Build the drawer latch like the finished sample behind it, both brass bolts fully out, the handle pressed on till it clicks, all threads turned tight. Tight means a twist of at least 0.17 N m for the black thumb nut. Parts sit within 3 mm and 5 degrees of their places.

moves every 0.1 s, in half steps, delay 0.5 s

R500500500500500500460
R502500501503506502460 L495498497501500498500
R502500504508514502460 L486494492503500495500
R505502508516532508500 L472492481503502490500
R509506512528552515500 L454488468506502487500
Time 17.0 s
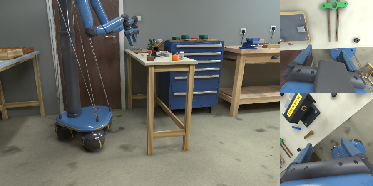C517 R485530732532594515472525407094e399502690 L485530841500600500497500400094e418497806

R514506516537568520500 L438484455507504485500
R515506518541578525460 L426480448508504484500
R516506519542584530468 L419480444507504485500
R518508520542584535500 L418482443506506490500
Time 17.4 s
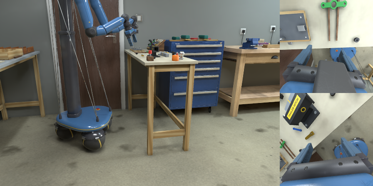C517 R486530733531594517460529413094e400502691 L482529839504600502497502400094e413499804

R518508520541584537500 L416486442504508493500
R517508522541584541500 L414490441500508496500
R518506520539584544500 L422502448498508503500
R518506520538582546500 L435520456497506510500
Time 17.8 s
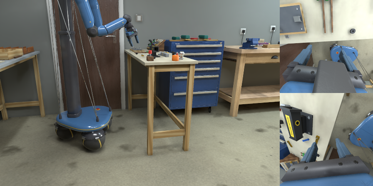C517 R490532737527592529416537461047e403502691 L467525828516598507495508400094e393504793

R516508519535580550500 L459530471495504511500
R518508520534580551500 L481530489495502511500
R518508520532580555500 L495522497
R518508520532576559500 L500508500498500503500
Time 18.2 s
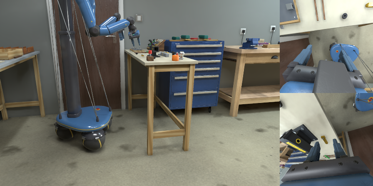C517 R494533741521588542405509529044e408500691 L449523815519598508489510401094e372503785

R515508518531574561500
R515508518528574562500
R515508518526574565500
R517508518525572567500 L500500500
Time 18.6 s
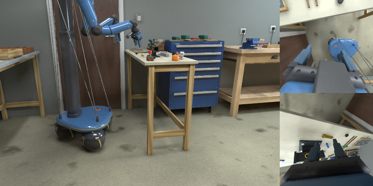C517 R497535746516583553444464574044e413499692 L443529811513599505487507401094e366502783

R517510518525570571500
R516510517524566573500
R515512518520564575500
R513516517517562576500
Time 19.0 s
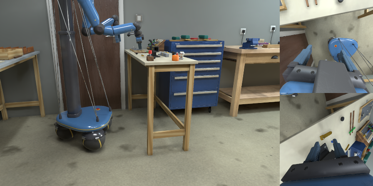C517 R501537750510577563513436576044e418497692 L443529811512599505487506401094e367502783

R511522513513556571500
R508530510507544565500
R506530506501526548500
R502524501498512527500
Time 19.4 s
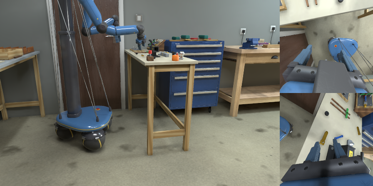C517 R505540754504569572578452541044e425493693 L443529811512599505486506401094e367502783

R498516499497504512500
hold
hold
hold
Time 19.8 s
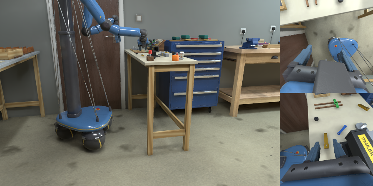C517 R507546757497565576599494510044e433488694 L443529811512599505487506401094e367502783

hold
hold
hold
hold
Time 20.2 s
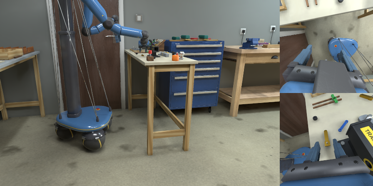C517 R506548757494566575600500508044e435487695 L443529811512599505486506401094e367502783

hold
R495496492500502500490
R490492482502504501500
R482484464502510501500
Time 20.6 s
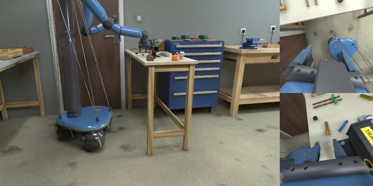C517 R506548757494566575600500508044e435487695 L443529811512599505486506401094e367502783

R472474446502518501500
R461466429503522499500
R454462418503526499500
R453460411504528500500
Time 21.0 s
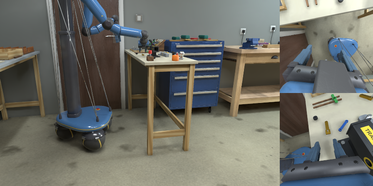C517 R505547755495565575600500506044e433489693 L443529811512599505486506401094e367502783

R453462408504528500500
R451464407504528500500
R451470407504528500500
R456488417503526499500
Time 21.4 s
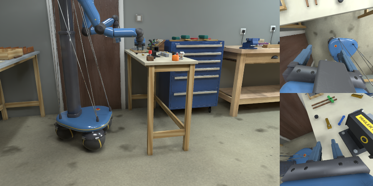C517 R498540740508565576600500490034e414499686 L443529811512599504486506401094e367502783

R466506433503520499500
R480520460502512501500
R495524485
R501518498
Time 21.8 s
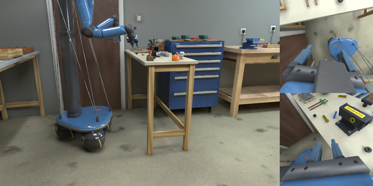C517 R487533719524562574595500469034e394504681 L443529811512599504486506401094e367502783

hold
hold
hold
hold
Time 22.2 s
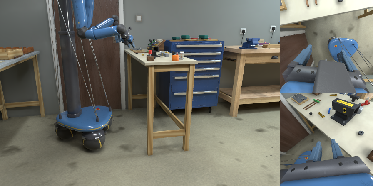C517 R482536710532561572591501459034e385504682 L443529811512599505487506401094e367502783

hold
B501500504
B505500514
B511500528
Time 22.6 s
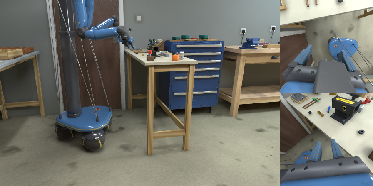C517 R483537710532561572591501459034e385504682 L443529811512599505486506401094e367502783

B517501542
B522502555
B525502564
B526502569
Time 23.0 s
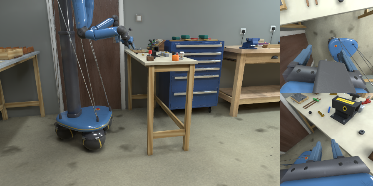C517 R483536712530561573592501461034e387504682 L442529813512599505488506401094e367502783

R499500502 B527502571
B527502570
B525502565
B521502558
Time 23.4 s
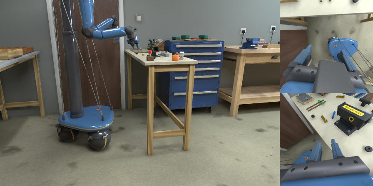C517 R495537732518561577597501476034e404504687 L438529825511599507504506400094e368502784

B517501548
B513500535
B508500520
hold
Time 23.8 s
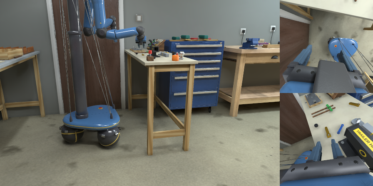C517 R505537761502562579600501497034e426504698 L430529840509599509525506403094e370502785

hold
hold
hold
hold
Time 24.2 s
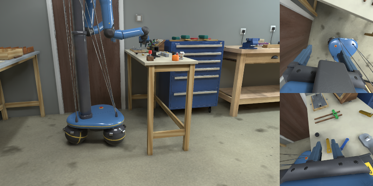C517 R508537777493562578600501508034e436504705 L424530847508599510536506407094e371502785

hold
R502506501
R500514500
R501524498
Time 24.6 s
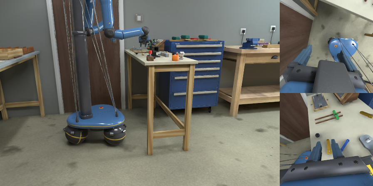C517 R507537776493561579600501508034e436504705 L424529846509599510536506407094e371502785

R501532498
R500528500
R500518500
R500510500
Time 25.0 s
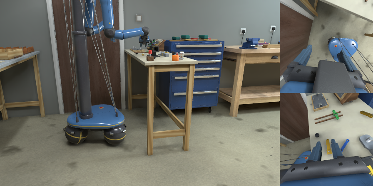C517 R507538777493562578600501509034e436504705 L424529847508599510536506407094e371502785

hold
hold
hold
hold
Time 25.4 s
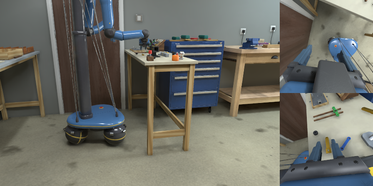C517 R507544777493561579600501509034e436504705 L424529846508599510536506407094e371502785

R500502500
R500508500
R500516500
R499524497
R499532497
R498536499
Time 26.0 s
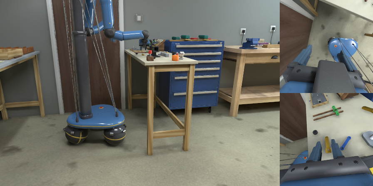C517 R507544777493561579600501508034e436504705 L424529846508599510536506407094e371502785

R500532500499502497500
R500526500
R498520499500500500500
R500512500
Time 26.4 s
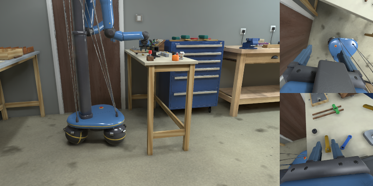C517 R507549776493561579600501508034e436504705 L424529847508599510536506407094e371502785

hold
hold
R500498500500500500466
hold
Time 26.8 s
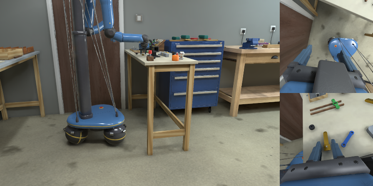C517 R507556776494562579600500508034e436504705 L424529847508599510536506407094e371502785

hold
hold
hold
hold
hold
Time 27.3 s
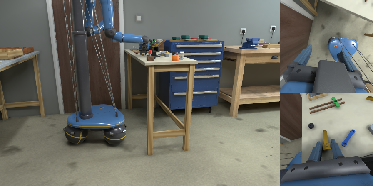C517 R507557776494561579600500508034e437504705 L424529847508599510536506407094e371502785

hold
R500490500
R500476500
R498452499
R501434503500502500500
R510428522497510501500
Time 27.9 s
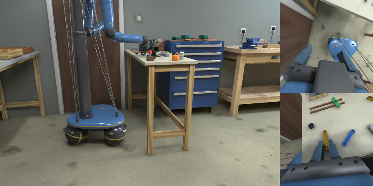C517 R507556776494562579600500508022e437504705 L424529846508599510536506407094e371502785

R521434543495518501500
R529454557493524500500
R529478560495526501500
R520500540497518501500
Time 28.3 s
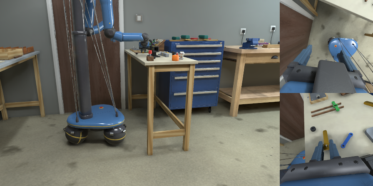C517 R508547776494562578600500507022e435504705 L424529847508599510536506407094e371502785

R508514514
R502512501500502500500
hold
hold
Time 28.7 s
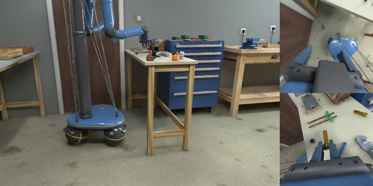C517 R513537788506566575600501491022e438504707 L424529847508599510536506407094e371502785

hold
hold
B503502506
B510505518
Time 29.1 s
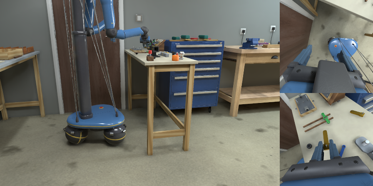C517 R514539790509566574599501487022e439504707 L424529846508599510536506407094e371502785

B517508531
B524511541
R503504507 B529515550
B533517558
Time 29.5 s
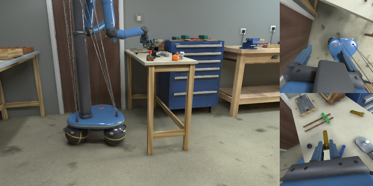C517 R514539791508566574599501488022e439504708 L424529847508599510536506407094e371502785

B535519563
B537519566
B536519566
B535518564
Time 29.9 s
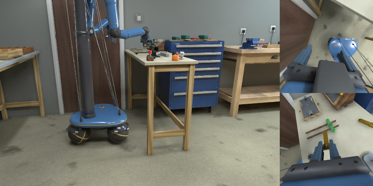C517 R514539813500566575600501500022e449504723 L417529859507599511547506412094e372502791

B532517559
B528515551
B523512542
B517509531
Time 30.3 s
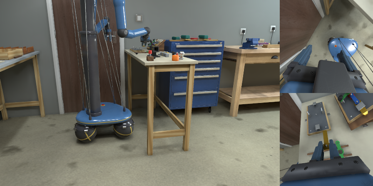C517 R507539852485566573598501520022e462504750 L404529877505599512564506423094e373502802

B511505519
hold
hold
hold
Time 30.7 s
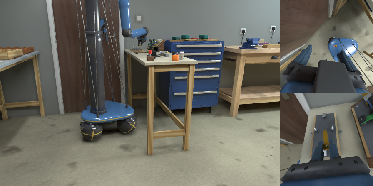C517 R496540882473567570594501535022e468504773 L390530890503599512575506434094e371502810

hold
hold
hold
R495500511502502501500 B500500500
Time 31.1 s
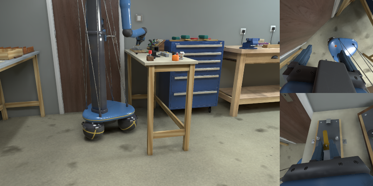C517 R493540887471567569592501538022e469504778 L387530892503599512577506437094e371502812

R494502522502506501500
R489504538504514500500
R484508553506520501500
R482514561508520502500
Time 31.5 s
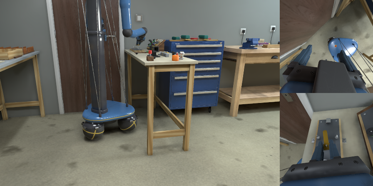C517 R493539887471566569593501538022e469504778 L387529892502599513577506437094e371502812

R484522558507518500500
R490524536504512500500
R496520514
R500512500502502501500
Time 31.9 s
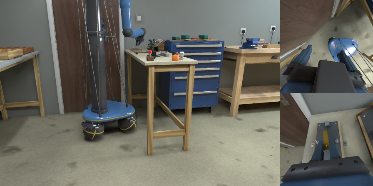C517 R491541895477564573596501529022e469504780 L387529891502599513577506437094e371502812

hold
hold
hold
R499508502501500498500
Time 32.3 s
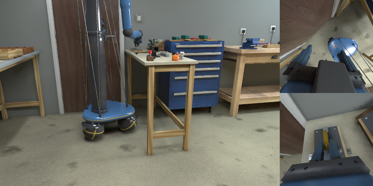C517 R488546903483562577598501521022e469504784 L387529892502599513577506437094e371502812

R499518502
R500520500501500498500
R500518500
R499514502
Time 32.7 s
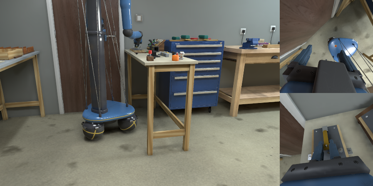C517 R488546903484561577598501520022e469504783 L387529891502599513577506437094e371502812

R499508506
R497502512
R495502520
R494502529
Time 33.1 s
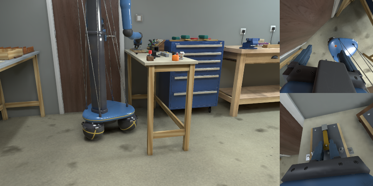C517 R488550903484561578598500520022e469504784 L387529892502599513577506437094e371502812

R493502538
R492502540
R491502539
R493502535
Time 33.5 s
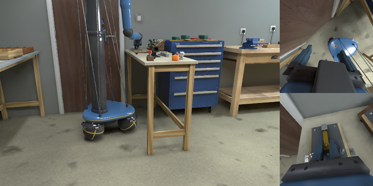C517 R488551906484561578598500520022e470503786 L387529891502599513577506437094e371502812

R494502529
R496502519
R497502512
R499502506
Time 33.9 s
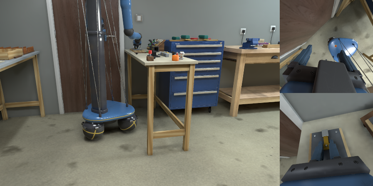C517 R486551914484561578598500520022e472502794 L387529891502599513577506437094e371502812

hold
hold
R500500500
hold
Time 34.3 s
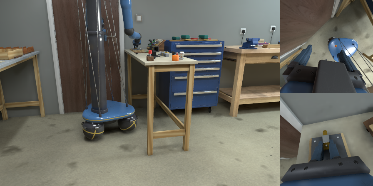C517 R485551919484561578598500520022e473500798 L387529891502599513577506437094e371502812

hold
hold
R500498500
hold
hold
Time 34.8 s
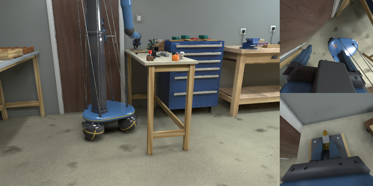C517 R485551919484561578598500520022e472501798 L387529892502599513577506437094e371502812

hold
R500498500500500500512
R500500500
hold
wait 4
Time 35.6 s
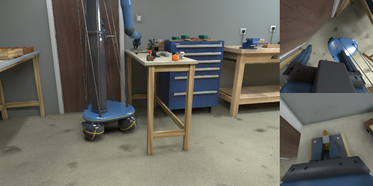C517 R485551919484561577598500520022e472500798 L387529892502599513577506437094e371502812

hold
R500488500
R500474500501498498500
R501460482508494486500
R504452458514488469510
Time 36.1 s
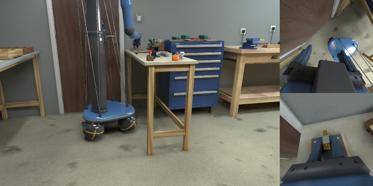C517 R485552919484561577598500520034e472500798 L387529892502599513577506437094e371502812

R516462435515480444500
R532476421512472423500
R542486415506468413500
R549490420501466409500
R551496423492466409500
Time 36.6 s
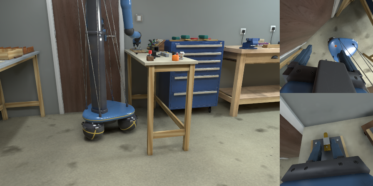C517 R485545916486559579597491523034e471502791 L387529892502599513577506437094e371502812

R554498427485466409500
R557498429477466411500
R560498429471466412500
R560498429466466414500
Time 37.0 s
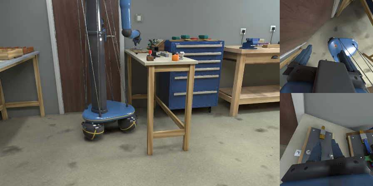C517 R492540899503557582569439539034e465504773 L387529891502599513577506437094e371502812

R561498430459466417500
R564500433452464422500
R567502433447464426500
R567502433439464430500
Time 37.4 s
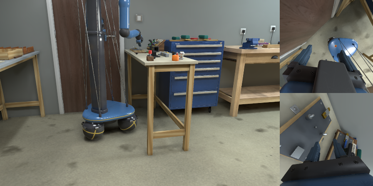C517 R506539881523560577496422562044e461504762 L387529892502599513577506437094e371502812

R567502433434466435500
R567502435429464440500
R569502437423464449500
R572502436418466457500
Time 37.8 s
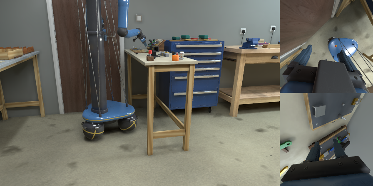C517 R518539868539564566445458573044e457503758 L387529891502599513577506437094e371502812

R572502439414468464500
R574504440409468473500
R573504441407468483500
R573506446406472497500
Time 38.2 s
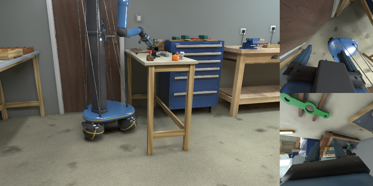C517 R535539851557570542421533552044e457503760 L387529891502599513577506437094e371502812

R572506450404476507500
R571508456406480520500
R566514465409484531500
R553518483424488536500
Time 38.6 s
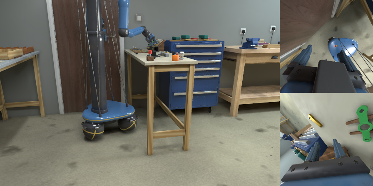C517 R549540839566574514425566504044e463504770 L387529892502599513577506437094e371502812

R538522495443494533500
R521522501465498523500
R506518501483498513500
R499510502493500508500
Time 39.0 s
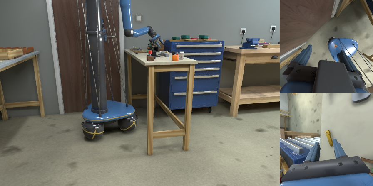C517 R564542829560575472425541449044e479502788 L387529891503599513577506437094e371502812

hold
hold
hold
R502504497
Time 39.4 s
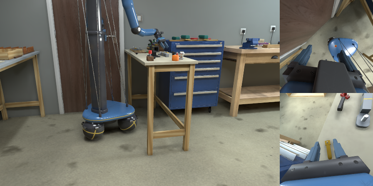C517 R571547827546571446423503437044e491496800 L387529892502599513577506437094e371502812

R503508495
R507512492
R512516488
R515522483
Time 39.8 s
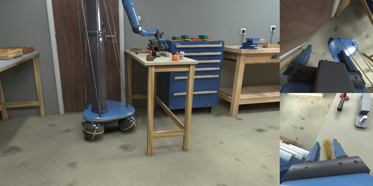C517 R571548827545571445422500437044e491496801 L387529892502599513577506437094e371502812

R514528481
R515526483
R511520486501500498500
R508514491
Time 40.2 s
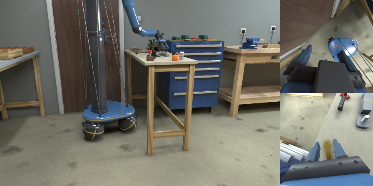C517 R573551825545571445422500437044e492496801 L387529892502599513577506437094e371502812

R503508495
R501502498
hold
R500500500500500500460
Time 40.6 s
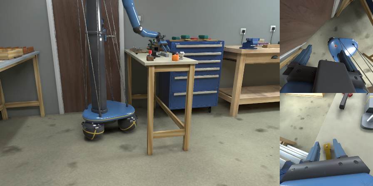C517 R576556822545571445422500437044e494495800 L387529892502599513577506437094e371502812

R500500500500500500460
R500500500500500500460
hold
R500498500500500500460
R500498500500500500473
hold
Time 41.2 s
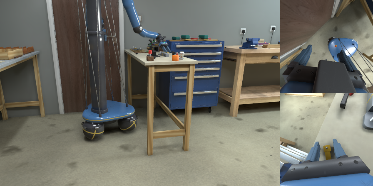C517 R576557821545571445422501437044e494495800 L387529892502599513577506437094e371502812

hold
hold
hold
hold
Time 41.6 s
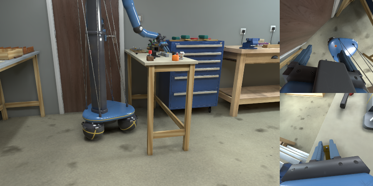C517 R576557821545570445422501437022e494495800 L387529892502599513577506437094e371502812

R500486500
R498472499503500499500
R489464498514502488500
R478460498532504475500
R458472507557512464500
R442488519578520461500
R434496532588526467500
R432500543592530476500
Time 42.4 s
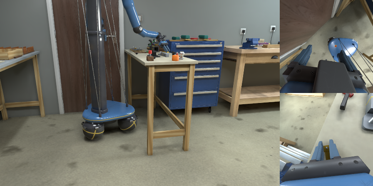C517 R576552821547571448422507438022e491497797 L387529892502599513577506437094e371502812

R431504552593536489500
R431504556595540501500
R431504559593542512500
R430502558590542522500
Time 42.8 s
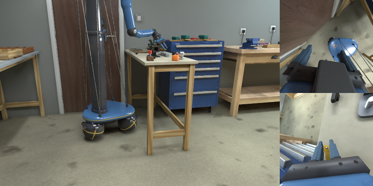C517 R566549824561576476423549459022e472504779 L387529892502599513577506437094e371502812

R429500560586544531500
R428498561584546539500
R428498561579546548500
R429496562572546555500
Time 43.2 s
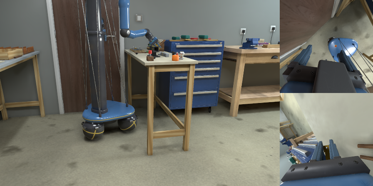C517 R549549837563576516424557532022e460504766 L387529892502599513577506437094e371502812

R429494562566546561500
R428492564563546566500
R429492562557546572500
R429490562549546577500
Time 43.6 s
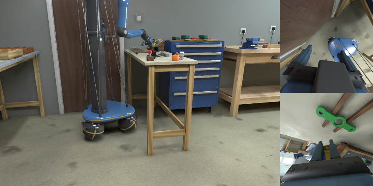C517 R535549848554574540433509574022e456503759 L387529892502599513577506437094e371502812

R429488562542546581500
R432488562535546585500
R436488564529546588500
R437488565520544590500
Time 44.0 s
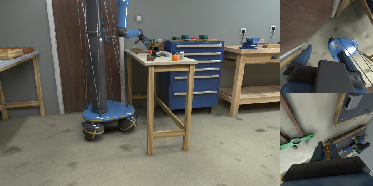C517 R519547861538571560473447580022e457503757 L387529892502599513577506437094e371502812

R441490567512544592500
R447492568505542592500
R461502565495536581500
R474512559488530565500
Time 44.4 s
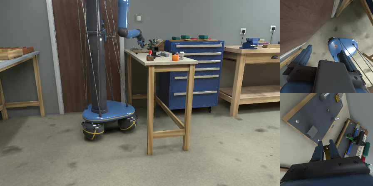C517 R502544876516568572549431554022e460504761 L387529892502599513577506437094e371502812

R490520540488520542500
R499524518491508518500
R502516504495502504500
hold
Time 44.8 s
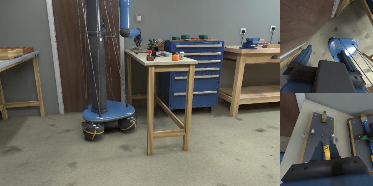C517 R491543890493568573593479528022e466504773 L387529892502599513577506437094e371502812

hold
hold
R499508502
R499516502499500502500
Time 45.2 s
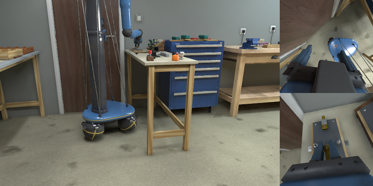C517 R490547896486570570598499520022e468504781 L387529892502599513577506437094e371502812

R499518502
R501516498
R500512496
R501508494
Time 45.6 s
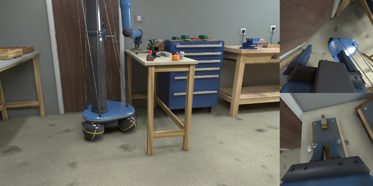C517 R490547896486571570598499520022e469504781 L387529892502599513577506437094e371502812

R503504488
R504502479
R505502468
R507502462
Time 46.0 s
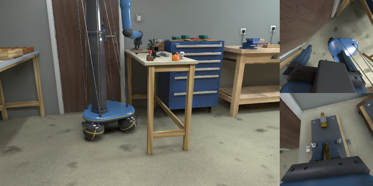C517 R490552896486571569598500520022e469504781 L387529892502599513577506437094e371502812

R509502459
R509502459
R507502465
R506502471
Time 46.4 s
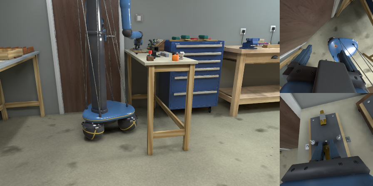C517 R490552893486571569598500520022e468504778 L387529892502599513577506437094e371502812

R504502479
R502502485
hold
hold
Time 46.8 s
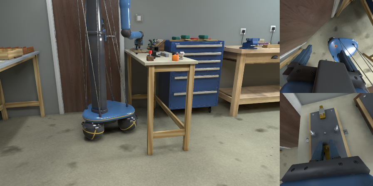C517 R492552884486570570598500520022e465504772 L387529892502599513577506437094e371502812

hold
R500500500500500500500
hold
hold
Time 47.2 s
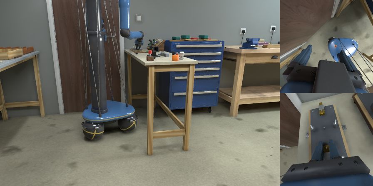C517 R493552880486570570598500520022e464504769 L387529892502599513577506437094e371502812

hold
hold
hold
hold
hold
R500500500500500500512
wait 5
R500488500
R504474498
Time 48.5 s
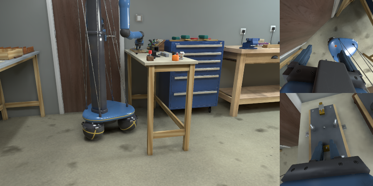C517 R493552880486570569598500520034e464504769 L387529892502599513577506437094e371502812

R522460487500502500500
R543452472500506500500
R570464454502510501500
R591484438504512500500
R600494427504512500500
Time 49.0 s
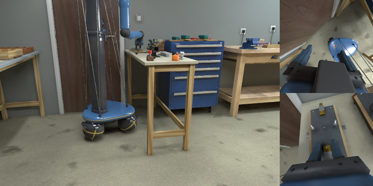C517 R493550880486570570598500520034e463504769 L387529892502599513577506437094e371502812

R601496423503512499500
R597496421503514499500
R594498419503514499500
R590498414503514499500
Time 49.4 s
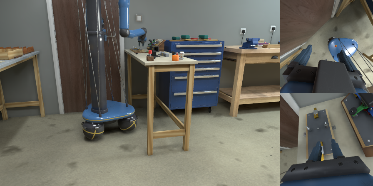C517 R508542871490569572599500514034e462504768 L387529892503599513577506437094e371502812

R587496410503512499500
R585496409503512499500
R583496405503512499500
R580494403503512499500
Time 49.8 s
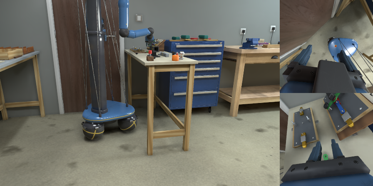C517 R529541853497567574600500504034e461504770 L387529892502599513577506437094e371502812

R577494400503514499500
R572494396503514499500
R569494394503512499500
R565492392503512499500
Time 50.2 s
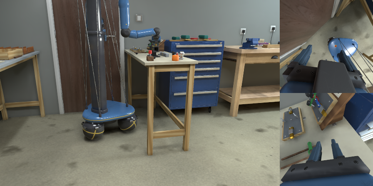C517 R547540833504565576600500495034e467504773 L387529892503599513577506437094e371502812

R562492390502512501500
R557492390502512501500
R554492388501512498500
R549492385501512498500
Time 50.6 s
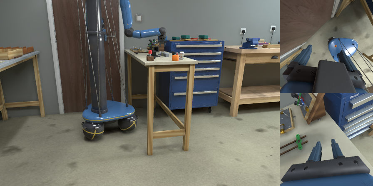C517 R563538811511563577599500485034e477504771 L387529892503599513577506437094e371502812

R543492383503512499500
R539492381503512499500
R536496384501512498500
R528506396501512498500
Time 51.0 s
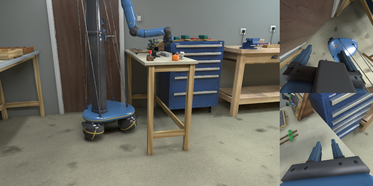C517 R576537786518561577597500477034e489501765 L387529892502599513577506437094e371502812

R520516414501510498500
R510522450500506500500
R504524481
R501516498
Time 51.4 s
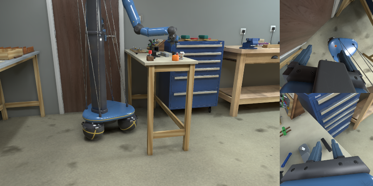C517 R585535760526559577595500468034e500496754 L387529892503599513577506437094e371502812

hold
hold
R500500500
hold
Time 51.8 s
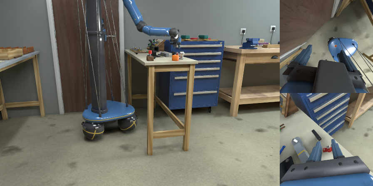C517 R588540748530558576593500464034e504491747 L387529891502599513577506437094e371502812

R502504501
R502510504
R502518508
R504524509501500498500
R505528510
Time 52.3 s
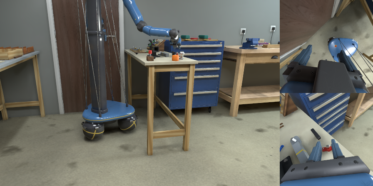C517 R588540748530558576593500463034e504491747 L387529892502599513577506437094e371502812

R505528510
R505520508
R501512505
hold
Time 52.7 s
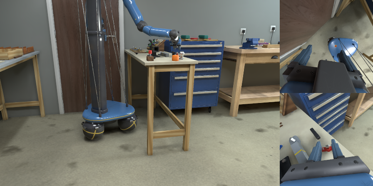C517 R588543749530558576593500464034e505491747 L387529892502599513577506437094e371502812

R499502502
R500500500500500500466
hold
hold
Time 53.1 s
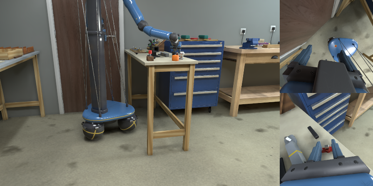C517 R589549751530558576593500464034e507490747 L387529892502599513577506437094e371502812

hold
hold
hold
hold
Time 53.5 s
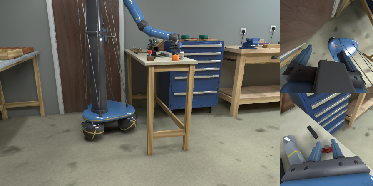C517 R589549751530558576593500463029e507490746 L387529892502599513577506437094e371502812

hold
R500486500
R499472502498498499500
R495462509488494486500
R487456518475488471500
R470464542463474461500
R454478564451460454500
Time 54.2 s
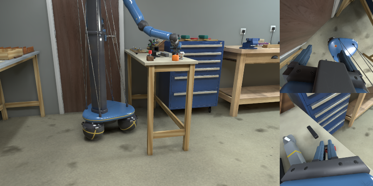C517 R589549751530558576593500463013e507490747 L387529892502599513577506437094e371502812

R446488577446450453500
R442490580446446458500
R441492581448442462500
R441492581451436465500
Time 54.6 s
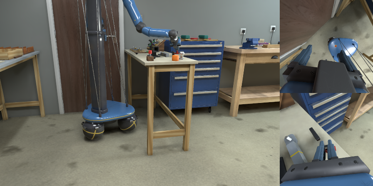C517 R587541754534563570594482471013e496497755 L387529891502599513577506437094e371502812

R440494583453434469500
R440494583455430470500
R440494583457428471500
R441494581458426472500
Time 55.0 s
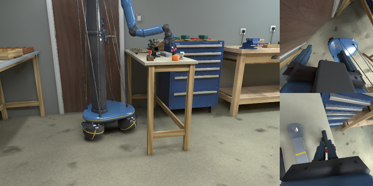C517 R575539771533578553583449522013e479503768 L387529892502599513577506437094e371502812

R441496581460424473500
R442496580459422475500
R445496579462420474500
R447494580463418475500
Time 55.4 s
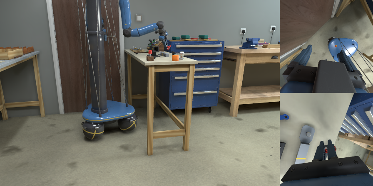C517 R562537789529587539545451575013e465504772 L387529892502599513577506437094e371502812

R446494582463418475500
R444496581464418474500
R447494580467418473500
R449494581467420473500
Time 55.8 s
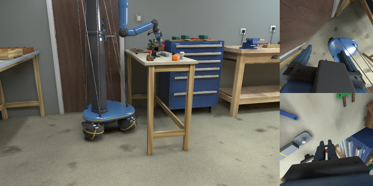C517 R549537807528592527485477596013e458504770 L387529892502599513577506437094e371502812

R447494583465420472500
R447494583465420472500
R446494584465420469500
R445494586463422468500
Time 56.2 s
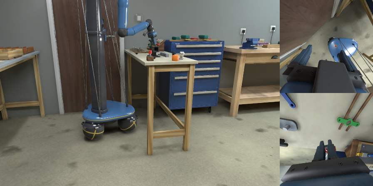C517 R537536825533593519429511570013e458504766 L387529892502599513577506437094e371502812

R446494589464426467500
R446494589462428466500
R445494591459430463500
R445494591459432463500
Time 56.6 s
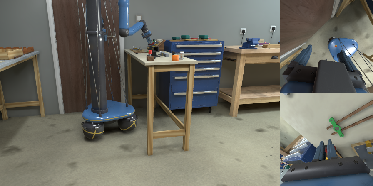C517 R524534845543589517410544502013e462504767 L387529892502599513577506437094e371502812

R443496590456436461500
R443498590454440460500
R443498590450444458500
R446502584448448459500
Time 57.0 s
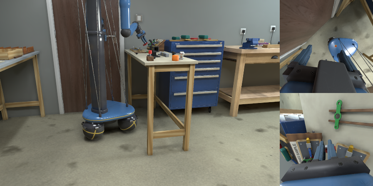C517 R513533862555582519434556449013e466504777 L387529892502599513577506437094e371502812

R454510572449456464500
R464518555454468472500
R480524532466482482500
R494524510481492493500
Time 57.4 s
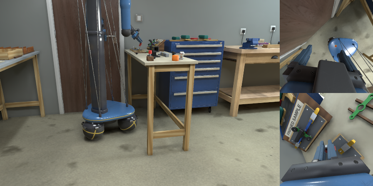C517 R501533882569570521484543411013e464502793 L387529892502599513577506437094e371502812

R500514500491498499500
hold
R499498497500500500500
hold
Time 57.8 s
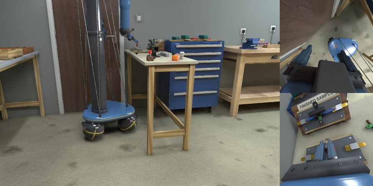C517 R492536897579558519518507402013e459497808 L387529892502599513577506437094e371502812

hold
hold
R500502500
R500506500
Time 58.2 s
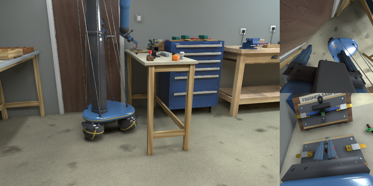C517 R492538898580558517520500402013e459496809 L387529892502599513577506437094e371502812

R499510502
R499510502
R500510500
R500510500
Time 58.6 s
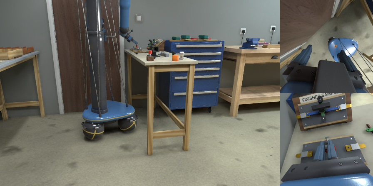C517 R491539897580558517520500402013e459496809 L387529892502599513577506437094e371502812

R500510500
R500510500
R500510500
R499510502
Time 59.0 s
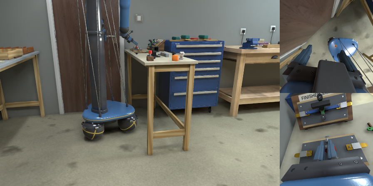C517 R491541898580558517520500402013e458496810 L387529892502599513577506437094e371502812

R499508502
hold
hold
R500500500500500500500
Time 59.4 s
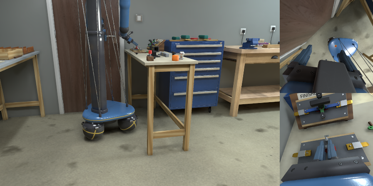C517 R492544897580558516520500402013e458496810 L387529891502599513577506437094e371502812

hold
hold
hold
hold
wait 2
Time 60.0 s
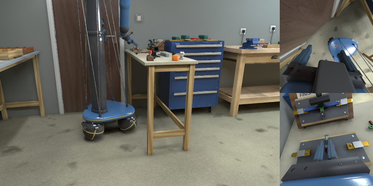C517 R492544898580558516520500402013e458496811 L387529892502599513577506437094e371502812

hold
R500500500500500500513
hold
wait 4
R500488500
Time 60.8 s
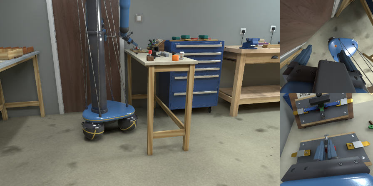C517 R492544897580557516520500402013e458496811 L387529892502599513577506437094e371502812

R502474497
R511460478502508501500
R522454452501516503506
R538466422499526502500
R551484397499534502500
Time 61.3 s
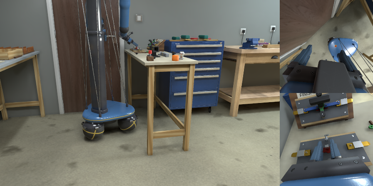C517 R492543898580557516520500402026e458496810 L387529892502599513577506437094e371502812

R556494384501540503500
R556498384501540503500
R554500383499540502500
R554502383499540502500
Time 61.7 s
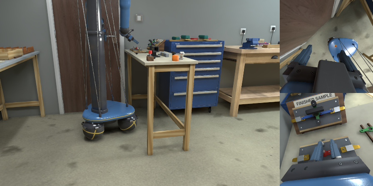C517 R496535888581559508509500400026e460499804 L387529892503599513577506437094e371502812

R553502382501542503500
R552502384501542503500
R552502384499540502500
R553504385500540500500
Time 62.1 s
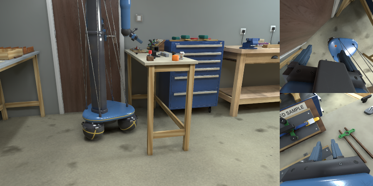C517 R510534860577561482477500403032e465502792 L387529892502599513577506437094e371502812

R551504386502540501500
R550504387502540501500
R550504387502540501500
R551504386501540503500
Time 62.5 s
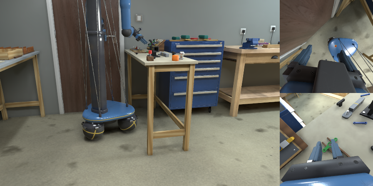C517 R520535838568563463452500412032e467504781 L387529892503599513577506437094e371502812

R550504387502540501500
R549504389502540501500
R549504389502538501500
R549504392500538500500
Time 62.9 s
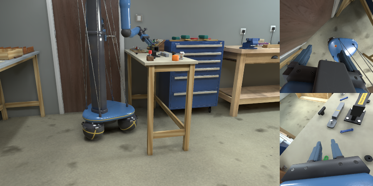C517 R531536813554565446428501430032e465504773 L387529892503599513577506437094e371502812

R549506392500540500500
R549506392502540501500
R549506392503538499500
R549506392503538499500
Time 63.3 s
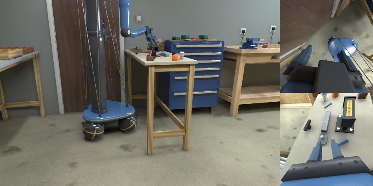C517 R542537789534567434411500454032e465504772 L387529892503599513577506437094e371502812

R549506392503538499500
R551508393501538498500
R551508393501540498500
R550510395503540499500
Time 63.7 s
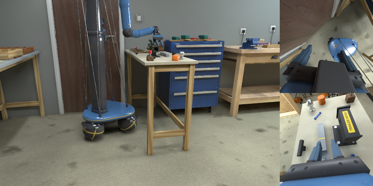C517 R554538762510568428401500486032e472504775 L387529892503599513577506437094e371502812

R549512396503538499500
R550516399503536499500
R543522414503530499500
R534528432501524498500
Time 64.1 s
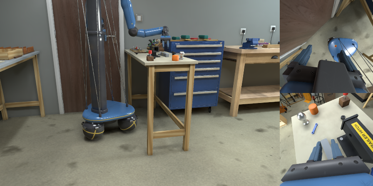C517 R564540739489570429401500516032e489501775 L387529892503599513577506437094e371502812

R519530460501514498500
R507524485501506498500
R501514498
R500504500
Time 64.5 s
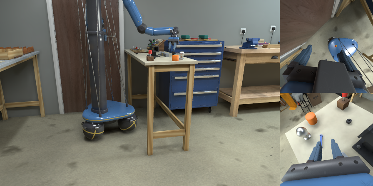C517 R573543721473571435407499538032e510493768 L387529892503599513577506437094e371502812

hold
hold
R499504497
R499510495
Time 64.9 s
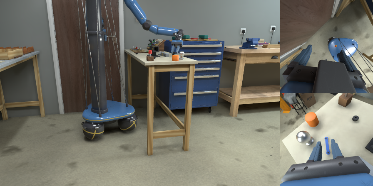C517 R576549715469571437410500544032e517488764 L387529892502599513577506437094e371502812

R498518492497500501500
R496524488
R494526487
R495526490500498500500
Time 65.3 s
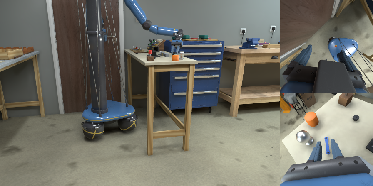C517 R575549715469571437410500544032e517488764 L387529892502599513577506437094e371502812

R495520492
R498514496
hold
R500500500
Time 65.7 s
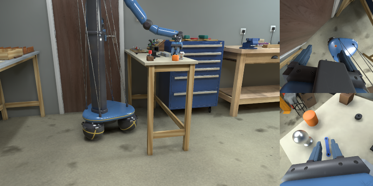C517 R575554713469570436410500544032e518487763 L387529892502599513577506437094e371502812

hold
R500500500500500500468
hold
hold
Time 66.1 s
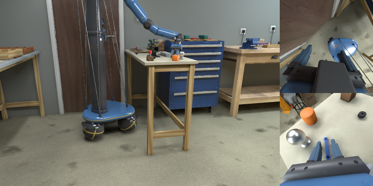C517 R574557712469570436410500543032e519486763 L387529892502599513577506437094e371502812

hold
hold
hold
hold
hold
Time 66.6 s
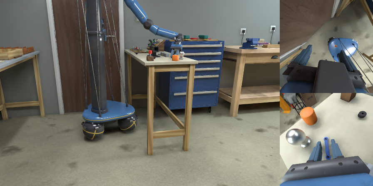C517 R574557712469570436410500543021e519486763 L387529892502599513577506437094e371502812

R500488500
R502474501
R517458515504504498500
R533450534507510497500
R549460565513518494500
R557478595519526488500
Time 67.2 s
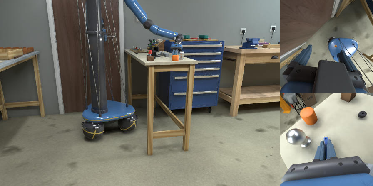C517 R574557712469570436410500543011e519486763 L387529892502599513577506437094e371502812

R553488614521532485500
R544494620524534484500
R536496625523534481500
R531496626521534480500
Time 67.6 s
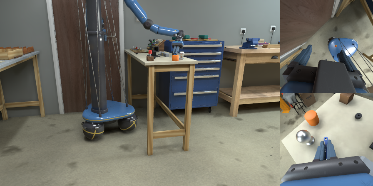C517 R579548717468573440412501548011e524482764 L387529891502599513577506437094e371502812

R528498627521536477500
R525498628519536476500
R520500629517536475500
R518500628517536473500
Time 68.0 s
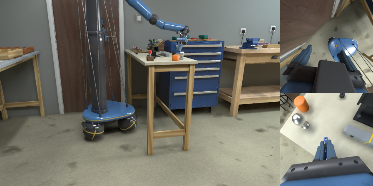C517 R590546742465585461426501567011e534472770 L387529892502599513577506437094e371502812

R514500628515536472500
R510500626512536472500
R504500624510536471500
R497502624509536470500
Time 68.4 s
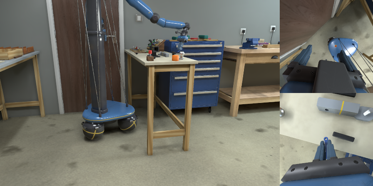C517 R596545770473594482446501584011e533473777 L387529892502599513577506437094e371502812

R489506622507534469500
R482510615506534471500
R471518595503528476500
R465526573501522482500
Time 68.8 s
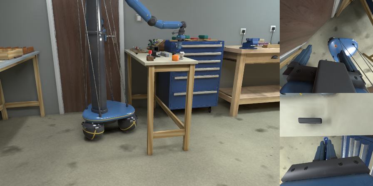C517 R599545798490599496471501596011e525480786 L387529892502599513577506437094e371502812

R473530540502512489500
R484528514500504496500
R495516501
hold
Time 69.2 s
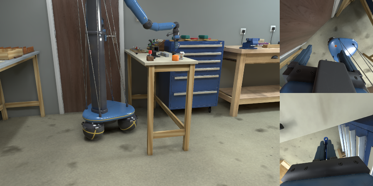C517 R596547824512599500497500600011e514487794 L387529892502599513577506437094e371502812

hold
hold
hold
hold
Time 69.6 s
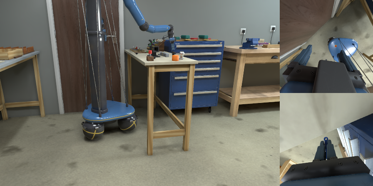C517 R591553832519598499504500600011e509490795 L387529892502599513577506437094e371502812

B496501500
B485505500
B470511500
B458516500
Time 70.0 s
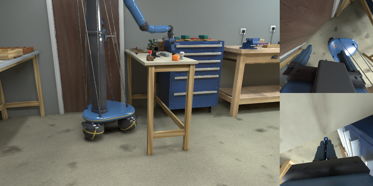C517 R591553832519598499504500600011e509490795 L387529892502599513577506437094e371502812

B452518500
B453517500
R497494498 B504498500
hold
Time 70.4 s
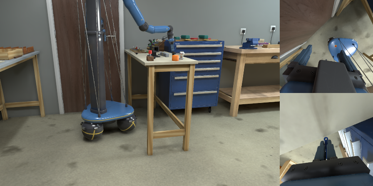C517 R588554829519598499504500600011e504490791 L383530889502599512577506437094e366502808

hold
hold
hold
hold
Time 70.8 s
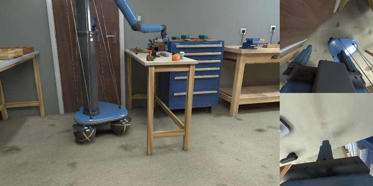C517 R569549812520598500506499600000e491490778 L366529875505599513576505435094e353502797

hold
hold
hold
hold
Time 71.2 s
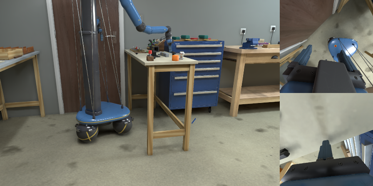C517 R583557822517599500504500600000e498489786 L379529882500599513577508437094e359502802

B501500500
hold
hold
hold
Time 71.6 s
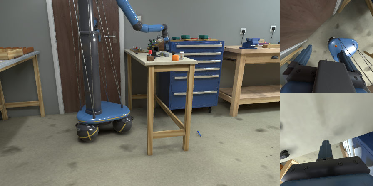C517 R577552821519598500504499600000e496490786 L372529880503599513577506437094e357502803

hold
R504496479502508504540
R502492473502520508540
R496480460501536514540
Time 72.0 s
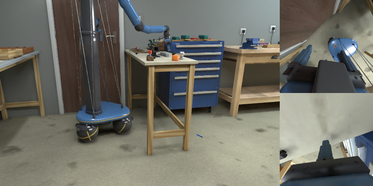C517 R578553824518598499504500600000e496490787 L374530884502599512577506437094e358502803

R489464444504552521540
R485452428509568524540
R485446416512576526531
R488446411518580525500
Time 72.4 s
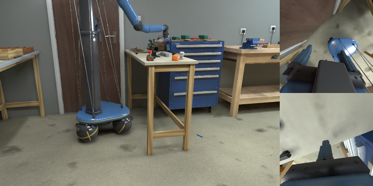C517 R577552820516599499511499599000e496490786 L373529882502599513577506437094e357502803

R493448411522580522500
R494448414525580520500
R493446419527580517500
R494444421529580510500
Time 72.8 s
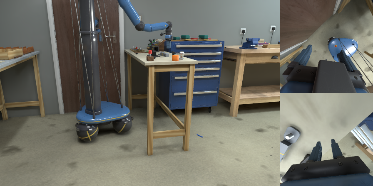C517 R575542806498600502556500583048e500489779 L373530883503599512577506437094e357502803

R498444419529580506500
R501444417529580502500
R504444416530580497500
R506444413530580493500
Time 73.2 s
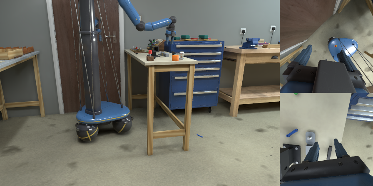C517 R573530786491597525594499535050e500490767 L373529882502599513577506437094e358502803

R509444412528580489500 L500500500
R508444409524580484500
R508444406520580479500
R509442405517580475500
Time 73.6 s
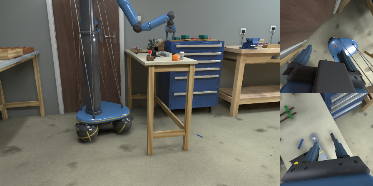C517 R573518768512588546597500475050e493494756 L373529882502599513577506437094e357502803

R508444406516576474500
R505452414510568476500
R503460425505558480500
R503470448502540485500
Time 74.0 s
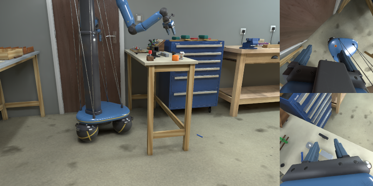C517 R575505748550575542564500424050e481499751 L373529882502599513577506437094e357502803

R502482471501524491500
R501494487500512496500
R500498496498504499500
hold
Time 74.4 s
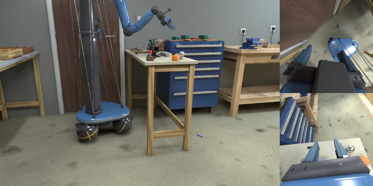C517 R576494729578561514518500402050e471502753 L373529882502599513577506437094e357502803

R500500500
hold
B498499500
B495497500
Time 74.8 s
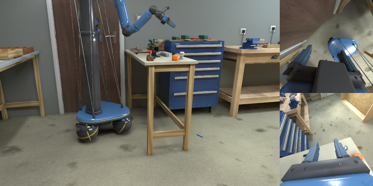C517 R576492725582557505506500400050e470502754 L373529882502599513577506437094e357502803

B492494500
B489492500
B485489500
B482487500
B480485500
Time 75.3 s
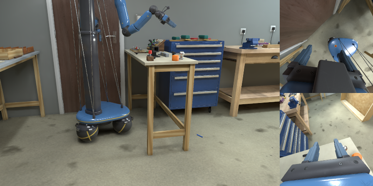C517 R576492724582558505506499400050e470502753 L373530881502599512577506437094e357502802

B477483500
B474481500
B472480500
B470478500
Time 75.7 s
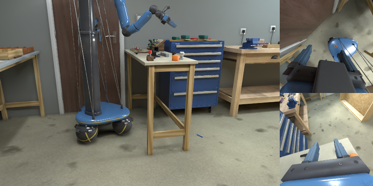C517 R577492717582558505506499400050e470502745 L373530874502599513577506437094e358502794

B467476500
B465474501
B463473501
B462472500
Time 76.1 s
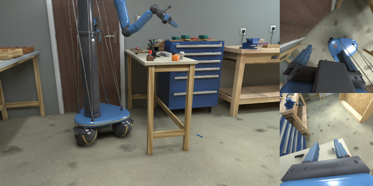C517 R577492701582558505506499400050e471502731 L374529858502599513577506437094e359502780

B460471499
B459470500
B458469500
B457468500
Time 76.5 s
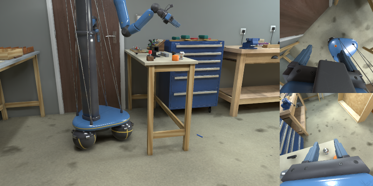C517 R579492684582558505507500400050e472502713 L375529841502599513577506437094e360502761

B457468500
B456468501
B457469500
B457469500
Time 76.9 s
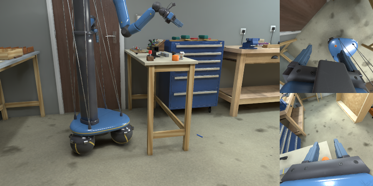C517 R580492662582558505507500400050e473502690 L376529819502599513577506437094e361502739

B458469500
B458469500
B459470500
B460471500
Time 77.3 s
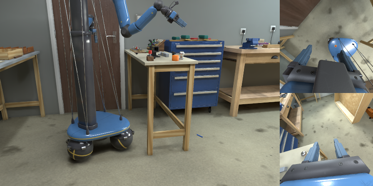C517 R581492638582558505507500400050e474502666 L378529795502599513577506437094e362502715

B462472500
B463473500
B465474500
B467476500
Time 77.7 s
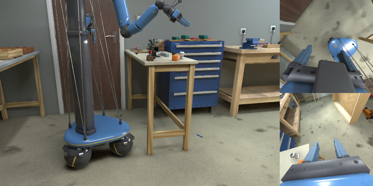C517 R582492615582558505507500400050e476502643 L379529772502599513577506437094e363502692

B470478500
B472479500
B474481500
B477483500
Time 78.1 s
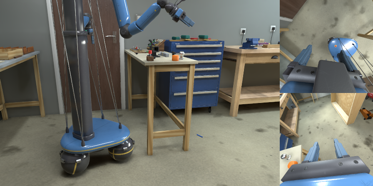C517 R584492592582558505507500400050e477502623 L380529749502599513577506437094e365502672

B480485500
B483487500
B486490500
B489492500
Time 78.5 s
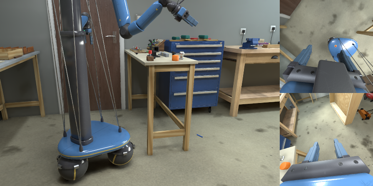C517 R584492579582558505507500400050e478502607 L381529736502599513577506437094e366502656

B492495500
B496497500
hold
hold
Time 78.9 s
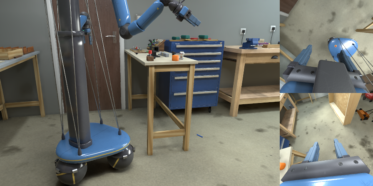C517 R585492569582558505507500400050e478502598 L382529726502599513577506437094e366502647

hold
hold
hold
R500500496
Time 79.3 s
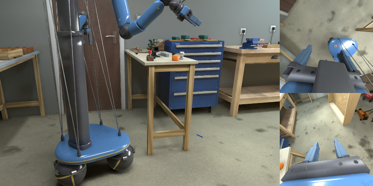C517 R585492566582558505507500400050e479502595 L382529723502599513577506437094e366502644

R502502497
R505502496
R506502494502500501500
R504502493
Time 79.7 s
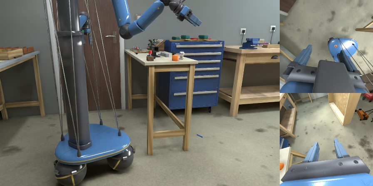C517 R585492567582558505507500400050e479502595 L382529724502599513577506437094e366502644

R503502495
R502500497
hold
hold
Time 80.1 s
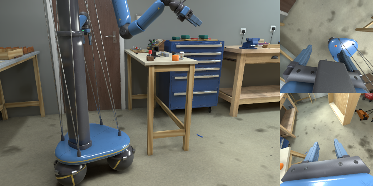C517 R586492566581558506507500400050e479502595 L382529724502599513577506437094e366502644

hold
hold
hold
hold
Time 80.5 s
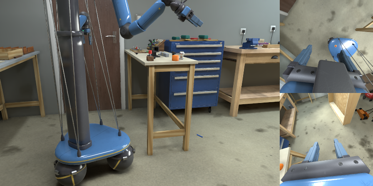C517 R587493565581558506507500400050e480502594 L382529724502599513577506437094e366502644

B499498502
B498497504
B497495505
B496494506
B495492507
B494491508
B493490510
B493489511
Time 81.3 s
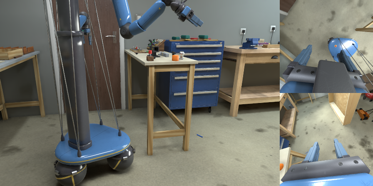C517 R587493566581558506507500400050e481502594 L381529723502599513578506438094e367502642

B492488512
B491487514
B490485515
B490484516
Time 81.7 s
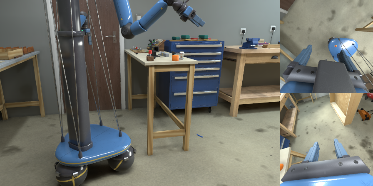C517 R590493566581558508510500400050e483502591 L381529718502599513579506439094e368502637

B489482517
B488481519
B487480520
B486479521
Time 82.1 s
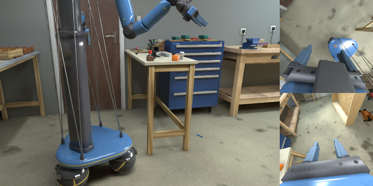C517 R595493567581558511514500401050e487502588 L379529711502599513582506443094e370502629

B486478522
B485477524
B484475525
B483474525
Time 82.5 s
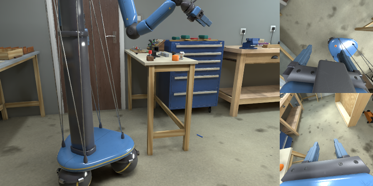C517 R602493569580558516520500402050e493502584 L378529700501599513585506448094e373502618

B483473526
B483472528
B482471529
B481470530
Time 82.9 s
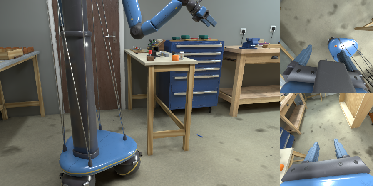C517 R609493572579558521526500403050e500502580 L377529688500599513588506453094e379502605

B480469530
B480468531
B480468532
B479467534
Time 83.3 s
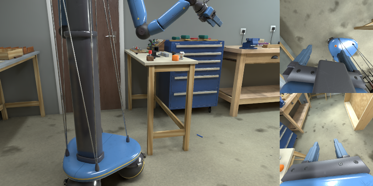C517 R619493576577558528534500406050e509502575 L378529673499599513592506461094e386502590

B478465535
B478464535
B478464535
B477463536
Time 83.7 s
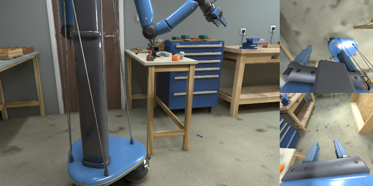C517 R629493582574558535543500409050e520502570 L380529655498599513595506470094e396502574

B476462537
B476462538
B476461538
B475460539
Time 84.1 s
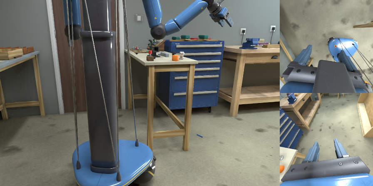C517 R639493590570558543552500415050e533502566 L384529636496599512598506480094e409502556

B475460540
B475460540
B475459540
B474458541
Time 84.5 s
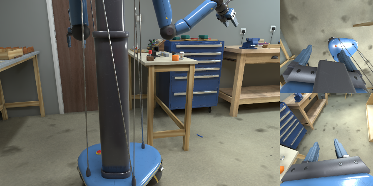C517 R649493599564558550561500421050e547502564 L391529616495599512599506491094e425502539

B474458542
B474457542
B474457542
B473457542
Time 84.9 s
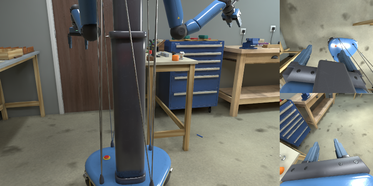C517 R660493612557558559572500430050e562502563 L402529593493599511600506505094e444502524

B473457543
B473457543
B473456543
B473456543
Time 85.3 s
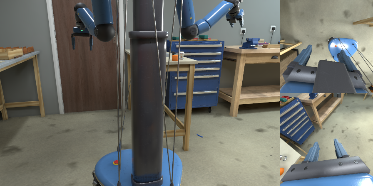C517 R668493624550558565579500439050e577502564 L413529576492599510598506516094e466502510

B473456543
B473456543
B473456543
B473456544
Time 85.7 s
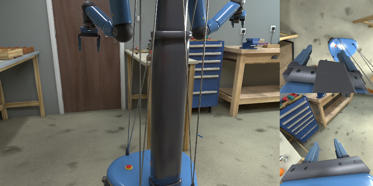C517 R675493638541558571587500450050e593502567 L429529557491599509595506529094e490502498

B473456543
B473456543
B473456543
B474457542
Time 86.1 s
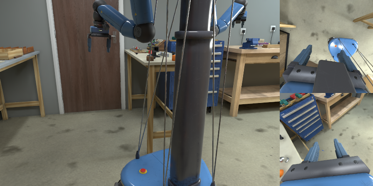C517 R680493654531558575592500462050e609502572 L447529541490599508591506542094e515502491

B474457542
B474457542
B474458542
B474459541
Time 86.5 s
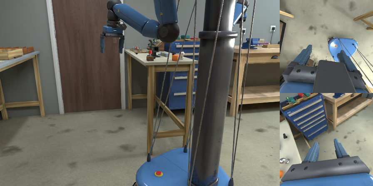C517 R683493670521558579597500474050e623502579 L467529526489599506584506553094e541502486

B474459541
B474459541
B475459540
B475460539
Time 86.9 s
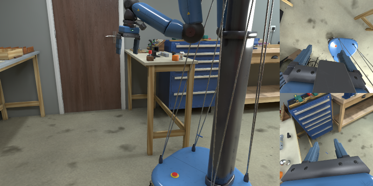C517 R684493686510558581599500487050e636502588 L489529516488599505577506564094e567502485

B476460539
B476461538
B476462537
B477463537
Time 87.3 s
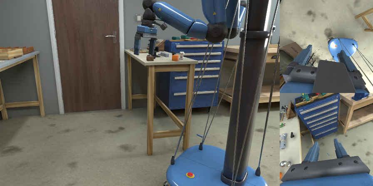C517 R683493701500558582600500500050e648502598 L510529508487599503568506573094e592502487

B477463537
B478464535
B478465535
B479466534
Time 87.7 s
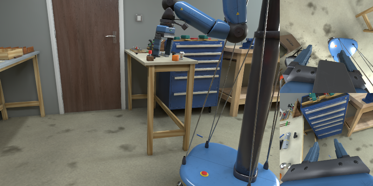C517 R681493716490558581599500512050e658502609 L532529503487599502559506580094e615502492

B479466533
B479467532
B480468531
B481470530
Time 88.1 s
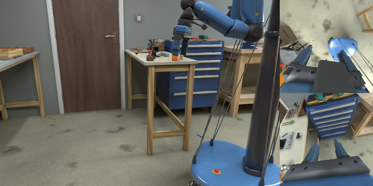C517 R676493728481558579597500522050e665502620 L552529501487599500550506586094e636502499

B481471529
B482472529
B482472528
B483473526
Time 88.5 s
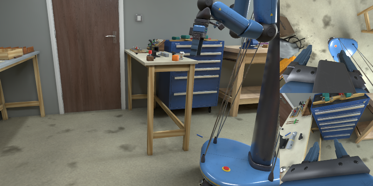C517 R671493740473558577595500532050e671502630 L571529501487599499541506591094e654502508

B484475525
B485476524
B485477523
B486478522
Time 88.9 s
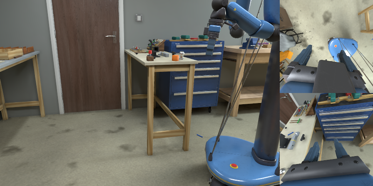C517 R666493749467558574591500541050e675502640 L587529502487599498532506594094e669502516

B487479521
B487480519
B488482518
B489483517
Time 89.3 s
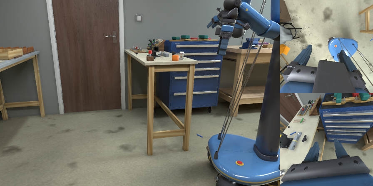C517 R660493758460558571588500548050e679502649 L603529505487599497524506597094e681502525

B490484516
B490485515
B491487513
B492488512
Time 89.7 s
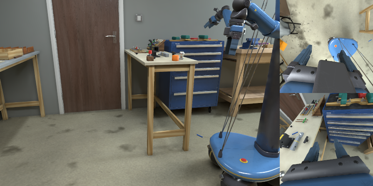C517 R656493763457558569585500553050e681502656 L612529508488599496519506598094e691502532

B493490511
B494491509
B495492508
B496493507
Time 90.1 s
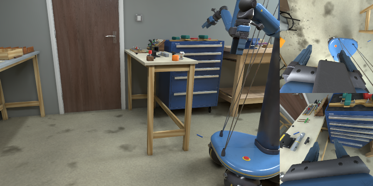C517 R652493768453558567582500557050e682502662 L621529510488599496514506599094e698502539

B496495506
B497496504
B498497502
hold
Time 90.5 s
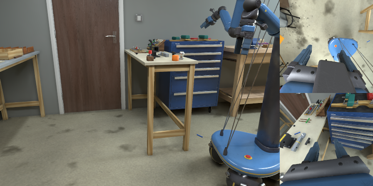C517 R650493770451558565580500559050e682502665 L626529512488599495511506599094e702502543

hold
hold
hold
R500502500 L500504500
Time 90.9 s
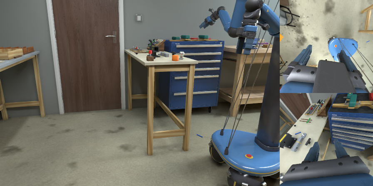C517 R648493772450558565579500561050e683502667 L629529513488599495510506599094e704502544

R502510501e500510500 L500510500e500510500
R500518500e500520500 L502516501e500520500
R500524500e499526502 L500522500e498526499
R500528500e499530502 L500530500e500532500
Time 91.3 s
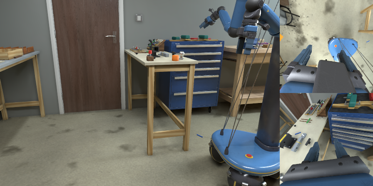C517 R648493772450558565579500561050e683502667 L629529513488599495510506599094e704502544

R500536500e500538500 L500536500e500538500
R500542500e501542498 L500542500e500540500
R500548500e500542496 L500548500e502540501
R500550500e501542494 L500550500e503540502
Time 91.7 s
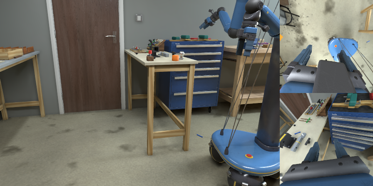C517 R648496772450558565579501561050e683505667 L629532513488599495510506599094e704506544

R500544500e499542497 L500544500e502540501
R500542500e500540500 L500542500e500540500
R500540500e500540500 L500540500e500540500
R500538500e500540500 L500536500e498540499
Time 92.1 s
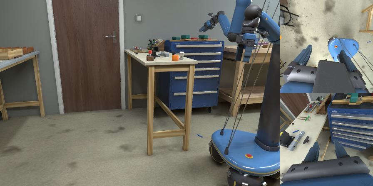C517 R648504772450558565579500561050e683514666 L629541513488599495510506599094e704514545

R500538500e500540500 L500536500e500540500
R500540500e500540500 L500540500e500540500
R501538498e500540500 L500540500e500540500
R501536498e500540500 L501538498e500540500
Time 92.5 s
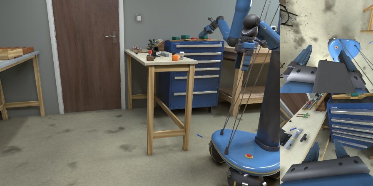C517 R648515772450558565579500561050e683523666 L629551513488599495510506599094e705523545

R500540500e500540500 L501540498e500540500
R500540500e500540500 L500540500e500540500
R500538500e500540500 L500538500e500540500
R500538500e499540502 L500536500e500540500
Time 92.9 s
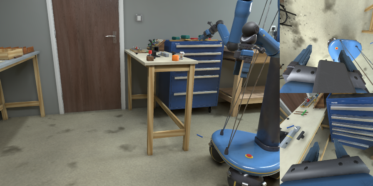C517 R648523772450558565579500561050e683532666 L629560513488599495510506599094e705532545

R500542500e500540500 L500542500e500540500
R500542500e500540500 L500542500e500540500
R500538500e500540500 L500538500e500540500
R500536500e499540502 L500538500e500540500
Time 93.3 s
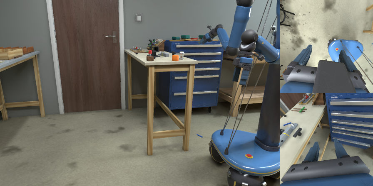C517 R648532772450558565579500561050e683541666 L629569513488599495510506599094e705541545

R500536500e499540502 L500538500e500540500
R500542500e500540500 L500540500e500540500
R500540500e500540500 L500540500e500540500
R500538500e500540500 L500538500e500540500
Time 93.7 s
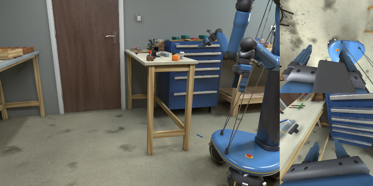C517 R648542772450558565579500561050e683550666 L629579513488599495510506599094e705550545

R500538500e500540500 L500538500e500540500
R500538500e500540500 L500538500e500540500
R500538500e500540500 L500538500e500540500
R500540500e500540500 L500540500e500540500
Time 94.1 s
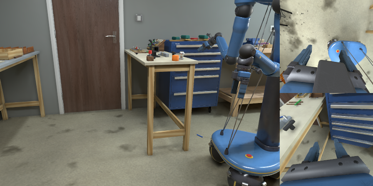C517 R648550772450558565579500561050e683558666 L629587513488599495510506599094e705559545

R500540500e500540500 L500540500e500540500
R500540500e500540500 L500540500e500540500
R500540500e500540500 L500540500e500540500
R501540498e500540500 L500540500e500540500
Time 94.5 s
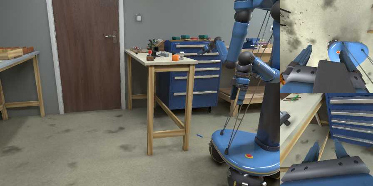C517 R648558772450558565579500561050e683567666 L629595513488599495510506599094e705567545

R501540498e500540500 L500540500e500540500
R500538500e499540502 L500538500e500540500
R500538500e499540502 L500538500e500540500
R500536500e501540503 L500536500e500540500
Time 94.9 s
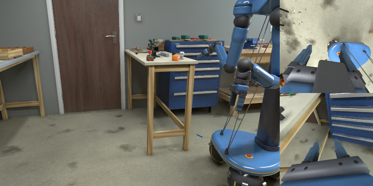C517 R648568772450558565579500561050e683576666 L629604513488599495510506599094e705576545

R500532500e500540504 L500532500e498540499
R500524500e500536507 L500526500e497538498
R500518500e500524504 L500518500e497526498
R500510500e499512502 L500510500e500512500
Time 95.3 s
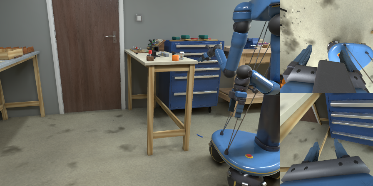C517 R648576772450558565579500561050e683585666 L629613513488599495510506599094e705585545

hold
hold
hold
R500504500 L500504500
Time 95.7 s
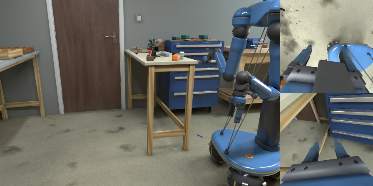C517 R648583772450558565580500561050e683592667 L629620513488599495510506599094e704593544

R500508500e500508500 L500508500e500508500
R500516500e500516500 L500514500e500516500
R500522500e500522500 L500522500e500522500
R500528500e500528500 L500528500e500528500
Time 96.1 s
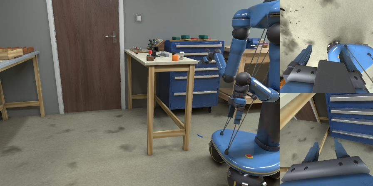C517 R648583772450558565579500561050e683593667 L629620513488599495510506599094e704593544

R500534500e500536500 L500534500e500536500
R500540500e500540500 L500540500e500540500
R500546500e501542498 L500546500e502540501
R500552500e501542494 L500552500e503540502
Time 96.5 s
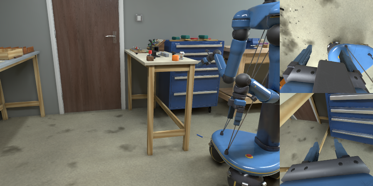C517 R648587772450558565579500561050e683596667 L629623513488599495510506599094e704596544

R500548500e500542496 L500548500e503540502
R500540500e500542500 L501540498e500540500
R500538500e500540500 L500538500e500540500
R502538501e500540500 L500540500e500540500
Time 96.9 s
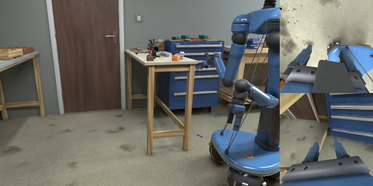C517 R648597772450558565579500561050e683604666 L629634513488599495510506599094e704604545

R500540500e500540500 L500540500e500540500
R500542500e501540498 L500542500e500540500
R500540500e500540500 L500540500e500540500
R501538498e500540500 L500536500e500540500
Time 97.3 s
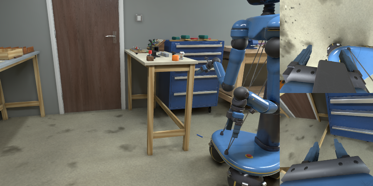C517 R648606772450558565579500561050e683613666 L629642513488599495510506599094e705613545

R501540498e500540500 L500538500e500540500
R500540500e500540500 L500540500e500540500
R500538500e499540502 L500540500e500540500
R500536500e499540502 L500538500e500540500
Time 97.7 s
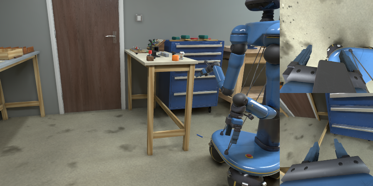C517 R648615772450558565579500561050e683622666 L629651513488599495510506599094e705622545

R500542500e500540500 L500542500e500540500
R500542500e500540500 L500542500e500540500
R500540500e500540500 L500540500e500540500
R500538500e499540502 L500538500e500540500
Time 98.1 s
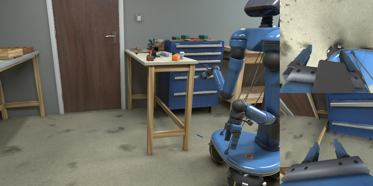C517 R648623772450558565579500561050e683631666 L629660513488599495510506599094e705631545

R500538500e499540502 L500536500e500540500
R500536500e499540502 L500536500e498540499
R500540500e500540500 L500540500e500540500
R500540500e500540500 L500540500e500540500
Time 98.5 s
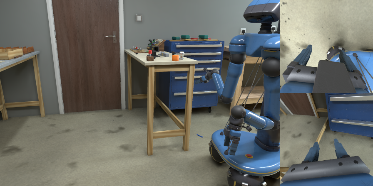C517 R648632772450558565579500561050e683640666 L629669513488599495510506599094e705640545

R500542500e500540500 L500542500e502540501
R500538500e500540500 L500538500e500540500
R500538500e500540500 L500538500e500540500
R500540500e500540500 L500540500e500540500
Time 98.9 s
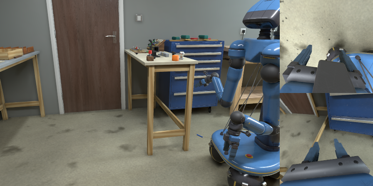C517 R648641772450558565579500561050e683649666 L629678513488599495510506599094e705649545

R500540500e500540500 L500540500e500540500
R500538500e500540500 L500538500e500540500
R500538500e500540500 L500540500e500540500
R500540500e500540500 L500540500e500540500
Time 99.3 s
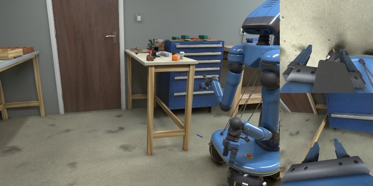C517 R648651772450558565579500561050e683657666 L629688513488599495510506599094e705658545

R500540500e500540500 L500540500e500540500
R500540500e500540500 L500540500e500540500
R500540500e500540500 L500540500e500540500
R500538500e500540500 L500538500e500540500
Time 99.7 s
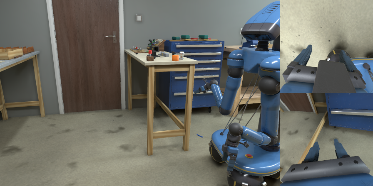C517 R648659772450558565579500561050e683666666 L629695513488599495510506599094e705666545

R500534500e501540503 L500534500e498540499
R500526500e500538507 L500526500e494542499
R500520500e500530504 L500520500e496532500
R500512500e499516502 L500514500e498518499
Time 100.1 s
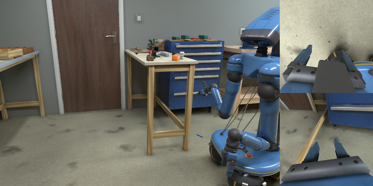C517 R648669772450558565579500561050e683675666 L629705513488599495510506599094e705675545

R500506500
hold
hold
hold
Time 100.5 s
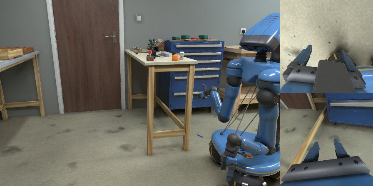C517 R648674772450558565580500561050e683683667 L629711513488599495510506599094e704684544

R502514497497500498490
R505530491491500495500
R507556485486500489500
R510578480480500483500
R510596476476502481500
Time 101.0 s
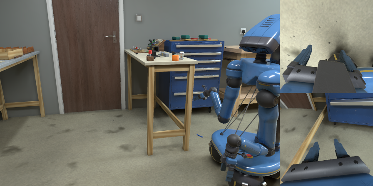C517 R648675772450558565579500561050e683684667 L629711513488599495510506599094e704684544

R511602474474502482500
R512604472472500481500
R515602472471500478500
R513602471471502478500
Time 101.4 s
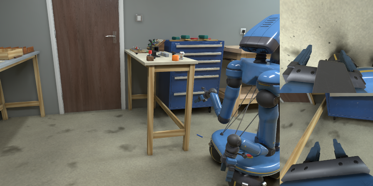C517 R650686769455568558579500561040e683684665 L629711513488599495510506599094e704684544

R513602471473502479500
R513602471473500479500
R513600471473500479500
R515598472473502479500
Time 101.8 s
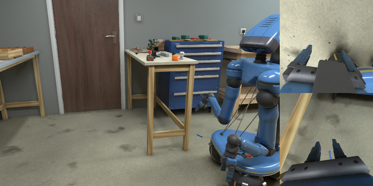C517 R652709763467584543580501560040e682684663 L629711513488599495510506599094e704684544

R515598472472502481500
R512592472474500482500
R510580476478500482500
R509556482484500488500
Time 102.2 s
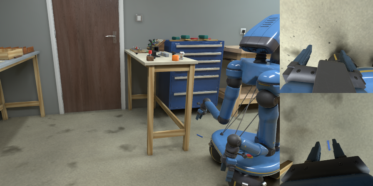C517 R655732757482595524580500559040e681684664 L629711513488599495510506599094e704684544

R505534489490500494500
R502516497
R501504498499500497500
hold
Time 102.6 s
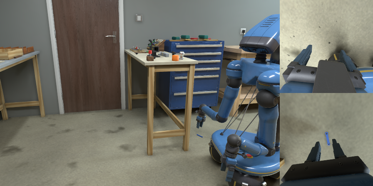C517 R658752751497600505581500559040e678682671 L629711513488599495510506599094e704684544

hold
R500504500500500500492
R502510501
R503518502
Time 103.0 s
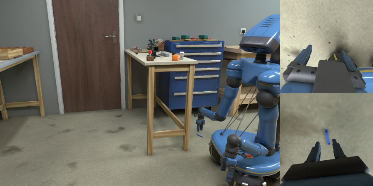C517 R659757749500600500581500559040e677682673 L629711513488599495510506599094e704684544

R504526500501500503500
R504534500501498503500
R504538500
R502534501
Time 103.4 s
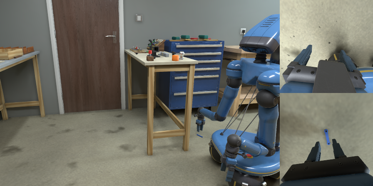C517 R659758749500600500581500559035e677681673 L629711513488599495510506599094e704684544

R501530498
R500520500
R500512500
hold
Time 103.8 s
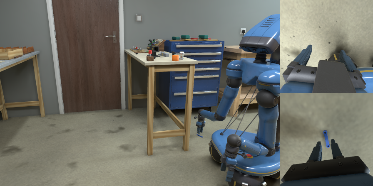C517 R660765749499600500580500560032e677681675 L629711513488599495510506599094e704684544

R500502500
hold
hold
hold
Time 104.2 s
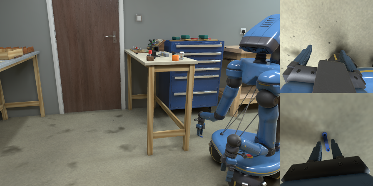C517 R660770749499600500580500560032e677680677 L629711513488599495510506599094e704684544

R501504498
R502508497501498498500
R501510498
R501510498
R500506500
R500504500
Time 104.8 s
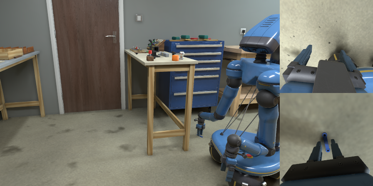C517 R660770749499600500580500560032e677680678 L629711513488599495510506599094e704684544

hold
hold
R500502500500500500468
hold
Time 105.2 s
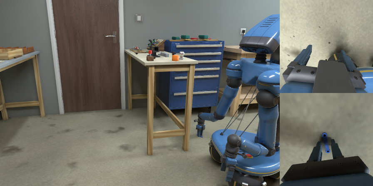C517 R660772749500600501580500560032e677680678 L629711513488599495510506599094e704684544

hold
hold
hold
hold
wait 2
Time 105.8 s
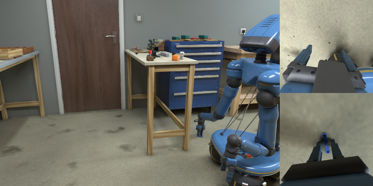C517 R660772749500600500580500560025e677679678 L629711513488599495510506599094e704684544

R500492500
R500482500
R500464500
R499444502
R499424506502500504500
R496414507506500506500
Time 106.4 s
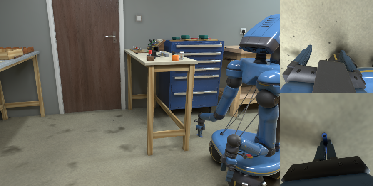C517 R660772749500600500580500560011e677680678 L629711513488599495510506599094e704684544

R493408512514500511500
R491406515521500515500
R489408519525500520500
R489410522529500522500
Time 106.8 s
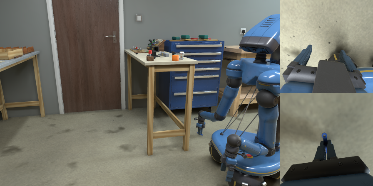C517 R660763749500600501580500560011e678682673 L629711513488599495510506599094e704684544

R488410523530500523500
R487412525532500524500
R486412527532498524500
R486410527531498526500
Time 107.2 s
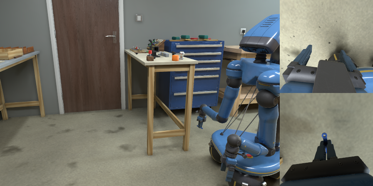C517 R658742752490599514580500560011e681684665 L629711513488599495510506599094e704684544

R486410527531500526500
R485408528530500523500
R485406528527500521500
R485404528524500519500
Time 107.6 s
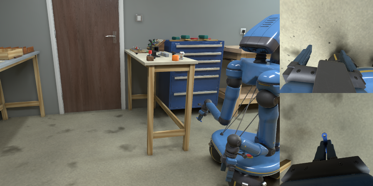C517 R656723757473590536580500560011e683685658 L629711513488599495510506599094e704684544

R485406528521500515500
R485410528516500512500
R487422525509500508500
R490438520507500504500
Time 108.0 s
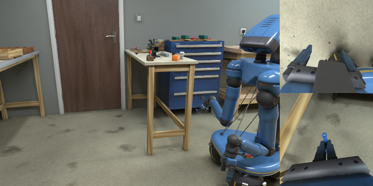C517 R652703763458573554579500561011e684686656 L629711513488599495510506599094e704684544

R494460513
R498476508
R498488503
hold
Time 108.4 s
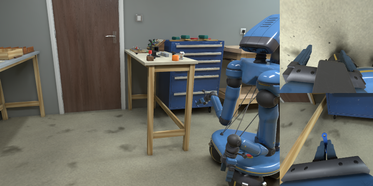C517 R649681770451559564579501561011e683685662 L629711513488599495510506599094e704684544

hold
hold
hold
R500494500 L500494500
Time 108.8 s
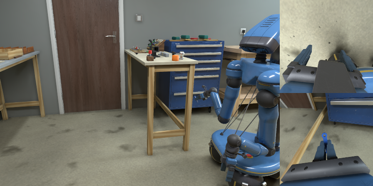C517 R648675772450558565579500561011e683684667 L629711513488599495510506599094e704684544

R500486500e500486500 L500486500e500486500
R500478500e501476498 L500478500e502474501
R500472500e501470498 L501472498e502468501
R500466500e500466500 L501468498e500466500
R500460500e500462500 L500460500e500462500
R500454500e501458503 L500454500e498460499
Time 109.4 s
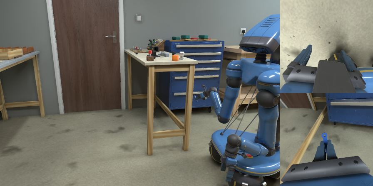C517 R648674772450558565579500561011e683683667 L629710513488599495510506599094e704683544

R500448500e500458507 L500448500e495460497
R500450500e500458504 L500452500e497460498
R501460498e500460500 L500460500e500460500
R501462498e501460498 L500462500e502460501
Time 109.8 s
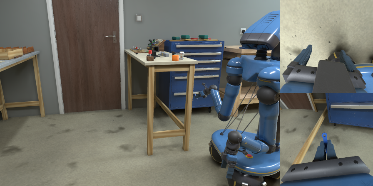C517 R648667772450558565579500561011e683675667 L629704513488599495510506599094e704676544

R500460500e500460500 L500460500e500460500
R500460500e500460500 L500460500e500460500
R500460500e500460500 L500460500e500460500
R500460500e500460500 L500460500e500460500
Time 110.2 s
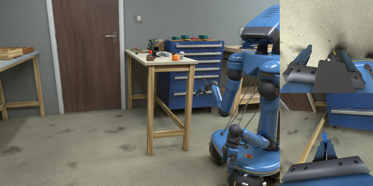C517 R648656772451558565579500561011e683666668 L629693513488599495510506599094e703667544

R500462500e500460500 L500462500e502460501
R500460500e500460500 L500460500e500460500
R500460500e500460500 L500460500e500460500
R500460500e500460500 L500460500e500460500
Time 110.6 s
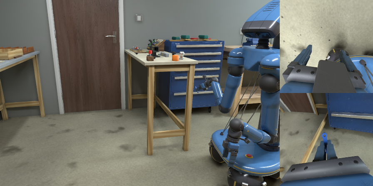C517 R648647771451558565579500561011e683657668 L629684513488599495510506599094e703658544

R500460500e500460500 L500462500e500460500
R500458500e500460500 L500458500e500460500
R500458500e500458500 L500458500e500460500
R500460500e500460500 L500460500e500458500
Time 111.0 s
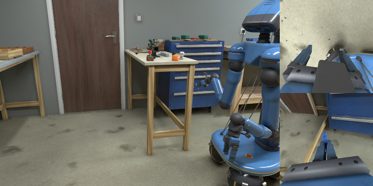C517 R648639772450558565579500561011e683648668 L629675513488599495510506599094e703649544

R500462500e501460498 L500462500e502460501
R500458500e500460500 L500458500e500460500
R500456500e500460500 L500458500e500460500
R503460499e500460500 L500460500e500460500
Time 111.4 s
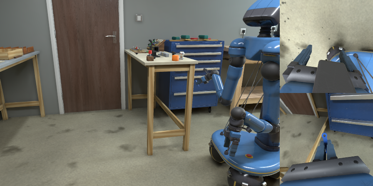C517 R648628772450558565579500561011e683639668 L629665513488599495510506599094e703640544

R501460498e500460500 L500460500e500460500
R500460500e500460500 L500460500e500460500
R500458500e500460500 L500460500e500460500
R500460500e500460500 L500462500e502460501
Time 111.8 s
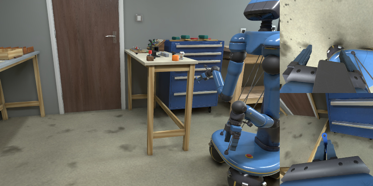C517 R648621772450558565579500561011e682630668 L629657513488599495510506599094e703631544

R500460500e500460500 L500462500e502460501
R500460500e500460500 L500460500e500460500
R500458500e500460500 L500458500e500460500
R500460500e500460500 L500460500e500460500
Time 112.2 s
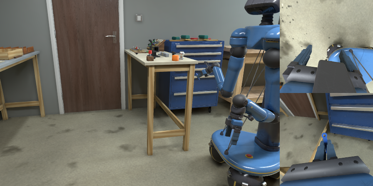C517 R648612772451558565579500561011e683622668 L629649513488599495510506599094e703622544

R500460500e500460500 L500460500e500460500
R500460500e500460500 L500460500e500460500
R500460500e500460500 L500460500e500460500
R500460500e500460500 L500460500e500460500
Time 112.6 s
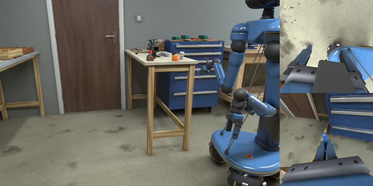C517 R648602772451558565579500561011e683613668 L629639513488599495510506599094e703614544

R500460500e501460498 L500460500e500460500
R500464500e500460496 L500464500e502458501
R500470500e501460494 L500472500e505458503
R500478500e501470494 L500478500e505468503
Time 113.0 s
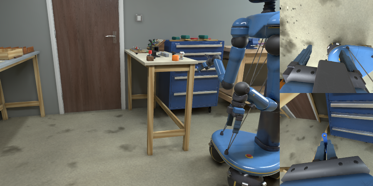C517 R648594772450558565579500561011e683604668 L629631513488599495510506599094e703605544

R500484500e501484498 L500484500e502482501
Le500494500
R500494500
hold
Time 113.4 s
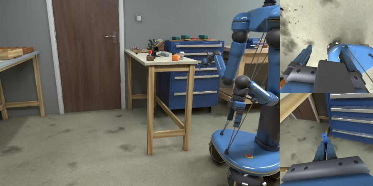C517 R648586772450558565579500561011e683595667 L629623513488599495510506599094e704596544

hold
hold
R500496500 L501496498
R500492500e500494500 L501490498e500494500
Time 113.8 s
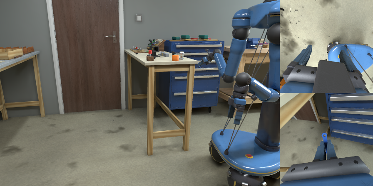C517 R648584772450558565579500561011e683593666 L629621513488599495510506599094e704593544

R501484498e500486500 L500484500e500486500
R501478498e500478500 L500478500e500478500
R500472500e500470500 L500472500e500470500
R500464500e500464500 L500466500e502464501
R500458500e500460500 L500460500e500460500
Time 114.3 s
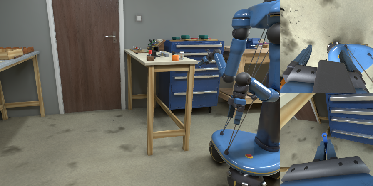C517 R648583772450558565579500561011e683592667 L629620513488599495510506599094e704593544

R500454500e501458503 L500454500e498460499
R500448500e500458507 L500448500e495460497
R500450500e499458506 L500450500e497460498
R500458500e500458500 L500458500e500460500
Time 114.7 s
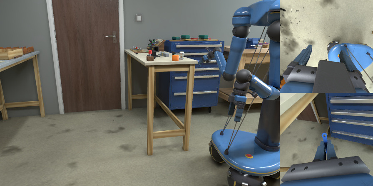C517 R648578772450558565579500561011e683586667 L629615513488599495510506599094e704587544

R500462500e501460498 L500462500e502458501
R500458500e500458500 L500458500e500458500
R501456498e502458501 L500456500e500458500
R501458498e500458500 L500458500e502458501
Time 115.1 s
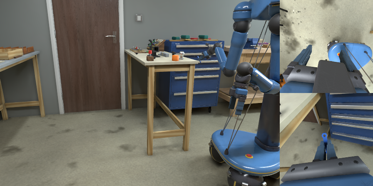C517 R648567772450558565579500561011e683577668 L629604513488599495510506599094e703578544

R500460500e500458500 L500460500e502458501
R500456500e499458502 L500458500e500458500
R500458500e500458500 L500458500e500458500
R500458500e500458500 L500456500e500458500
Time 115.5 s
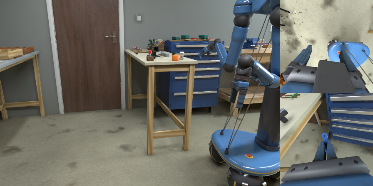C517 R648558772450558565579500561011e683568668 L629595513488599495510506599094e703569544

R500458500e500458500 L500458500e502458501
R500456500e499458502 L500458500e500458500
R500458500e500460500 L501458498e500460500
R500460500e500460500 L501460498e500460500
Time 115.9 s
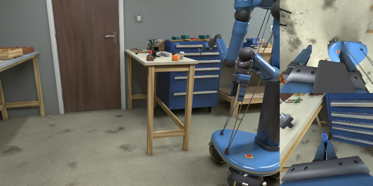C517 R648549772450558565579500561011e683558668 L629586513488599495510506599094e703559544

R500460500e500460500 L500462500e502460501
R501458498e500460500 L500458500e500460500
R501458498e500460500 L500458500e500460500
R500460500e500460500 L500460500e500460500
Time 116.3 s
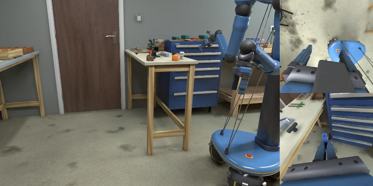C517 R648538772451558565579500561011e683549668 L629575513488599495510506599094e703550544

R500462500e500460500 L500462500e502460501
R500458500e500460500 L500460500e500460500
R500460500e500460500 L500460500e502460501
R500460500e500460500 L500460500e500460500
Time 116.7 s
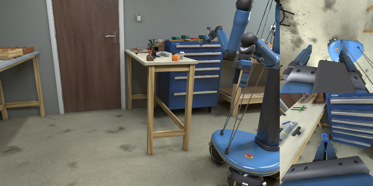C517 R648531771451558565579500561011e683540668 L629567513488599495510506599094e703541544

R500458500e500460500 L500458500e500460500
R500458500e500460500 L500458500e500460500
R500460500e500460500 L500460500e502458501
R500460500e500460500 L500460500e502460501
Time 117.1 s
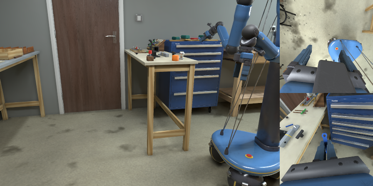C517 R648522772450558565579500561011e683531668 L629559513488599495510506599094e703532544

R501458498e500460500 L500460500e500460500
R501458498e500460500 L500460500e500460500
R500460500e500460500 L500460500e500460500
R500460500e500460500 L500460500e500460500
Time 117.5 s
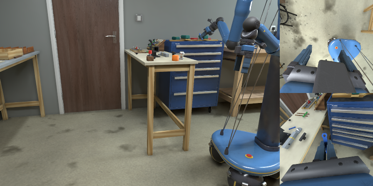C517 R648512772451558565579500561011e683522668 L629549513488599495510506599094e703523544

R500458500e500460500 L500460500e500460500
R502462501e501460498 L501462498e502460501
R502468501e500460496 L501468498e505458503
R500476500e501466494 L500476500e505464503
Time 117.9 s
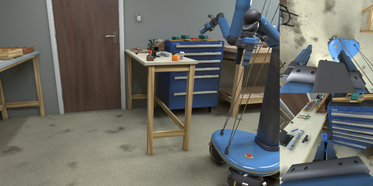C517 R648504771450558565579500561011e683514668 L629541513488599495510506599094e703515544

R500482500e500478496 L500484500e503476502
R500488500 L500490500e500490500
hold
hold
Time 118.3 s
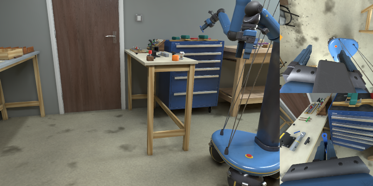C517 R648496772451558565579500561011e683505667 L629533513488599495510506599094e704506544

R500498500
hold
hold
hold
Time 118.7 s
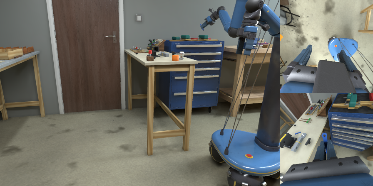C517 R648493772450558565579500561011e683502667 L629530513488599495510506599094e704502544

B501502498
B503505495
B505508492
B507511489
B510514486
B512516484
B513519481
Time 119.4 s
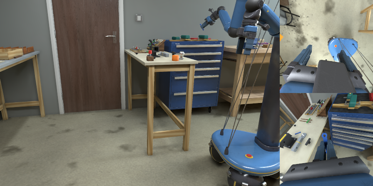C517 R649493772451558565580500560011e683502666 L628529513488599495510506599094e703502544

B514521478
B516524475
B519527472
B521529470
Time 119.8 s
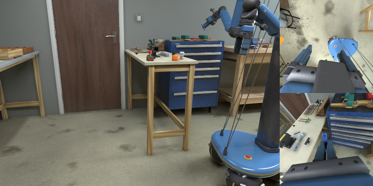C517 R652493768454558567582500557011e682502661 L621530510488599496514506599094e697502538

B522531467
R497498498 B523534465
B525537462
B527538461
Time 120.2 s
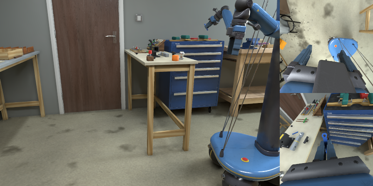C517 R658493762458558570586500552011e680502652 L610529507488599496521506598094e686502528

B529540458
B531542456
B532544453
B533546452
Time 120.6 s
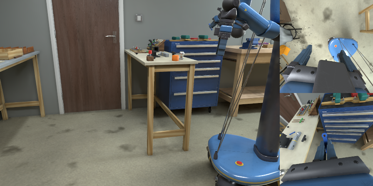C517 R665493752465558574591500543011e676502640 L592530503487599498531506595094e669502516

B535548450
B536550448
B537551446
B538552445
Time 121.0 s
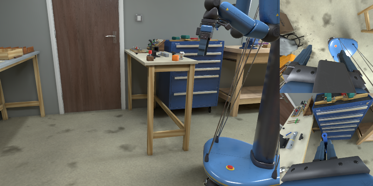C517 R674493737475558578595500530011e669502625 L568529501487599499543506590094e646502503

B540554443
B541555442
B541556441
B542557440
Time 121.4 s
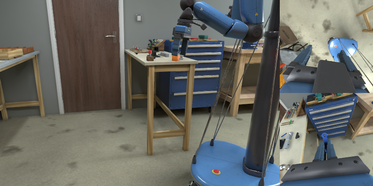C517 R681493719488558581599500515011e659502609 L539529502487599501556506582094e616502492

B543558439
B543558439
B544559437
B545560437
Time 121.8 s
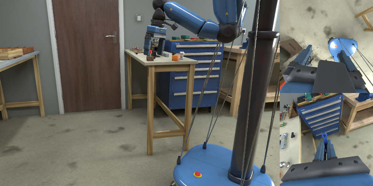C517 R685493698502558581600500497011e644502593 L508530509488599504570506571094e582502486

B545561436
L499500502 B545560436
B545560435
B545561436
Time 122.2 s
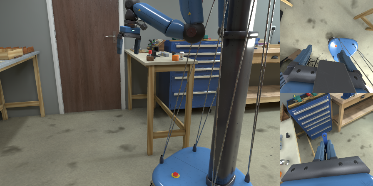C517 R686492675517558580598500479011e626502579 L477530522488599506582506557094e544502486

B545561436
B545560436
B544559437
B544560437
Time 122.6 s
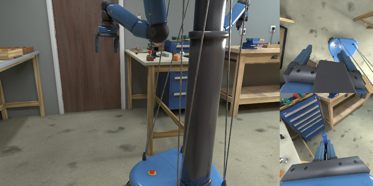C517 R681492648534558574591500458011e605502569 L444530545490599508593506537094e506502494

B544560437
B543558438
B542557440
B542557441
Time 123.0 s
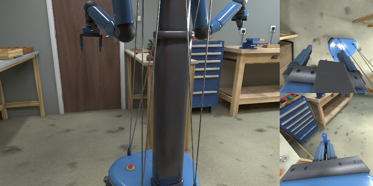C517 R674492628547558567582500443011e582502563 L422530568492599510598506521094e470502508

B541556441
B540554442
B539553444
B538552446
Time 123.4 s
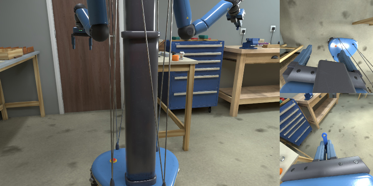C517 R661492608559558557570500428011e559502561 L403530597494599511600506502094e439502529

B536550447
B535549449
B534547451
B533546452
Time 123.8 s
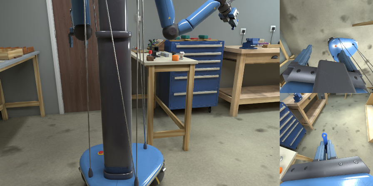C517 R644492590569558544554500416011e537502564 L389530631496599512598506482094e414502554

B531543454
B530541457
B528539460
B526538461
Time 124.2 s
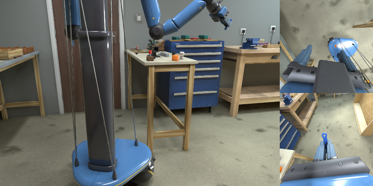C517 R629492578575558533540500408011e519502570 L383529659498599513594506467094e395502579

B524535463
B523533466
B522530469
B520528471
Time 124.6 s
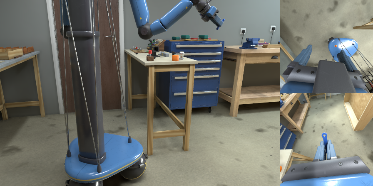C517 R616492571578558523529500404011e504502577 L381530681500599513589506456094e383502602

B518526473
B515523476
B513520479
B512518482
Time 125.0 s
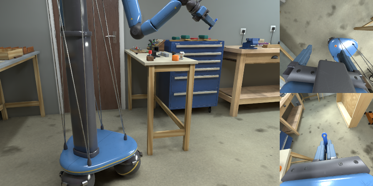C517 R603492566580558515518500402011e493502584 L382530701501599513584506446094e375502622

B510515485
B508512488
B506509491
B505507493
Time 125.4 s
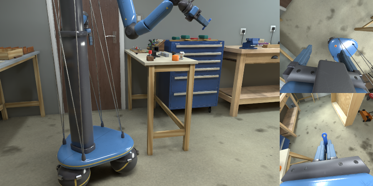C517 R594492563581558508510500401011e486502589 L385530715502599513579506440094e371502636

hold
hold
hold
hold
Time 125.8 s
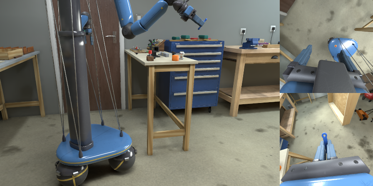C517 R589492562581558504505500400011e482502592 L386530723503599512577506436094e370502644

hold
hold
hold
B501501500
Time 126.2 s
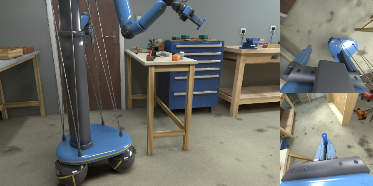C517 R588493562581558504505500400011e482502593 L386530724503599513576506436094e369502645

B504503500
B508506500
B512509500
B515511500
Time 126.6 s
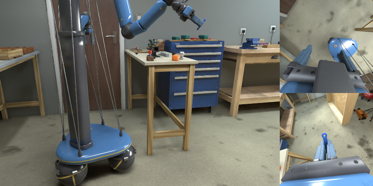C517 R588493561581558504505500400011e482502593 L387529724503599513576506436094e369502645

B518514500
B522517500
B525519501
B527520501
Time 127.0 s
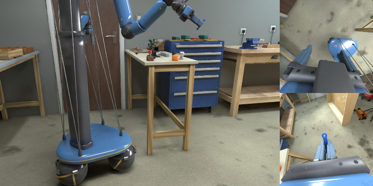C517 R588493563581558504505500400011e482502596 L386529726503599513576506436094e369502648

B530522500
B533525500
B535527500
B537529501
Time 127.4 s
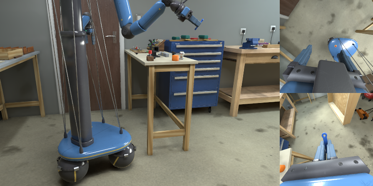C517 R587493575581558504505500400011e481502608 L386529738503599513576506436094e369502660

B539530501
B541531500
B543532500
B544533500
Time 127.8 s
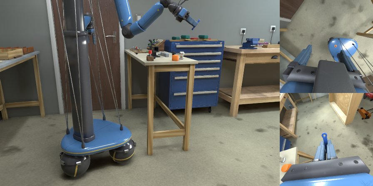C517 R587493592581558504505500400011e480502626 L385529754503599513576506436094e368502678

B545534501
B545535501
B546535501
B546535500
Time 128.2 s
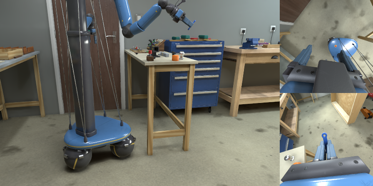C517 R585493615581558504505500400011e479502649 L383529777503599513576506436094e366502700

B546535500
B546534500
B545534501
B544533501
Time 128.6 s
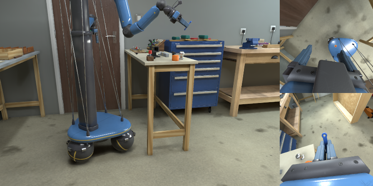C517 R584493640581558504505500400011e478502674 L382529802503599513577506436094e365502725

B543532500
B541531500
B539530501
B537529501
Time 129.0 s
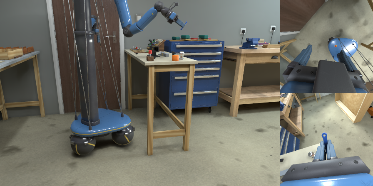C517 R583493666581558504505500400011e476502699 L380530827503599513577506436094e363502751

B536527500
B533525500
B531523500
B528521500
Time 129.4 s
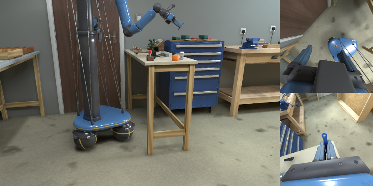C517 R581493690581558504506500400011e475502722 L379530851503599513577506436094e362502774

B525519500
B521517501
B518514501
B515511500
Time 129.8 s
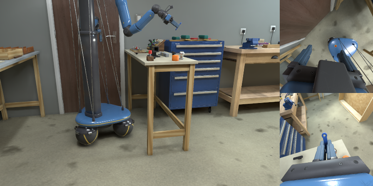C517 R580493709581558505506500400011e474502741 L377530870503599512577506436094e361502792

B512509500
B509507500
B505504500
hold
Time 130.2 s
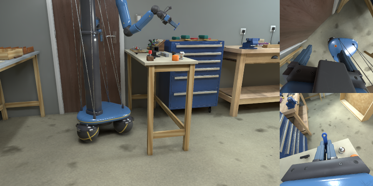C517 R579493723581558505506500400011e473502754 L376530883502599512577506436094e360502804

hold
R493502508501496503500
R486506527500492504500
R476512555499486506500
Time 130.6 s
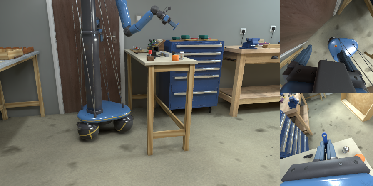C517 R579493729581558505506500400011e473502759 L376530889503599513577506436094e360502810

R463518580498480511500
R453524598499476513500
R447526606498472515500
R445528609495470516500
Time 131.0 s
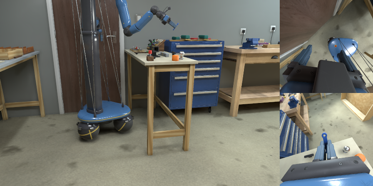C517 R578493730580559506508500400011e472502759 L376529889503599513577506436094e360502809

R444528611495470516500
R444528611495470516500
R446528612495470516500
R444528611493470515500
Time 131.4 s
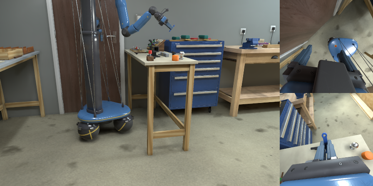C517 R570498748574566517523500403011e464504765 L376530889502599513577506436094e360502810

R443528610492470514500
R443526610492470514500
R444526608492470514500
R445528607490470513500
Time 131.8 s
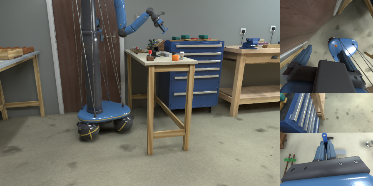C517 R557504772560574529544499410011e456504769 L376529889502599513577506436094e360502810

R445528607490470513500
R444528608490470513500
R444528608488470512500
R446526608487470511500
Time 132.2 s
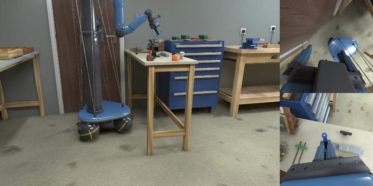C517 R545510796545582535563499422011e451504769 L376529889502599513577506436094e360502810

R446526608488470509500
R445526607488470509500
R446528605488470509500
R446528605486472508500
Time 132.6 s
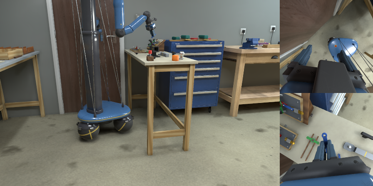C517 R533516819529589536578499438011e454505770 L376529889502599513577506436094e360502810

R446528605487472506500
R447526606485470505500
R447526606485470505500
R448528604486470503500
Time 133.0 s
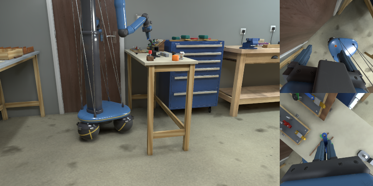C517 R520522842516594531590499457011e461504777 L376529889502599513577506436094e360502810

R448528602486470503500
R448528602485472502500
R450528601486472501500
R452530599487472499500
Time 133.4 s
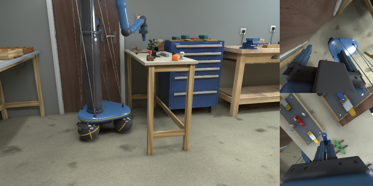C517 R509528865505597522598500478011e467501792 L376529889502599513577506436094e360502810

R455534594487474499500
R463536580489478498500
R472538562494482499500
R484534535498490499500
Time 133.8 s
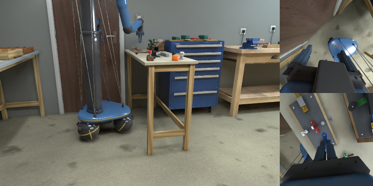C517 R497535887500599511600500500011e469493811 L376529889502599513577506436094e360502809

R494526513500496500500
R501516503
hold
hold
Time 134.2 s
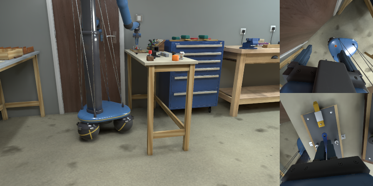C517 R488543906500600500598500518011e468480830 L376530889502599513577506436094e360502809

hold
hold
hold
hold
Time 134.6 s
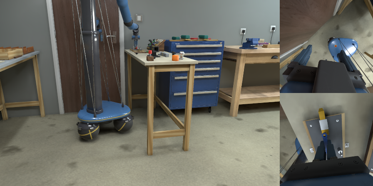C517 R487548909500600500598500521011e468478832 L376530889502599513577506436094e360502809

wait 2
R501500503
R501502505
R502506504
R502510501
R500510500
R500510500
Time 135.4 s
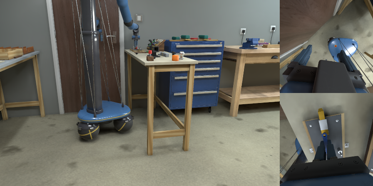C517 R487548909500600500598500521011e468478832 L376529889503599513577506436094e360502810

R500510500
R500510500
R500508500
R500504500
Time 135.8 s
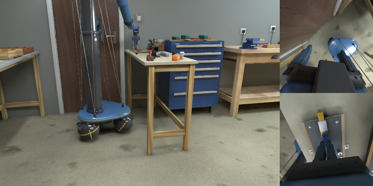C517 R487550910500600500598500521011e469476833 L376530889503599513577506436094e360502810

hold
hold
R500502500500502500500
hold
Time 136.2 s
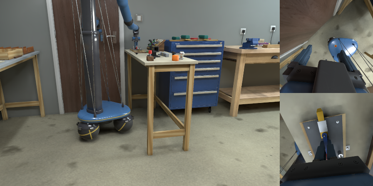C517 R487552910500600500598500521011e469476834 L376529889503599513577506436094e360502810

hold
R500500500500500500500
hold
hold
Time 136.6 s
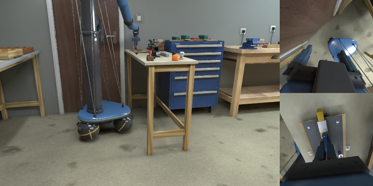C517 R487552910500600500598500521011e469476834 L376529889503599513577506436094e360502809

hold
R500500500500500500514
hold
hold
hold
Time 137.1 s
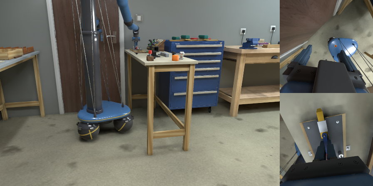C517 R487552910500600501598500520011e469477833 L376529889503599513577506436094e360502810

hold
hold
hold
hold
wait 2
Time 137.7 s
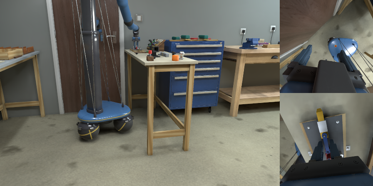C517 R487552910500600501598500520025e469477833 L376530889503599513577506436094e360502810

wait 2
R501488498
R500474496498500499500
R505460484498504499500
R511452462500508500507
R522462429500514500500
R530480401500520500500
R535490385500522500500
R534494383500524500500
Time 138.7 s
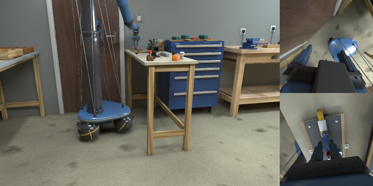C517 R488546907500600500598500518025e469479831 L376530889503599513577506436094e360502810

R535496381497524501500
R535498381497524501500
R536500384498524499500
R537500382500526500500
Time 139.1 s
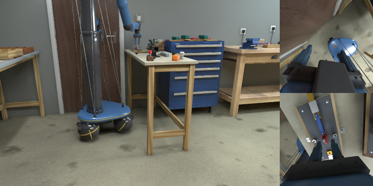C517 R493541889500600501600500506032e468492813 L376530889503599513577506436094e360502810

R536500379499526502500
R536500379497524501500
R535500381498524499500
R537502382498524499500
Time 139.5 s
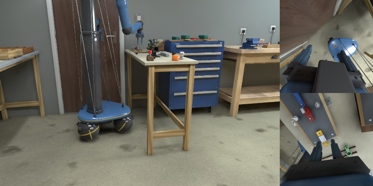C517 R501540864500600501599500488032e466500794 L376530889503599513577506436094e360502810

R538504380498524499500
R535504381498524499500
R535504381498524499500
R537506382497526501500
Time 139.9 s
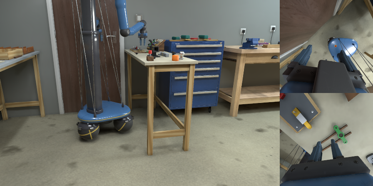C517 R509540838500600501595500470032e460504778 L376529889503599513577506436094e360502810

R537508382497526501500
R535512385498524499500
R532522398498520499500
R525532417498516499500
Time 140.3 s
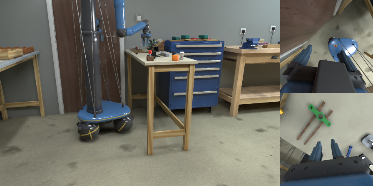C517 R517541812500600501588500453032e453505769 L376529889503599513577506436094e360502810

R514534450498510499500
R507530481
R503518495
hold
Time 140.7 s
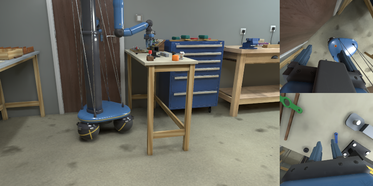C517 R524544788500600501579501438032e449504768 L376529889503599513577506436094e360502810

hold
hold
R500502500
R502506501
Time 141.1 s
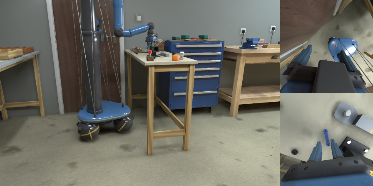C517 R526550781500600500576500435032e448504769 L376529889503599513577506436094e360502810

R502514501
R502520501
R502526501
R503528499
R503528499
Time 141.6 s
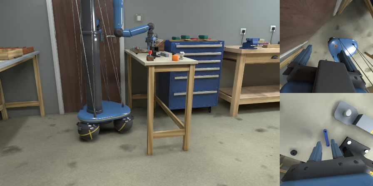C517 R526550782500600500576500435032e448504769 L376529889503599513577506436094e360502810

R502522501
R502514501
R500508500
hold
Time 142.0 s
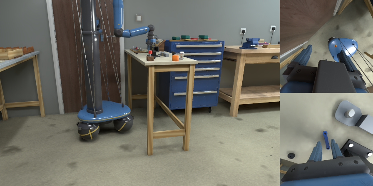C517 R527556782500600500576500435032e448504769 L376529889503599513577506436094e360502810

hold
R500500500500500500468
hold
hold
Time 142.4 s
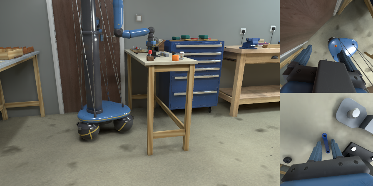C517 R527560782500600500576500435032e448504769 L376529889503599513577506436094e360502810

hold
hold
hold
hold
hold
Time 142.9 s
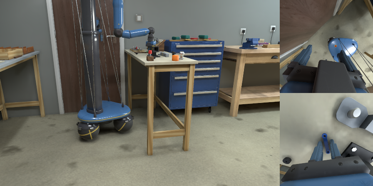C517 R527560782500600500576500435012e448504769 L376529889503599513577506436094e360502810

R500486500
R499472502500496500500
R496456514501482494500
R492448533502462489500
R484458553500436488500
R478472571499414490500
R476482579498404492500
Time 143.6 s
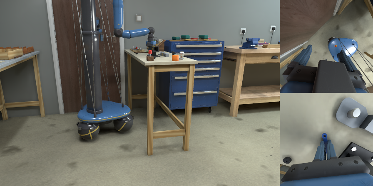C517 R527558782500600500576500435011e448504769 L376529889503599513577506436094e360502810

R476486582497402493500
R476488582497402493500
R475490580497402493500
R474490582495402492500
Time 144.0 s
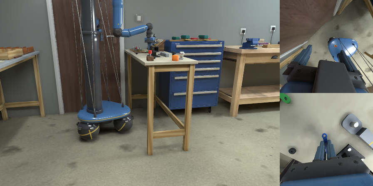C517 R524548791508600502594493467011e445504766 L376529889502599513577506436094e360502810

R474490582495402492500
R474492582495402492500
R474492585496404491500
R474492585496406491500
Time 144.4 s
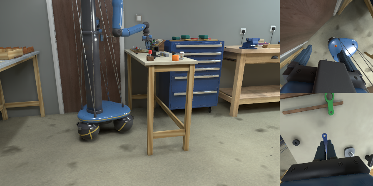C517 R518545811511599506587488548011e446504765 L376529889502599513577506436094e360502810

R473492584496406491500
R471492586496404491500
R470492587495406490500
R470492587495406490500
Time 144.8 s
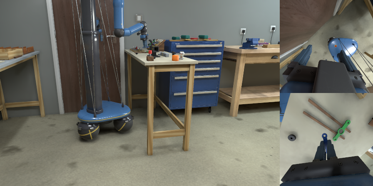C517 R513543826511599510538487591011e451504767 L376529889502599513577506436094e360502810

R470494587495406490500
R471494590492408490500
R469496589492408490500
R469498589491408492500
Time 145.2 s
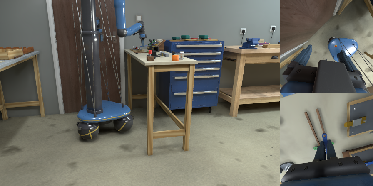C517 R507542845510598514467490594011e457504775 L376529889502599513577506436094e360502810

R469504586490410494500
R473514572485424498500
R478524555482440503500
R487526529484466504500
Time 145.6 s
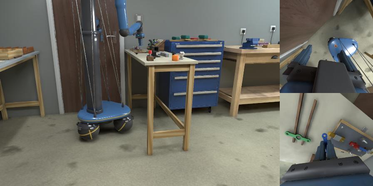C517 R500541865508599514414499550011e462502789 L376529889502599513577506436094e360502810

R496524507488488504500
R499514497
hold
R499498497500500500500
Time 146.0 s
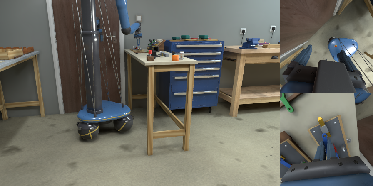C517 R494543882503600507401504490011e466496805 L376530889502599513577506436094e360502809

hold
hold
R500504500
R498508496498500499500
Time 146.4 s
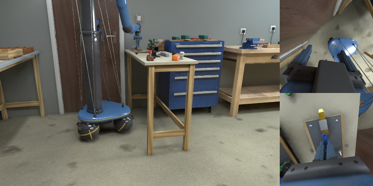C517 R493547885500600500402500480011e467494809 L376530889502599513577506436094e360502810

R499510495
R499510497
R500510500
R500510500
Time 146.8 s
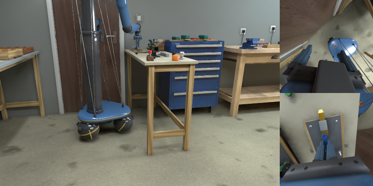C517 R493547884500600500402500480011e467494809 L376530889503599513577506436094e360502810

R500512500
R500512500
hold
R500502500
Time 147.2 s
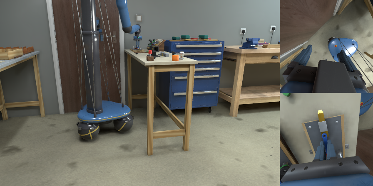C517 R492550884500600499402500480011e467495809 L376529889503599513577506436094e360502810

hold
hold
R500502500500500500514
hold
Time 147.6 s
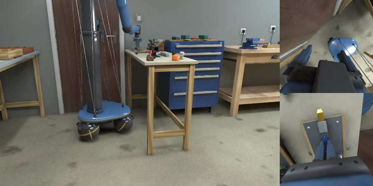C517 R492552884500600499402500480011e467495809 L376529889503599513577506436094e360502810

hold
hold
hold
hold
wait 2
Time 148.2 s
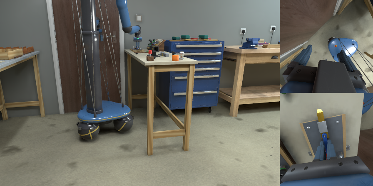C517 R492552884500600500402500480023e467495808 L376530889503599513577506436094e360502809

R500486500
R501470498502504501500
R505456491511516502500
R511450481523532505511
R521460461527558514500
R531476444525580524500
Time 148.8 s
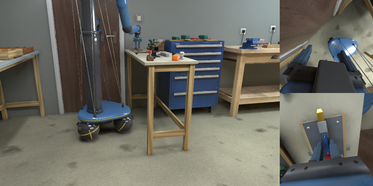C517 R492551884500600500402500480025e467495808 L376529889503599513577506436094e360502810

R536486437521592534500
R536490437516594540500
R536494437512594542500
R535496439511592544500
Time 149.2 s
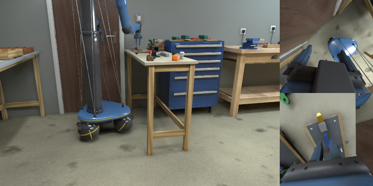C517 R495542880497599514400497505030e466499799 L376530889503599513577506436094e360502810

R533496438509592547500
R535494439507590551500
R534496441507588554500
R535498442506588555500
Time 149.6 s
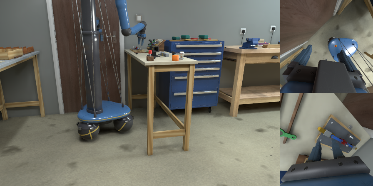C517 R503539866486593533432467565036e464503784 L376529889503599513577506436094e360502810

R535500442507586558500
R537500443508584561500
R536502445508582563500
R535506446508578563500
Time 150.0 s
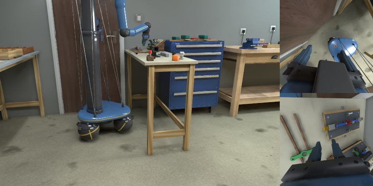C517 R510538853480584551503449586036e460504775 L376529889503599513577506436094e360502810

R529518452508566561500
R523528462506552553500
R512530479502530536500
R504528493499510518500
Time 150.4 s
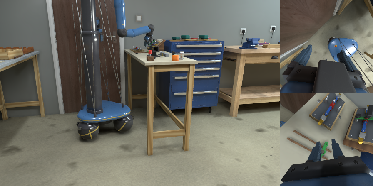C517 R519538840482571568574464557036e455505770 L376529889503599513577506436094e360502810

R501516498499502506500
hold
hold
R499502502
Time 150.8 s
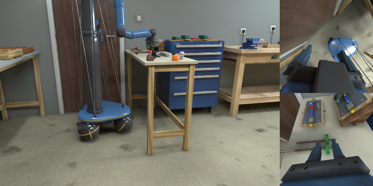C517 R524543832485562577598497522036e454505770 L376529889503599513577506436094e360502810

R498508503
R499514506
R498518508
R498524511
R498528511
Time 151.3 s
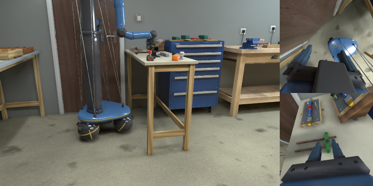C517 R524546832484562577598500521036e455505770 L376529889503599513577506436094e360502810

R498526511502500501500
R499520509
R499514506
R500508504
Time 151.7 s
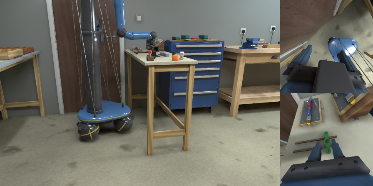C517 R523549833484562577598500521036e455505770 L376529889503599513577506436094e360502810

hold
hold
R498500499500500500464
hold
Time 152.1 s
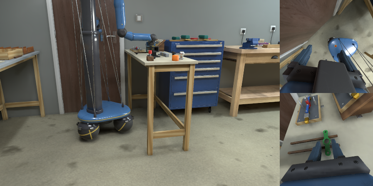C517 R523554835484561577598500521036e456504770 L376529889503599513577506436094e360502810

hold
hold
hold
hold
hold
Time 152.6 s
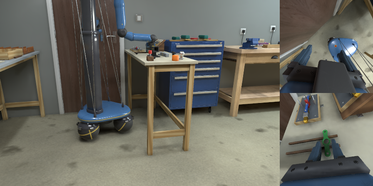C517 R523555836484561577598500521036e457504770 L376529889503599513577506436094e360502810

hold
R500486500
R499472502500500496500
R499454506499496478500
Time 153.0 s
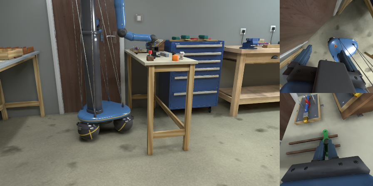C517 R523555836484561577598500521015e456504770 L376529889503599513577506436094e360502810

R497444512500490458500
R491450523498480433500
R485462533494470414500
R482470538489464409500
R479474539487458410500
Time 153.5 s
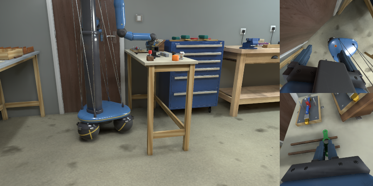C517 R523550836487563577597493522015e454505770 L376529889502599513577506436094e360502810

R478478540485452413500
R478482540481450416500
R478482540480448418500
R475484541477446418500
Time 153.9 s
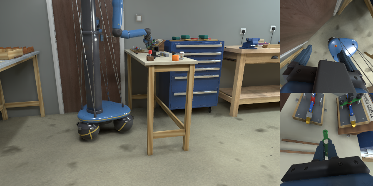C517 R520541843510567573571443542015e442504764 L376530889503599513577506436094e360502810

R474484543474444419500
R474486543473444421500
R474486543472444422500
R472488542469444423500
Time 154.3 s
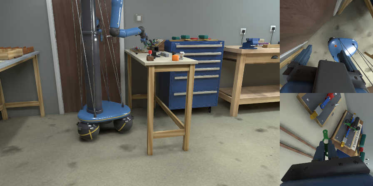C517 R515536852527565571504425566015e439503757 L376529889502599513577506436094e360502810

R472488542467444424500
R473488544465444423500
R473490544462444423500
R471492543460446424500
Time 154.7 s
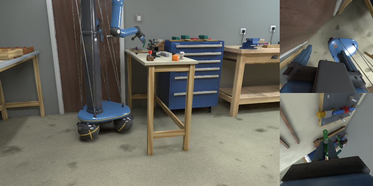C517 R509533861535560572437459566015e442503754 L376529889503599513577506436094e360502810

R471492543457448427500
R472494542455450428500
R472496542450452428500
R472496542448452428500
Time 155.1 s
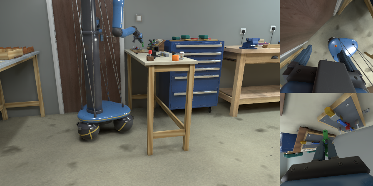C517 R503531871539557572408521533015e447503756 L376529889502599513577506436094e360502810

R472498542442454430500
R473500540438458432500
R473502540433464436500
R474504538429468440500
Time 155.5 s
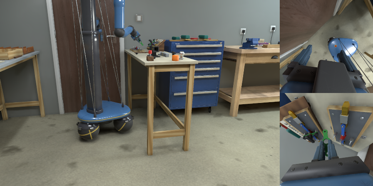C517 R497530880545558568432571484015e452504763 L376529889502599513577506436094e360502810

R477510535422474443500
R480516530420478451500
R484524523425486462500
R487530513437492473500
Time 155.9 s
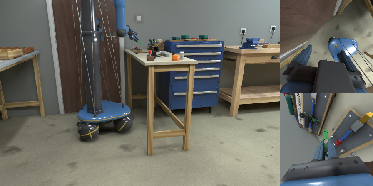C517 R491530889556561555485573434015e454504778 L376529889502599513577506436094e360502810

R492530505458496484500
R498526499478498494500
R502516497491500499500
R501504498
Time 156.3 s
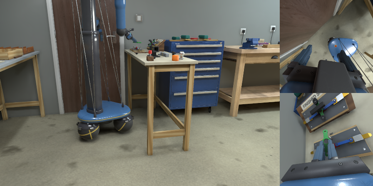C517 R487534896573562528518523404015e451499799 L376530889502599513577506436094e360502810

hold
hold
hold
R500502500501500498500
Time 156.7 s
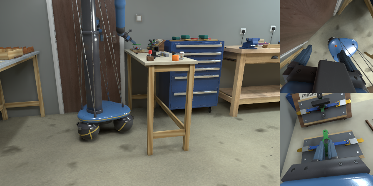C517 R486539896577561516521500402015e449496808 L376530889503599513577506436094e360502810

R500508500
R500510500499500497500
R500510500
R500510500500500500500
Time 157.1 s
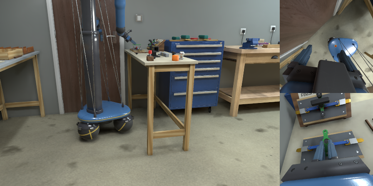C517 R486539896577562516520500402015e449496808 L376530889503599513577506436094e360502809

R500510500
R500510500
R500510500
R500512500
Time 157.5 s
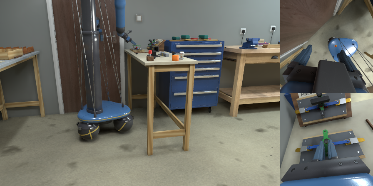C517 R486542897578560516520500402015e449496808 L376529889503599513577506436094e360502810

R500514500
R500510500
R500510500
R500510500
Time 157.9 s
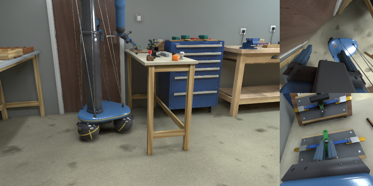C517 R486543896578561516520500402015e449496809 L376529889503599513577506436094e360502810

hold
hold
R500500500500500500514
hold
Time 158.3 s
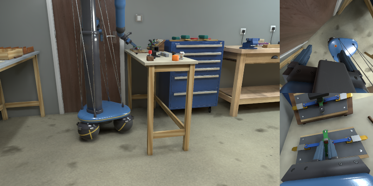C517 R486546896578561516520500402015e449495809 L376530889503599513577506436094e360502810

hold
hold
hold
hold
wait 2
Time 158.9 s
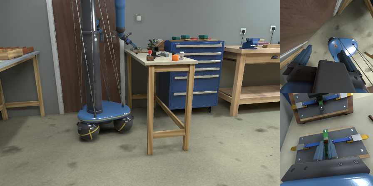C517 R486547896578560516520500402016e449495809 L376529889503599513577506436094e360502810

R498486499
R500470500502500501500
R505448496512502503500
R514430488521504504515
R532422470526506507500
R552422452527510509500
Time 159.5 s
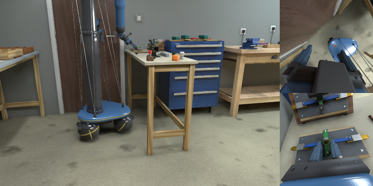C517 R486546896578560516520500402029e449495809 L376530889503599513577506436094e360502810

R567432433523514509500
R571444421518516509500
R572454415514516508500
R571460410511516509500
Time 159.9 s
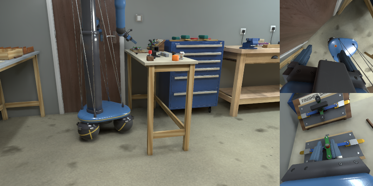C517 R490532894576561523518514403039e451499800 L376530889503599513577506436094e360502810

R568468403506518509500
R564474398505518508500
R562478395505518508500
R558482393502520508500
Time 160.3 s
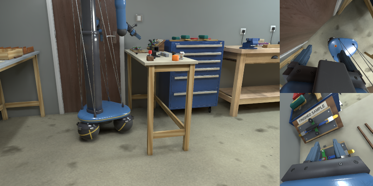C517 R505519877574563524506529405044e455503786 L376529889503599513577506436094e360502810

R553486389500520507500
R550488387500522507500
R546490385500524507500
R543492383499524509500
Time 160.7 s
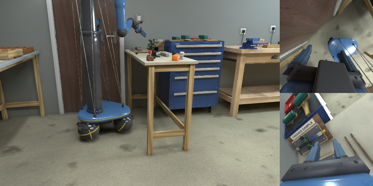C517 R519513855572567518491534406044e455504774 L376530889503599513577506436094e360502810

R538496380501526510500
R533498380501526510500
R529500379499528509500
R523504378499530509500
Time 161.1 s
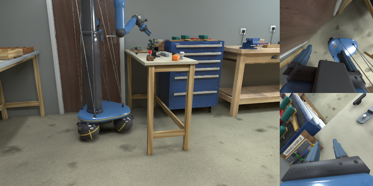C517 R530510831570571507474534409044e451504766 L376529889503599513577506436094e360502810

R520506379501530510500
R516508377500530512500
R512510376502532513500
R508512379503532511500
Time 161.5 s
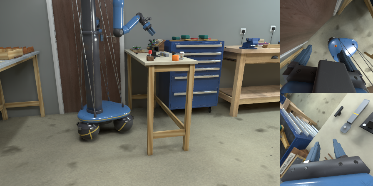C517 R538510804564577495455532417044e446504763 L376529889503599513577506436094e360502810

R504516378503530511500
R499520378504530512500
R496524379506530513500
R493528381506528513500
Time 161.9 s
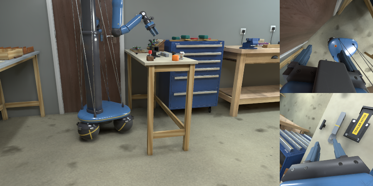C517 R541511778555582483435529430044e444504766 L376529889503599513577506436094e360502810

R489532383508528514500
R483540385512526514500
R480548390514522516500
R479556396516520519500
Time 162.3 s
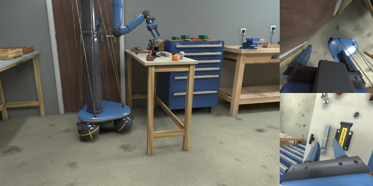C517 R541515751542587476419525447044e447504770 L376530889503599513577506436094e360502810

R477568407520518521500
R476578420523514523500
R480582444525510524500
R487576467522506522500
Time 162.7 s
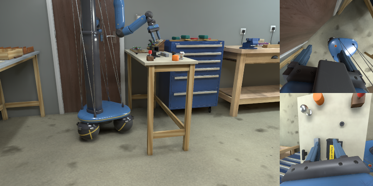C517 R537525724526594479407518467044e455505769 L376530889503599513577506436094e360502810

R492556486515502518500
R495534497507502511500
R497514501
R499502502502500501500
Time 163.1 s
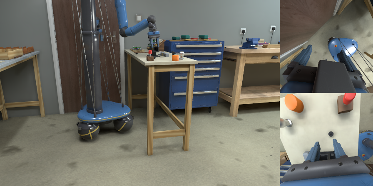C517 R532540709510599492403508478044e465503760 L376529889503599513577506436094e360502810

hold
R500500500
hold
hold
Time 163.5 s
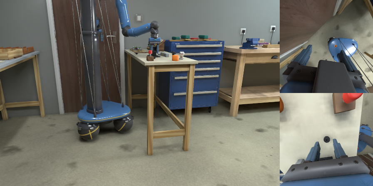C517 R531549707501600500402501480044e469502757 L376529889503599513577506436094e360502810

R500504500
R500508500
R498514499
R498520499497500501500
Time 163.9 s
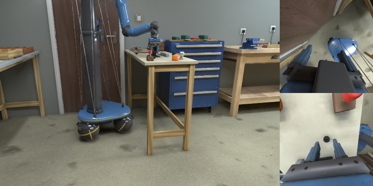C517 R531549707501600500402501479044e469502757 L376529889503599513577506436094e360502810

R498526499
R501530498
R501528498
R500522500
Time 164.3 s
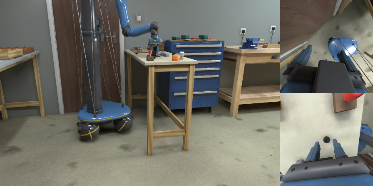C517 R531551707500600500402501479044e469502757 L376530889503599513577506436094e360502810

R500516500
R500510500
hold
hold
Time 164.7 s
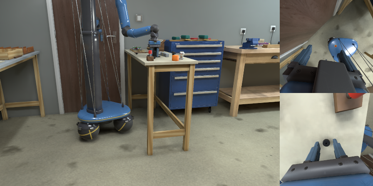C517 R531557707500600499402500479044e469502757 L376529889503599513577506436094e360502810

R500500500500500500460
R500500500500500500460
R500498500500500500460
R500498500500500500464
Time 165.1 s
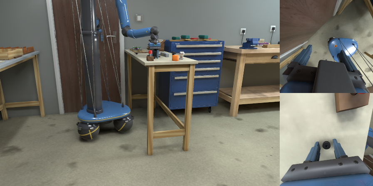C517 R531559707500600499402500479044e468502757 L376529889503599513577506436094e360502810

hold
hold
hold
hold
hold
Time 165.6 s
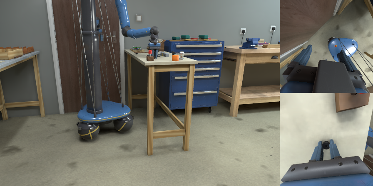C517 R531559707500600499402500479024e468502757 L376529889503599513577506436094e360502810

hold
R500488500
R498470499498500499500
R493446496494502491500
R488428493487502483500
R492410505481496477500
R504400521476488474500
R522406548478478475500
R537420574482468480500
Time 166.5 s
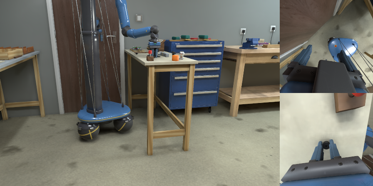C517 R531555707501600498402501479023e467503759 L376529889502599513577506436094e360502810

R543436591485460482500
R544450601488456486500
R539460610493456489500
R533468616494456491500
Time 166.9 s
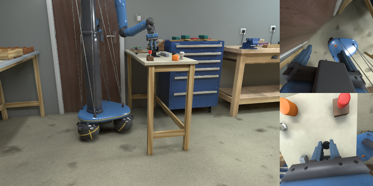C517 R530535710520597484405515473023e458504766 L376529889503599513577506436094e360502809

R528472620494454491500
R522476621495454492500
R517482623497454493500
R511484624499454495500
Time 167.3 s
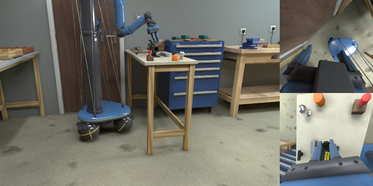C517 R539522730536591482419521445023e453505770 L376529889502599513577506436094e360502810

R506488625499454495500
R500490627498452496500
R493492627498454496500
R487494625498454496500
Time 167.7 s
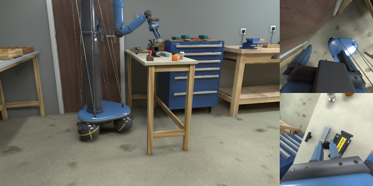C517 R545516756546588491443522420023e449504770 L376529889502599513577506436094e360502810

R483496625499454497500
R478498625499454497500
R474500624498456499500
R468502623498456499500
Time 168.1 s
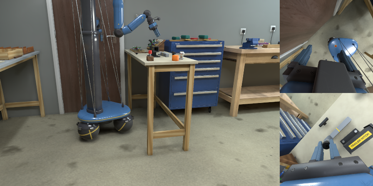C517 R545513783550587506474521406023e449504769 L376529889502599513577506436094e360502810

R463504623498458499500
R458506620498460499500
R453508616497460501500
R448510616497460501500
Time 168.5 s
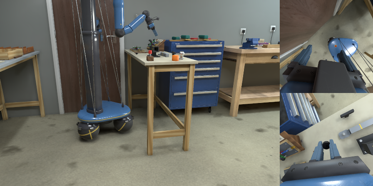C517 R541512809548586520507519402023e453505769 L376529889502599513577506436094e360502810

R447512615495460501500
R443516613495462501500
R440522611493464503500
R438524605492466505500
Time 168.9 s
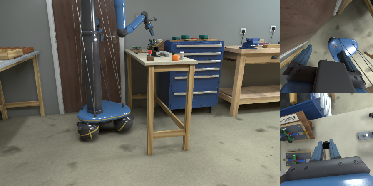C517 R533513835540586532536517408023e458504773 L376529889502599513577506436094e360502810

R436528602490468505500
R435536599488468504500
R437544595482470506500
R443552590479474508500
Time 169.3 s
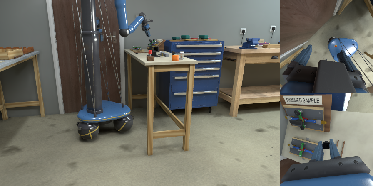C517 R521516860530588538561513422023e463503783 L376529889502599513577506436094e360502810

R457562579472478511500
R471570567467484513500
R489568545466492514500
R502556524468498511500
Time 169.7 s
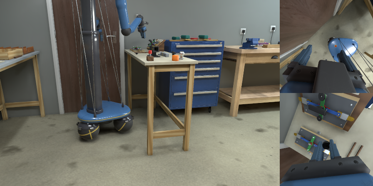C517 R507523882518592536577509437023e466500796 L376529889502599513577506436094e360502810

R504536509476500509500
R502520501485500505500
R500508496493500503500
hold
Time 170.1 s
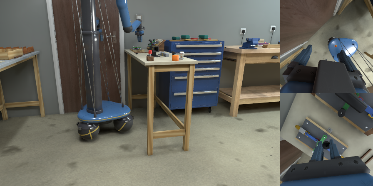C517 R499539898505599512585503447023e470490816 L376530889502599513577506436094e360502809

hold
hold
hold
R502504501
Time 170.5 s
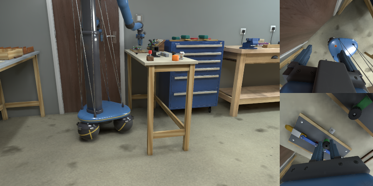C517 R500544899500600500585500447023e473483824 L376530889502599513577506436094e360502810

R502506501
R500506500
R498508499
R498510499
R500512500
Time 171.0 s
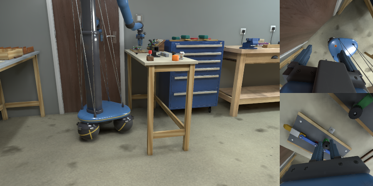C517 R500545899500600499585500447023e473483824 L376530889503599513577506436094e360502810

hold
hold
R500502500501516498500
R500502500501538498500
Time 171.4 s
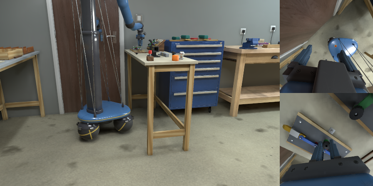C517 R500546899500600499585500447023e473483824 L376529889503599513577506436094e360502810

R501502498501570498500
R500502500500598500500
R500502500500610500500
R500502500501612498500
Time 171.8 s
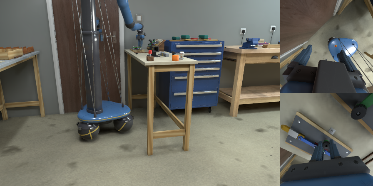C517 R500547899500600500584500446023e473483824 L376529889503599513577506436094e360502810

R500502500500610500500
R500502500500610500500
R500502500500612500500
R500502500500612500500
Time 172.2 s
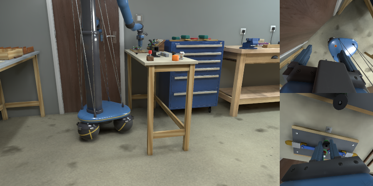C517 R500547899500600500540500408023e473484824 L376529889503599513577506436094e360502810

R500502500500612500500
R500502500501612498500
R499502502501612498500
R501502503500610500500
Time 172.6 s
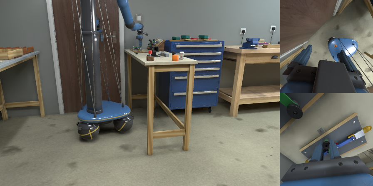C517 R500547899500600500459500409023e473484824 L376529889503599513577506436094e360502810

R501502503500610500500
R502502501501612498500
R502502501501612498500
R502502501500612500500
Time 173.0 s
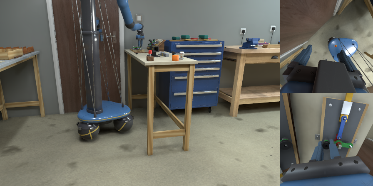C517 R500547899500600500405500470023e473484824 L376529889503599513577506436094e360502810

R502502501501612498500
R502502501501612498500
R502502501500610500500
R502502501500610500500
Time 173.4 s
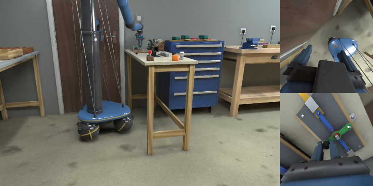C517 R500547899500600500414500550023e473484824 L376529889503599513577506436094e360502809

R502502501501612498500
R503502499500612500500
R503502499500612500500
R503502499501612498500
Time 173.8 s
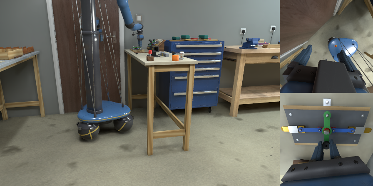C517 R500547899500600500480500598023e473484824 L376529889503599513577506436094e360502810

R503502499500612500500
R503502499500608500500
R501502498501594498500
R501502498500574500500
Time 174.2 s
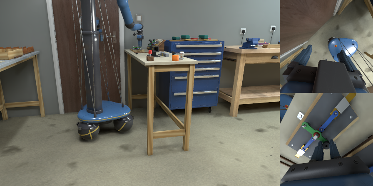C517 R500547899500600500559500581023e473484824 L376529889503599513577506436094e360502810

R501502498500542500500
hold
hold
R501502498500496500510
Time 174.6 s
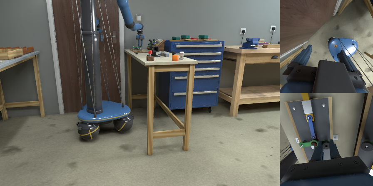C517 R500547899500600500600500504023e473484824 L376529889503599513577506436094e360502810

R501502498498484499500
R501502498499444497500
R501502498500404500500
R500500500500388500500
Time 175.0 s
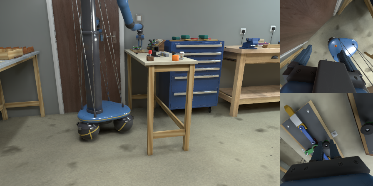C517 R500547899500600500599500486023e473484824 L376529889503599513577506436094e360502810

R500498500500386500500
R500498500500384500500
R500498500500384500500
R500498500500386500500
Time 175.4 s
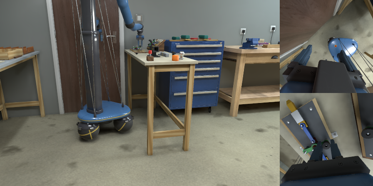C517 R500548899500600500599500515033e473484824 L376530889503599513577506436094e360502810

R500500500500386500500
R500500500500384500500
R500500500500384500500
R500500500500384500500
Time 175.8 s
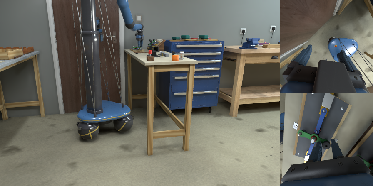C517 R500548899500600500552500585033e473484824 L376529889503599513577506436094e360502810

R500500500498386499500
R500498500498384499500
R498498499500384500500
R498500499500384500500
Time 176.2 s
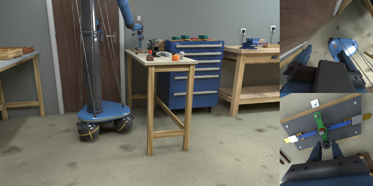C517 R500548899500600500468500595033e473484824 L376529889503599513577506436094e360502810

R500500500500384500500
R500498500500386500500
R500500500500386500500
R500500500500384500500
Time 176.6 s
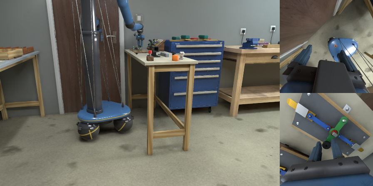C517 R500547899500600500403500526033e473484824 L376530889503599513577506436094e360502810

R500500500500384500500
R500500500498384499500
R500500500500384500500
R500498500500386500500
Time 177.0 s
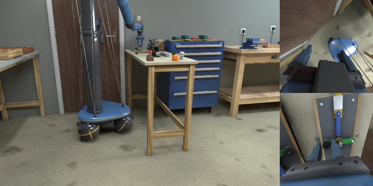C517 R500547899500600500412500452033e473484824 L376529889503599513577506436094e360502810

R501500498500386500500
R500500500500384500500
R500500500500390500467
R498498499500416500500
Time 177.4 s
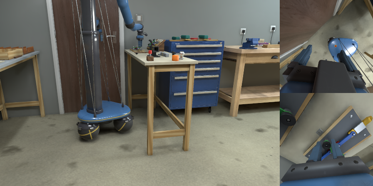C517 R500548899500600500481500402033e473483824 L376529889503599513577506436094e360502810

R498500499500448500500
R500500500500490500500
R500500500500530500500
R500500500500570500500
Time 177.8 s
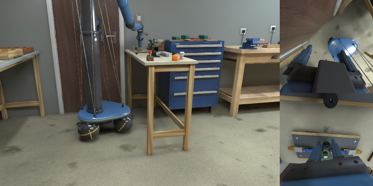C517 R500548899500600500562500422033e473483824 L376529889503599513577506436094e360502810

R500500500500596500500
R500500500502608501500
R500500500503612499500
R500500500500612500500
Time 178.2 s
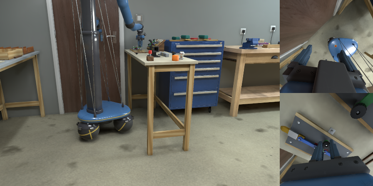C517 R500547899500600500581500441023e473483824 L376529889503599513577506436094e360502810

R500500500500610500500
R500500500501610498500
R500500500501610498500
R500500500501612498500
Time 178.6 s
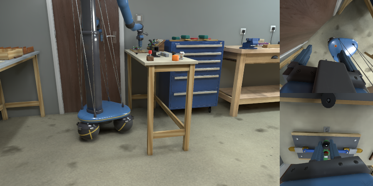C517 R500547899500600500521500402023e473484824 L376529889503599513577506436094e360502810

R500500500501612498500
R502500501501612498500
R502500501501610498500
R502500501501610498500
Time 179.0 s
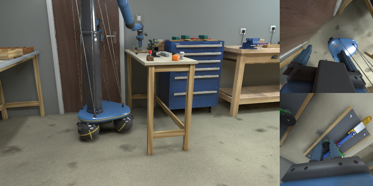C517 R500547899500600500442500419023e473484824 L376529889503599513577506436094e360502810

R502500501501612498500
R502500501501612498500
R502500501501610498500
R502500501501610498500
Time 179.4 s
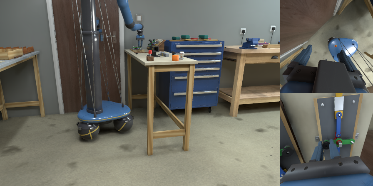C517 R500548899500600500400500500023e473484824 L376529889503599513577506436094e360502810

R502500501501610498500
R502500501500612500500
R502500501500612500500
R502500501500610500500
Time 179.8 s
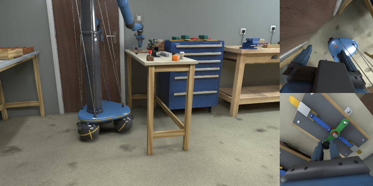C517 R500548899500600500426500567023e473484824 L376529889503599513577506436094e360502810

R503500499500610500500
R503500499500612500500
R503500499500612500500
R503500499500612500500
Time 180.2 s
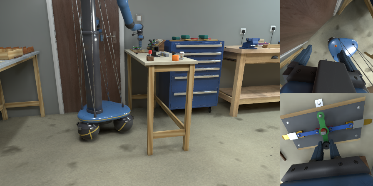C517 R500548899500600500501500600023e473484824 L376529889503599513577506436094e360502810

R503500499500608500500
R501500498500592500500
R501500498500572500500
R501500498500542500500
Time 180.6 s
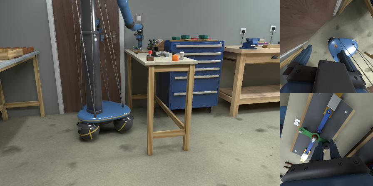C517 R500548899500600500575500566023e473484824 L376530889503599513577506436094e360502810

hold
R501500498500502500500
hold
R501500498500500500510
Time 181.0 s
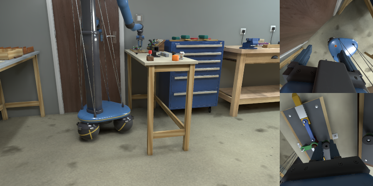C517 R500548899500600500600500498023e473484824 L376530889503599513577506436094e360502810

R501500498500496500500
R501500498500484500500
R500500500500446500500
R500500500500406500500
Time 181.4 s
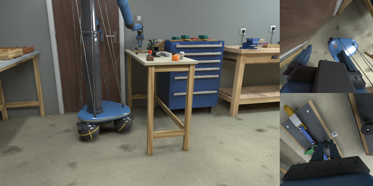C517 R500548899500600500599500486023e473484824 L376530889503599513577506436094e360502810

R500500500500388500500
R500500500500384500500
R500498500500384500500
R500498500498386499500
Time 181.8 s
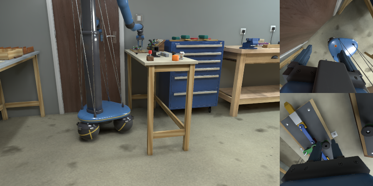C517 R500548899500600500600500505033e473484824 L376529889503599513577506436094e360502810

R498500499498384499500
R498500499500384500500
R500500500500384500500
R500498500500386500500
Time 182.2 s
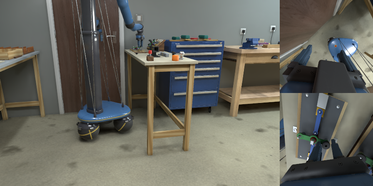C517 R500548899500600500561499579033e473484824 L376530889503599513577506436094e360502810

R500498500500384500500
R500500500498384499500
R500500500498386499500
R500498500500386500500
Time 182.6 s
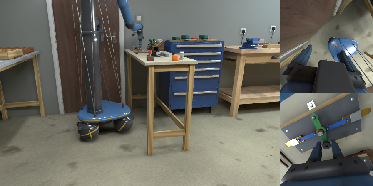C517 R500548899501600500479500598033e473484824 L376530889503599513577506436094e360502810

R500500500500384500500
R500500500498384499500
R500498500498384499500
R500500500500384500500
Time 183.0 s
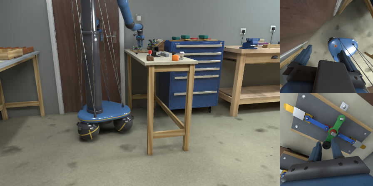C517 R500548899501600500412500547033e473484824 L376529889503599513577506436094e360502810

R498500499500386500500
R498500499500386500500
R500500500500384500500
R500500500498384499500
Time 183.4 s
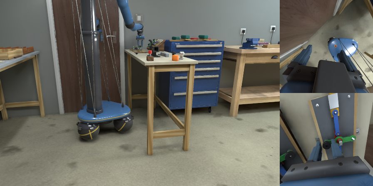C517 R500548899501600500408501462033e473484824 L376529889503599513577506436094e360502810

R500498500498384499500
R500498500500384500500
R501500498500384500500
R501500498500390500467
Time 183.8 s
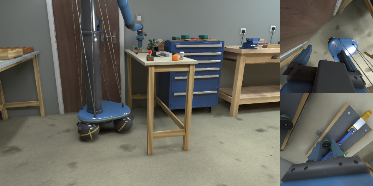C517 R500548899500600500481500402033e473484824 L376529889503599513577506436094e360502810

R500500500500416500500
R500500500500450500500
R500500500500492500500
R500498500500530500500
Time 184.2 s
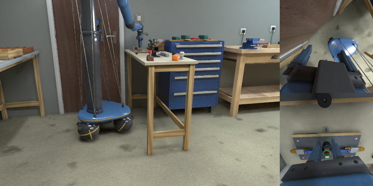C517 R500548899500600500554500416033e473484824 L376530889503599513577506436094e360502810

R500500500500568500500
R500500500500596500500
R500500500500608500500
R500500500500610500500
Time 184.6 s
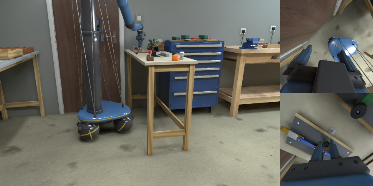C517 R500548899500600500582500443024e473484824 L376530889503599513577506436094e360502810

R500500500500612500500
R500500500500612500500
R500500500500610500500
R500500500500610500500
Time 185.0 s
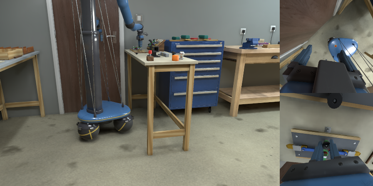C517 R500548899500600500522500402024e473484824 L376529889503599513577506436094e360502810

R500500500500612500500
R499500502500612500500
R499500502501610498500
R501500503501610498500
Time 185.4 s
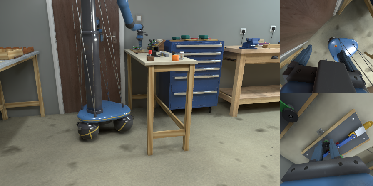C517 R500548899500600500450500413024e473484824 L376529889503599513577506436094e360502810

R502500501501612498500
R502500501501612498500
R502500501501612498500
R502500501501610498500
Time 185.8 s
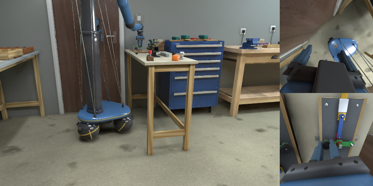C517 R500548899500600500402500479024e473484824 L376529889503599513577506436094e360502810

R502500501501610498500
R502500501501612498500
R502500501501612498500
R502500501501612498500
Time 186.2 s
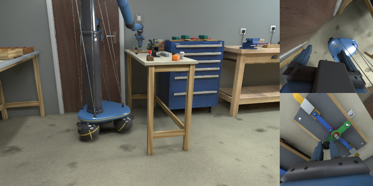C517 R500548899500600500420500559024e473484824 L376529889503599513577506436094e360502810

R502500501500610500500
R503500499500610500500
R503500499500612500500
R503500499500612500500
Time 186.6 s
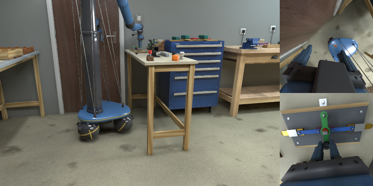C517 R500548899500600500490500600024e473484824 L376529889503599513577506436094e360502810

R503500499500612500500
R503500499500608500500
R501500498500594500500
R501498498500574500500
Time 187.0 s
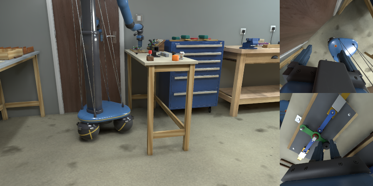C517 R500548899500600500568500574024e473484824 L376530889503599513577506436094e360502810

R501498498500540500500
R501498498500514500500
hold
hold
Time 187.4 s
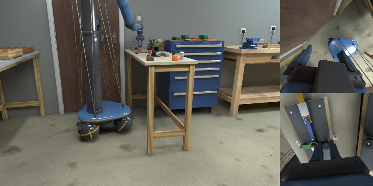C517 R500548899500600500600500504024e473484824 L376530889503599513577506436094e360502810

R501498498500494500510
R501498498500484500500
R501498498500446500500
R500500500500406500500
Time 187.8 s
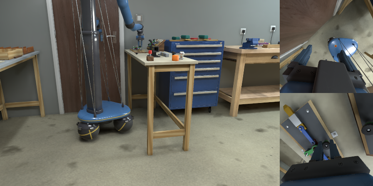C517 R500548899500600500599500485024e473484824 L376530889503599513577506436094e360502810

R500500500500388500500
R500500500498384499500
R498500499498384499500
R498500499500384500500
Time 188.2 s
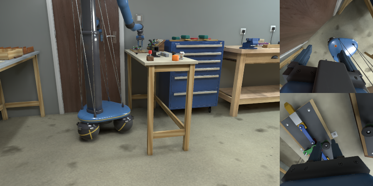C517 R500548899500600500600500504034e473484824 L376529889503599513577506436094e360502810

R500500500500384500500
R500498500500384500500
R500498500500384500500
R500500500500384500500
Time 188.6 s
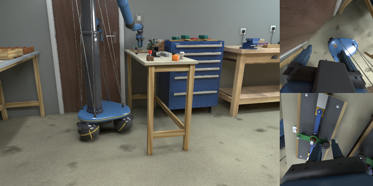C517 R500548899501600500562500579034e473484824 L376530889503599513577506436094e360502809

R500500500498386499500
R500500500498384499500
R500498500500384500500
R500498500500384500500
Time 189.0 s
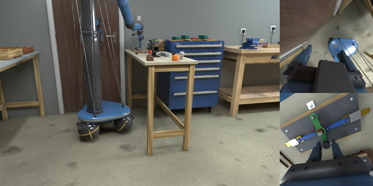C517 R500548899500600501468500595034e473484824 L376529889503599513577506436094e360502810

R498500499498386499500
R500500500498384499500
R500500500500384500500
R500500500500386500500
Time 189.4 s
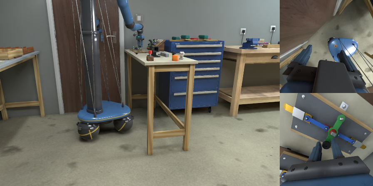C517 R500548899500600500411500546034e473484824 L376530889503599513577506436094e360502810

R501500498500386500500
R500498500500384500500
R498498499498384499500
R500500500498384499500
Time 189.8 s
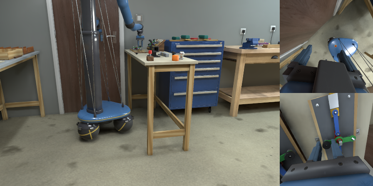C517 R500548899500600500408501462034e473484824 L376529889503599513577506436094e360502810

R500500500500384500500
R500500500500384500500
R499500497500384500500
R500498500500390500466
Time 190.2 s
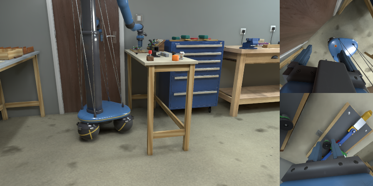C517 R500548899500600500470500405034e473484824 L376529889503599513577506436094e360502810

R500500500500416500500
R500500500500450500500
R500500500500492500500
R500498500500528500500
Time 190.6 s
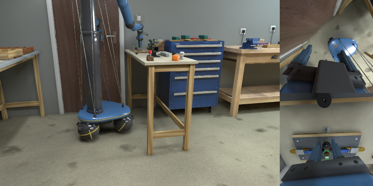C517 R500548899500600500554500416034e473484824 L376530889503599513577506436094e360502810

R500498500500568500500
R500498500500598500500
R500498500500608500500
R500498500500610500500
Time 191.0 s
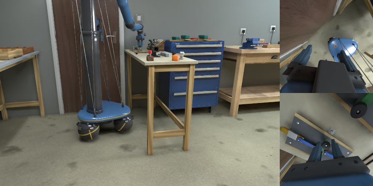C517 R500548899500600500582500443024e473484824 L376530889503599513577506436094e360502810

R500498500500612500500
R500498500500612500500
R500498500500610500500
R500498500500610500500
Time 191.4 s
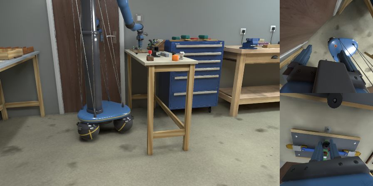C517 R500548899500600500522500402023e473484824 L376529889503599513577506436094e360502810

R500498500500612500500
R500498500501612498500
R502498501501612498500
R502498501501612498500
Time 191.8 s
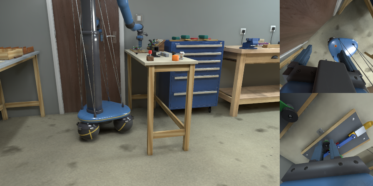C517 R500548899500600500442500419023e473484824 L376529889503599513577506436094e360502810

R502498501501610498500
R502498501501610498500
R502498501501610498500
R502498501501610498500
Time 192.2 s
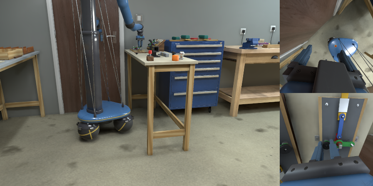C517 R500548899500600500400500490023e473484824 L376529889503599513577506436094e360502810

R502498501501612498500
R502498501500612500500
R502498501500610500500
R502498501501612498500
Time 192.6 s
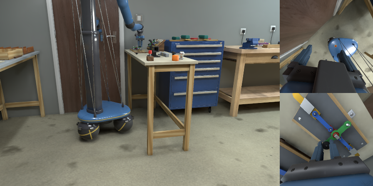C517 R500548899500600500419500559023e473484824 L376529889503599513577506436094e360502810

R502498501501610498500
R502498501500610500500
R503498499501612498500
R503498499501612498500
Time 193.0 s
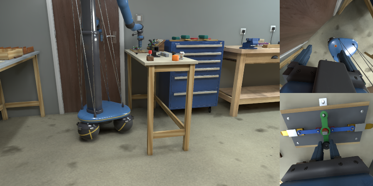C517 R500548899500600500490500600023e473484824 L376529889503599513577506436094e360502810

R503498499501610498500
R503498499501608498500
R500498500500594500500
R500498500500574500500
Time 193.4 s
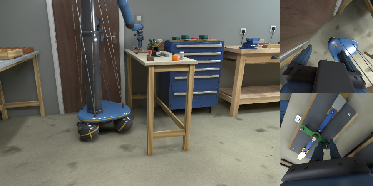C517 R500548899500600500568500574023e473484824 L376530889503599513577506436094e360502810

R501498498501542498500
hold
hold
hold
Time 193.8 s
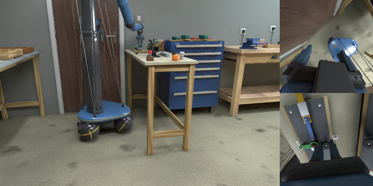C517 R500548899500600500600500498023e473483824 L376530889503599513577506436094e360502810

R501498498500496500510
R500498500500484500500
R500498500500444500500
R501498498500404500500
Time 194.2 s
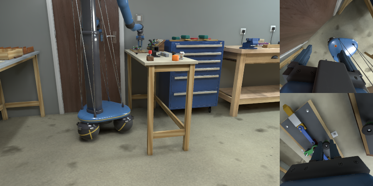C517 R500548899500600500599500486023e473484824 L376530889503599513577506436094e360502810

R501498498500388500500
R500500500498384499500
R500500500498382499500
R500500500500382500500
R498500499500382500500
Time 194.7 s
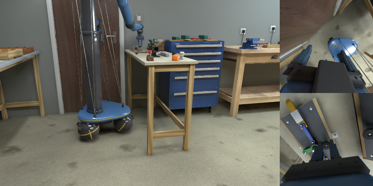C517 R500548899500600500597500526034e473484824 L376529889503599513577506436094e360502810

R498500499500382500500
R500500500500382500500
R500500500500382500500
R500498500500382500500
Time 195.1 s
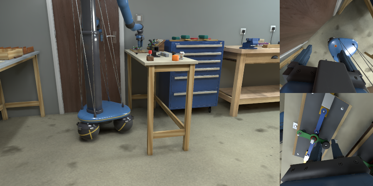C517 R500548899501600500551500586033e473484824 L376530889503599513577506436094e360502809

R500498500498382499500
R500500500498384499500
R500500500500384500500
R500500500500382500500
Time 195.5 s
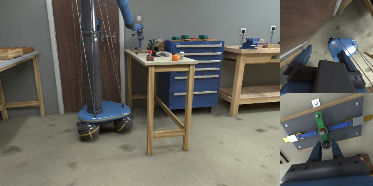C517 R500548899500600500465500594033e473484824 L376529889503599513577506436094e360502810

R500500500500382500500
R500498500498382499500
R500498500498382499500
R498500499500382500500
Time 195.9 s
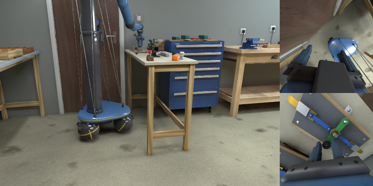C517 R500548899500600500402500521033e473484824 L376530889503599513577506436094e360502810

R498500499500388500467
R501500498500414500500
R500498500500448500500
R500500500500492500500
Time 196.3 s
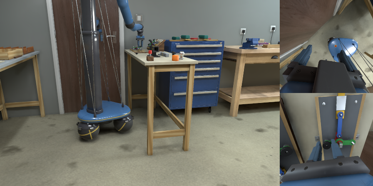C517 R500548899501600500422500437033e473484824 L376529889503599513577506436094e360502810

R500500500500530500500
R500500500500570500500
R500500500500600500500
R500500500500614500500
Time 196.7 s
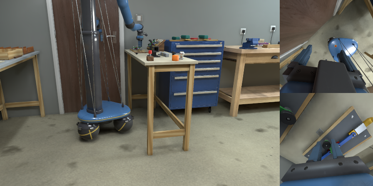C517 R500548899500600500472500404033e473484824 L376529889503599513577506436094e360502810

R500500500500614500500
R500500500500614500500
R502500501500616500500
R502500501500614500500
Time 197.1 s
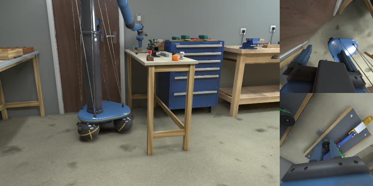C517 R500548899500600500442500418024e473484824 L376529889503599513577506436094e360502810

R502500501500614500500
R502500501500616500500
R502500501501616498500
R502500501501614498500
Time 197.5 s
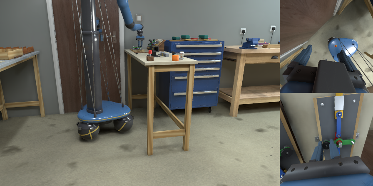C517 R500548899500600500400500491024e473484824 L376529889503599513577506436094e360502810

R502500501500616500500
R500500500500616500500
R500500500500618500500
R498500499500618500500
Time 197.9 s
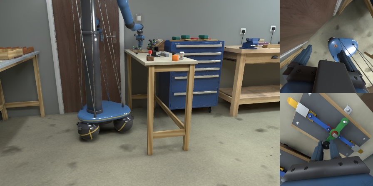C517 R500548899500600500429500570024e473484824 L376529889503599513577506436094e360502810

R499500502501618498500
R499500502501620498500
R500500500502620501500
R502500501502618501500
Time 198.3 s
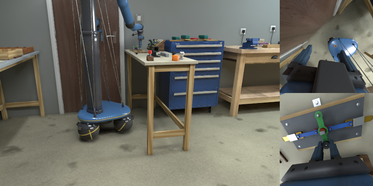C517 R500548899500600500506500600024e473483824 L376529889502599513577506436094e360502810

R500500500500612500500
R500500500501586498500
R500500500500554500500
R500500500500528500500
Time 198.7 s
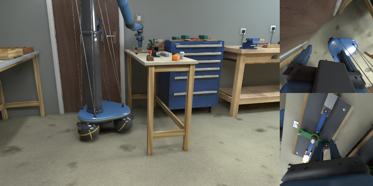C517 R500548899500600500581500559024e473484824 L376529889503599513577506436094e360502810

hold
hold
R501500498500502500512
hold
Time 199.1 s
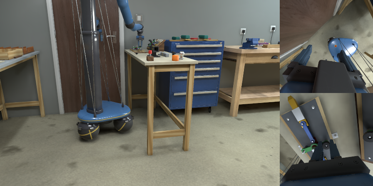C517 R500548899500600500600500494024e473484824 L376529889503599513577506436094e360502810

hold
hold
hold
hold
hold
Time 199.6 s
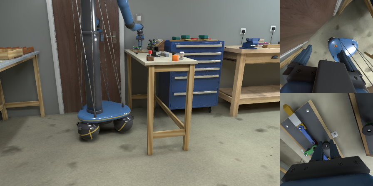C517 R500548899500600500599500486023e473484824 L376530889503599513577506436094e360502810

hold
R499486502
R498470499500496500500
R495456485500482500500
R489452465500464500509
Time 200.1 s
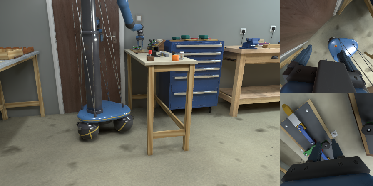C517 R500548899500600500599500486035e473484824 L376529889503599513577506436094e360502810

R480464441500440500500
R475482422498418499500
R471494412498406499500
R471500410497402501500
R471504410497404501500
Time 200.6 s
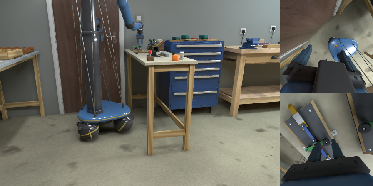C517 R499540896500600501600500500035e472487820 L376530889503599513577506436094e360502810

R470504411499404502500
R470504411499404502500
R471506410498404499500
R471506410498404499500
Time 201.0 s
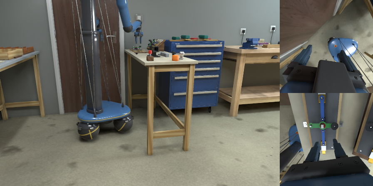C517 R494537880501600501584499554044e466497804 L376529889503599513577506436094e360502810

R470506411497402501500
R471508412497402501500
R471510412500404500500
R471514412500404500500
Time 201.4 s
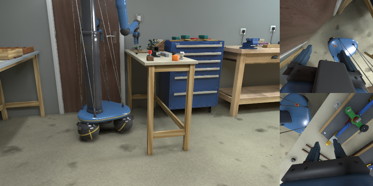C517 R487538861500600501527499596044e460503786 L376530889503599513577506436094e360502810

R470518414498406499500
R475526426498418499500
R480534441497434501500
R489534465499460502500
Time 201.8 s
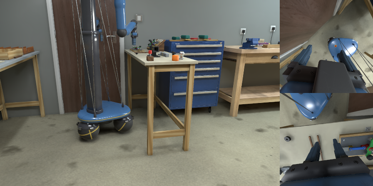C517 R481540841500600500455500589044e453504767 L376529889503599513577506436094e360502810

R497530486500484500500
R501518498
hold
hold
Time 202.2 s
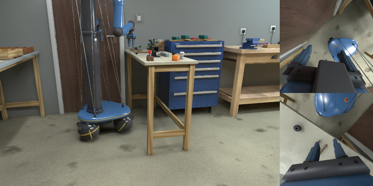C517 R475544824501600500410500543044e446502749 L376529889503599513577506436094e360502810

hold
hold
B498494500
B495484501
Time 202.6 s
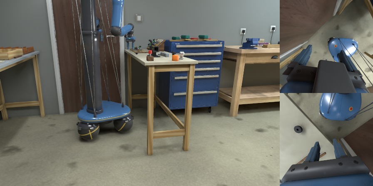C517 R474550821501600500405500531044e444501747 L376529889503599513577506436094e360502810

B491472502
R504500493 B488465502
B487461502
B488462502
B489467501
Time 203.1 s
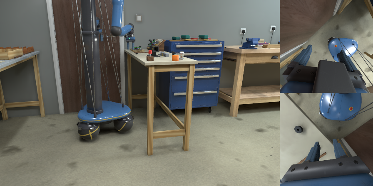C517 R475550819501600500405501532044e446501745 L377530888503599512577506436094e362502807

B492476501
B496487501
hold
hold
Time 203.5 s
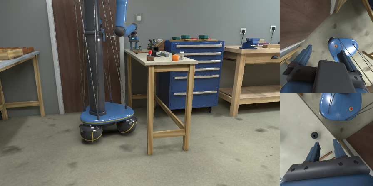C517 R487550805500600500405500531044e457501732 L388529872502599513577507437094e372502793

hold
hold
hold
hold
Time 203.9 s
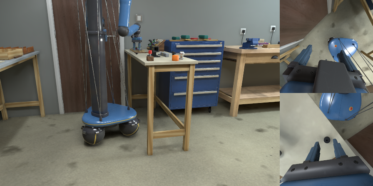C517 R491550799500600501405500531044e462501726 L393529867502599513577507437094e377502787

hold
hold
hold
R499502502
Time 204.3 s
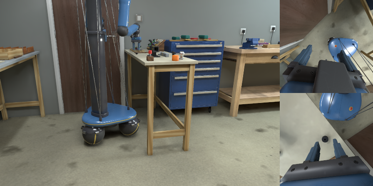C517 R490550801501600500405501531044e462501726 L392530868502599513577506437094e376502788

R500506500
R501514498
R499520497
R501524498
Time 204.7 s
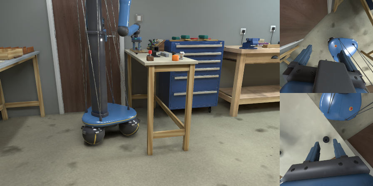C517 R491550800501600500405500531044e462501726 L392529867502599513577506437094e376502788

R500528500
R500526500
R498522499499500502500
R498514499
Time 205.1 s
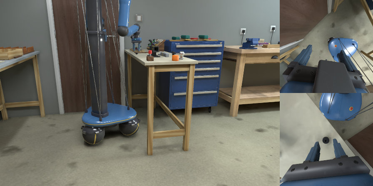C517 R491552800500600500405500531044e462501726 L392529867502599513577506437094e376502788

R500508500
hold
hold
R500500500500500500460
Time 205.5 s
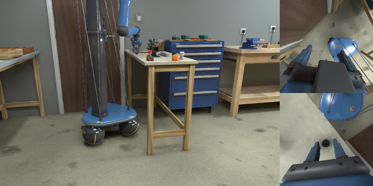C517 R491558800500600500405500531044e462501726 L392530868502599513577506437094e376502788

R500500500500500500460
R500500500500500500460
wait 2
R500498500500500500467
hold
R500500500
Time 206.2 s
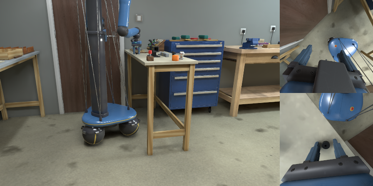C517 R491559800500600500405500531044e462501726 L392529868502599513577506437094e376502788

hold
hold
R500486500
R501472503501498498500
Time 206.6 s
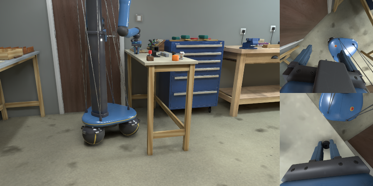C517 R491559800500600500405500531024e462501726 L392529868502599513577506437094e376502788

R500456516508486495500
R496446533513468494500
R494454557514442492500
R492468579513420489500
R492478591513412487500
R491480593511412486500
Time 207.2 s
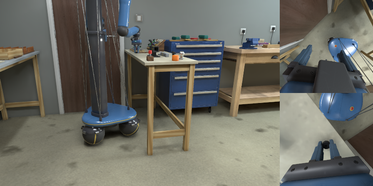C517 R491554802501600502404501527024e462501726 L392529867502599513577506437094e376502788

R491482593509412485500
R491484593509412482500
R489484592507412481500
R488484593505414480500
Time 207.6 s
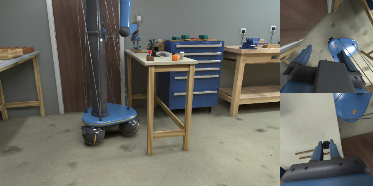C517 R489546817505599514404508473024e467503733 L392529867502599513577506437094e376502788

R490484594505414480500
R490484594504414479500
R488486593502416478500
R488488593500416477500
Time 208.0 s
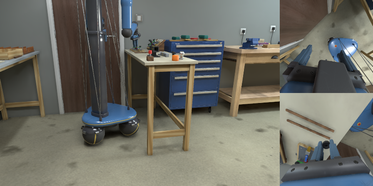C517 R487542838505597523443522421024e470505748 L392529867502599513577506437094e376502788

R489488592500416477500
R489488592497416477500
R489492592495416478500
R489494592492418479500
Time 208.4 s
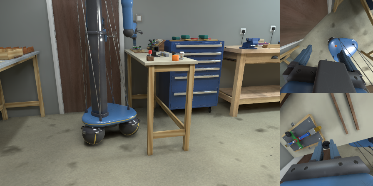C517 R484539861504596528515527405024e473503765 L392529868502599513577506437094e376502788

R488502586485420482500
R489510575479428488500
R493522547474450493500
R498528520471472498500
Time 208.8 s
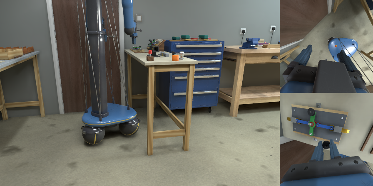C517 R482537879502596527567519428024e474497785 L392529867502599513577506437094e376502788

R499522502477490500500
R500512496486498501500
R500504496493500500500
R501500498
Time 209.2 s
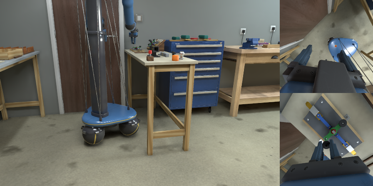C517 R479540895501599513595503469024e474483807 L392530868502599513577506437094e376502788

hold
hold
hold
R499504497
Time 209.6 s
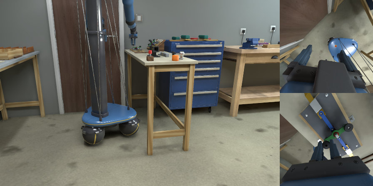C517 R479543895500600500596500474024e475475816 L392530868502599513577506437094e376502788

R499508497
R499508497
R501508498
R500508500
R500508500
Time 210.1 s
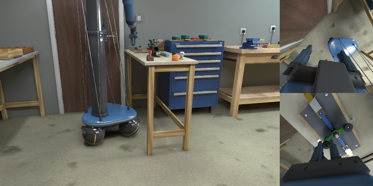C517 R479543895500600500596500474024e475475816 L392530868502599513577506437094e376502788

R500508500
R500508500
R498504499499500502500
hold
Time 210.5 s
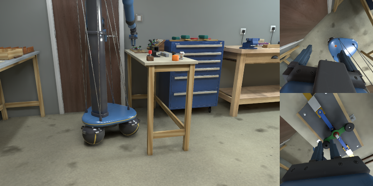C517 R479545895500600500596500473024e475475816 L392529868502599513577506437094e376502788

hold
R500502500502518501500
R500502500502540501500
R500502500501570503500
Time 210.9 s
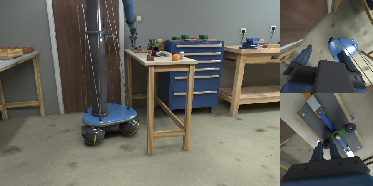C517 R479547895500600500596500473024e475474816 L392529868502599513577506437094e376502788

R500502500499596502500
R500502500500608500500
R500502500502612501500
R500502500502612501500
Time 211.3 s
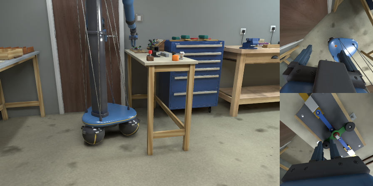C517 R479547895501600500592500460024e475475816 L392529867502599513577506437094e376502788

R500502500500612500500
R500502500500612500500
R500502500500612500500
R500502500500610500500
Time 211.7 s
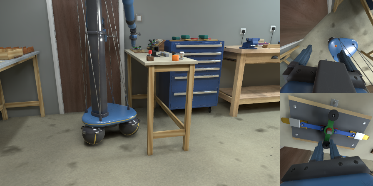C517 R479547895500600500538500407024e475474816 L392530867502599513577506437094e376502788

R501502498500610500500
R501502498500612500500
R501502498500612500500
R501502498500612500500
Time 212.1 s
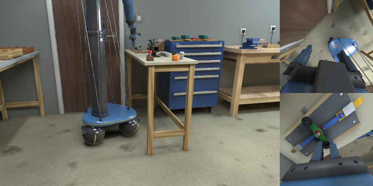C517 R479547895500600500456500410024e475474817 L392529867502599513577506437094e376502788

R501502498500612500500
R499502497500610500500
R498502499500610500500
R498502499500612500500
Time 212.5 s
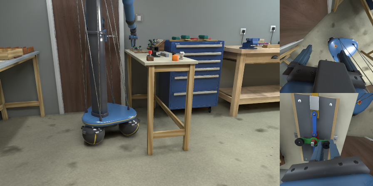C517 R479547895500600500404500472024e475474816 L392530868502599513577506437094e376502788

R498502499500612500500
R498502499498610499500
R498502499500610500500
R498502499500610500500
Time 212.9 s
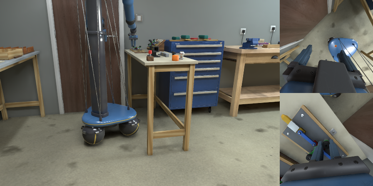C517 R479547895500600500415500553024e475474816 L392530868502599513577506437094e376502788

R498502499498610499500
R498502499500612500500
R498502499499610502500
R498502499499610502500
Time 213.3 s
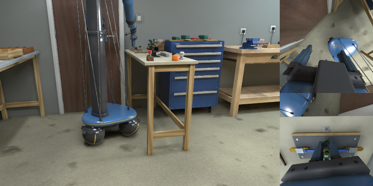C517 R480547895500600501483499599024e475475816 L392529867502599513577506437094e376502788

R498502499500608500500
R498502499500594500500
R500502500500574500500
R500502500500542500500
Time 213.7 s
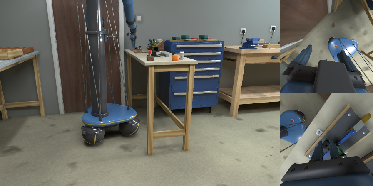C517 R479547895500600500562500579024e475474816 L392529867502599513577506437094e376502788

hold
hold
R500502500500496500510
R500502500500484500500
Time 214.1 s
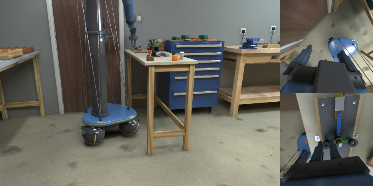C517 R479547895500600500598500520024e475474816 L392529867502599513577506437094e376502788

R500502500500446500500
R500502500500406500500
R499500502500386500500
R499498502500382500500
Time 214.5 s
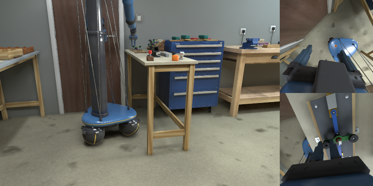C517 R479547895500600500599500515024e475474816 L392529867502599513577506437094e376502788

R500498500500384500500
R501500498499386502500
R501500498499384502500
R500498500500384500500
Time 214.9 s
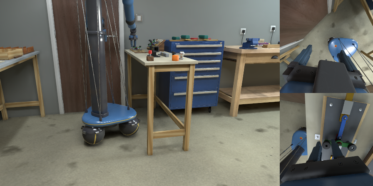C517 R479548895500600500573500568034e475474816 L392530868502599513577506437094e376502788

R500498500500384500500
R500500500500384500500
R500500500500384500500
R500500500500384500500
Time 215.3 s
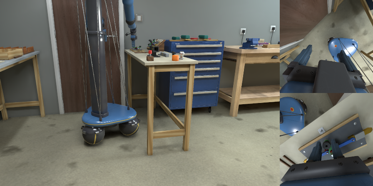C517 R479548895500600500494500600034e475474816 L392529867502599513577506437094e376502788

R500498500500384500500
R500498500500386500500
R500500500500386500500
R500500500500384500500
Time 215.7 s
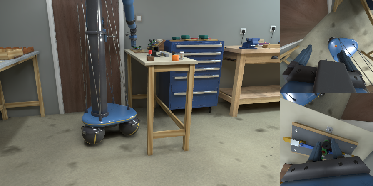C517 R479548895500600500413500550034e475474816 L392529868502599513577506437094e376502788

R500500500500384500500
R500500500500386500500
R500500500500386500500
R500498500500384500500
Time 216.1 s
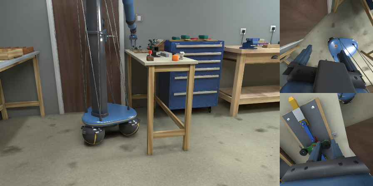C517 R479547895500600500403500477034e475474816 L392529868502599513577506437094e376502788

R498498499500384500500
R498500499500384500500
R500500500500384500500
R500498500500384500500
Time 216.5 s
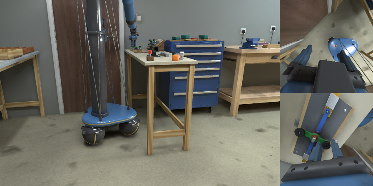C517 R479548895500600500466500406034e475474816 L392529868502599513577506437094e376502788

R500498500500384500500
R501500498500390500466
R500500500500416500500
R500500500500450500500
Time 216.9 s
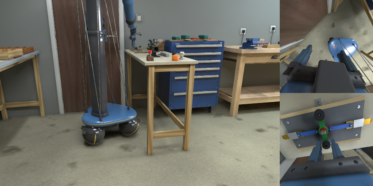C517 R479548895500600500541500409034e475474817 L392529868502599513577506437094e376502788

R500500500500492500500
R500500500500530500500
R500500500502568501500
R500500500500596500500
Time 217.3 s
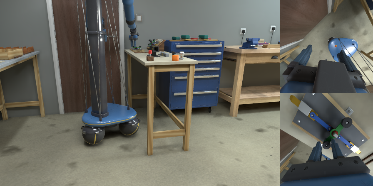C517 R479547895500600500594500467034e475474816 L392529868502599513577506437094e376502788

R500500500500608500500
R500500500500610500500
R500500500500612500500
R500500500500612500500
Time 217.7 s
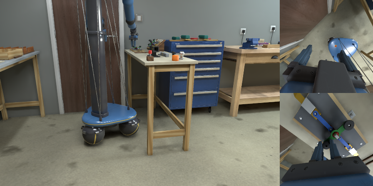C517 R479547895500600500585500447024e475474816 L392529868502599513577506437094e376502788

R500500500500610500500
R500500500500610500500
R500500500500610500500
R500500500500612500500
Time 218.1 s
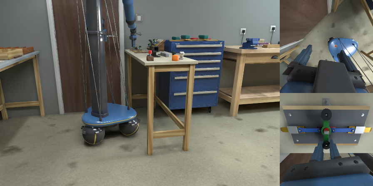C517 R479547895500600500518500402024e475474816 L392529867502599513577506437094e376502788

R500500500500612500500
R500500500500610500500
R500500500500610500500
R500500500500612500500
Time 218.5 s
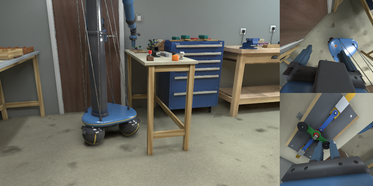C517 R479548895500600500439500421024e475474816 L392529867502599513577506437094e376502788

R500500500500612500500
R500500500500610500500
R500500500500610500500
R500500500500610500500
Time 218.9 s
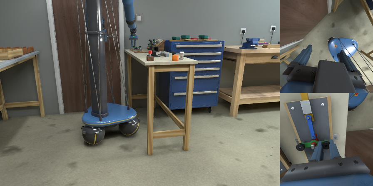C517 R479548895500600500400500493024e475474816 L392529867502599513577506437094e376502788

R500500500500612500500
R500500500500612500500
R500500500500612500500
R500500500500612500500
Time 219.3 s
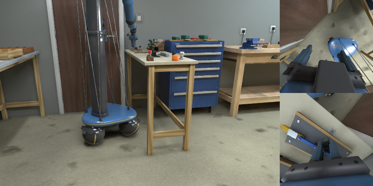C517 R479548895500600500435500576024e475474816 L392529867502599513577506437094e376502788

R500500500500610500500
R500500500500610500500
R500500500500610500500
R500500500500608500500
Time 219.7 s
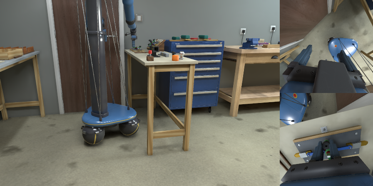C517 R479548895500600500504500600024e475474816 L392529867502599513577506437094e376502788

R500500500500594500500
R500500500500574500500
R500500500500542500500
hold
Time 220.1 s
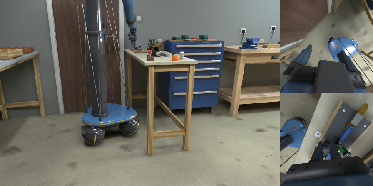C517 R479548895500600500577500564024e475474816 L392529867502599513577506437094e376502788

hold
R500500500500496500510
R500500500500486500500
R500500500500446500500
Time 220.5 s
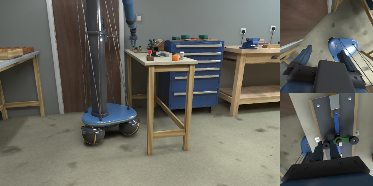C517 R479548895500600500599500515024e475474816 L392529867502599513577506437094e376502788

R500500500500406500500
R498498499500388500500
R498498499500384500500
R501500498500384500500
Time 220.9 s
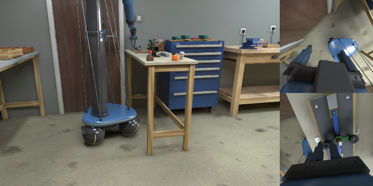C517 R479548895500600500598500519030e475474816 L392529867502599513577506437094e376502788

R501500498500384500500
R500500500500386500500
R500500500500384500500
R500500500500384500500
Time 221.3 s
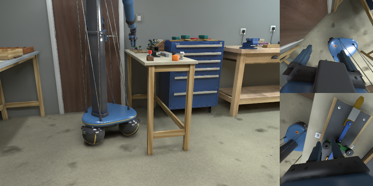C517 R479548895500600500556500583034e475474816 L392530868502599513577506437094e376502788

R500500500498386499500
R500498500498384499500
R500498500500384500500
R500500500500386500500
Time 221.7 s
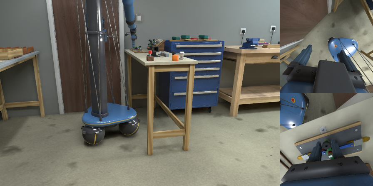C517 R479548895500600501472499596034e475475816 L392529868502599513577506437094e376502788

R500500500500384500500
R500498500500384500500
R500498500500384500500
R501500498500384500500
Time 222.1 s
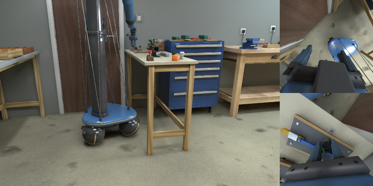C517 R479548895500600500409500540034e475474816 L392530868502599513577506437094e376502788

R500500500500386500500
R498500499500386500500
R498498499500384500500
R500500500500384500500
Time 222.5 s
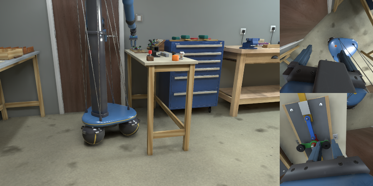C517 R479548895500600500410500456034e475474816 L392529868502599513577506437094e376502788

R500500500500384500500
R500498500500384500500
R500498500500384500500
R500500500500384500500
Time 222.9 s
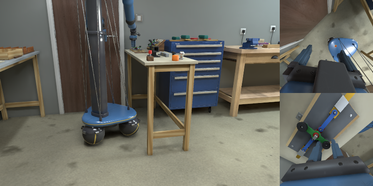C517 R479548895500600500476500403034e475474816 L392530868502599513577506437094e376502788

R500500500500390500466
R500500500500416500500
R501500498500450500500
R501500498500492500500
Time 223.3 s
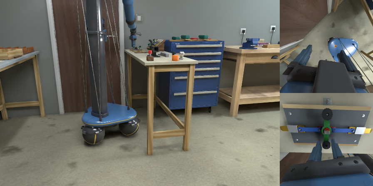C517 R479548895500600500560500420034e475474817 L392530868502599513577506437094e376502788

R500500500500530500500
R500500500500568500500
R500500500502596501500
R500500500500608500500
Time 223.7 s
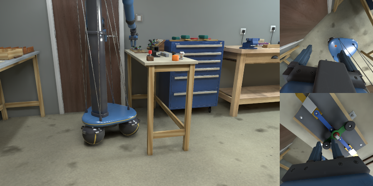C517 R479548895500600500595500470024e475474817 L392530868502599513577506437094e376502788

R498500499500610500500
R498500499500612500500
R500500500500612500500
R500500500500610500500
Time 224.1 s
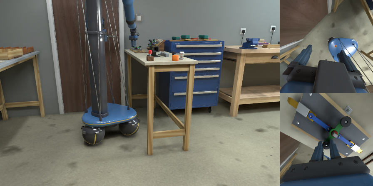C517 R479548895500600500565500424023e475474817 L392530868502599513577506437094e376502788

R500500500500610500500
R500500500500610500500
R500500500500610500500
R500500500500612500500
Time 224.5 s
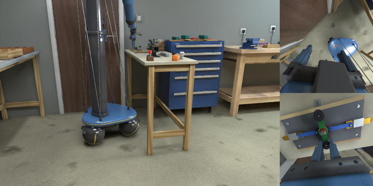C517 R479548895500600500497500400023e475474817 L392529868502599513577506437094e376502788

R500500500500612500500
R500500500500612500500
R500500500500610500500
R500500500500610500500
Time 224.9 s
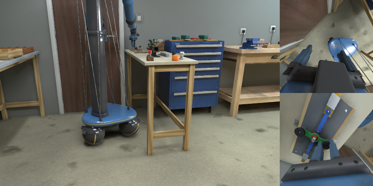C517 R479548895500600500418500443023e475474816 L392529867502599513577506437094e376502788

R500500500500612500500
R500500500500612500500
R500500500500612500500
R500500500500610500500
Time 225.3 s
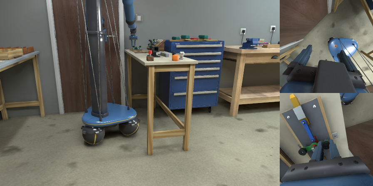C517 R479548895500600500401500514023e475474816 L392529867502599513577506437094e376502788

R500500500500610500500
R500500500500612500500
R500500500500612500500
R500500500500610500500
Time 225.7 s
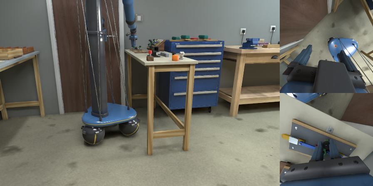C517 R479548895500600500444500583023e475474816 L392529867502599513577506437094e376502788

R500500500500610500500
R500500500500610500500
R500500500500608500500
R500500500500594500500
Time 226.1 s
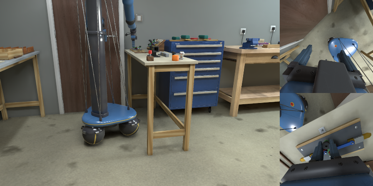C517 R479548895500600500525500597023e475474816 L392529868502599513577506437094e376502788

R500500500500574500500
R500500500500542500500
hold
hold
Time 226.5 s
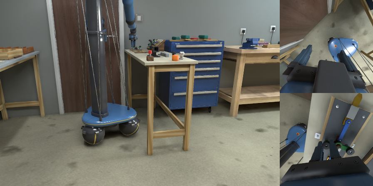C517 R479548895500600500588500547023e475474817 L392529867502599513577506437094e376502788

R500500500500496500510
R500500500500486500500
R500500500500446500500
R500500500500406500500
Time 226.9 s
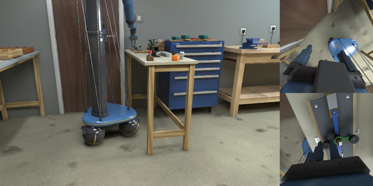C517 R479548895500600500599500514023e475474817 L392529867502599513577506437094e376502788

R498498499500388500500
R499498497500386500500
R501500498500384500500
R500500500499384502500
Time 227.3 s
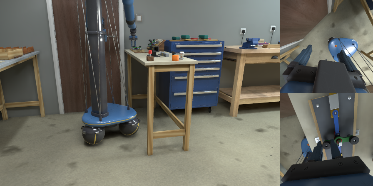C517 R479548895500600500591500542033e475474817 L392530868502599513577506437094e376502788

R500498500499384502500
R500498500500384500500
R500500500500386500500
R500500500500386500500
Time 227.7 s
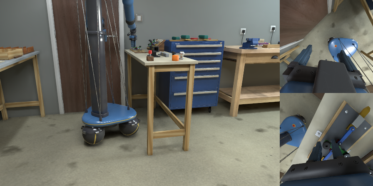C517 R479548895500600500537500593033e475475816 L392529868502599513577506437094e376502788

R500500500500384500500
R500500500500384500500
R500498500500384500500
R500498500500384500500
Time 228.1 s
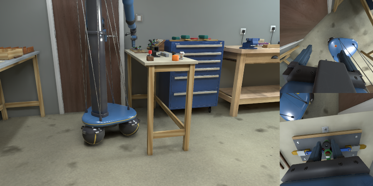C517 R479548895500600500453500588033e475474816 L392530868502599513577506437094e376502788

R500500500500384500500
R500500500500384500500
R500500500500384500500
R501500498500386500500
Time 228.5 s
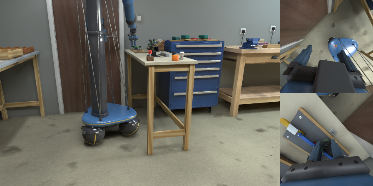C517 R479548895500600500402500520033e475474817 L392529868502599513577506437094e376502788

R501498498500386500500
R498498499500384500500
R500500500500384500500
R500500500500384500500
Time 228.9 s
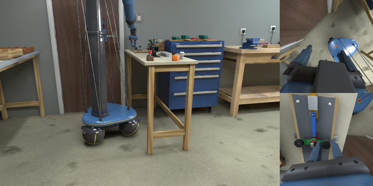C517 R479548895500600500422500437033e475474817 L392529868502599513577506437094e376502788

R500500500500386500500
R500498500500384500500
R500498500500384500500
R500500500500390500467
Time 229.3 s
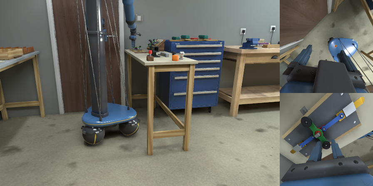C517 R479548895500600500498500400033e475474816 L392529868502599513577506437094e376502788

R500500500500416500500
R500500500500448500500
R498500499500492500500
R498500499500530500500
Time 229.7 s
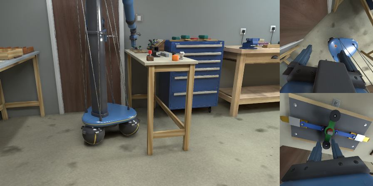C517 R479548895500600500576500435033e475474817 L392530868502599513577506437094e376502788

R498500499500568500500
R498500499500598500500
R498500499500610500500
R498500499500610500500
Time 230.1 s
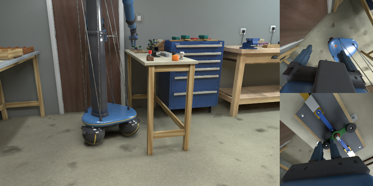C517 R479548895500600500595500469024e475474817 L392530868502599513577506437094e376502788

R498500499500610500500
R498500499500610500500
R498500499500610500500
R498500499500612500500
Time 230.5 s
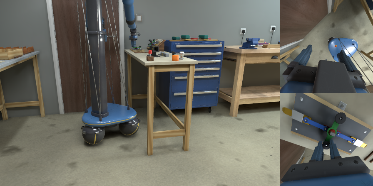C517 R479548895500600500556500417024e475474817 L392529868502599513577506437094e376502788

R498500499500612500500
R500500500500610500500
R500500500500610500500
R500500500500612500500
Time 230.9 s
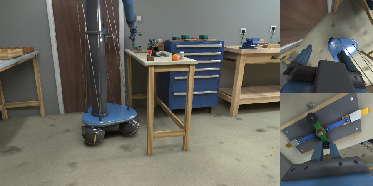C517 R479548895500600500477500403024e475474816 L392529868502599513577506437094e376502788

R500500500500612500500
R500500500500612500500
R500500500500610500500
R500500500500610500500
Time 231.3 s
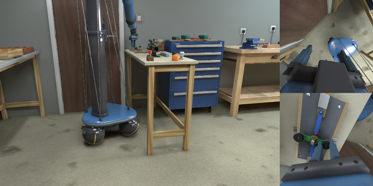C517 R479548895500600500412500453024e475474816 L392529867502599513577506437094e376502788

R500500500500612500500
R500500500500612500500
R500500500500610500500
R500500500500610500500
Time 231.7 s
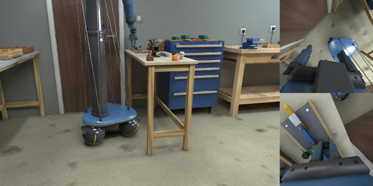C517 R479548895500600500410500544024e475474816 L392529867502599513577506437094e376502788

R500500500500610500500
R500500500500612500500
R500500500500612500500
R500500500500612500500
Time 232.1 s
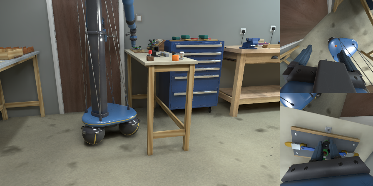C517 R479548895500600500463500593024e475474816 L392529868502599513577506437094e376502788

R500500500500610500500
R500500500500608500500
R500500500500594500500
R501500498500572500500
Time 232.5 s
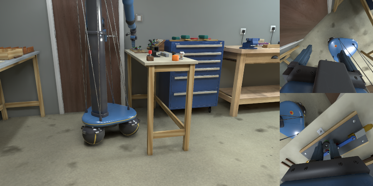C517 R479548895500600500544500590024e475474816 L392529868502599513577506437094e376502788

R501500498500540500500
R500500500500514500500
hold
hold
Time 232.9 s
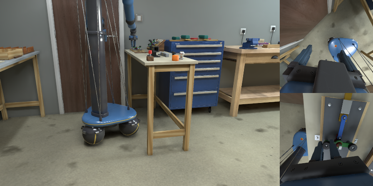C517 R479548895500600500595500532024e475474817 L392529867502599513577506437094e376502788

R498500499500496500510
R498500499500484500500
R498500499500446500500
R501500498500406500500
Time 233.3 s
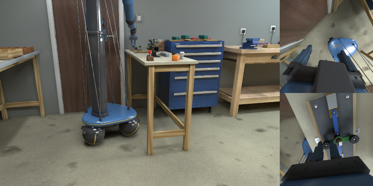C517 R479548895500600500599500514024e475474817 L392529867502599513577506437094e376502788

R500498500500386500500
R500498500500382500500
R500498500500382500500
R500500500500382500500
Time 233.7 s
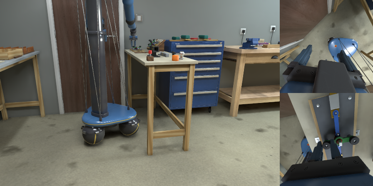C517 R479548895500600500591500542034e475474816 L392530868502599513577506437094e376502788

R500500500500382500500
R500500500500384500500
R500498500500382500500
R500498500500382500500
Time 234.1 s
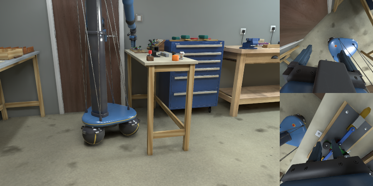C517 R479548895500600500535500594034e475474816 L392529868502599513577506437094e376502788

R501500498500384500500
R501500498498384499500
R500500500498382499500
R499498502500382500500
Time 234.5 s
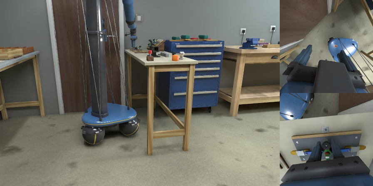C517 R479548895500600500449500586034e475474816 L392529868502599513577506437094e376502788

R500498500500382500500
R501500498500382500500
R500500500500382500500
R500500500500384500500
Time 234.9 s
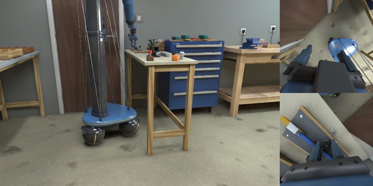C517 R479548895500600500401500515034e475474816 L392529868502599513577506437094e376502788

R500498500500384500500
R500500500500388500466
R500500500500414500500
R500500500500448500500
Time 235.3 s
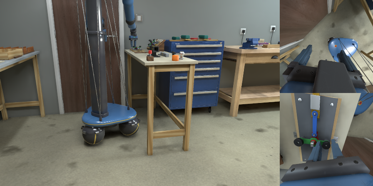C517 R479548895500600500426500432034e475474816 L392529868502599513577506437094e376502788

R498498499500492500500
R500498500500530500500
R500498500500570500500
R500498500500600500500
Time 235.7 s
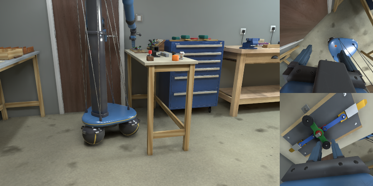C517 R479548895500600500496500400034e475474817 L392530868502599513577506437094e376502788

R500498500500612500500
R500498500500614500500
R500498500500616500500
R500498500500616500500
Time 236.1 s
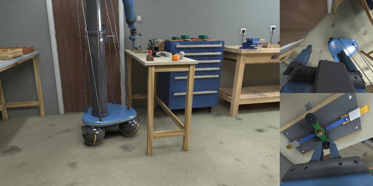C517 R479548895500600500477500403023e475474817 L392530868502599513577506437094e376502788

R500498500500614500500
R500498500500614500500
R500498500500614500500
R500498500500614500500
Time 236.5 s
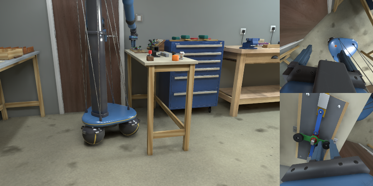C517 R479548895500600500411500454023e475474816 L392529868502599513577506437094e376502788

R500498500500616500500
R500498500500616500500
R500498500500618500500
R498498499500618500500
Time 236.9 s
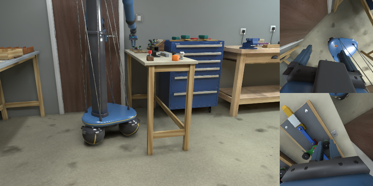C517 R479548895500600500407500537023e475474816 L392529868502599513577506437094e376502788

R498500499500618500500
R500500500500620500500
R500500500500618500500
R500500500500618500500
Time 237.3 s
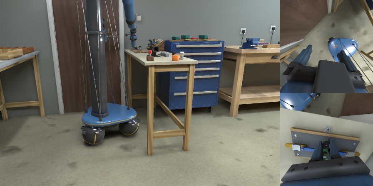C517 R479548895500600500478500598025e475474816 L392529868502599513577506437094e376502788

R500500500500618500500
R501500498500614500500
R501500498500586500500
R499500497500554500500
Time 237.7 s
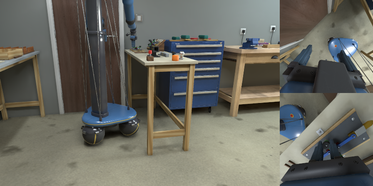C517 R479548895500600500551500586025e475474817 L392529868502599513577506437094e376502788

R500500500500528500500
hold
R500500500
hold
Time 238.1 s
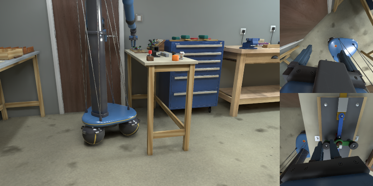C517 R479548895500600500597500526024e475474817 L392530868502599513577506437094e376502788

R500500500500502500511
hold
hold
hold
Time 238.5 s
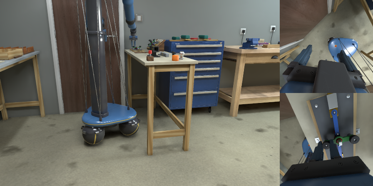C517 R479548895500600500599500515024e475474817 L392530868502599513577506437094e376502788

hold
hold
R498486499
R502472497
R510460487503500499500
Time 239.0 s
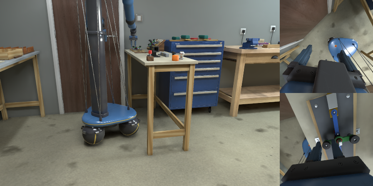C517 R479548895500600500599500515035e475474817 L392530868502599513577506437094e376502788

R523454474506500501503
R542464450511500502500
R559480430515500502500
R569490418517500503500
R571492414517498503500
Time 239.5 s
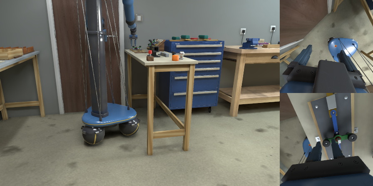C517 R481542893500600501599500514035e475477814 L392530868502599513577506437094e376502788

R572494413518498501500
R573496414520500502500
R573498414520500502500
R573498414518500501500
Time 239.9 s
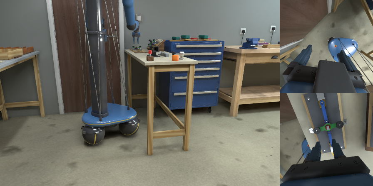C517 R494537878498599513599500514038e479491796 L392529867502599513577506437094e376502788

R575498412517500503500
R573498414519500504500
R573498414520500502500
R571498414518500501500
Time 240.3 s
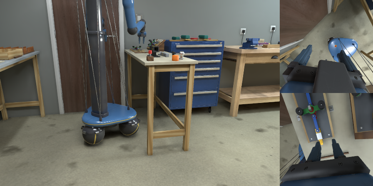C517 R508536862496596526599500515038e481500775 L392530868502599513577506437094e376502788

R571498414518500501500
R571498414518498501500
R572498415518498501500
R572500415517500503500
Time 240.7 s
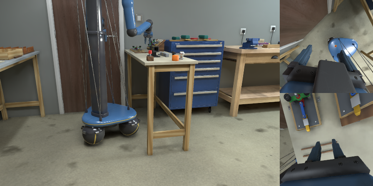C517 R524535842493591540599501515038e479503759 L392529867502599513577506437094e376502788

R572500415519500504500
R573500414519500504500
R573500414517500503500
R573500414518500501500
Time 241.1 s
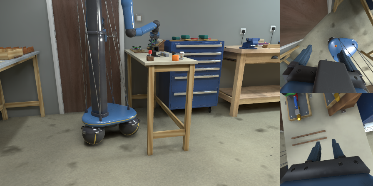C517 R540535823492585553599500516038e478504753 L392529867502599513577506437094e376502788

R573502414518500501500
R572502413517500503500
R572504413517500503500
R570508416517500503500
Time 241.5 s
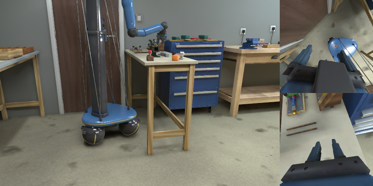C517 R556535804489576564599500516038e485503751 L392529868502599513577506437094e376502788

R561518427515500502500
R549526443511500502500
R527528467506500501500
R509524489
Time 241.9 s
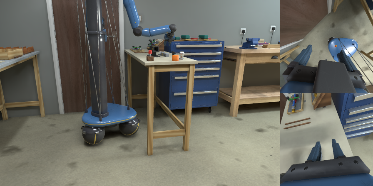C517 R572535785487565575599500516038e499500747 L392529868502599513577506437094e376502788

R500516500
hold
hold
hold
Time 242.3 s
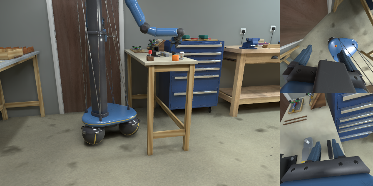C517 R582540772486558580599500517038e513494740 L392529867502599513577506437094e376502788

R500502500
R501506503
R500512507
R501516510
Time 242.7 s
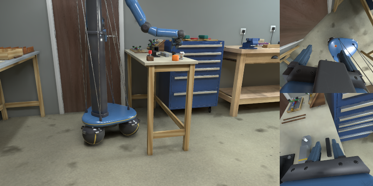C517 R582542773486558580599500517038e513493740 L392530868502599513577506437094e376502788

R500522512
R500526512
R498526511
R499520509
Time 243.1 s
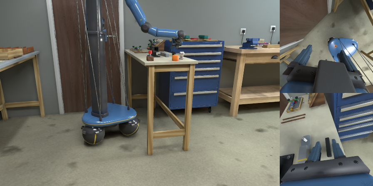C517 R583544773486558580599500517038e514493741 L392529867502599513577506437094e376502788

R499514506
R501508503
hold
R500500500
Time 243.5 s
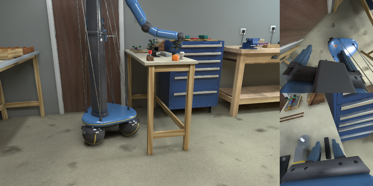C517 R583549776486558580599500517038e515493741 L392529867502599513577506437094e376502788

R500500500501500498462
hold
hold
R500498500
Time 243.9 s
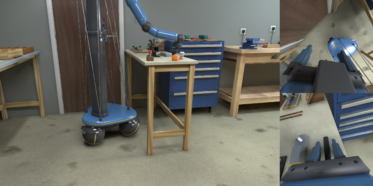C517 R583551777486558580599500517038e516492741 L392529868502599513577506437094e376502788

hold
hold
hold
hold
R500486500
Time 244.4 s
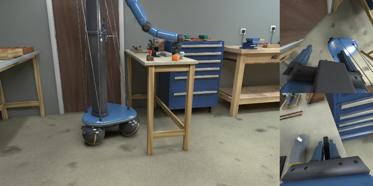C517 R583551777487558581599499517017e515492741 L392529867502599513577506437094e376502788

R496472502
R485456517
R471446536
R451454566
R433468591
R425476600502498501500
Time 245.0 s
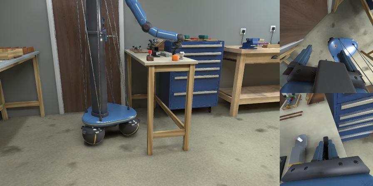C517 R583549777487558580599499517017e514493742 L392529867502599513577506437094e376502788

R424480599
R423482600
R424484599
R425486600500498500500
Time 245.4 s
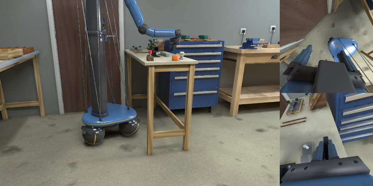C517 R575540787487558580599499517017e501499747 L392529867502599513577506437094e376502788

R424486602
R424486602
R424486602
R424488602
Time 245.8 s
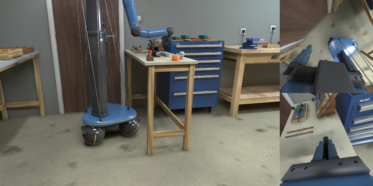C517 R558535809486558580598500517017e485503751 L392530868502599513577506437094e376502788

R425488600502498501500
R425488600
R425488600
R424490602
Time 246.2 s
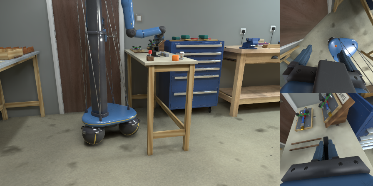C517 R539532834485559580598500518017e476504752 L392530868502599513577506437094e376502788

R424492602
R424492602501498498500
R424492602
R425494604
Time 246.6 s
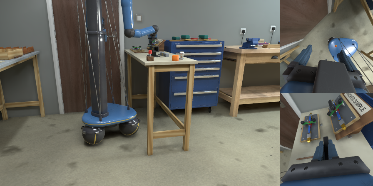C517 R524530853484558580598500519017e475504753 L392529867502599513577506437094e376502788

R426500603
R434510589
R446518573500498500500
R469526544
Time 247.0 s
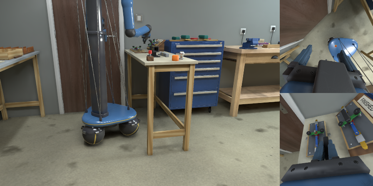C517 R508528875484558580598499520017e477503761 L392529867502599513577506437094e376502788

R489526519
R498516503
R500506500
hold
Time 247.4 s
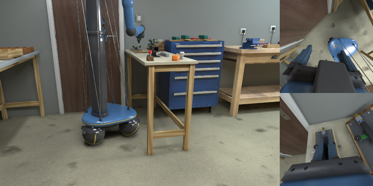C517 R491529897484558580598500520017e478501774 L392530868502599513577506437094e376502788

hold
R499502502
R499508502
R500508500502500501500
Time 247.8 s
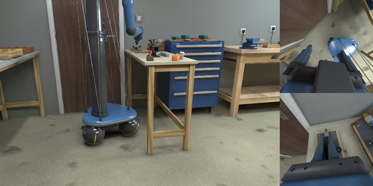C517 R489533900483558580598500521017e478500776 L392529868502599513577506437094e376502788

R500506500
R500508500
R500510500
hold
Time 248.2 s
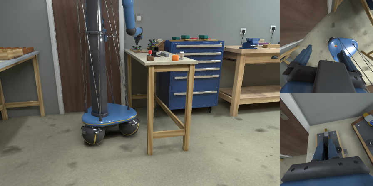C517 R489534900483558580598500521017e478500776 L392530868502599513577506437094e376502788

hold
hold
R500504500
R500510500
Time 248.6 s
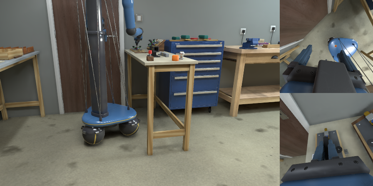C517 R489536900483558580598500521017e478500776 L392529867502599513577506437094e376502788

R500512500
R500514500
R500512500
R500516500
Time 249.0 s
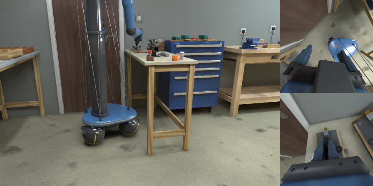C517 R489537900483558580598500521017e478500776 L392530868502599513577506437094e376502788

R500522500
R500526500
R500532500
R500536500
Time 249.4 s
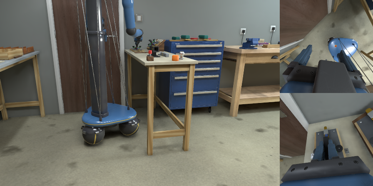C517 R489538900483557580598500521017e478500776 L392529867502599513577506437094e376502788

hold
hold
R499536502
hold
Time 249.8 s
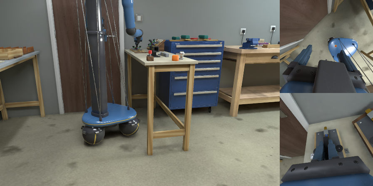C517 R489539900483556581598499521017e478500776 L392529867503599513577506437094e376502788

hold
R499528502
R499518502
R499508502
R500498500497500501500
R500492500
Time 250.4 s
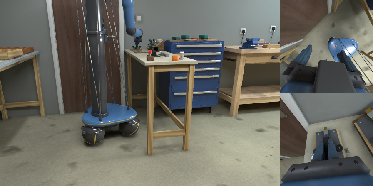C517 R489539900483556581598499521017e478500776 L392529867503599513577506437094e376502788

R500488500
R500486500
hold
hold
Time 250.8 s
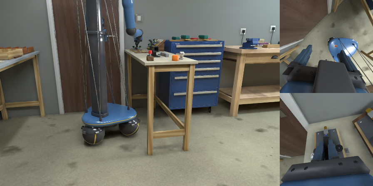C517 R489539900483558580598500521017e478500776 L392530868502599513577506437094e376502788

R500498500
R500502500
R498504499
R500504500
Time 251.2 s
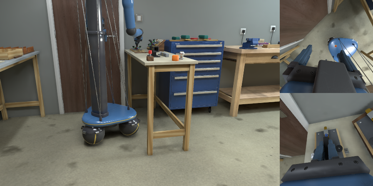C517 R489538900483558579598500521017e478500776 L392529868502599513577506437094e376502788

R500504500
hold
hold
hold
R500498500500500500515
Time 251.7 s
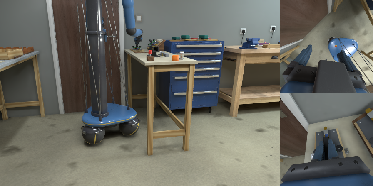C517 R489538900483558580598500521017e478500776 L392529867502599513577506437094e376502788

hold
hold
hold
hold
hold
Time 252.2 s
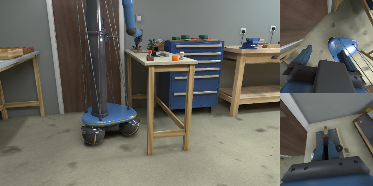C517 R489539900483558580598500521017e478500776 L392529867502599513577506437094e376502788

hold
hold
R498490499
R499474497
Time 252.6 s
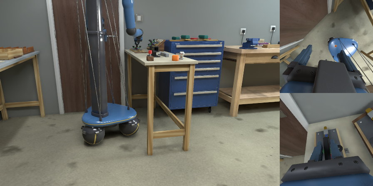C517 R489538900483558580598500521032e478500776 L392529868502599513577506437094e376502788

R499450495
R499432483500500500528
R493432454
R489442426
R487454417502500501500
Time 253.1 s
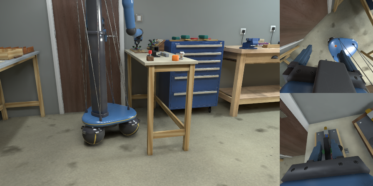C517 R489536900483558580598500521032e478500776 L392530868502599513577506437094e376502788

R489464426
R493478446
R495488469
R498494487
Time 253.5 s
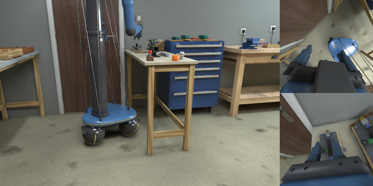C517 R488522890483558580598500521053e476502768 L392530868502599513577506437094e376502788

hold
hold
hold
hold
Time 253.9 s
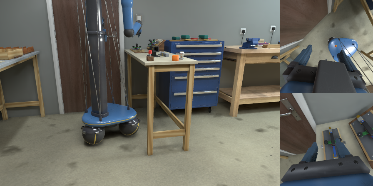C517 R486516878483557580598500520060e473504757 L392529867502599513577506437094e376502788

hold
hold
hold
hold
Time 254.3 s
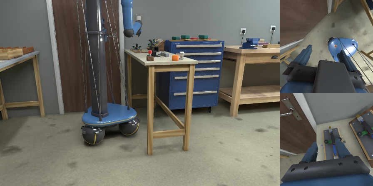C517 R486516878483557580598500521060e473504757 L392530868502599513577506437094e376502788

hold
hold
hold
R500500500
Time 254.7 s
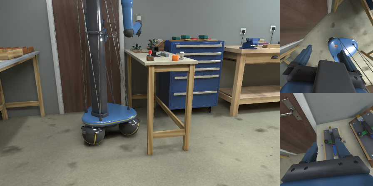C517 R486516878483557580598500521060e473504757 L392529868502599513577506437094e376502788

hold
hold
hold
hold
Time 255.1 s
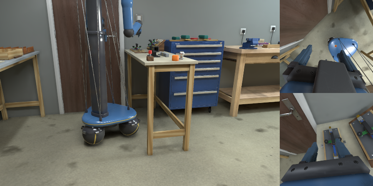C517 R486516877483557580598500521060e473504757 L392529867502599513577506437094e376502788

done
